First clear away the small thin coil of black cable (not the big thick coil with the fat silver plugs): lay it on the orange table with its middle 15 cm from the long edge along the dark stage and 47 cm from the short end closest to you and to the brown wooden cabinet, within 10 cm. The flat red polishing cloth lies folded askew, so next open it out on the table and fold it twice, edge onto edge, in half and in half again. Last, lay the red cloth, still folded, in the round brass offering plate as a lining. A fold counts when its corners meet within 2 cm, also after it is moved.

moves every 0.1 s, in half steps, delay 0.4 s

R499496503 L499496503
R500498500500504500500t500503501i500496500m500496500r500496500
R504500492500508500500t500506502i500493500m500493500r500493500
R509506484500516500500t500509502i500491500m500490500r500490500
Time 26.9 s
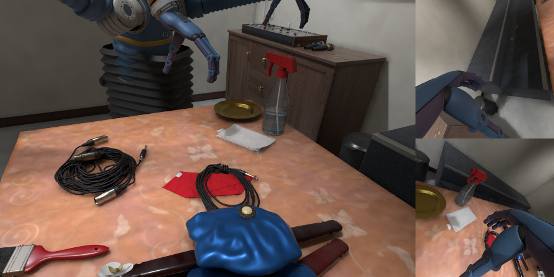C529 R486544426500600500592500460116t515473639i523611642m506611642r489611637e346457450 L572522523500600500408500540116t515527639i523389642m506389642r490388637e585492650

R513510477500526500500t500510501i500490500m500490500r500490500
R515512470498532501500t500508503i500490500m500490500r500490500
R516514467497534499500t500509501i500490500m500490500r500490500
R518516466499536498500t500511500i500490500m500489500r500490500
R518516465500536500500t500512499i500489500m500489500r500490500
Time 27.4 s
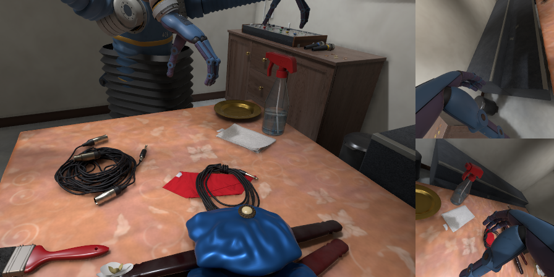C529 R488546422500600501586501449102t515483641i523600642m506600642r490600637e351455448 L572522523500600500408500540116t515527639i523389642m506389642r490388637e585492650

R518514465498536501500t500503499i500489500m500490500r500489500e550504473
R518514466498536501500t500503500i500490500m500490500r500489500e551504475
R518514466497536499500t500504498i500495500m500495500r500495500e552508472
R518516466499536498500t500507499i500495500m500495500r500495500e552512472
R518514466500536500500t500506501i500496500m500496500r500496500
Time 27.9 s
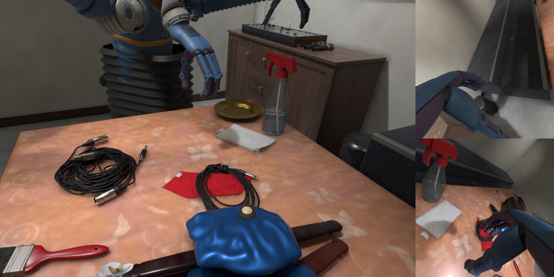C529 R493551412500600501565501424072t515496645i523582642m506582642r490583637e362454443 L572522523500600500408500540116t515527639i523389642m506389642r490388637e585492650

R516516467500536500500t500508501
R518514466498534501500t500505501
R518514466498534501500t500504500
R518516466498536501500i500498500m500499500
R518516465499536498500t500509501i500494499m500497499
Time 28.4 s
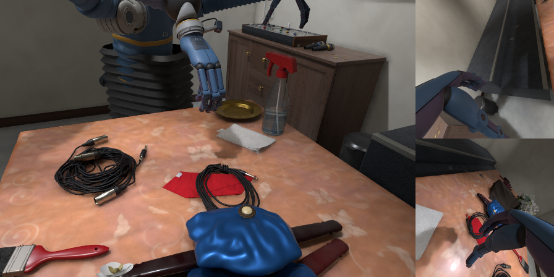C529 R498556402500600501536501407055t515504644i523573642m506574642r490574637e374455438 L572522523500600500408500540116t515527639i523389642m506389642r490388637e585492650

R518514466499536498500t500502500i500501500m501500500e570496489
R518514466500536500500i500502500m500501500
R516514467498536501500
R518516465498534501500
R518514466500534500500
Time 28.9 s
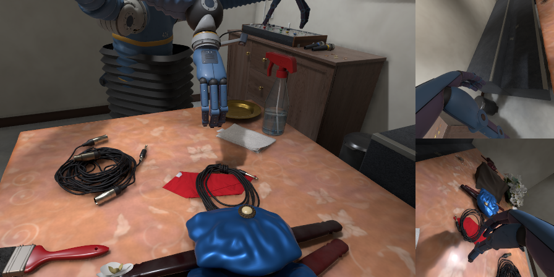C529 R503561392500600500504500400043t515512644i523570642m506572642r490574637e390455434 L572522523500600500408500540116t515527639i523389642m506389642r490388637e585492650

R517512469500534500500
R513510475498528501500
R509506482497518499500
R503500491499510498500
R499496498500504500500
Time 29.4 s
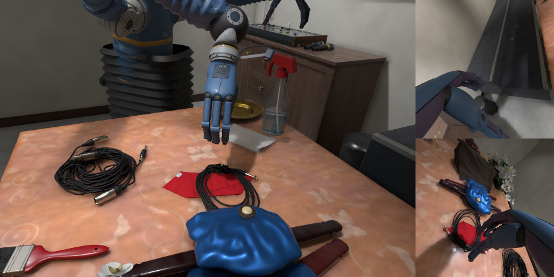C529 R508566383500600501471501404047t515511644i523572642m506573642r490574637e407455432 L572522523500600500408500540116t515527639i523389642m506389642r490388637e585492650

hold
hold
hold
hold
R499494503
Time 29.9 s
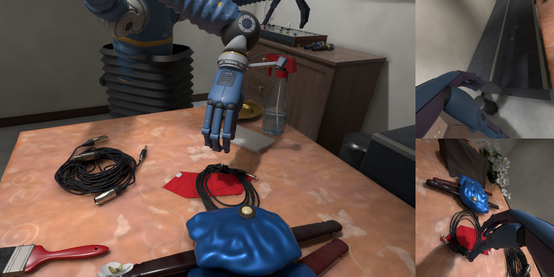C529 R510568380500600500462500407047t515511644i523572642m506573642r490574637e412455432 L572522523500600500408500540116t515527639i523389642m506389642r490388637e585491650

R497492503
R497490503
R497492503
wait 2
R499512504
R498530507
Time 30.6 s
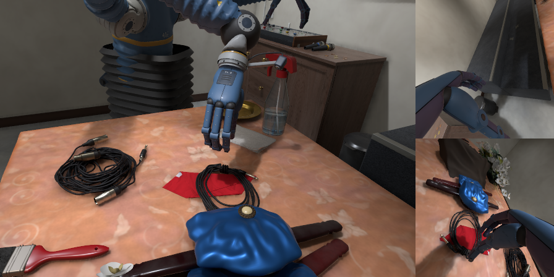C529 R509567380500600500463500407047t515511644i523572642m506573642r490574637e412455432 L572522523500600500408500540116t515527639i523389642m506389642r490388637e585492650

R496552508
R496564508
R497556505e530524490
R499540504499498498500
R499518503
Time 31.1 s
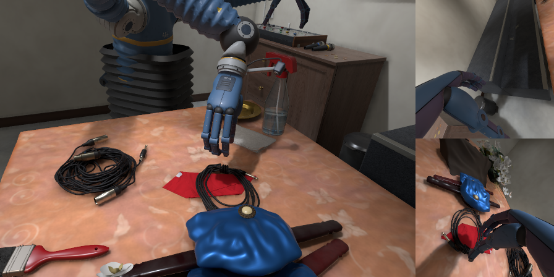C529 R509574381500600500463500407047t515511644i523572642m506573642r490574637e414458431 L572522523500600500408500540116t515527639i523389642m506389642r490388637e585492650

hold
hold
hold
hold
hold
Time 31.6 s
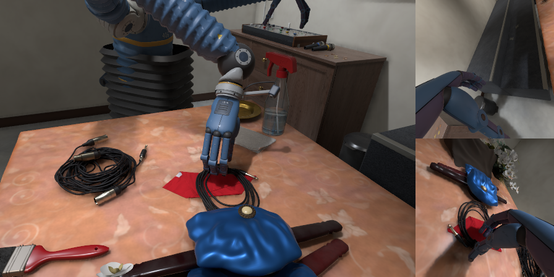C529 R509584381500600500463500407047t515511644i523572642m506573642r490574637e417461429 L572522523500600500408500540116t515527639i523389642m506389642r490388637e585492650

hold
R501494504
hold
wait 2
R499498503
R497502503
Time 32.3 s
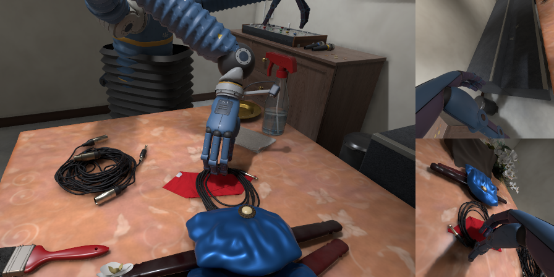C529 R509584381500600500463500407047t515511644i523572642m506573642r490574637e417461429 L572522523500600500408500540116t515527639i523389642m506389642r490388637e585492650

R497504503
R498506501
R499506503
R499506503
R499506503
R498506501
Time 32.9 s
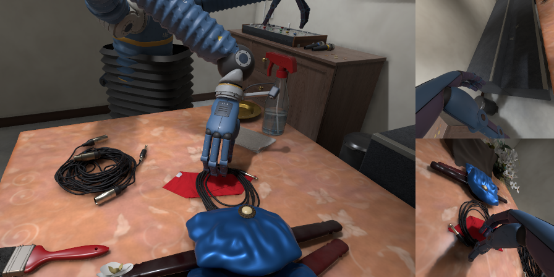C529 R509586381500600500463500407047t515511644i523572642m506573642r490574637e417462429 L572522523500600500408500540116t515527639i523389642m506389642r490388637e585492650

R499504503
R499504503
R499506503
R499496503
R499494503t499498500i500501501
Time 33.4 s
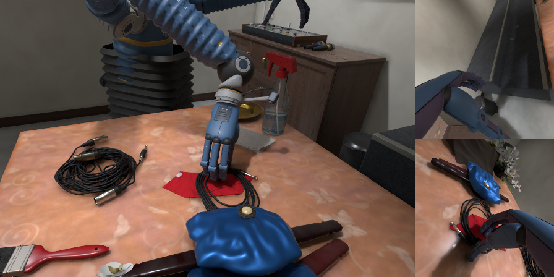C529 R509588381500600500463500407047t515511644i523572642m506573642r490574637e418463428 L572522523500600500408500540116t515527639i523389642m506389642r490388637e585492650

hold
hold
hold
hold
R499494503t500501500i500498500m500499500r500498500
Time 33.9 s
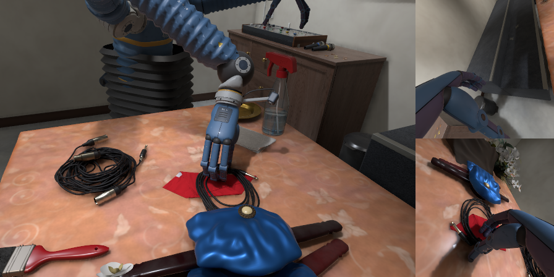C529 R509588381500600500463500407049t514509644i523573642m506573642r490574637e418463428 L572522523500600500408500540116t515527639i523389642m506389642r490388637e585492650

R499490503t500504500i500495500m500495500r500495500
Ri500495500r500495500
Rt500505500i500495500m500495500r500495500
Rt500505500i500495500m500496500r500495500
Rt500505500i500495500m500496500r500495500
Rt500505500i500495500m500496500r500495500
Rt500505500i500495500m500496500r500495500
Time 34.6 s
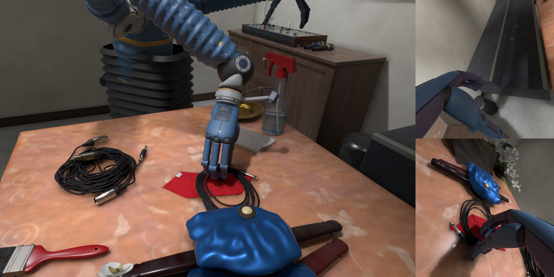C529 R509588381500600500463500407039t515513644i523567642m506568642r490568637e418463428 L572522523500600500408500540116t515527639i523389642m506389642r490388637e585492650

Rt500505500i500495500m500496500r500495500
Rt500505500i500494500m500496500r500495500
Rt500505500i500494500m500496501r500495500
Rt500505500i500493499m500496500r500495500
Rt500501500i500497499m500495500r500495500
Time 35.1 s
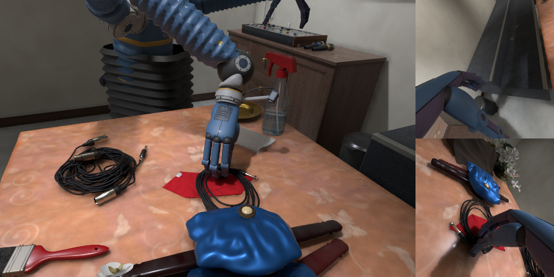C529 R509588381500600500463500407024t515521644i523559643m506561642r490560638e418463428 L572522523500600500408500540116t515527639i523389642m506389642r490388637e585492650

R499496503m500494499r500494500
Rt500501500m500494500r500494500
Rt500501500m500494499r500494499
Rt500503500i499496498m500498499r500498499
Rt501510500i499493497m500497498
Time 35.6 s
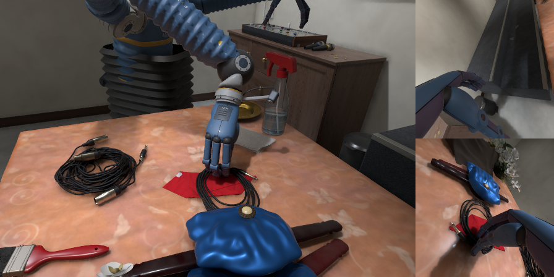C529 R509588381500600500463500407020t515521644i524557643m506556643r490552638e418463428 L572522523500600500408500540116t515527639i523389642m506389642r490388637e585492650

Rt501517500i498490496m500496497
Rt501519500i498489496m500495497
R497488499
R496474495
R494454489500498500500
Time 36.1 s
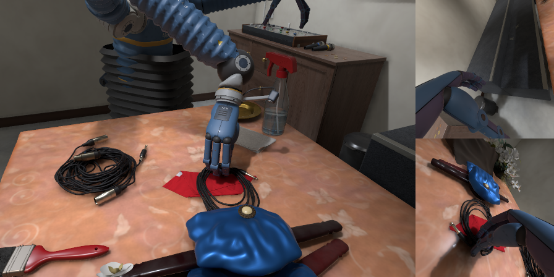C529 R509588381500600500463500407018t515522644i523555642m506555642r490549637e418463428 L572522523500600500408500540116t515527639i523389642m506389642r490388637e585492650

R490432484500496500500
R489414480500494500500
R489404479500492500500
R489402479498492501500e473476513
R489404480498494501500e480474515
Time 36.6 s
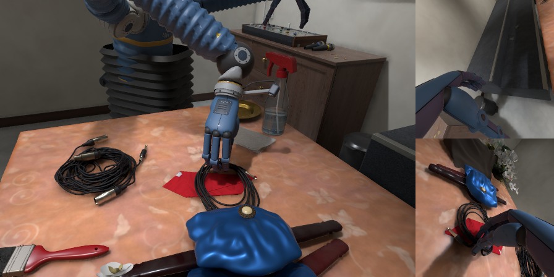C529 R508579379500600500465500406016t514523645i523555642m506555642r490549637e413461429 L572522523500600500408500540116t515527639i523389642m506389642r490388637e585492650

R493404485500494500500m500494498
R494404487501494502500
R494406489501494502500
R496410493500494500500t501517500r500499500
R496424495500494500500
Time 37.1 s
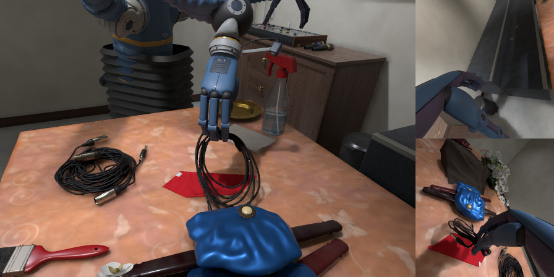C529 R506553372500600500471500404015t514524645i523554642m506554642r490549638e403454433 L572522523500600500408500540116t515527639i523389642m506389642r490388637e585492650

R497442497
R497464499498498501500
R498482501t501516499
hold
hold
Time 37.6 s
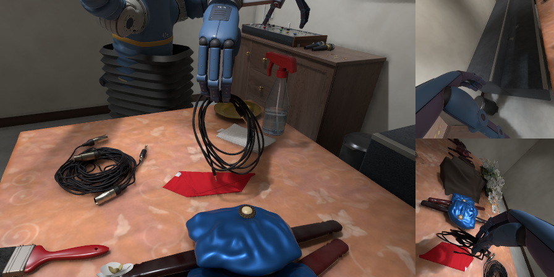C529 R505535370500600501476500403015t515524645i523554642m506554642r489549638e397449437 L572522523500600500408500540116t515527639i523389642m506389642r490388637e585492650

hold
Ri498490497r500498500
hold
hold
Rt501517500i498489496m500494498r500499499
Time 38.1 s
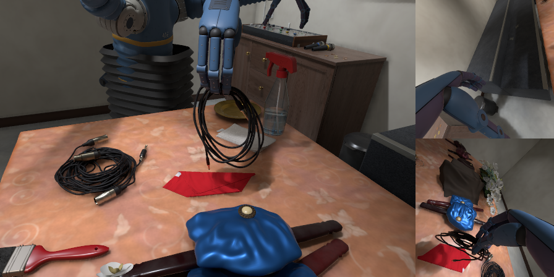C529 R504533370500600500476500403015t515524645i523554642m506554642r489549638e397449437 L572522523500600500408500540116t515527639i523389642m506389642r490388637e585492650

hold
hold
hold
R513494502500494500500t501517499
R531496498500486500500
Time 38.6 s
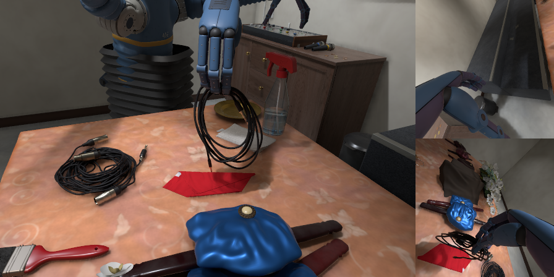C529 R504533370499600500476500403014t515524645i523553643m506553642r489548638e397449437 L572522523500600500408500540116t515527639i523389642m506389642r490388637e585492650

R553498495500476500500e544508492
R571498493499468498500r500499500e554510490
R583496491499464498500
R586498492499462498500
R588498492499462498500
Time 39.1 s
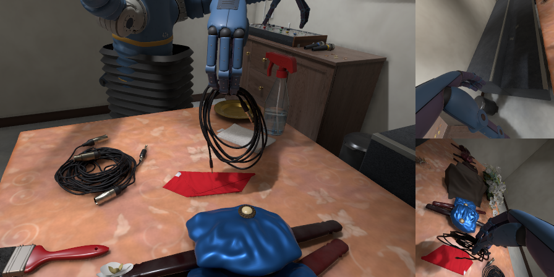C529 R511534369499600500486500401014t515524644i523553643m506553642r489548638e401449436 L572522523500600500408500540116t515527639i523389642m506389642r490388637e585492650

R587498490499462498500
R587496490499460498500
R588496492501460497500
R588498492501462497500t499517499
R587498490499462498500
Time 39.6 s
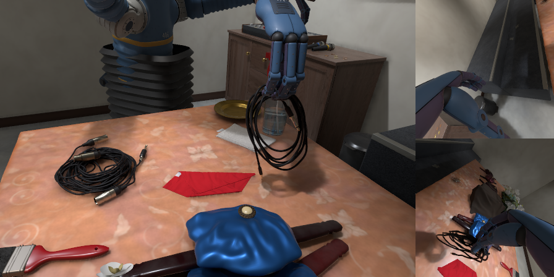C529 R534534366499600500519500402014t517524645i522554643m506553642r489548638e416453434 L572522523500600500408500540116t515527639i523389642m506389642r490388637e585492650

R587498490499460496500r500499500
R585498490499460496500t498517499m499494497
R575506492499462498500i499488495
R565518497499464498500r500499499
R538546506499476498500
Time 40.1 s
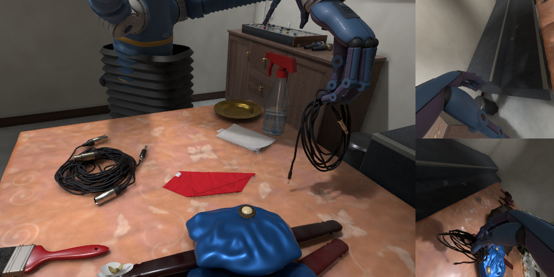C529 R558535363499600500553501415013t518525644i522554643m506553642r489547638e432461431 L572522523500600500408500540116t515527639i523389642m506389642r490388637e585492650

R513572513
R490580520t497517499r500499500
R476574529m500494498
R464564537
R457558542
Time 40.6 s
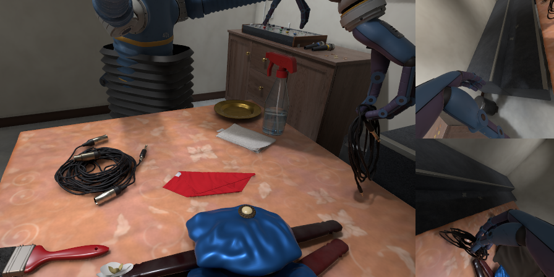C529 R572548362500600500572500430013t519525644i523554643m506552642r489547637e443472429 L572522523500600500408500540116t515527639i523389642m506389642r490388637e585492650

R456556544
R456552544e475498496
R456552544e479502494
R460548543e481506494
R462548538
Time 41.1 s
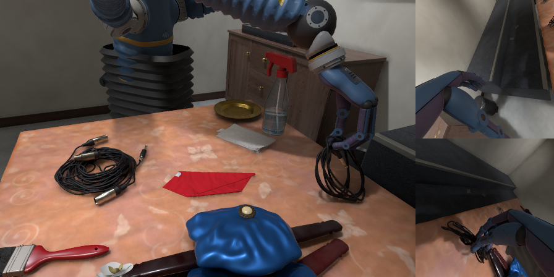C529 R562566372500600500572499430012t519525644i523554643m506552642r489546637e434472427 L572522523500600500408500540116t515527639i523389642m506389642r490388637e585492650

R467542532
R470538529
R474534528
R475530525
R480524522
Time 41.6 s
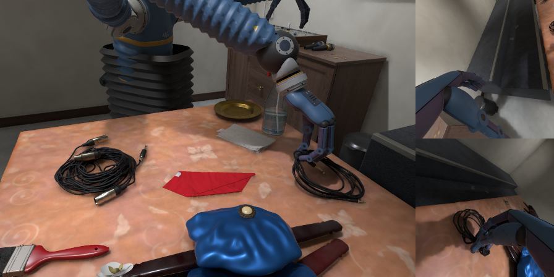C529 R553578381500600500572499430012t519525644i524554643m506552643r489546637e427472425 L572522523500600500408500540116t515527639i523389642m506389642r490388637e585492650

R487512513
hold
R499496503
hold
hold
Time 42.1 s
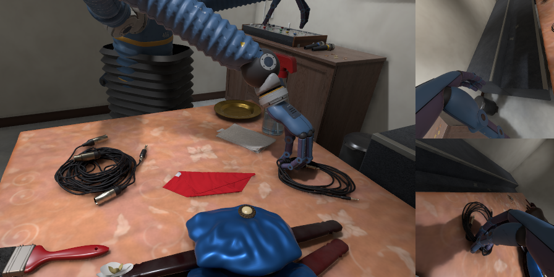C529 R548587386500600500572500430012t519525644i524554643m506552643r489546637e423474424 L572522523500600500408500540116t515527639i523389642m506389642r490388637e585492650

Rt497516500i498490496m500496498r500501500
Rt497504500i499501498m500506499r500511501
Rt496488500i500516499m500513499r500520501
Rt496480499i499518499m500517499r500523500
Rt498480498i500519500m500516500
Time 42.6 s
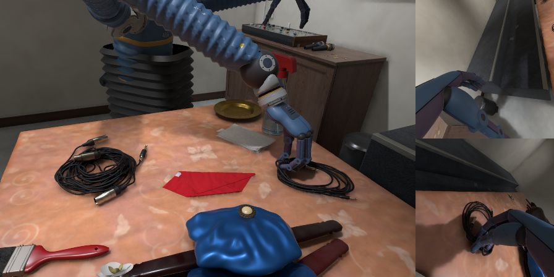C529 R548587386500600500572500430012t519525645i524554643m506552643r489546637e423474424 L572522523500600500408500540116t515527639i523389642m506389642r490388637e585492650

Rt500490499i500510500m500512500r500511499
Ri500504500r500507500
hold
hold
hold
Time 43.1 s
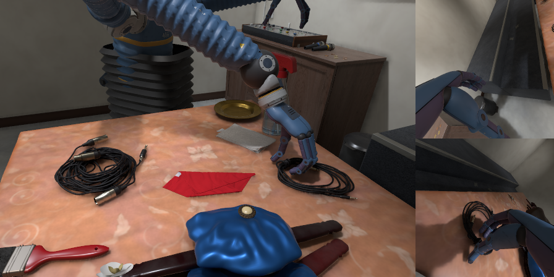C529 R548587386500600500572500430055t515506644i523577642m506574642r489573638e423474424 L572522523500600500408500540116t515527639i523389642m506389642r490388637e585492650

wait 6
R500484500
R501472497
R503466497
R502468499
R501480502
hold
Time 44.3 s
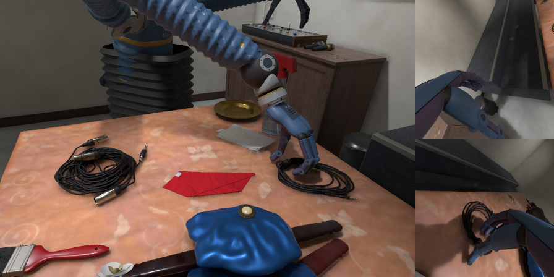C529 R548585386500600500572500430057t515505644i523577642m506577642r489578638e423473424 L572522523500600500408500540116t515527639i523389642m506389642r490388637e585492650

hold
R499494503 L499496503
R499482503e509496501 L497484503e504520486
R499466503e506484500 L497468503e504530480
R501450502499500498500e507470502 L497456505499500498500e501524478
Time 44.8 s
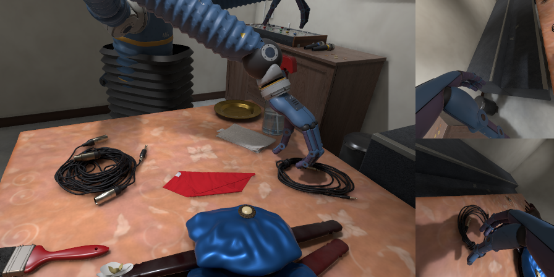C529 R548581385500600500572500430057t515505644i523577642m506577642r489578638e422472425 L572522523500600500408500540116t515527639i523389642m506389642r490388637e585492650

R499440503e508462504 L497444505e497512478
R497446503e508466504 L497448503e496512476
R499454503e511468503 L498456501e496502480
R498462501e513468502 L501462502e495496485
R499460503e513468502 L501462502e494492487
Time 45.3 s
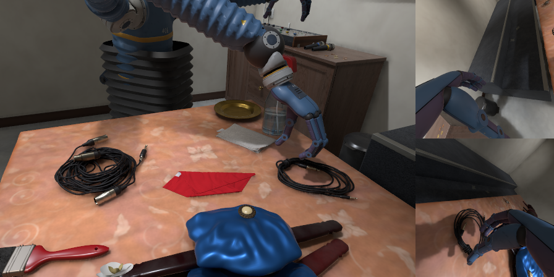C529 R549572385501600500572499430057t515505644i523577642m506577642r489578638e421465425 L571513523501600500408501540116t515527639i523389642m506389642r490388637e585495647

R499458503e513466502 L499460503e493492485
R499458504e513464502 L497458505e493492485
R499454504e514462504 L499456503e492494484
R499460503e513466502 L501460502e492498482
R498462501e515468501 L501464502e491504480
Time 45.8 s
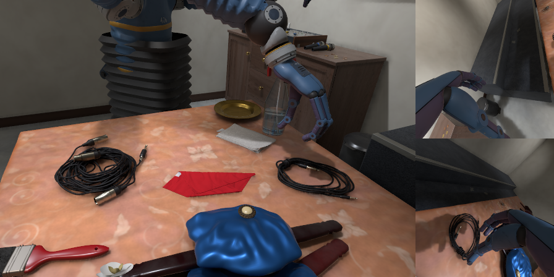C529 R548561385501600500572499430057t515505644i523577642m506577642r489578638e421455426 L571502523500600500408500540116t515527639i523389642m506389642r490388637e584493644

R498468501e517468501 L501468502e491506480
R499480503e517480501 L499482503501500502500e490522478
R497494503501500502500e515498499 Le493530479
Re512510498
L501496504
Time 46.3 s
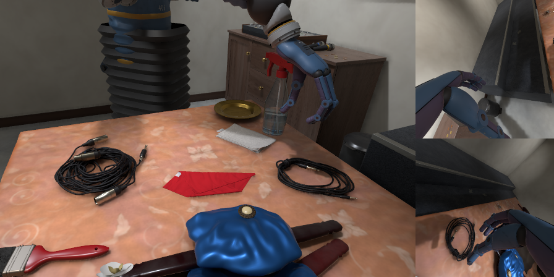C529 R549551385501600500572499430057t515505644i523577642m506577642r489578638e422444427 L572492523500600500408500540116t515527639i523389642m506389642r490388637e582492640

hold
hold
R484498501500494500500t500502500i500497500m500498500r500497500
R467504496498486501500t500506500i500494500m500494500r500493500
R446512489499478498500t500509500i500491500m500491500r500490500
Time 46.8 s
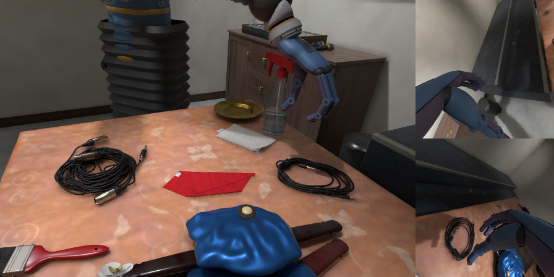C529 R549551385500600500572500431057t515505644i523577642m506577642r489578638e422443427 L572492523499600500408499540116t515527639i523389642m506389642r490388637e581496639

R428516486499472498500t500510500i500490500m500490500r500490500
R414522483500466500500t500505500i500495500m500496500r500494500
R412522483500464500500t499505500i500495500m500496500r500496500
R410524484500464500500t499502500i500499500m501500500
R410522484500464500500t500507501i500496499m500498500
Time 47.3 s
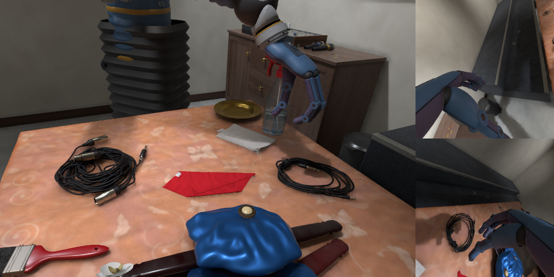C529 R538554383500600500581500442037t515516644i523568642m506568642r489567638e409449424 L572492523500600500408499540116t515527639i523389642m506389642r490388637e581495638

R410522484500462500500t500501500i500498500m500498500
R410522482500462500500t500503500m500499500
R410524482500462500500t500508500i500496499m500498499
R410524482501464502500t500498499i501500500m500499500
R410524482499464503500t500495500i500501501
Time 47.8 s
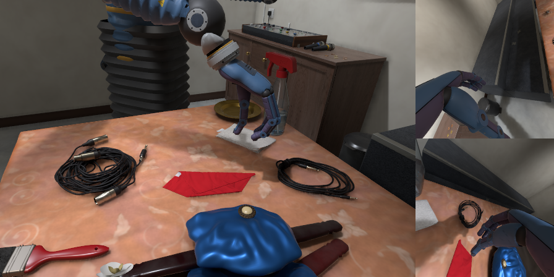C529 R515562377501600500596499472025t515523645i523562642m506564642r489563638e381468421 L572492523500600500408499540116t515527639i523389642m506389642r490388637e581496639

R410522484498462501500i500502501
R415522484500464500500t500498500
R421520484500468500500
R437514489501474502500
R456508496501482502500
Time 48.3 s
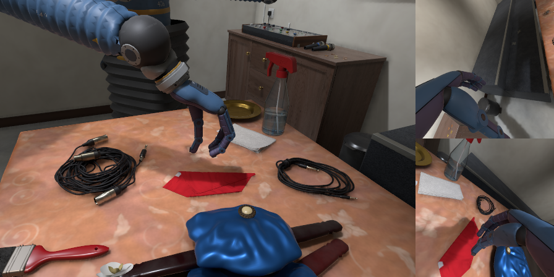C529 R491570372500600499600500506026t515521645i523562642m506563642r489563638e362488424 L572492523500600500408499540116t515527639i523389642m506389642r490388637e581496639

R479500501
hold
R499494503
L499496503
R499498503
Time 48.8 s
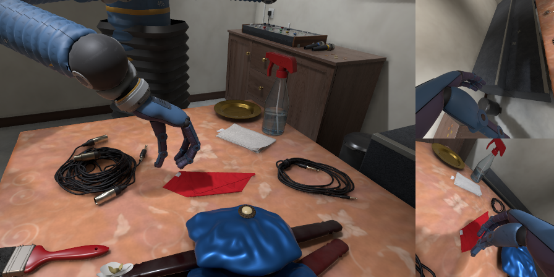C529 R477574369501600500597499526027t515521644i523562642m506563642r489563638e355496427 L572492523500600500408499540116t515527639i523389642m506389642r490388637e581496639

R501508504498498501500
R504522507499498503500
R505540509
R504550507499500503500
R502544506499500503500
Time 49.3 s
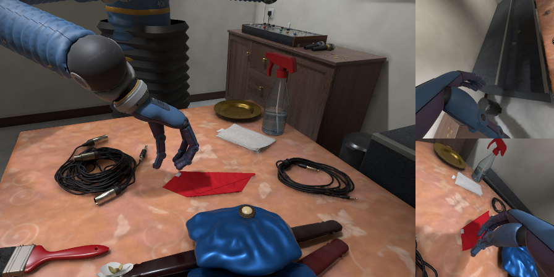C529 R477575368500600499596500526027t515521644i523562642m506563642r489563638e356495426 L572492523500600500408499540116t515527639i523389642m506389642r490388637e581496639

R499530504
R497512503
R497500503
hold
hold
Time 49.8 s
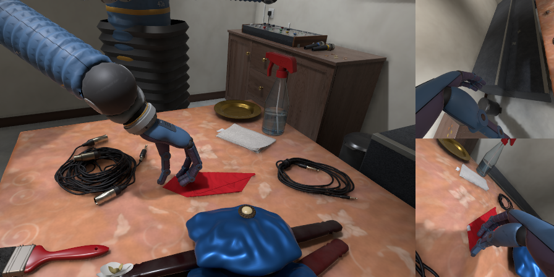C529 R478587369498600499596502527027t515521644i523562642m506563642r489563638e363488424 L572492523500600500408499540116t515527639i523389642m506389642r490388637e581496639

hold
hold
R497492505
R496492508
hold
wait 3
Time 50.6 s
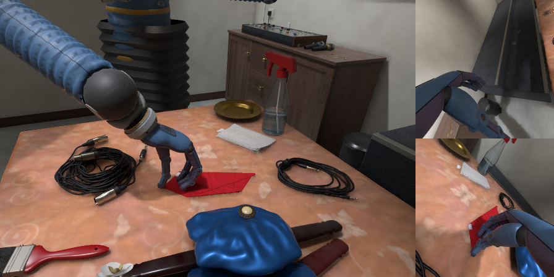C529 R478588369498600499596502527027t515521644i523562642m506563642r489563638e363489424 L572492523500600500408499540116t515527639i523389642m506389642r490388637e581496639

R497498503
R497500503
R497500503
R497500503
hold
hold
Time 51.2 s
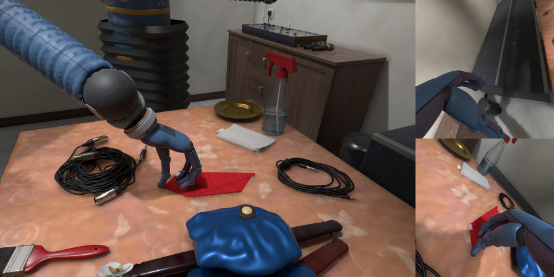C529 R478588369498600499596502527026t515521644i523562642m506563642r489563638e363488424 L572492523500600500408499540116t515527639i523389642m506389642r490388637e581496639

hold
Rt500504500i500497500m500497500r500496500
Rt500505500i500495500m500496500r500494500
Rt500505500i500495500m500496500r500494500
Rt500505500i500495500m500496500r500494500
Rt500505500i500495500m500496500r500494500
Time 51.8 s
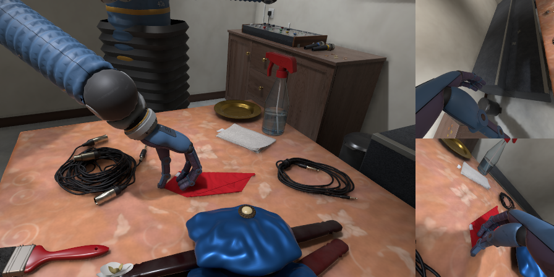C529 R478589369498600499596502527025t515521644i523561642m506562642r489562638e364488423 L572492523500600500408499540116t515527639i523389642m506389642r490388637e581496639

Rt500505500i500495500m500496500r500494500
Rt500505499i500495500m500496500r500494499
Rt500505499i500495500m500496500r500494499
Rt500505499i500495500m500496500r500494500
Rt500505499i500495500m500496500r500495500
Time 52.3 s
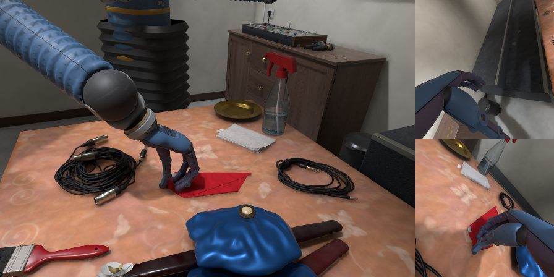C529 R478589369498600499596503527012t515526644i523551642m506554642r489551638e364488423 L572492523500600500408499540116t515527639i523389642m506389642r490388637e581496639

Rt500505499i500495500m500495500r500496500
Rt501500500i500499500m500495500
Rm500495500
Rm500495500
R496498506t501503500i499497499m500499499
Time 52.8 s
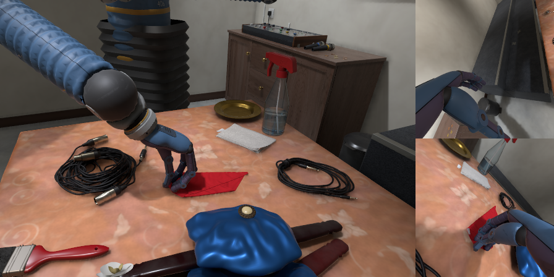C529 R478588369498600499596502527000t514533644i524546643m506548642r489543637e364488423 L572492523500600500408499540116t515527639i523389642m506389642r490388637e581496639

Rt501508499i498495498m500499498
Rt501512499i498493497m500498497
R497500505t501513499m500497498
hold
hold
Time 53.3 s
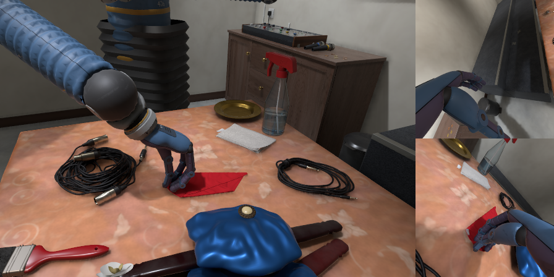C529 R478589369498600499596502527000t514532644i523546642m506546642r489542637e363488423 L572492523500600500408499540116t515527639i523389642m506389642r490388637e581496639

hold
R496498506
hold
R497500505
hold
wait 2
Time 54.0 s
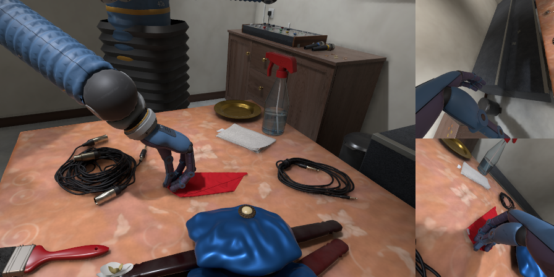C529 R478589369498600499596502527000t514533644i524545642m506546642r489542637e363488423 L572492523500600500408499540116t515527639i523389642m506389642r490388637e581496639

hold
R502480506
R504462507
R511434509
R516412511
R521400512
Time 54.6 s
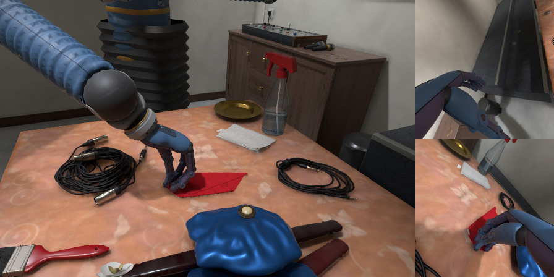C529 R478588369498600499596502527000t514533644i524545642m506546642r489542637e363488424 L572492523500600500408499540116t515527639i523389642m506389642r490388637e581496639

R524398515502500499500
R530402521
R535410530
R544418542499500498500
R548428554
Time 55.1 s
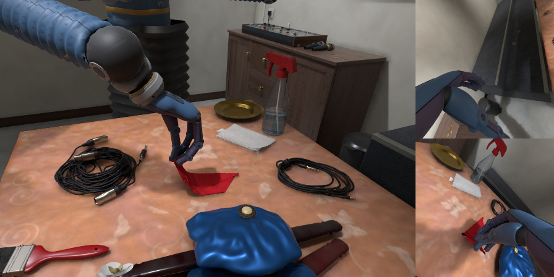C529 R484564372498600500596502527000t514533644i524545642m506546642r489542637e360490425 L572492523500600500408499540116t515527639i523389642m506389642r490388637e581496639

R553436562
R556444568502500499500
R556448568e535454492
R551452563
R540462550
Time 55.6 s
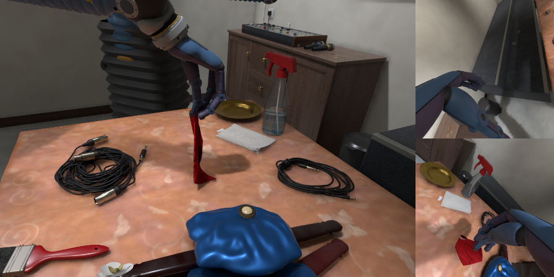C529 R496547382499600499596501527000t514533644i524545642m506546642r489542637e363484424 L572492523500600500408499540116t515527639i523389642m506389642r490388637e581496639

R527470535501500497500
R513484519
hold
hold
hold
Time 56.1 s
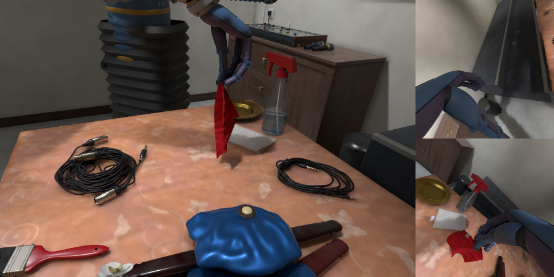C529 R508537396499600500596501527000t514533644i524545642m506546642r489542637e370474422 L572492523500600500408499540116t515527639i523389642m506389642r490388637e581496639

hold
hold
hold
hold
hold
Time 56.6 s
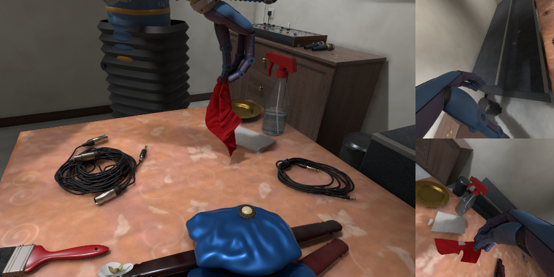C529 R509536397500600501596500527000t514533644i524545642m506546642r489542637e370474422 L572492523500600500408499540116t515527639i523389642m506389642r490388637e581496639

hold
hold
hold
R499496503
hold
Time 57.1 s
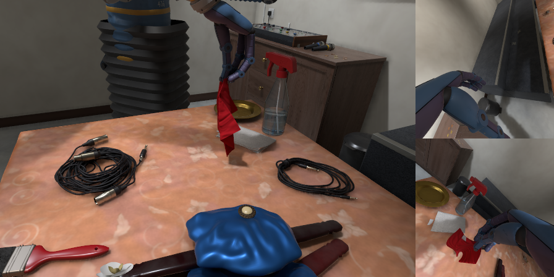C529 R509536397500600501596500527000t514533644i524545642m506546642r489542637e370474422 L572492523500600500408499540116t515527639i523389642m506389642r490388637e581496639

hold
R497496503
hold
hold
R492510503
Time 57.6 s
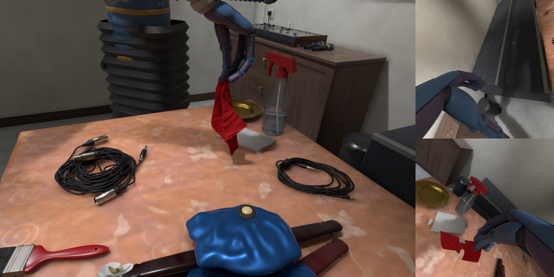C529 R509536397500600501596500527000t514533644i524545642m506546642r489542637e370474422 L572492523500600500408499540116t515527639i523389642m506389642r490388637e581496639

R485526501
R475546496498500501500
R468556494
R461560492
R454556490
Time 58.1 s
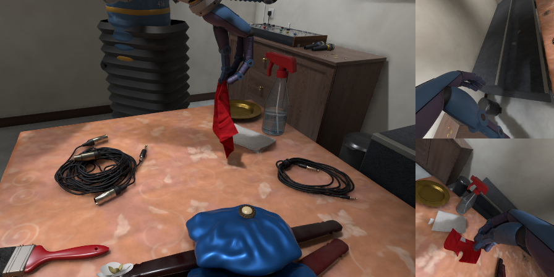C529 R508539397500600501596500526000t514533644i524545642m506546642r489542637e369476422 L572492523500600500408499540116t515527639i523389642m506389642r490388637e581496639

R450554489
R447550488
R446550489
R446550489e468544513
R447550488e473538513
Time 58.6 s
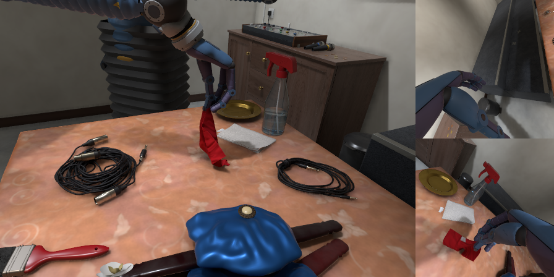C529 R497556393500600500596500527000t514533644i524545642m506546642r489542637e361488424 L572492523500600500408499540116t515527639i523389642m506389642r490388637e581496639

R447550488
R448548490
R451544491
R453540491
R457534491
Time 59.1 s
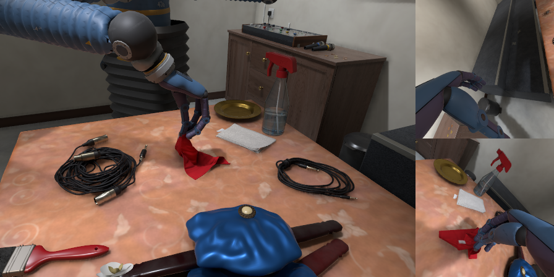C529 R483571389500600500596500527000t514533644i524545642m506546642r489542637e351503429 L572492523500600500408499540116t515527639i523389642m506389642r490388637e581496639

R460530493
R461528492
R466526492
R471520495
R483508499
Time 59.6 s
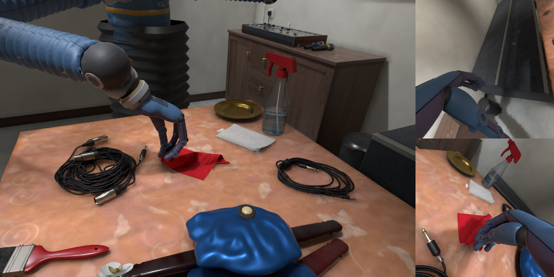C529 R471582386500600500596500527000t514533644i524545642m506546642r489542637e343514435 L572492523500600500408499540116t515527639i523389642m506389642r490388637e581496639

hold
hold
R499496503
hold
hold
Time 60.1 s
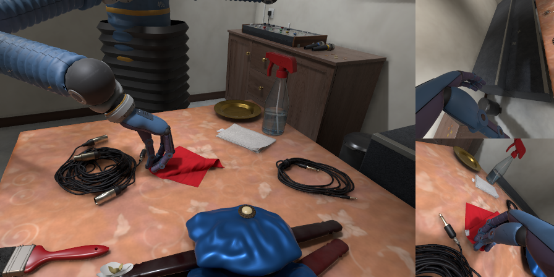C529 R465587385500600500596500527000t514533644i524545642m506546642r489542637e340518437 L572492523500600500408499540116t515527639i523389642m506389642r490388637e581496639

hold
Rt501508500i499497498m500500499r500504500
Rt501498501i499507500m500508500r500512501
Rt500490501i500514500m500513500r500518501
Rt500487500i499514499m500513500r501512499
Ri500509500r500509499
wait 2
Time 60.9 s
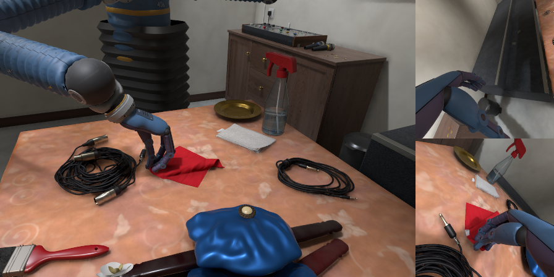C529 R465587385500600500596500526008t515530645i523553642m506554642r489554638e340518437 L572492523500600500408499540116t515527639i523389642m506389642r490388637e581496638

hold
hold
hold
hold
hold
hold
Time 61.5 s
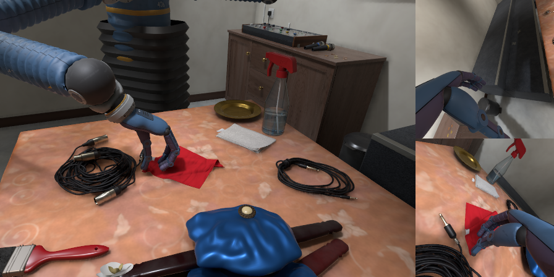C529 R465587385500600500596500527025t515522644i523562642m506562642r489563637e340518437 L572492523500600500408499540116t515527639i523389642m506389642r490388637e581496639

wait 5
R501496502
hold
hold
hold
R499478504t500497500i500502500m500502500r500502500
R501464504500498500500t500493500i500506500m500506500r500506500
R508460506500490500500t500490500i500509500m500509500r500509500e513482489
R515464508500480500500t500489499i500510500m499510500r500510500e527466478
R518472509500470500500t500489499i500510500m499510500r500510500
R518480509500466500500t500492499i500508500m500507500r500507500
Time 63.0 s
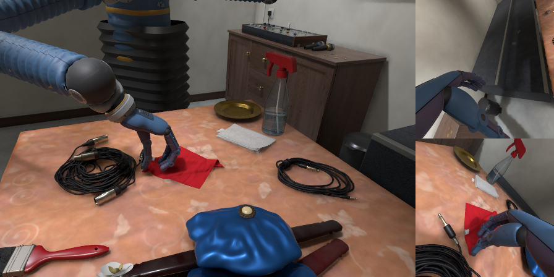C529 R466585385500600500596500527028t515520644i523563642m506563642r489564637e340518437 L572492523500600500408499540116t515527639i523389642m506389642r490388637e581496639

R520484508500466500500m500504500
R522484509500464500500
R522482509500464500500
R520480510500466500500
R520482510500466500500
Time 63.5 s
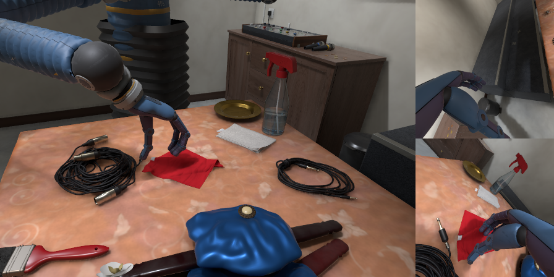C529 R470578386500600500588500548058t515505643i523578642m506578642r489579637e348509432 L572492523500600500408499540116t515527639i523389642m506389642r490388637e581496639

R520482510500464500500e574386469
R520482510500464500500e582400475
R522484514500466500500e580414481
R523482511500466500500e578428487
R520484510500466500500
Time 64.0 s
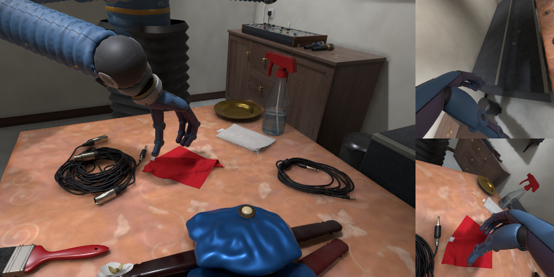C529 R476575387500600499567501574060t515504643i523579642m506579642r489579637e362487424 L572492523500600500408499540116t515527639i523389642m506389642r490388637e581496639

R518486511500466500500
R520484510500468500500
R515486508500476500500
R509490508500484500500
hold
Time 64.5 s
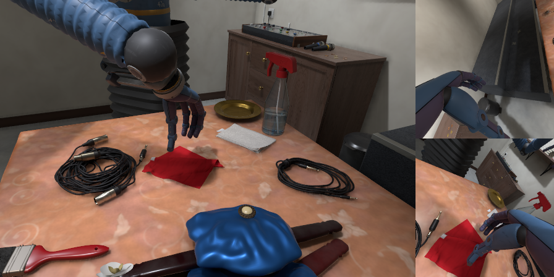C529 R483572390500600500540500592060t515504643i523579642m506579642r489579637e379472421 L572492523500600500408499540116t515527639i523389642m506389642r490388637e581496639

R499494503
hold
hold
hold
hold
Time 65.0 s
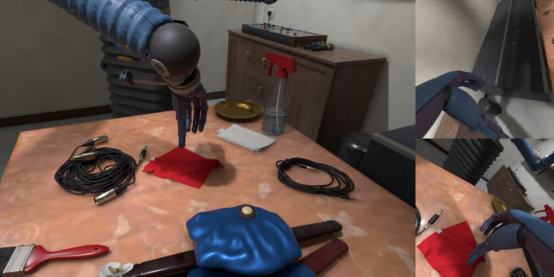C529 R486570391500600500525500597060t515504643i523579642m506579642r489579637e385468420 L572492523500600500408499540116t515527639i523389642m506389642r490388637e581496639

hold
R494494502
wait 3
R499496504500508500500
R499496504500518500500
R499496503500520500500
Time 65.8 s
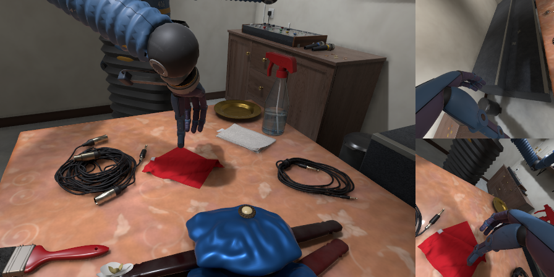C529 R485570390500600500525500597060t515504643i523579642m506579642r489579637e385469420 L572492523500600500408499540116t515527639i523389642m506389642r490388637e581496639

R499496503500520500500
R497498503500522500500
R499498503500522500500
R499496504500528500500
R499496504500534500500
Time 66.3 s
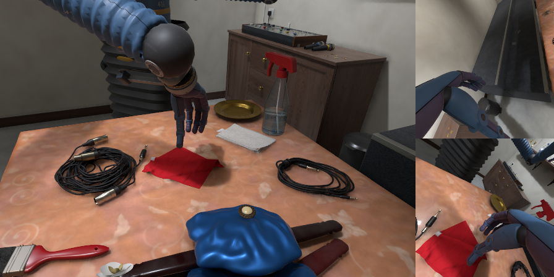C529 R486571390500600500536500593060t515504643i523579642m506579642r489579637e381470421 L572492523500600500408499540116t515527639i523389642m506389642r490388637e581496639

R497498503499536498500
R497498503499538498500
R497498505500538500500e468524506
R499496504500538500500
R499496504498538501500
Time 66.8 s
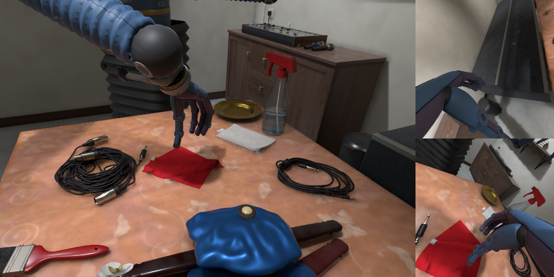C529 R486571391500600500559500581060t515504643i523579642m506579642r489579637e372476422 L572492523500600500408499540116t515527639i523389642m506389642r490388637e581496639

R497498503498538501500
R497498505499538498500e458578514
R496498506499538498500
R496498506500538500500
R499496504500536500500
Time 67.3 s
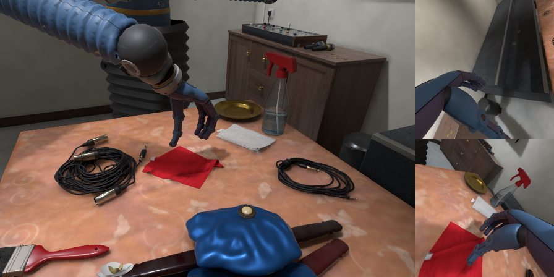C529 R486572391499600500584501555060t515504643i523579642m506579642r489579637e360490425 L572492523500600500408499540116t515527639i523389642m506389642r490388637e581496639

R499498504500536500500
R497498505500538500500
R499498504497538499500
R499500504497538499500
R499498504500538500500
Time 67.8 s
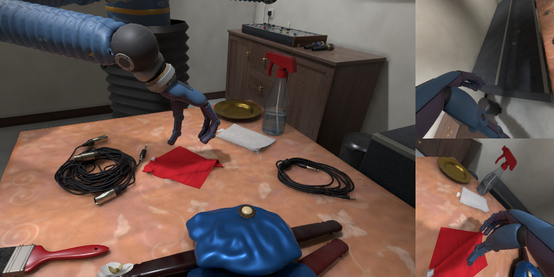C529 R486573391500600500597500523060t515504643i523579642m506579642r489579637e352507429 L572492523500600500408499540116t515527639i523389642m506389642r490388637e581496639

R499498504500538500500
R501496504500538500500
R499498504500538500500
R499498504500538500500
R499498504498538501500
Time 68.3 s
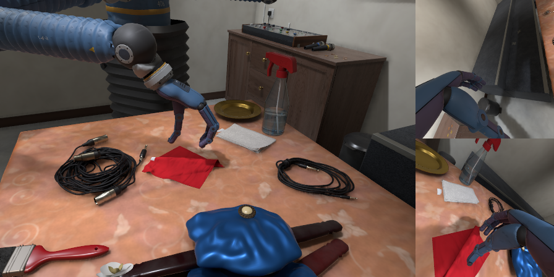C529 R486574391500600500599500487060t515504643i523579642m506579642r489579637e347512432 L572492523500600500408499540116t515527639i523389642m506389642r490388637e581496639

R499498503498538501500
R499500503500538500500e508486493
R499498503500538500500
R499498504500538500500
R501498504498538501500
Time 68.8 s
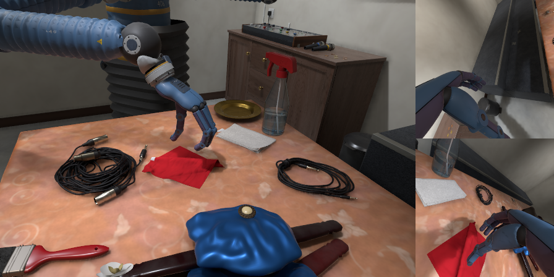C529 R486574391499600500588501453060t515504643i523579642m506579642r489579637e347513433 L572492523500600500408499540116t515527639i523389642m506389642r490388637e581496639

R501498504498538501500
R499498504500538500500
R499498503500538500500e527448480
R499498503500538500500
R499498504500536500500
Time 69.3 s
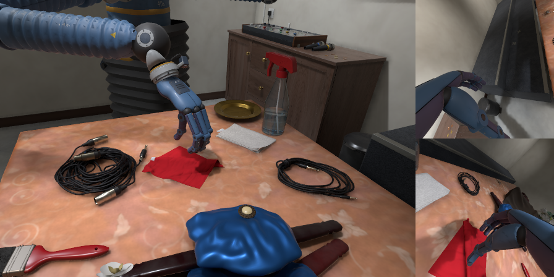C529 R487575391499600500566500425060t515504643i523579642m506579642r489579637e350509430 L572492523500600500408499540116t515527639i523389642m506389642r490388637e581496639

R499498504498536501500
R499496503498536501500e557394475
R499494503500530500500
R499496503500524500500
R497496503500522500500
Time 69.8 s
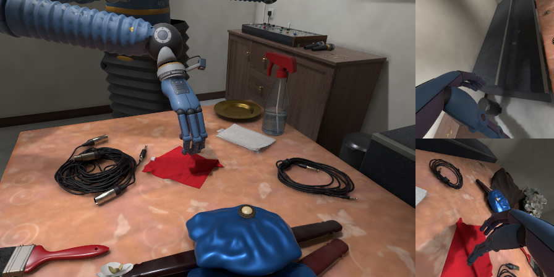C529 R487576392500600500534500406060t515504643i523579642m506579642r489579637e358494425 L572492523500600500408499540116t515527639i523389642m506389642r490388637e581496639

R497496503500522500500
R499498503500520500500
R501496502500518500500
R499496503501512502500
hold
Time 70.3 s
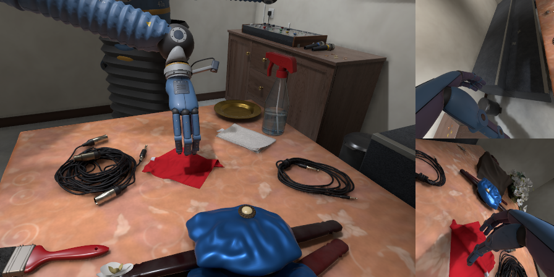C529 R487576392500600500512500401060t515504643i523579642m506579642r489579637e368479423 L572492523500600500408499540116t515527639i523389642m506389642r490388637e581496639

hold
R499506503
R501518502
R501530502
R501538502
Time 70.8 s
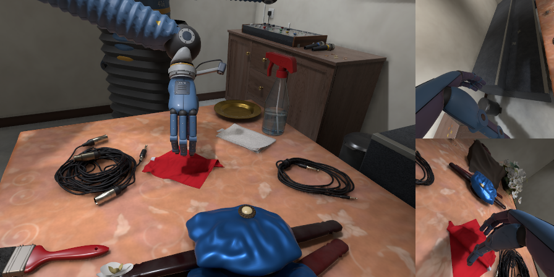C529 R487577392500600501501501400060t515504643i523579642m506579642r489579637e373474422 L572492523500600500408499540116t515527639i523389642m506389642r490388637e581496638

R501534502499500498500
R499522503
R497508503
hold
R499496503
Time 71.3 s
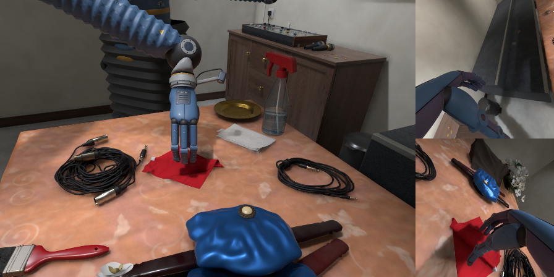C529 R488585392499600501501501400060t515504643i523579642m506579642r489579637e379471421 L572492523500600500408499540116t515527639i523389642m506389642r490388637e581496638

hold
hold
R499498503
R499500503
R499502503
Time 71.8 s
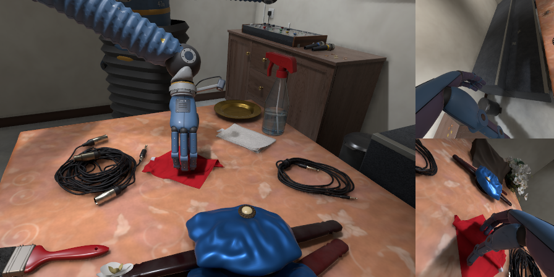C529 R488587392500600500501500400060t515504643i523579642m506579642r489579637e379471421 L572492523500600500408500540116t515527639i523389642m506389642r490388637e581496639

R499502503
R499504503
R499504503
R496504501
R496504501t501499500
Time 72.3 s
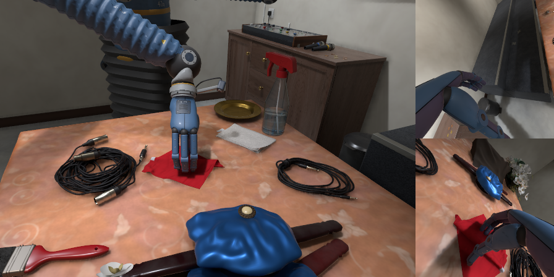C529 R488589392500600500501500400060t514504643i523579642m506579642r489579637e380471420 L572492523500600500408499540116t515527639i523389642m506389642r490388637e581496639

Rt502499500
hold
Rt502498500i500502500m501503500r500502500
Rt502494499i500506500m501507500r500506500
R497504503498502501500t502490498i500511500m500511500r500509500
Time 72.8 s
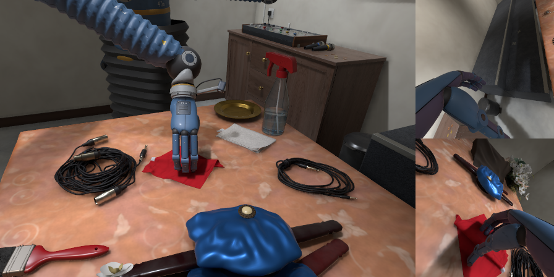C529 R488589392500600501501501400060t514503643i523579642m506579642r489579637e381471420 L572492523500600500408499540116t515527639i523389642m506389642r490388637e581496638

R497502503t501487497i500515500m500515500r500510500
Rt501485500i500517500m500517501r500510500
R496502501498500501500t500484496i500518499m500517500r500510500
Rt500488497i500517499m500517500r500511500
R497504503t500489497i500507500m500517499r500511500
Rt499493499i500502501m499516499r500510500
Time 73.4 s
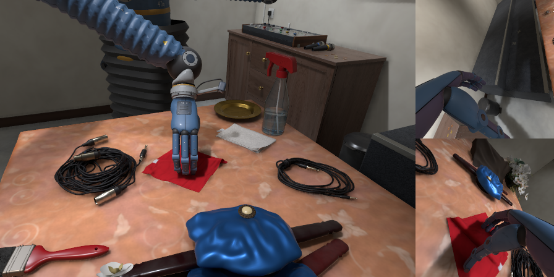C529 R488589392500600500500500400092t516488642i523595642m506595641r489592637e382471420 L572492523500600500408499540116t515527639i523389642m506389642r490388637e581496638

R497500503500500500500t499496499i500501501m499513499r500509500
R497500503m499507499
R497502503500500500500m500496501
Rm500489502
R496504501m501490502
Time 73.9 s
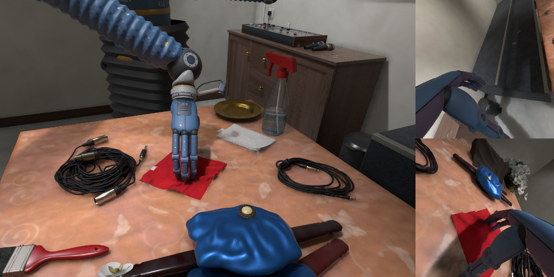C529 R488589392500600498500498400116t515473639i523611642m506621640r489609638e382470420 L572492523500600500408499540116t515527639i523389642m506389642r490388637e581496638

Rt500501500m501493501
R497504503500500500500m501493502
Rt500502501m500493502
Rt500503502i500499501m500493502
Rt500504502
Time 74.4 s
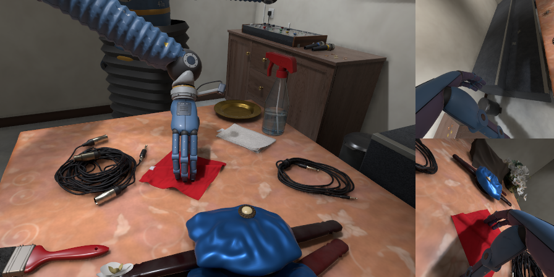C529 R488590391500600497500497400116t515472638i523612642m506615641r489612637e383470420 L572492523500600500408500540116t515527639i523389642m506389642r490388637e581496638

Rm500493501
R495504504501500502500t500504502
hold
R497504503500500500500i500499499
hold
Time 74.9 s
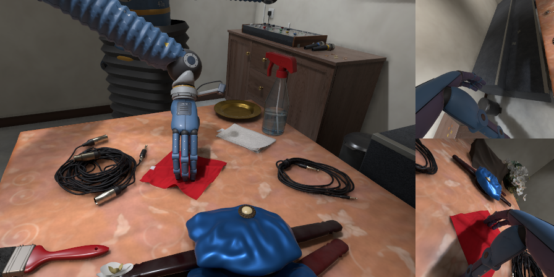C529 R488589391500600496500496400116t515473639i523611643m506612642r489612637e383470420 L572492523500600500408499540116t515527639i523389642m506389642r490388637e581496638

hold
Ri500501500m500497502
Rt501504502m500498502
hold
hold
hold
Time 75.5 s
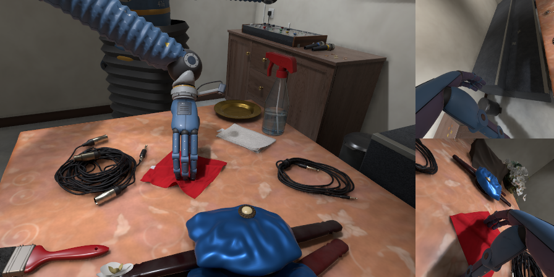C529 R488590392500600496501496400116t515473639i523610642m506610642r489612637e383470420 L572492523500600500408499540116t515527639i523389642m506389642r490388637e581496638

R497482503m500499501
R497468503
R496474501t500501500m500501499
R497488503t500497499m500502499
Rt500496499m500502499
hold
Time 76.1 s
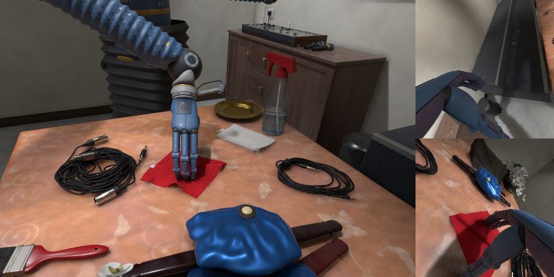C529 R488588392500600496501496400116t516476640i523611642m506609643r489612637e381470421 L572492523500600500408499540116t515527639i523389642m506389642r490388637e581496638

hold
R497478499t500503501i500497500m500498500r501497500
R496464493500498500500t499507502i500494500m500494500r501494500
R494464487500488500500t499509502i500491500m500491500r500491500
R492474482500476500500t500511502i500490500m500490500r500490500
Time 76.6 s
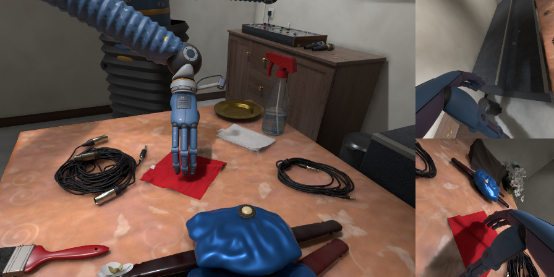C529 R488586392500600496501496400116t516473639i523611642m506611642r489612637e380471421 L572492523500600500408499540116t515527639i523389642m506389642r490388637e581496639

R490480476502470499500t500509503i500490500m500490500r500490500
R486484471503466501500t500510501i500490500m500490500r500490500
R485486469503464501500t500508500i500490500m500490500r500490500
R486488471502464499500t500504497i500495500m500490500r500490500
R487488473502466499500t500504499i500495500m500495500r500495500
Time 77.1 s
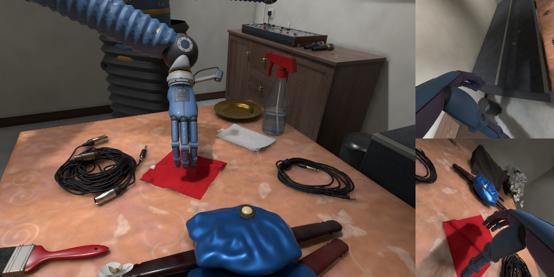C529 R487580388500600497512497401100t515484641i523599642m506599642r490600637e368479423 L572492523500600500408499540116t515527639i523389642m506389642r490388637e581496638

R485488475502470499500t500503502i500499500m500501500r500496500
R490488482500476500500t500501501i500496500m500500499
R494490487500484500500t500497497i500499500m500498500r500499500
R496492495500492500500t500498497i500497500m500497500
Rt500501497
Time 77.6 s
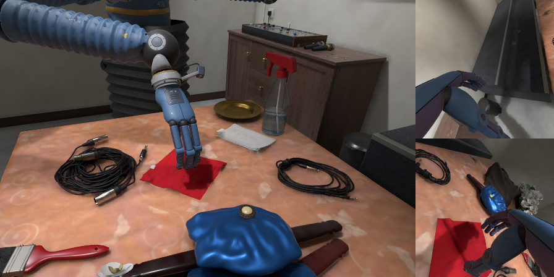C529 R484577380500600500543500410079t515493645i523587642m506586642r490586637e352508429 L572492523500600500408499540116t515527639i523389642m506389642r490388637e581496639

Ri500499500
Rt500503500
Rt500504501
R499496503t500502500i500499500m500499500
R501496504500502500500t500501500r500499500
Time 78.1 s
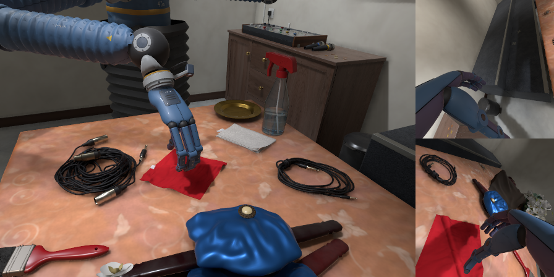C529 R483576377500600500552500414076t515494642i523584642m506584642r490585637e351511430 L572492523500600500408499540116t515527639i523389642m506389642r490388637e581496639

R506496506500508500500t500503501i500495500m500495500r500495500
R511498509500516500500t500505501m500495500
R514500510500524500500i500495500m500495500r500495500e545396470
R515500512498526501500t500504500i500496500m500496500r500496500e564350466
R517500513498528501500t500504500e585332469
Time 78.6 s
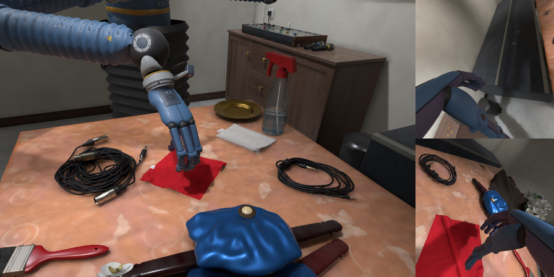C529 R484576377500600500550500413069t515498642i523582642m506582642r490583637e352509429 L572492523500600500408499540116t515527639i523389642m506389642r490388637e581496639

R520498514500532500500t500501500i500499500m500499500
R522500516500534500500t500505501i500497500m500498500
R526504514500536500500t500502500i500499500m500499500
R526506514500538500500t500501500i500501500
R524506515500538500500m500501500
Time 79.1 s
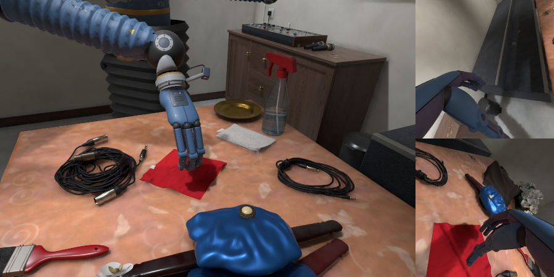C529 R488578379500600499530499404056t515505644i523576642m506576642r490577637e368477423 L572492523500600500408499540116t515527639i523389642m506389642r490388637e581496639

R522508514500536500500i500501500
R519514513500532500500
R514522510498522501500
R506530506
R503524503
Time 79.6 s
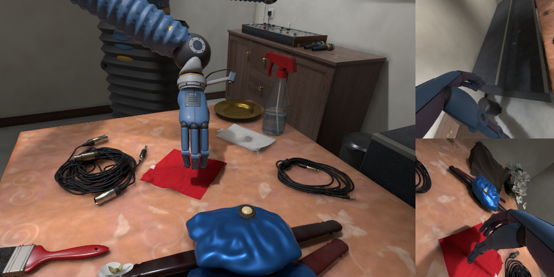C529 R495580383500600500496500400054t515507644i523576642m506576642r490577637e391463420 L572492523500600500408499540116t515527639i523389642m506389642r490388637e581496638

hold
R499498503
hold
hold
R499494503
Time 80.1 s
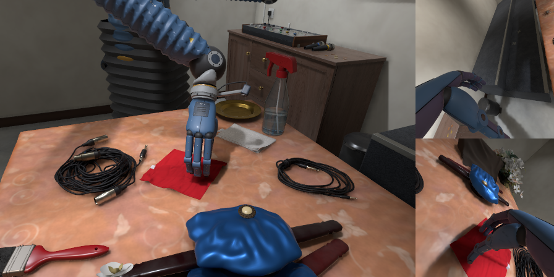C529 R498588384499600499483499401054t515507644i523576642m506576642r490577637e401462420 L572492523500600500408499540116t515527639i523389642m506389642r490388637e581496638

hold
R501494502
hold
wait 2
R499496503
R499500503
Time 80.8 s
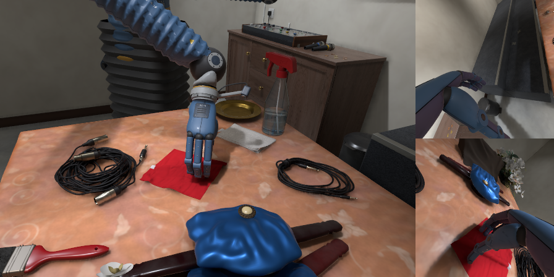C529 R498587384500600499483499401054t515507644i523576642m506576642r490577637e401462420 L572492523500600500408499540116t515527639i523389642m506389642r490388637e581496638

R499502503
R499504503
R499504503
hold
R496504501500500500500
hold
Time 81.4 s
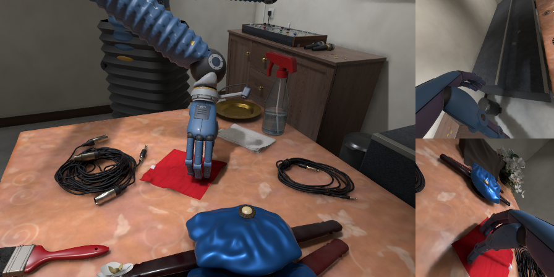C529 R498588384500600499483499401054t515507644i523576642m506576642r490577637e402462420 L572492523500600500408499540116t515527639i523389642m506389642r490388637e581496638

hold
Rt500499500
Rt500495499i500504500m500504500r500504500
R496502501496502501500t501491499i500507500m500508500r500507500
R496504501t501489498i500508500m500508500r500508500
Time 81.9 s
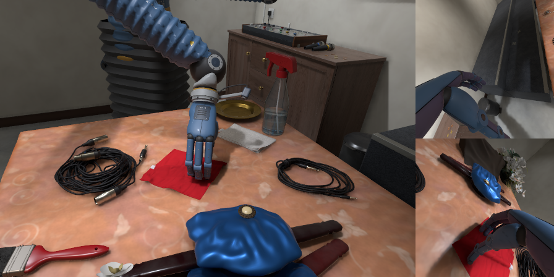C529 R498589384500600500483500401055t515506644i523576642m506576642r490577637e402462420 L572492523500600500408499540116t515527639i523389642m506389642r490388637e581496638

R496504501496500501500t501490498
R496502501
R496502501
R497502499m500501500
R497504499496500501500t500503501i500498500m500499500r500497500
Rt500508502i500496500m500498500r500493500
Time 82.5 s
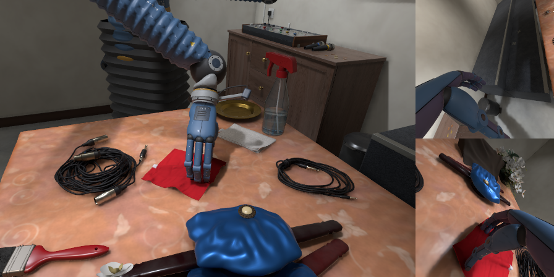C529 R498589383500600499483499402074t515495642i523584642m506584642r490586637e402462420 L572492523500600500408499540116t515527639i523389642m506389642r490388637e581496638

Rt501513504i500495500m500497500
hold
Rt501511503i500497500m500498500r500498500
Rt501507501i501500500m500499500r500498500
Rt501506501i500501500
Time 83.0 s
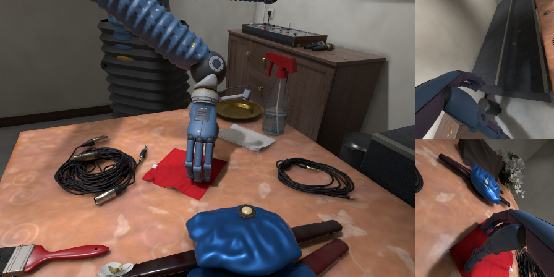C529 R498589383499600498483498401071t514495642i523580642m506582642r490580637e403462420 L572492523500600500408499540116t515527639i523389642m506389642r490388637e581496638

Rt501505501m500499500r500498500
R494502502500500500500t501504501r500498500
R494502500502500499500t501503501
R497500503502494499500
R499500511500488500500r500499500
R502500518498478501500
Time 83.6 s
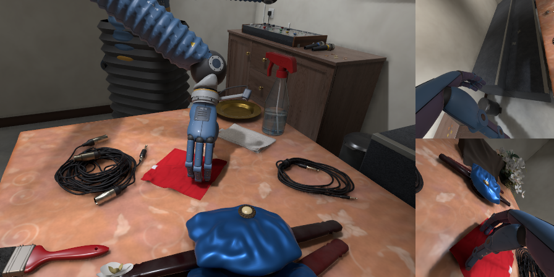C529 R498589383500600500483499401066t515498642i523578642m506580642r490576638e402463420 L572492523500600500408499540116t515527639i523389642m506389642r490388637e581496638

R504500524498470501500
R504500524500466500500
R503500527500466500500
R500500525498466501500
R500500525498464501500
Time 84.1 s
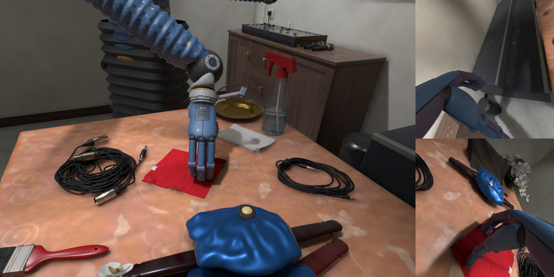C529 R499589385500600500498500400064t515500643i522579642m506580642r490575638e398463420 L572492523500600500408499540116t515527639i523389642m506389642r490388637e581496638

R500500525500464500500
R498502524500464500500
R494500525500466500500
R494500525500466500500
R494500525500464500500
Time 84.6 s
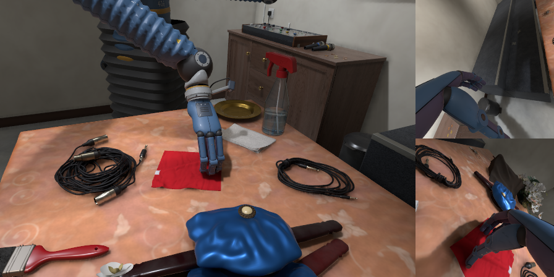C529 R500589392499600500532500405064t515500643i522579642m506580642r490575638e391465420 L572492523500600500408499540116t515527639i523389642m506389642r490388637e581496638

R492502526500464500500
R489500525500466500500
R487500523500466500500
R486502522500464500500
R486500522500464500500
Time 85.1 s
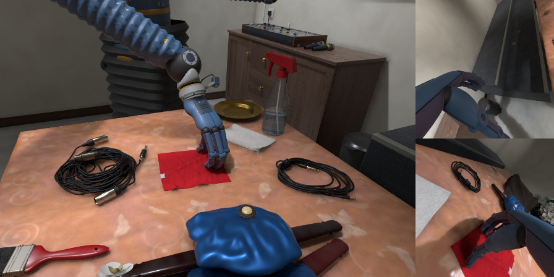C529 R499589397499600500558501418064t515500643i522579642m506580642r490575638e381468421 L572492523500600500408499540116t515527639i523389642m506389642r490388637e581496638

R484500522500466500500
R484502522500466500500
R484500520500464500500
R481500519500464500500
R480500517500466500500
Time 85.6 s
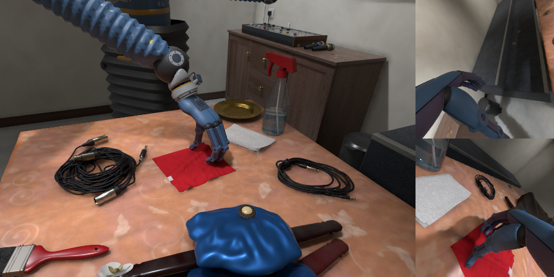C529 R496589402499600499580501440064t515500643i522579642m506580642r490575638e374468422 L572492523500600500408499540116t515527639i523389642m506389642r490388637e581496638

R480500517500466500500
R482500515500470500500
R487500511500478500500
R490500508500488500500
hold
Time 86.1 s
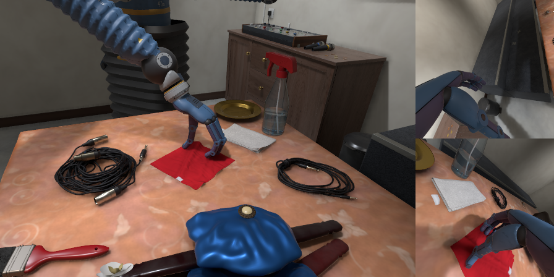C529 R493589406499600499595501469064t515500643i522579642m506580642r490575638e379454424 L572492523500600500408499540116t515527639i523389642m506389642r490388637e581496638

hold
hold
R499478503
R499464503
R499470504500500500500i501504500m500503500r500509500
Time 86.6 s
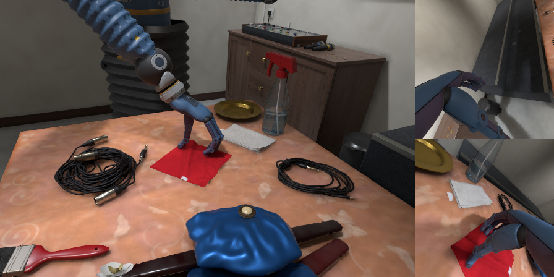C529 R491589407499600499598501479064t515500643i522579642m506580642r490575638e385446426 L572492523500600500408499540116t515527639i523389642m506389642r490388637e581496638

Rt500497499i501506500m500505500r500511500
Ri500505500
R498496501
hold
hold
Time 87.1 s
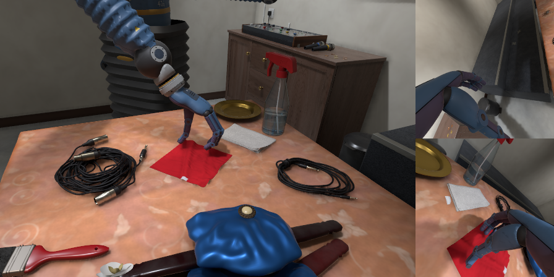C529 R491584407499600499598501479068t515500643i523582642m506582642r490583638e387441428 L572492523500600500408499540116t515527639i523389642m506389642r490388637e581496638

R494482502500502500500t500501500i500499500r500499500
R487470500499506498500t500504500i500496500m500496500r500496500
R470468493499516498500t500507501i500493500m500493500r500492500
R454478488500526500500t500509501i500490500m500490500r500490500
R447484486500532500500t500509501i500490500m500490500r500490500e419538504
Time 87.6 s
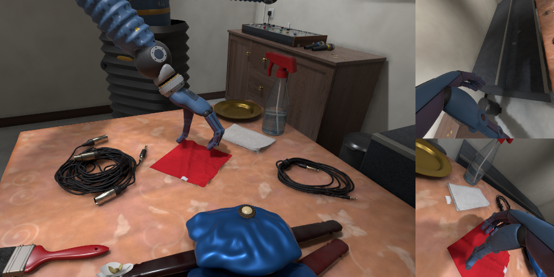C529 R490582407499600499597501478070t515499642i523584642m506584642r490585638e387439428 L572492523500600500408499540116t515527639i523389642m506389642r490388637e581496638

R447488486500532500500t500510501i500489500m500489500r500490500e430532506
R456490489500526500500t500511500i500490500m500489500r500490500
R471492495500518500500t500503500i500499500m501500500r500495500
R485494499t500507501i500497500m500499500r500495500
Rt499502500m500497500r500498500
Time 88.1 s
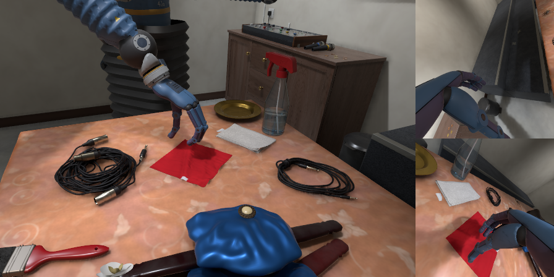C529 R479579403500600499590500457043t515512644i523570642m506570642r490571638e367444431 L571492523500600500408500540116t515527639i523389642m506389642r490388637e581496639

Rt500502500i500499500m500499500r500498500
R499496503500500500500t500505500i500498499m500499500
Rt500501500i500498500m500498500
Rt500502500i500498500m500498500
Rt500498499i500501500
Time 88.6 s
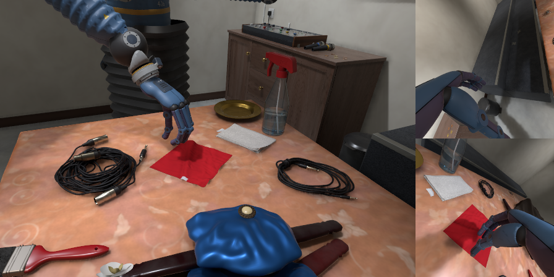C529 R476578403500600500586500450029t515520645i523564642m506564642r490563638e362446432 L572492523500600500408499540116t515527639i523389642m506389642r490388637e581496639

R501498504i500499500m500499500
hold
R499496503t500498500
hold
hold
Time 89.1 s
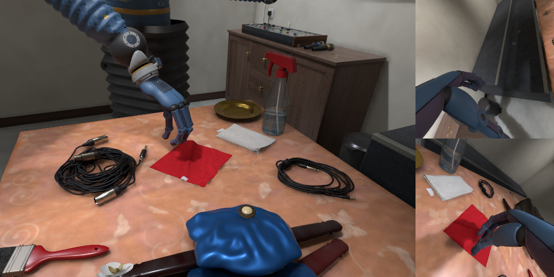C529 R476578403500600500586500450025t515523644i523563642m506563642r490563638e362446432 L572492523500600500408499540116t515527639i523389642m506389642r490388637e581496638

R499508503501500502500
R500520500504502505500
R500528500
R501530502
R499528503
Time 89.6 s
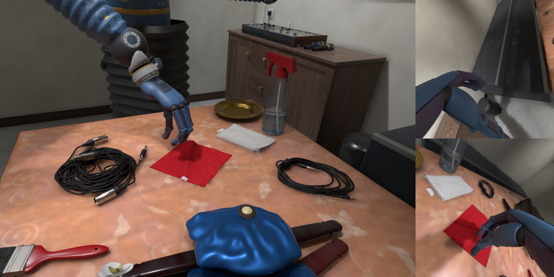C529 R476579403499600500586500450026t515521644i523561642m506562642r490563638e363446431 L572492523500600500408500540116t515527639i523389642m506389642r490388637e581496639

R499520503
R499510503
hold
hold
hold
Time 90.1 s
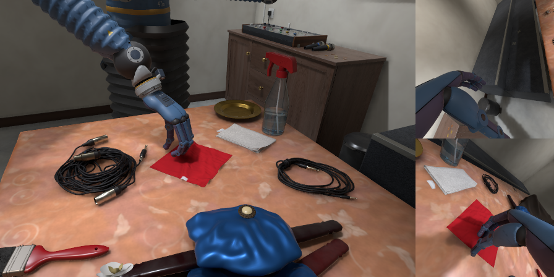C529 R476588402498600502586503449026t515521644i523561642m506562642r490563638e363454428 L572492523500600500408500540116t515527639i523389642m506389642r490388637e581496638

hold
R499498503
R499500503
R499502503
R499502503
R497502503
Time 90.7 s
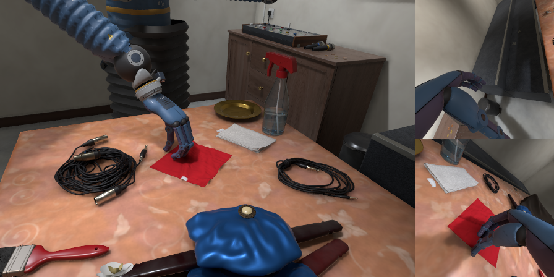C529 R476588402498600502586503449026t515521644i523561642m506562642r490563638e363455428 L572492523500600500408499540116t515527639i523389642m506389642r490388637e581496639

Ri500501501
hold
Ri501502501
hold
Rt500501500m500501501
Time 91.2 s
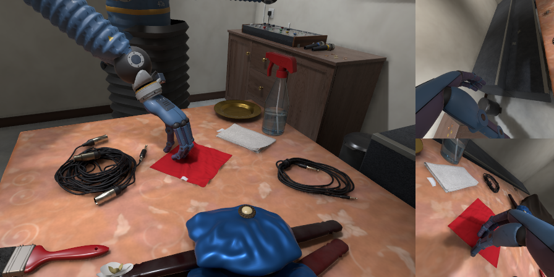C529 R476589402498600501586502449026t515521644i523561642m506562642r490563638e363456428 L572492523500600500408499540116t515527639i523389642m506389642r490388637e581496638

Rt500502500i500500501m500499501r500498500
R501502502t500505500i500496501m500496501r500495500
R503502501m500495500r500495500
R503502501t500505500i500495500m500495500r500495500
R501502502t500505500i500495500m500495500r500495500
R501500502t500505500i500496500m500495500r500495500
R503500501t500505499i500496500m500495500r500495500
R503502501t500505499i500496500m500495500r500495500
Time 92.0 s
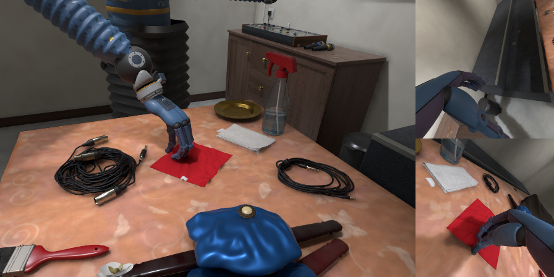C529 R477589402498600501586502449017t515524644i523555642m506556642r490557638e363457428 L572492523500600500408499540116t515527639i523389642m506389642r490388637e581496638

R503502501t500505499i500496500m500495500r500495500
R502502499t500505500i500497501m500496501r500495500
R502502499t500505500i500497501m500496501r500495500
Rt500501500i500496501m500495500r500495500
R499502503t500501500i500496500
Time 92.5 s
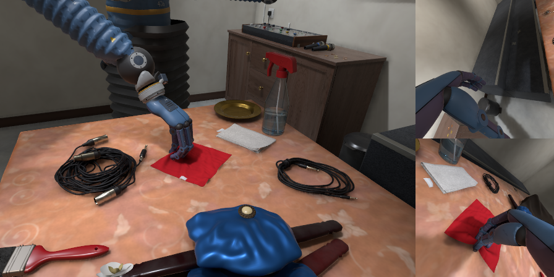C529 R478589401498600501586503449001t515532644i523548641m506548642r490549638e364458427 L572492523500600500408499540116t515527639i523389642m506389642r490388637e581496638

Rt500505500i500499499m500499499
Rt501510499i499498498m500499498
R499494503499500498500t501514499i499497497m500498498
R499488503496500495500
R499480503492500490500
R504466499490500484500i498494498
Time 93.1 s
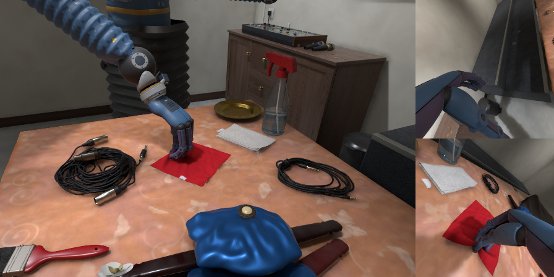C529 R479589400498600502586503449000t515529644i523544642m506544642r490542638e364458427 L572492523500600500408499540116t515527639i523389642m506389642r490388637e581496638

R513456496490500482500
R516466492496500495500e491516499
R516480492503500509500
R514488491510500518500t501512499
R513490494513500519500
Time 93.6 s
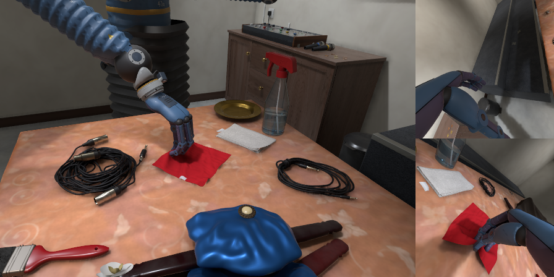C529 R480584399507600496586492449000t515532644i523546642m507545642r490542638e357460429 L572492523500600500408499540116t515527639i523389642m506389642r490388637e581496639

R513488496511500521500
R513490496511498521500m499496498e579462490
R516490492515500525500e583472489
R520492491518500528500e582488487
R522494490518500530500
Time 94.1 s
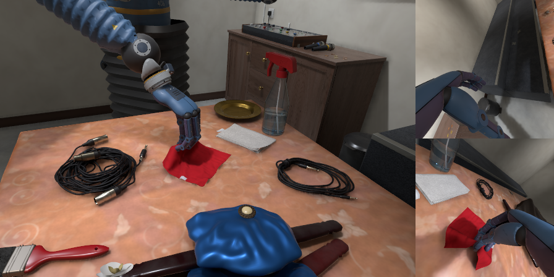C529 R484580397496600502586504449000t515532644i523546642m507545642r490542638e369453427 L572492522500600500408499540116t515527639i523389642m506389642r490388637e581496638

R522496490519500532500
R520496491519500532500
R522498490519500532500
R521500489517500532500
R523502488517500532500
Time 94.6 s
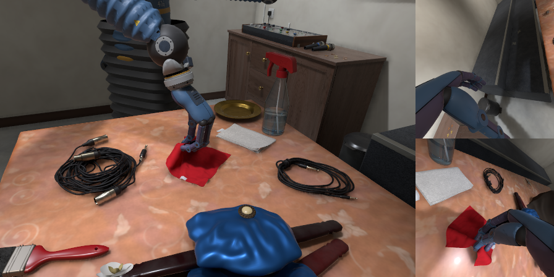C529 R488579395471594517581533452000t515532644i523546642m506545642r490542638e389449424 L572492523500600500408499540116t515527639i523389642m506389642r490388637e581496638

R524506490519500532500
R525510487519500532500
R525512487515500527500
R525512487511500520500
R523514488503500508500
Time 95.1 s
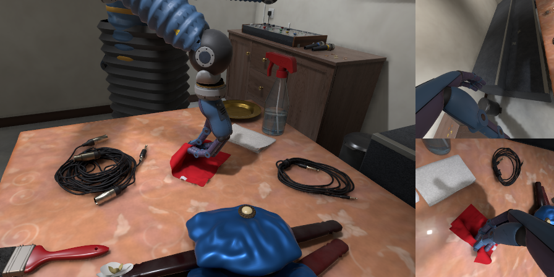C529 R493580392445577532566564461000t515532644i523546642m506545642r490542638e415453423 L572492523500600500408500540116t515527639i523389642m506389642r490388637e581496638

R521518489496500495500
R515514493492500488500
R507506496491500486500
R502500499
hold
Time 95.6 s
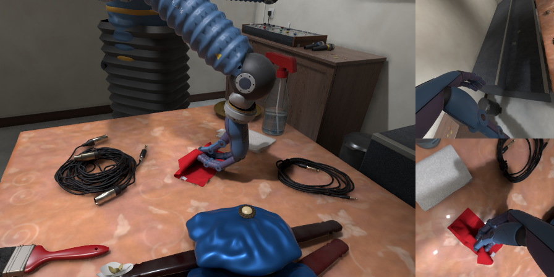C529 R499584389433563539554578468000t515532644i523546642m506545642r490542638e433460424 L572492523500600500408499540116t515527639i523389642m506389642r490388637e581496638

hold
hold
R499494503
hold
R497494503
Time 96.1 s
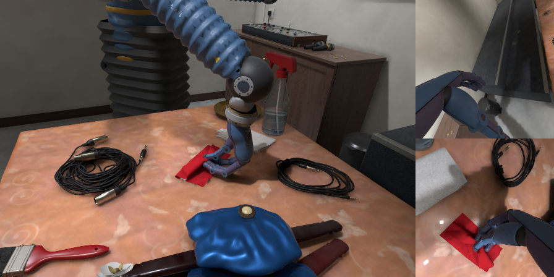C529 R501586387438569536560572465000t515532644i523546642m506545642r490542638e431460423 L572492523500600500408499540116t515527639i523389642m506389642r490388637e581496639

R497494503
hold
hold
hold
R501494502t501510499
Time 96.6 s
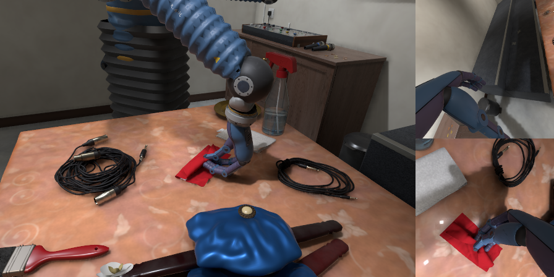C529 R501586387438569536560572465000t515532644i523546642m506545642r490542638e431460423 L572492523500600500408499540116t515527639i523389642m506389642r490388637e581496638

R501490502t500505500i499500498m500502499r499505500
R503490501t500497501i500507500m500509500r500508499
R502490499t500494500i500510500m500511500r500514500
R502490499t500492500i500509500m500509500r500510500
Rt500496500i500505500m500504500r500506500
R501492502i500501500r500502500
Rm500501501
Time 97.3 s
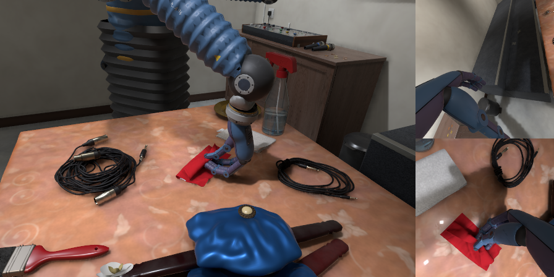C529 R502585387438569536560572465011t515529644i523554642m506554642r490554637e431460424 L572492523500600500408499540116t515527639i523389642m506389642r490388637e581496638

hold
hold
hold
R508494497m500499500
R518490492
R526482489e539510508
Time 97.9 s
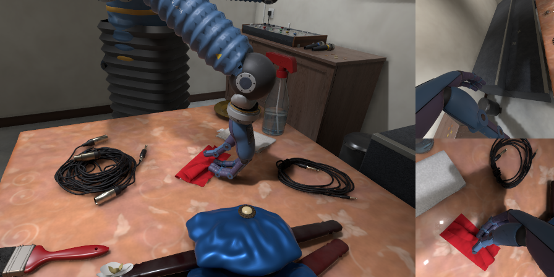C529 R502584387438569536560572465016t515526644i523557642m506558642r490557637e431460424 L572492523500600500408499540116t515527639i523389642m506389642r490388637e581496638

R525474487
R518468490
R509470495
R502478499
hold
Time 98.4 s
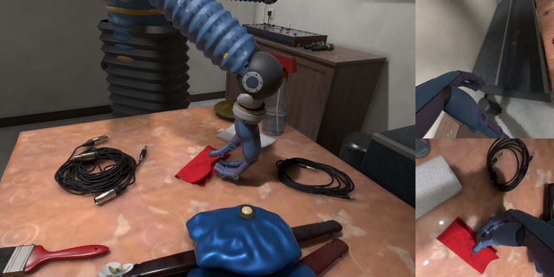C529 R506583384438569536560572465016t515526644i523557642m506557642r490557637e436460425 L572492523500600500408499540116t515527639i523389642m506389642r490388637e581496638

hold
hold
hold
R499494503
R499494503497502499500t500497500i500503500m500503500r500503500
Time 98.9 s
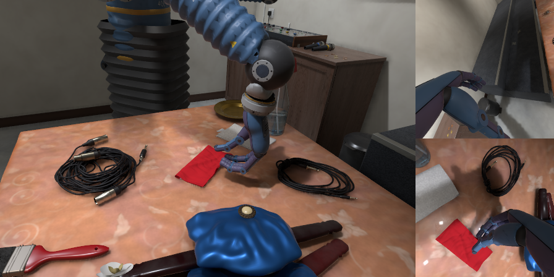C529 R508578383438569536560572465016t515526644i523557642m506557642r490557637e437459425 L572492523500600500408499540116t515527639i523389642m506389642r490388637e581496638

R497494505496508499500t500495500i500505500m500505500r500505500
R497494509493514498500
R496494512488520496500
R494494515484526495500
R495492516482530496500
R495492516482532496500
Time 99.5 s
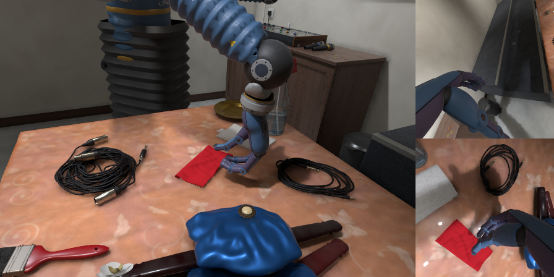C529 R508578384440571538558571460024t515522644i523561642m506561642r490562637e435457425 L572492523500600500408499540116t515527639i523389642m506389642r490388637e581496638

R493492517482532496500
R493494517482530496500e511464515
R494494519482530496500
R496492518482532496500
R494494519482532496500
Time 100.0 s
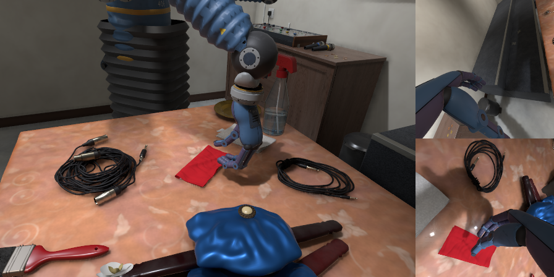C529 R508578387454579540546560435025t515522644i523562642m506562642r490562637e432448427 L572492523500600500408499540116t515527639i523389642m506389642r490388637e581496638

R494494519480532496500e518474517
R494492519480532496500e508484510
R494494519482530496500e504492505
R494494519482530496500e504492505
R494494519482532496500e503496503
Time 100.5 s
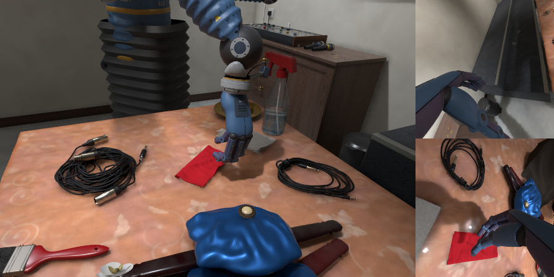C529 R507578391469588537526545415025t515522644i523562642m506562642r490562637e435436433 L572492523500600500408499540116t515527639i523389642m506389642r490388637e581496638

R494494519481532494500e503498501
R496494520481532494500e502502499
R494494521482532496500e503508497
R494496521482532496500e502514493
R496496520482532496500e499516492
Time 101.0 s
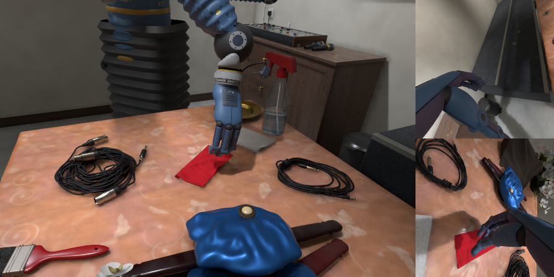C529 R507578395483594528502529404025t515522644i523562642m506562642r490562637e433431435 L572492523500600500408499540116t515527639i523389642m506389642r490388637e581496638

R496494520482532496500e499520490
R494496521482532496500e500526487
R496496520482530496500e499530485
R496496520484530495500e504528488
R496496518486526496500e516516497
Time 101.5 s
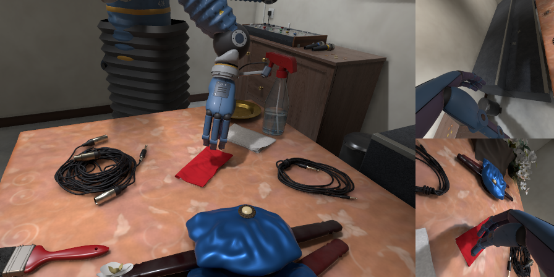C529 R506578400495599513471511405025t515522644i523562642m506562642r490562637e431432434 L572492523500600500408499540116t515527639i523389642m506389642r490388637e581496638

R498494513489518497500e525504504
R499496511491512499500e525504504
R498496507
R497496503500502500500
hold
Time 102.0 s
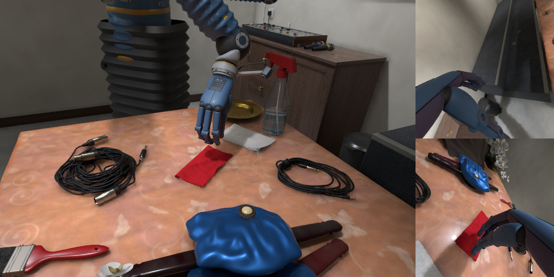C529 R506578403500600501452501413025t515522644i523562642m506562642r490562637e432435432 L572492523500600500408499540116t515527639i523389642m506389642r490388637e581496638

hold
hold
hold
R501496504
hold
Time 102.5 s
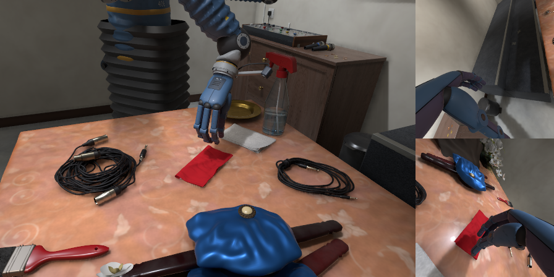C529 R506578403500600500449500414025t515522644i523562642m506562642r490562637e433435432 L572492523500600500408499540116t515527639i523389642m506389642r490388637e581496638

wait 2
R498508501
R498520501
R498528501
R498530501
R499528503
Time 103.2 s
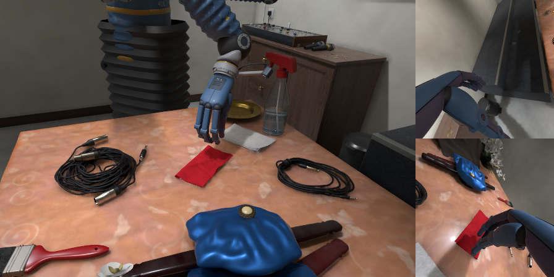C529 R506578403500600500449500414025t515522644i523562642m506562642r490562637e433436432 L572492523500600500408499540116t515527639i523389642m506389642r490388637e581496638

R501520502
R499510503
hold
hold
hold
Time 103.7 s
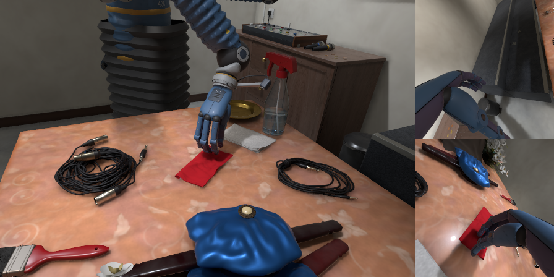C529 R506587403500600500449500414025t515522644i523562642m506562642r490562637e437441431 L572492523500600500408499540116t515527639i523389642m506389642r490388637e581496638

hold
R501498502
R499500503
R499502503t500499500
R499502503
Rm500501500
hold
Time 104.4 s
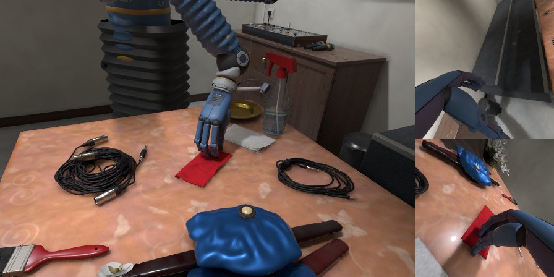C529 R506588403500600500449500414025t515522644i523562642m506562642r490562637e437441431 L572492523500600500408499540116t515527639i523389642m506389642r490388637e581496638

hold
R498502501t500503500i500498500m500497500r500497500
R496502499t500505500i500496500m500495500r500495500
R495500497r500495500
R495500497t501505500i500497501m500496501r500495500
R495500497t501505500i500497501m500496501r500495500
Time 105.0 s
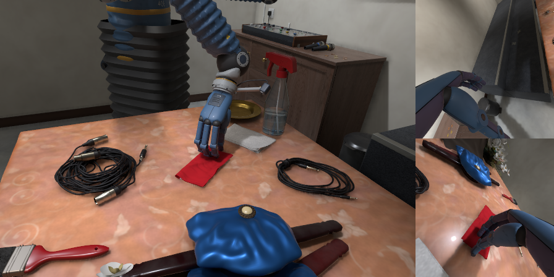C529 R506589403500600500449500414025t514521644i523561642m506561642r490562637e438442431 L572492523500600500408499540116t515527639i523389642m506389642r490388637e581496638

R493502498t500505500i500497501m500496501r500495500
R493502498t500505500i500496501m500495500r500495500
R495502497t500505499i501496500m500495500r500495500
R495502497i501496500m500495500r500495500
R493500498t500505499i500496500m500495500r500495500
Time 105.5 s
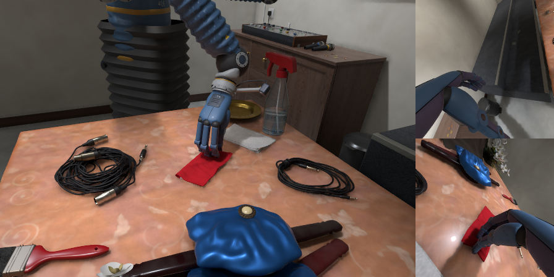C529 R505589401500600500449500414011t515527644i523554642m506553642r490553637e437442431 L572492523500600500408499540116t515527639i523389642m506389642r490388637e581496638

Rt500505499i500496500m500495500r500495500
R496500499t500501500i500496500m500495500r500495500
Ri499500500m500499499
Rt500507500i499498499m500499499
Rt501512499i499497498m500498498
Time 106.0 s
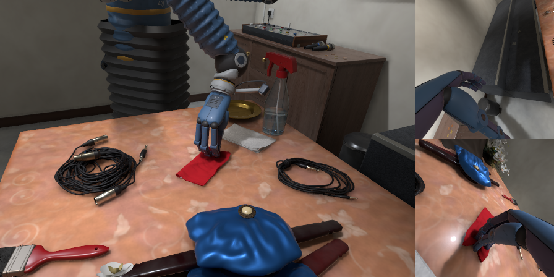C529 R504588400500600500449500414001t515531644i523547642m506546643r490544638e436442430 L572492523500600500408499540116t515527639i523389642m506389642r490388637e581496638

Rt501514499i499495498
R498490501497500503500
R496478501492500507500e511500503
R492464496488500508500m500496498e497506497
R487456487484500510500e493500498
R485460482493500504500e482500496
R487470481510500492500
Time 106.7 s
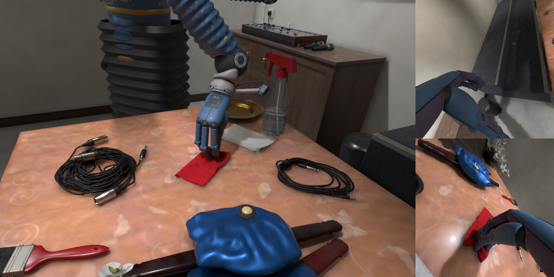C529 R504588400499600498449498414001t515531644i523547642m506547642r490542638e436441431 L572492523500600500408499540116t515527639i523389642m506389642r490388637e581496638

R485482480525500485500
R484488478530500482500
R484490478532500481500
R484490478532500481500
R485492480533500480500
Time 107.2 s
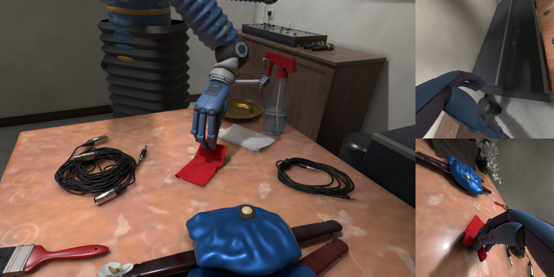C529 R501580396498600497449497414001t515532644i523547642m506547642r490542638e423441428 L572492523500600500408499540116t515527639i523389642m506389642r490388637e581496638

R487494479533500480500
R485496480532500481500
R484496478532500481500e450550489
R484500478532502481500e463548491
R484502478532502481500e470546493
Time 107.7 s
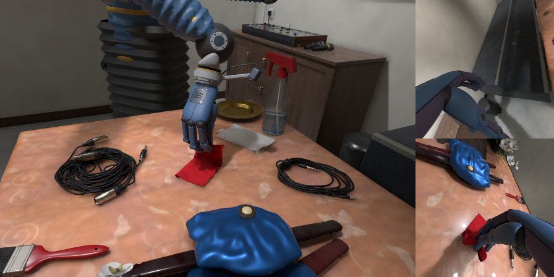C529 R498578391515595527452531418000t515532644i523547642m506547642r490542638e399453422 L572492523500600500408499540116t515527639i523389642m506389642r490388637e581496638

R484506478532500481500
R483506476533500478500
R481512475530500482500
R481512475523500486500
R484514478
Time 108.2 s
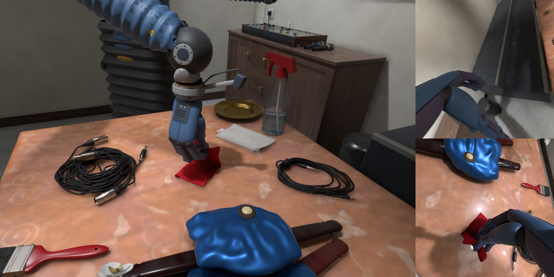C529 R495579386531579553459561432000t515532644i523547642m506547642r490542638e387466420 L572492523500600500408499540116t515527639i523389642m506389642r490388637e581496638

R484516478498500501500
R485514482491500505500
R490508491487500506500
R495502497489500506500
hold
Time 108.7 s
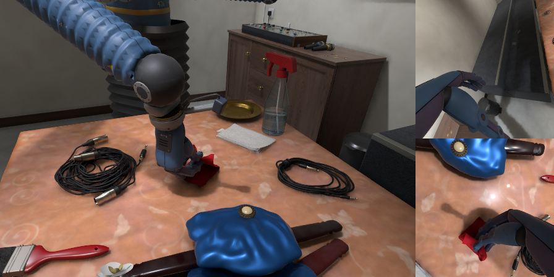C529 R492582379539563567467578446000t515532644i523547642m506547642r490542638e386473419 L572492523500600500408499540116t515527639i523389642m506389642r490388637e581496639

hold
hold
R498494501t501510500i499496498m500497499r500502500
R496492499t500504500i500501499m500502499r500508500
R496490499t500497501i500507500m500508500r500508499
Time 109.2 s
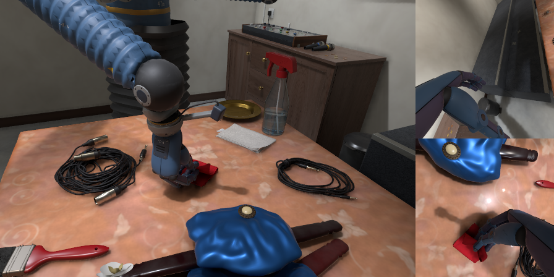C529 R490585377536569562464572441000t515532644i523547642m506547642r490541638e387472419 L572492523500600500408499540116t515527639i523389642m506389642r490388637e581496639

R496490501t500494500i500509500m500509500r500509499
R498490501t500493500m500507500r500510500
R496490501t500497500r500507501
Rt500499500
hold
R499494503
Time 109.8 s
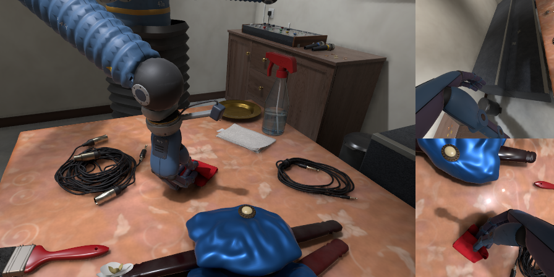C529 R490584376536569562464572441014t515527644i523556642m506556642r490554637e387472419 L572492523500600500408499540116t515527639i523389642m506389642r490388637e581496639

hold
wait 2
R493494492
R486490484
R482480479
R482472477
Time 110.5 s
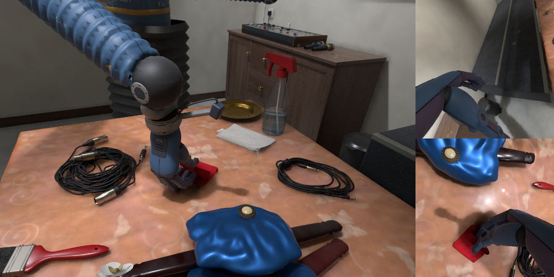C529 R490584376536569562464572441016t515526644i523557642m506557642r490557637e386472419 L572492523500600500408499540116t515527639i523389642m506389642r490388637e581496639

R486468484498500501500
R493468492
R497478497
hold
R499494503
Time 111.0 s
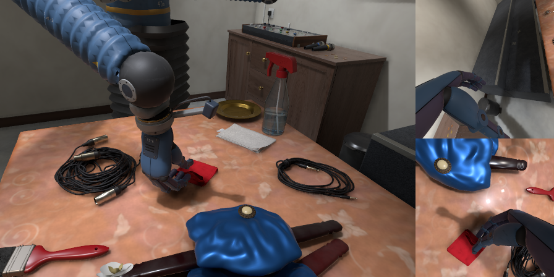C529 R486580370536570562464572440016t515526644i523557642m506557642r490557637e384472420 L572492523500600500408499540116t515527639i523389642m506389642r490388637e581496639

hold
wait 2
R497494503
R497492503
hold
hold
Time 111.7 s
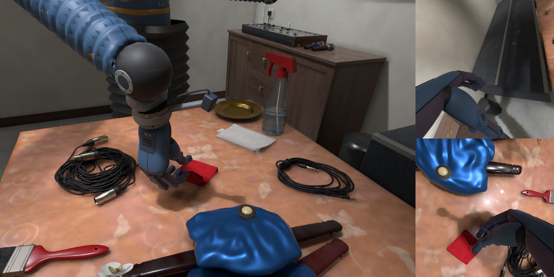C529 R486578369536570562464572440016t515526644i523557642m506557642r490557637e384472420 L572492523500600500408499540116t515527639i523389642m506389642r490388637e581496639

hold
R501494510494500502500
R508494516487500506500
R515492525481500513500
R518490530473500515500
R522488533468500517500
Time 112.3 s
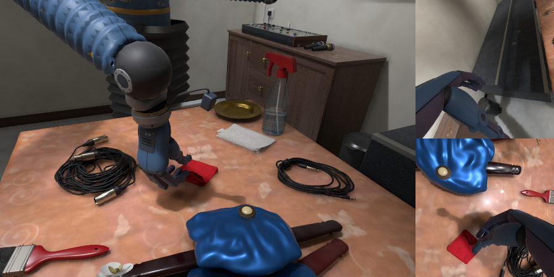C529 R486577369536571561464571439016t515526644i523557642m506557642r490557637e383471420 L572492523500600500408499540116t515527639i523389642m506389642r490388637e581496639

R522490535467500520500
R525490536467500520500
R525492536467500520500
R525492536467500520500
R525494536467500520500
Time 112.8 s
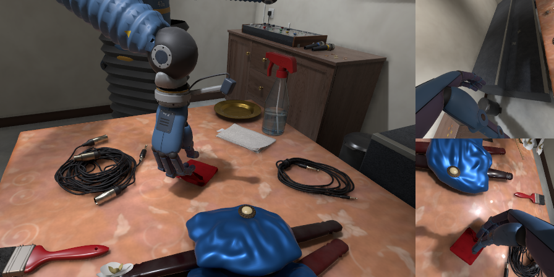C529 R491577375524588541455548425016t515526644i523557642m506557642r490557637e389460421 L572492523500600500408499540116t515527639i523389642m506389642r490388637e581496639

R523494537468500519500
R522494535470500518500
R517494526477500512500
R510496518484500510500
R503496509
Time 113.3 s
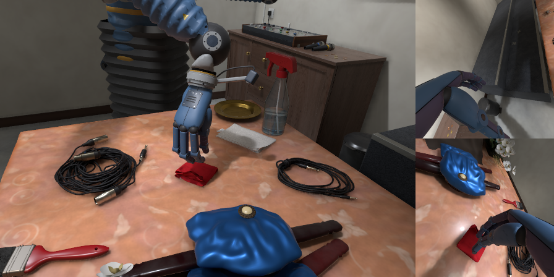C529 R497577383506599510449512415016t515526644i523557642m506557642r490557637e410444425 L572492523500600500408499540116t515527639i523389642m506389642r490388637e581496638

hold
hold
hold
R498506494
R496520487
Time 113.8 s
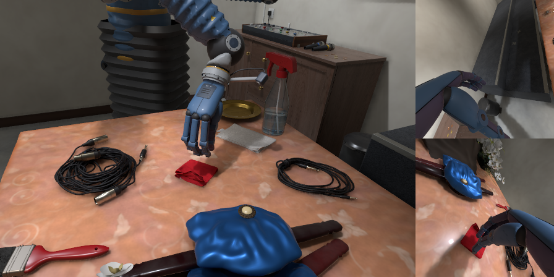C529 R499577386500600500449500414016t515526644i523557642m506557642r490557637e421440428 L572492523500600500408499540116t515527639i523389642m506389642r490388637e581496638

R492530484
R490534484
R490530489
R494522494
R497508497
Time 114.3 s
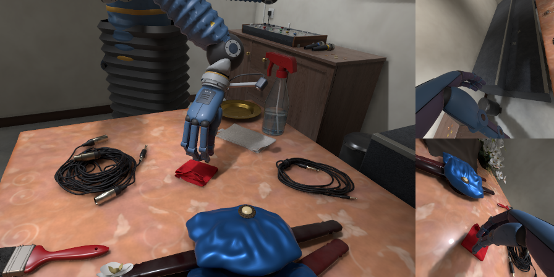C529 R498581383500600501449500414016t515526644i523557642m506557642r490557637e423443427 L572492523500600500408499540116t515527639i523389642m506389642r490388637e581496638

hold
hold
hold
R499498503
R499500503
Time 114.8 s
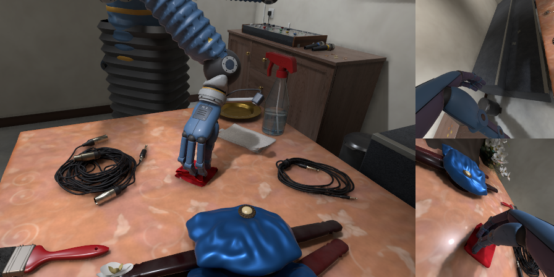C529 R497587381500600500449500414016t515526644i523557642m506557642r490557637e424446426 L572492523500600500408499540116t515527639i523389642m506389642r490388637e581496638

R499502503
R499502503
R499502503
hold
hold
Rt501500500
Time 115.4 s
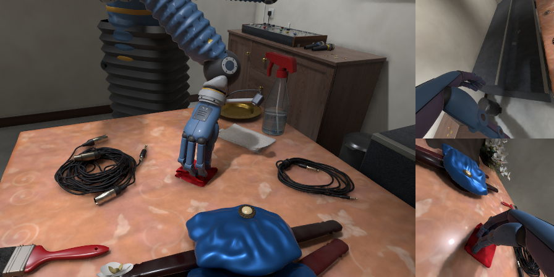C529 R497588381500600500449500414016t514526644i523557642m506557642r490557637e424447426 L572492523500600500408500540116t515527639i523389642m506389642r490388637e581496638

R497502503
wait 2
Rt501499500r500501500
R496502501t501495500i500504500m500504500r500504500
R496502499498500501500t501490500i500507500m500507500r500508500
R496502499496500501500t501485500i500510500m500510500r500510500
R496502499t501481499i500510500m500510500r500510500
R496502499t501481498i500509500m500509500r500509500
R496502499497500503500t501486498i500506500
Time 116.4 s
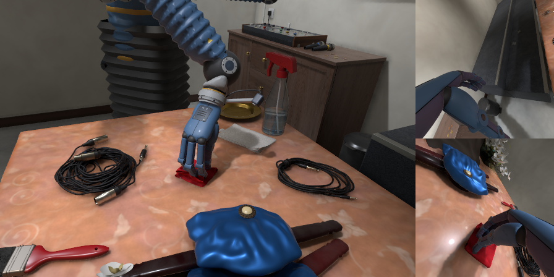C529 R497588381500600500449501414020t515525644i523559642m506560642r490560637e424447426 L572492523500600500408499540116t515527639i523389642m506389642r490388637e581496638

R496502499t501491499
R496502499t500497500i500499500m499500500r500499500
R495500497t499508502i499496500m500498500r500495500
R495500497496500501500t499514502i499494499m500497499r500494500
R495502497t500516503i499495499
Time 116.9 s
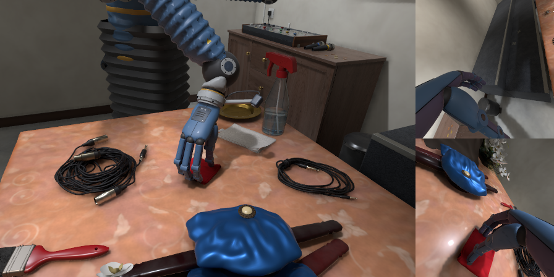C529 R496588379499600499449499414056t516502643i523573642m506573642r489574638e425447426 L572492523500600500408499540116t515527639i523389642m506389642r490388637e581496638

R495502497t501513502i500497499m500498500
R493504498t501510502i500498500m500498501r500497500
R493504498497498503500t501506501
R493504498t501504501r500497500
R496504499i501500501m500499500r500498500
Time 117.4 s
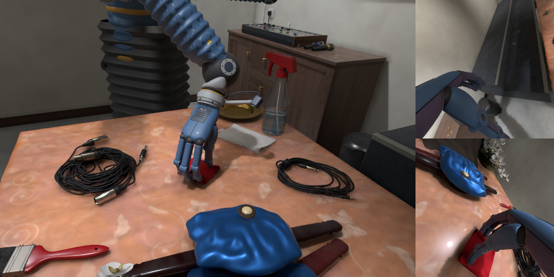C529 R496588378499600498449498414047t514507644i522567641m506571641r490568638e424447426 L572492523500600500408500540116t515527639i523389642m506389642r490388637e581496638

Rt500503501i501501501
Rt500503500
Rt501503500i500501500r500499500
hold
R499494503500500500500t501502500
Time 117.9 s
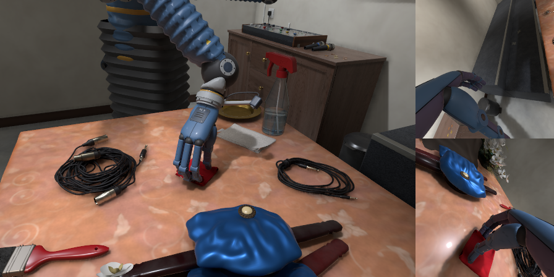C529 R495588377499600497450497414045t514508644i523567642m506568642r490564637e424447426 L572492523500600500408499540116t515527639i523389642m506389642r490388637e581496638

R496488499
R493482498502500499500t500501500r500499500
R494466500505502496500i500499500m500499500
R497454503508502493500
R508458518510500492500t500499500i500506500m500505500r500510500
R518470536513500494500t500498500i500507500m500507500
R521480537513500494500m500505500r500509500
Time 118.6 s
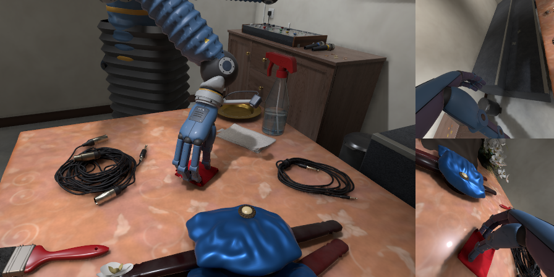C529 R495586377499600500450499414042t515511644i523567642m506568642r490563637e420446426 L572492522500600500408499540116t515527639i523389642m506389642r490388637e581496638

R517488530509500495500r500504500
R508494518
R503494508502500499500
hold
hold
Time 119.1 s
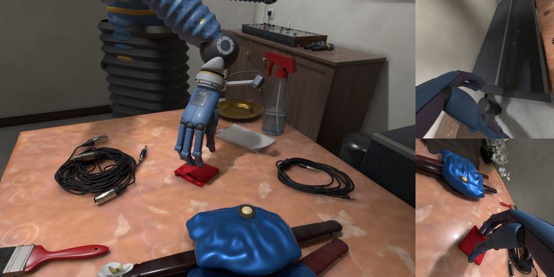C529 R499578384506599510449512415050t515509644i523573642m506574642r490574638e414444426 L572492523500600500408499540116t515527639i523389642m506389642r490388637e581496638

R498498501505502496500
R499500498508504493500
R499506492512504492500
R498512488514504491500
R493522485
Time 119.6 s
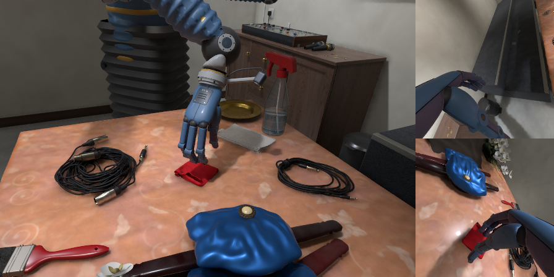C529 R499578385507599511449513415050t515509644i523574642m506574642r490575638e413445425 L572492523500600500408499540116t515527639i523389642m506389642r490388637e581496638

R488528483
R488524483500500500500
R486514484
R490502491
hold
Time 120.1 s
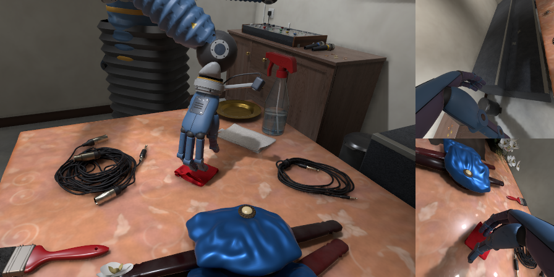C529 R499583382513597520448524418050t515509644i523574642m506574642r490575638e410451423 L572492523500600500408500540116t515527639i523389642m506389642r490388637e581496638

R499496503
hold
hold
hold
hold
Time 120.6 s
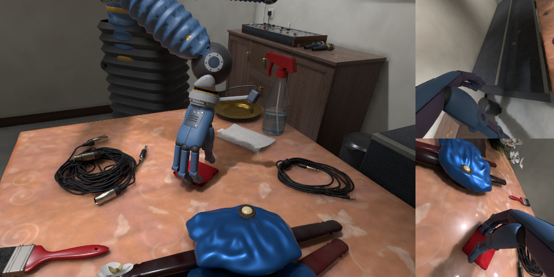C529 R497586379513597520448524418050t515509644i523573642m506574642r490575638e409453422 L572492523500600500408500540116t515527639i523389642m506389642r490388637e581496638

R501496502i500501500
hold
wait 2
R499498503
R499500503
R499500503i500501501
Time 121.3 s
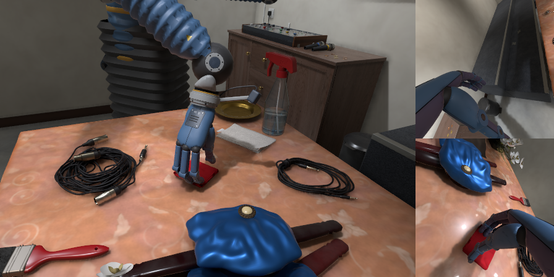C529 R497586379513597520448524418050t515509644i523574642m506574642r490575638e410453422 L572492523500600500408499540116t515527639i523389642m506389642r490388637e581496638

R499502504
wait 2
Ri500503501m500501501
hold
R497504505i501503501
hold
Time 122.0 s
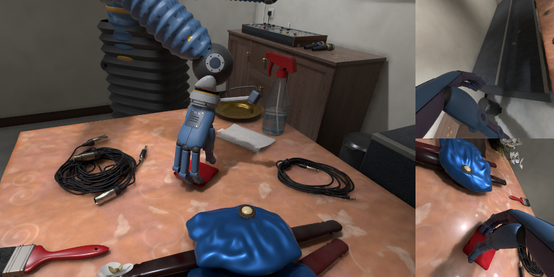C529 R497586379513597519448523418049t515509644i522573642m506573642r490575638e411453422 L572492523500600500408499540116t515527639i523389642m506389642r490388637e581496638

hold
R499502503i501504501
hold
Rm500502501
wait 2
R499480503i501505502
R497466503
R497472503i500501500
Ri499497499m500499499
hold
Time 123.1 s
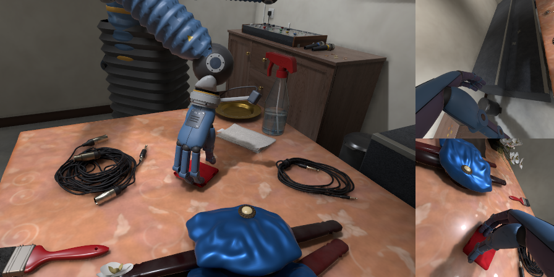C529 R497585379513597520448523418051t515509644i524576643m506575643r490575638e410452423 L572492523500600500408499540116t515527639i523389642m506389642r490388637e581496638

R501494502
hold
hold
R498488507498500501500t500503500i500495499m500497500r500496500
R499480511494500502500t500507500i500492499m500493500r500493500
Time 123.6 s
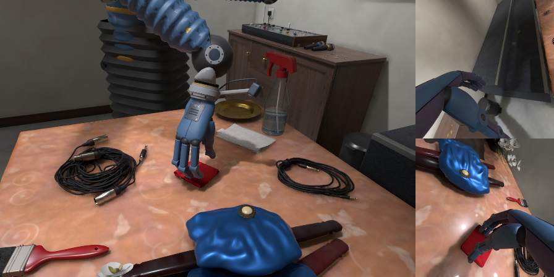C529 R497583379513597520448524418051t515509644i523575643m506574642r490575638e408451423 L572492523500600500408499540116t515527639i523389642m506389642r490388637e581496638

R499476522487500506500t500509500i500490500m500490500r500490500
R498478530483500512500t500505500i500496500m500495500r500495500
R498480537479500513500t500505500i500496500m500495500r500495500
R499482536479500513500m500499500
R499486528484500510500t500507500i500496499m500498499r500498500
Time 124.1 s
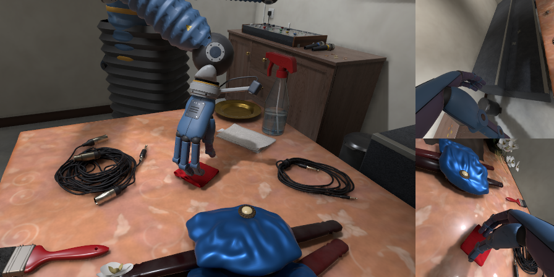C529 R497580380512598517447521418039t515514644i523568642m506569642r490569638e409448424 L572492523500600500408499540116t515527639i523389642m506389642r490388637e581496638

R498490520492500507500t500501500i500501500m500499500
R497494511495500504500i500500501
Ri500500501
Ri500499500
R499494503t500499500
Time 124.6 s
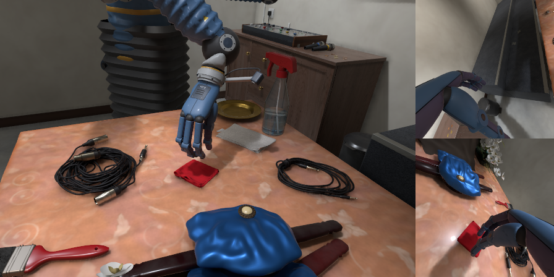C529 R497577387502600501446502416024t515523644i523562642m506563641r490563638e418441427 L572492523500600500408499540116t515527639i523389642m506389642r490388637e581496638

hold
hold
R498504501499502503500
R499514496495504504500
R499528496493506504500
R499536496495504504500
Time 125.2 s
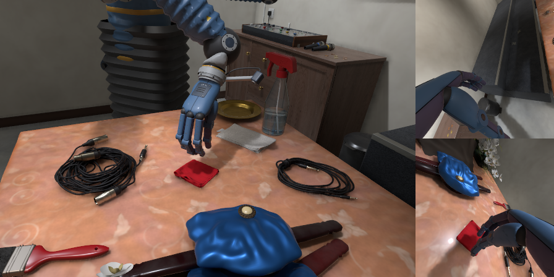C529 R496577387500600500446500416026t515521644i523562642m506562642r490563638e418440427 L572492523500600500408499540116t515527639i523389642m506389642r490388637e581496638

R497534499
R498524501
R499510503
hold
hold
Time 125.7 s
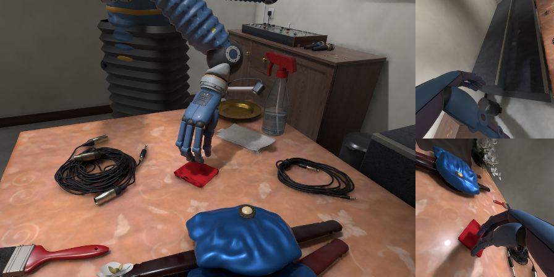C529 R496584386497600496444495418026t515521644i523562642m506562642r490563638e426445427 L572492523500600500408499540116t515527639i523389642m506389642r490388637e581496638

hold
hold
R499498503
R499500503
R499500503
R498500501
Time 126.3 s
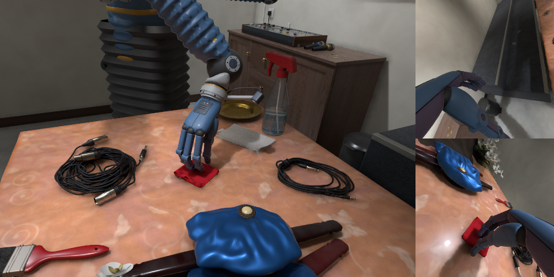C529 R496587386497600496444495417026t515521644i523562642m506562642r490563638e427446427 L572492523500600500408499540116t515527639i523389642m506389642r490388637e581496638

R498500501
R499500503
hold
R499498503
hold
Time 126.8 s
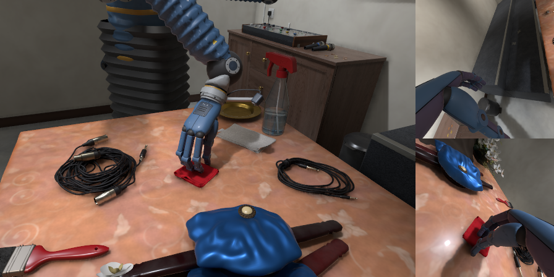C529 R496588386497600496444495418026t515521644i523562642m506562642r490563638e427446427 L572492523500600500408499540116t515527639i523389642m506389642r490388637e581496638

hold
R498498501t500503500i500497500m500497500r500496500
R496498499t500505500i500495500m500495500r500495500
R495498497t500505500r500495500
R495498497t500505500i500495500m500495500r500495500
R495500497t500505499i500496500m500495500r500495500
R495500497i500496500m500495500r500495500
R495500497t500505499i500496500m500496500r500495500
R495500497t500505500i500496501m500496501r500495500
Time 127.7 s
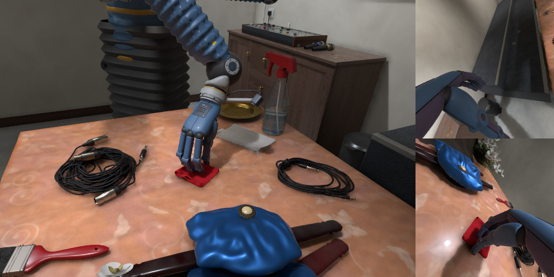C529 R496588385497600496444495417017t515525644i523557642m506557642r490557638e427447427 L572492523500600500408499540116t515527639i523389642m506389642r490388637e581496638

R493500498t500505499i500496500m500496500r500495500
R492500496t499500500i500496500m500495500r500495500
Ri500498500m500495500r500495500
Ri500501500m500495500r500495500
Rt500501500i500502500m500498500
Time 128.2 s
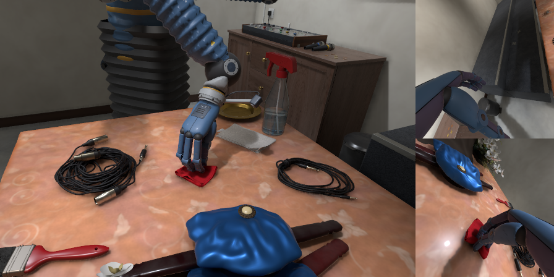C529 R495588384497600496444495417004t515531644i523550642m506550642r490548638e426447426 L572492523500600500408499540116t515527639i523389642m506389642r490388637e581496638

Rt500505500i500498499m500499499r500499500
Rt500509500i499495499m500498499
Rt501513499i499494498m500497498
hold
R499496503
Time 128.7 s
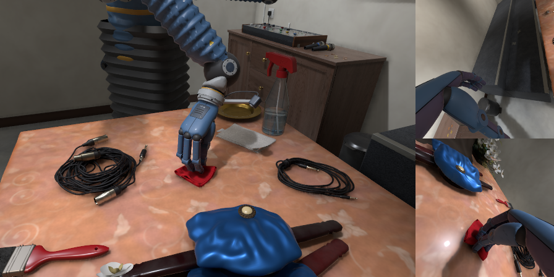C529 R494588383497600496444495417004t515529644i523548641m506547642r490542638e426447426 L572492523500600500408499540116t515527639i523389642m506389642r490388637e581496638

R499486504498500501500
R503472509497502503500
R506456519493498504500
R508446531491492505500
R508450537492484503500
R506464538496472499500
R502478537496464499500
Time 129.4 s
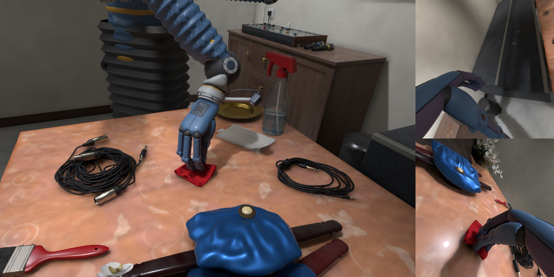C529 R495585384496600495443493418003t515530644i523548642m506548642r490542638e426444427 L572492523500600500408499540116t515527639i523389642m506389642r490388637e581496638

R502486537496462499500
R503486541497462499500i498494498e489484506
R504488543497462499500
R504486543497462499500
R502488544497464499500i499493497
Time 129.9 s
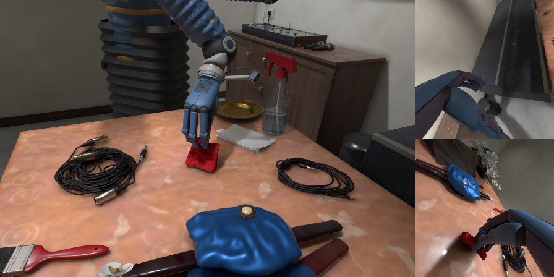C529 R497576393497599488464487408002t515531644i523548642m506548642r490542638e421436430 L572492523500600500408499540116t515527639i523389642m506389642r490388637e581496638

R502486544497464499500
R502488544497462499500e479494501
R501488542497462497500e479496501
R501488542497462497500
R501488542497462499500m499495498
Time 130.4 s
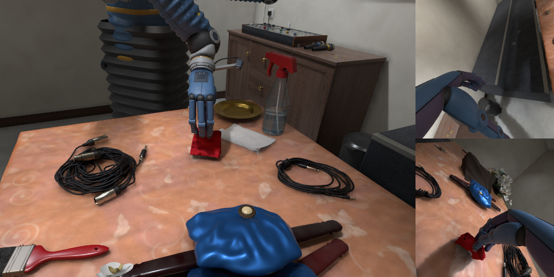C529 R498574404502599485497485401002t516531644i523549642m506548642r490542638e415432431 L572492523500600500408499540116t515527639i523389642m506389642r490388637e581496638

R501488542496462499500e474502498
R503486541496462499500e475502500
R504488543497462499500t500511499e472504499
R503488541497462497500e470506498
R501486542497462497500
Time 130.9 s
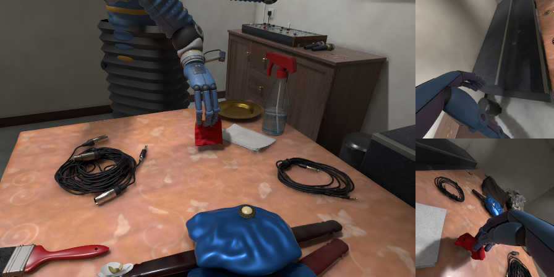C529 R499571414509598484532482407002t516531644i523549642m506547642r490542638e406430431 L572492523500600500408499540116t515527639i523389642m506389642r490388637e581496638

R501488542497464499500
R505488540497464499500e473508496
R506490538497462499500e475510496
R506490538497462499500e475512496
R508490537497462499500e475516494
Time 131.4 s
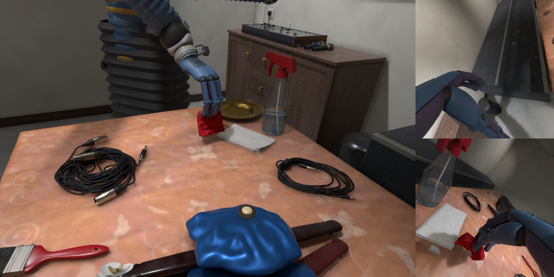C529 R501569426516598485564478426002t516531644i523549642m505547642r490542638e397430432 L572492523500600500408499540116t515527639i523389642m506389642r490388637e581496638

R511490539497462499500e477518493
R510492537497462497500e478520492
R512494536497462497500e482524491
R521492544499462496500e483536487
R532492559500464494500e484552478
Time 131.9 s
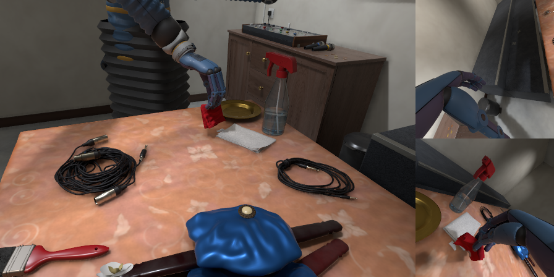C529 R503567435521597489584476451001t516531644i523549642m505547642r490542638e390431431 L572492523500600500408499540116t515527639i523389642m506389642r490388637e581496638

R539496567501464489500e491566473
R546500567501464489500
R551504563501462489500
R556502561503462489500
R558504559503464489500e525580473
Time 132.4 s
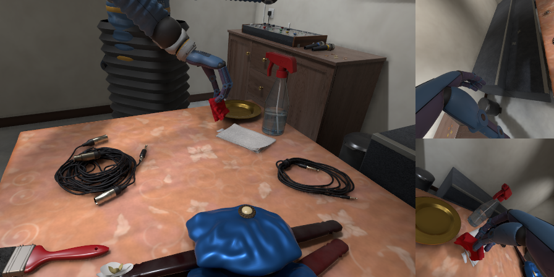C529 R510566448528596495594472482001t516531644i523549642m505547642r490542638e387440428 L572492523500600500408499540116t515527639i523389642m506389642r490388637e581496638

R557504557503466489500e537570477
R549508553501470489500e531574479
R535520541501476491500e519582481
R520530527502482493500e509580484
R499538511
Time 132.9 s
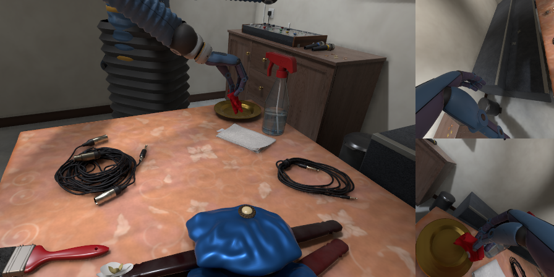C529 R525568464536593506592463514001t516531644i523549642m505547642r490542638e394456422 L572492523500600500408500540116t515527639i523389642m506389642r490388637e581496638

R483540499
R473536494
R473530494500500500500
R480520498497498505500
R488514502496498512500
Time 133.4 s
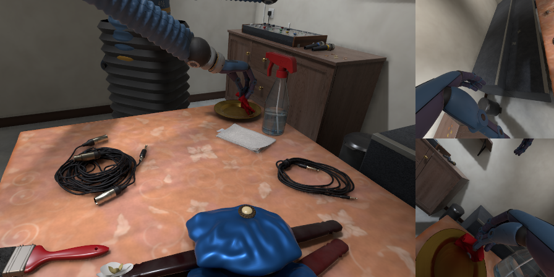C529 R531577471539591513586459529001t516532644i523549642m505547642r490542638e395472419 L572492523500600500408499540116t515527639i523389642m506389642r490388637e581496638

R496508506493500523500
R497506503489500531500e624374524
R500504500486500534500e635370537
R498504501487500532500
R498502501491500524500
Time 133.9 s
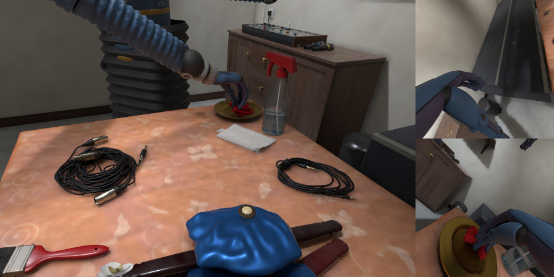C529 R525585470531594511589467530001t516532644i523549642m505547642r490542638e401466419 L572492523500600500408499540116t515527639i523389642m506389642r490388637e581496639

R498500501493500517500
hold
R498496501i498493497
R498498501 L499496503
hold
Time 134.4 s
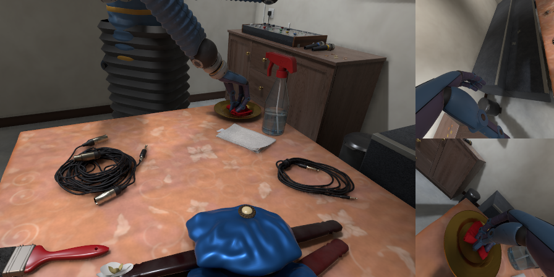C529 R524587469509600503594491532001t516532644i523549642m505547642r490542638e428440429 L572492523500600500408499540116t515527639i523389642m506389642r490388637e581496638

hold
Rt499504500i499499498m501502499r500506500
R496496501t499496500i500507499m501510500r500512500
R494496500t499491500i500512500m500514500r500518501
R492496501t499490501i500511501m500511501r500512499
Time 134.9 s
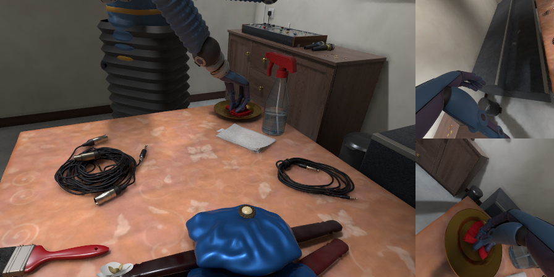C529 R524587469507600502594493532001t516531644i523549642m505546642r490542638e429439430 L572492523500600500408499540116t515527639i523389642m506389642r490388637e581496638

R494496500t499493500r500507499
R494496500i500501500m500501500
R494496500t500498500 L499498504
hold
R497496503
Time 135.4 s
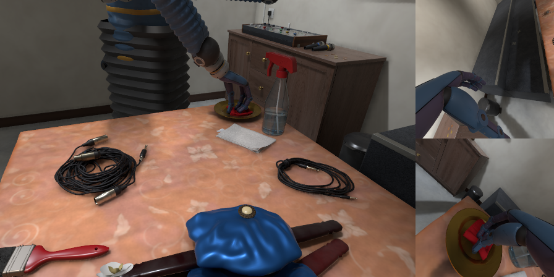C529 R523587469507600502594493532022t515523645i523561642m506561642r490560637e428439430 L572492523500600500408499540116t515527639i523389642m506389642r490388637e581496638

hold
hold
R499482503500504500500
R498464501499508503500
R495444497499512503500
R489432491499514504500t500501500
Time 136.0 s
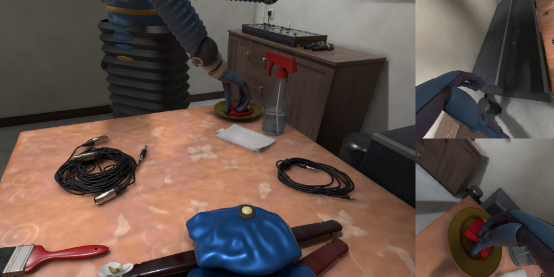C529 R522587469507600502594493532024t515522645i523561642m506561642r489561637e427439429 L572492523500600500408499540116t515527639i523389642m506389642r490388637e581496638

R473432475499518504500
R456438458497520505500
R448448446498520507500
R448454446500518506500
R458466457499514504500
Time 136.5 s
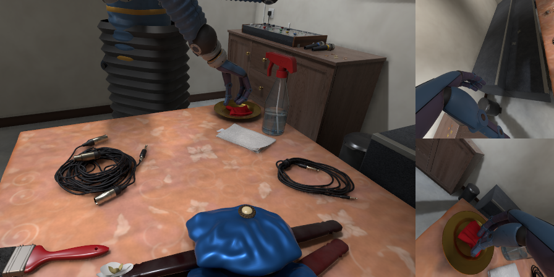C529 R520575467504600501597495523025t515521645i523561642m506561642r489561637e424424437 L572492523500600500408499540116t515527639i523389642m506389642r490388637e581496638

R471476472499508503500
R485486488499504503500
hold
hold
hold
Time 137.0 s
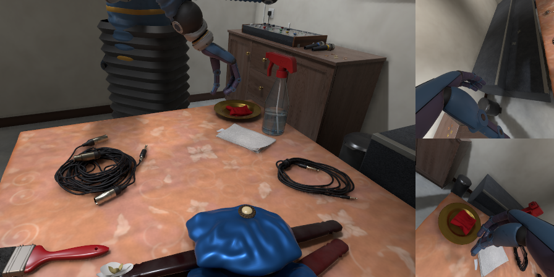C529 R508564454501600501600499508024t515522645i523561642m506561642r489561637e411412442 L572492523500600500408500540116t515527639i523389642m506389642r490388637e581496638

R489484497498504501500t500498500i500502500m500502500r500503500
R480472492498508501500t500494500i500506500m500506500r500506500
R473464490500510500500t500491499i500509500m500509500r500509500
R470462491500512500500t500489499i500510500m500510500r500510500
R468460487500514500500t500489499i500510500m500510500r500510500 L499496503
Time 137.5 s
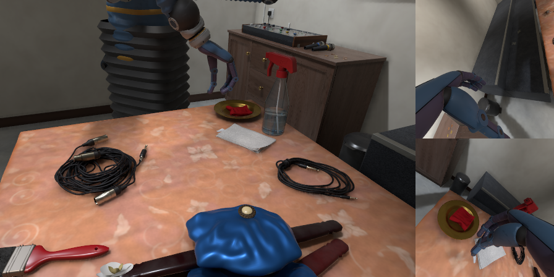C529 R506563453500600500600500506024t515522645i523561642m506561642r489562637e411410444 L572492523500600500408499540116t515527639i523389642m506389642r490388637e581496638

R468458487500514500500t500488499i500510500m500510500r500510500
R468458487500512500500t500489498i500510500m500510500r500510500
R468460487498512501500t500493499m500507500
R473464488498512501500
R478470492498510501500 L499496504
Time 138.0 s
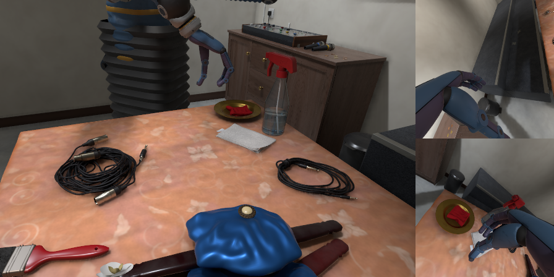C529 R499554449500600500600500495053t515508644i523575642m506575642r489576637e402402451 L572492523500600500408499540116t515527639i523389642m506389642r490388637e581496638

R486480496
hold
hold
hold
hold
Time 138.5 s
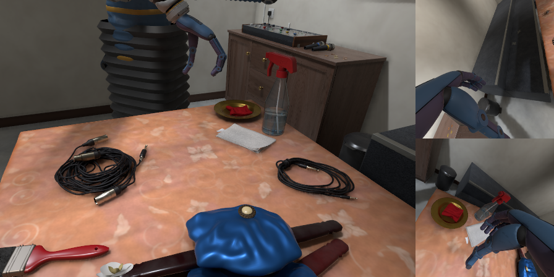C529 R492546446500600499599500485070t515499643i523583642m506584642r489584637e395395458 L572492523500600500408499540116t515527639i523389642m506389642r490388637e581496638

hold
hold
hold
hold
hold
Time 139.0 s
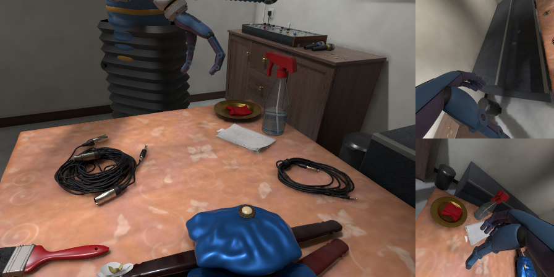C529 R492546445500600499599500485070t515499643i523583642m506584642r489584637e395395458 L572492523500600500408499540116t515527639i523389642m506389642r490388637e581496638

hold
hold
hold
hold
hold
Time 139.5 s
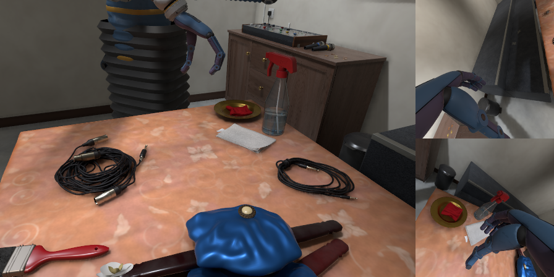C529 R492546445500600499599500485070t515499643i523583642m506584642r489584637e395395458 L572492523500600500408499540116t515527639i523389642m506389642r490388637e581496638

done
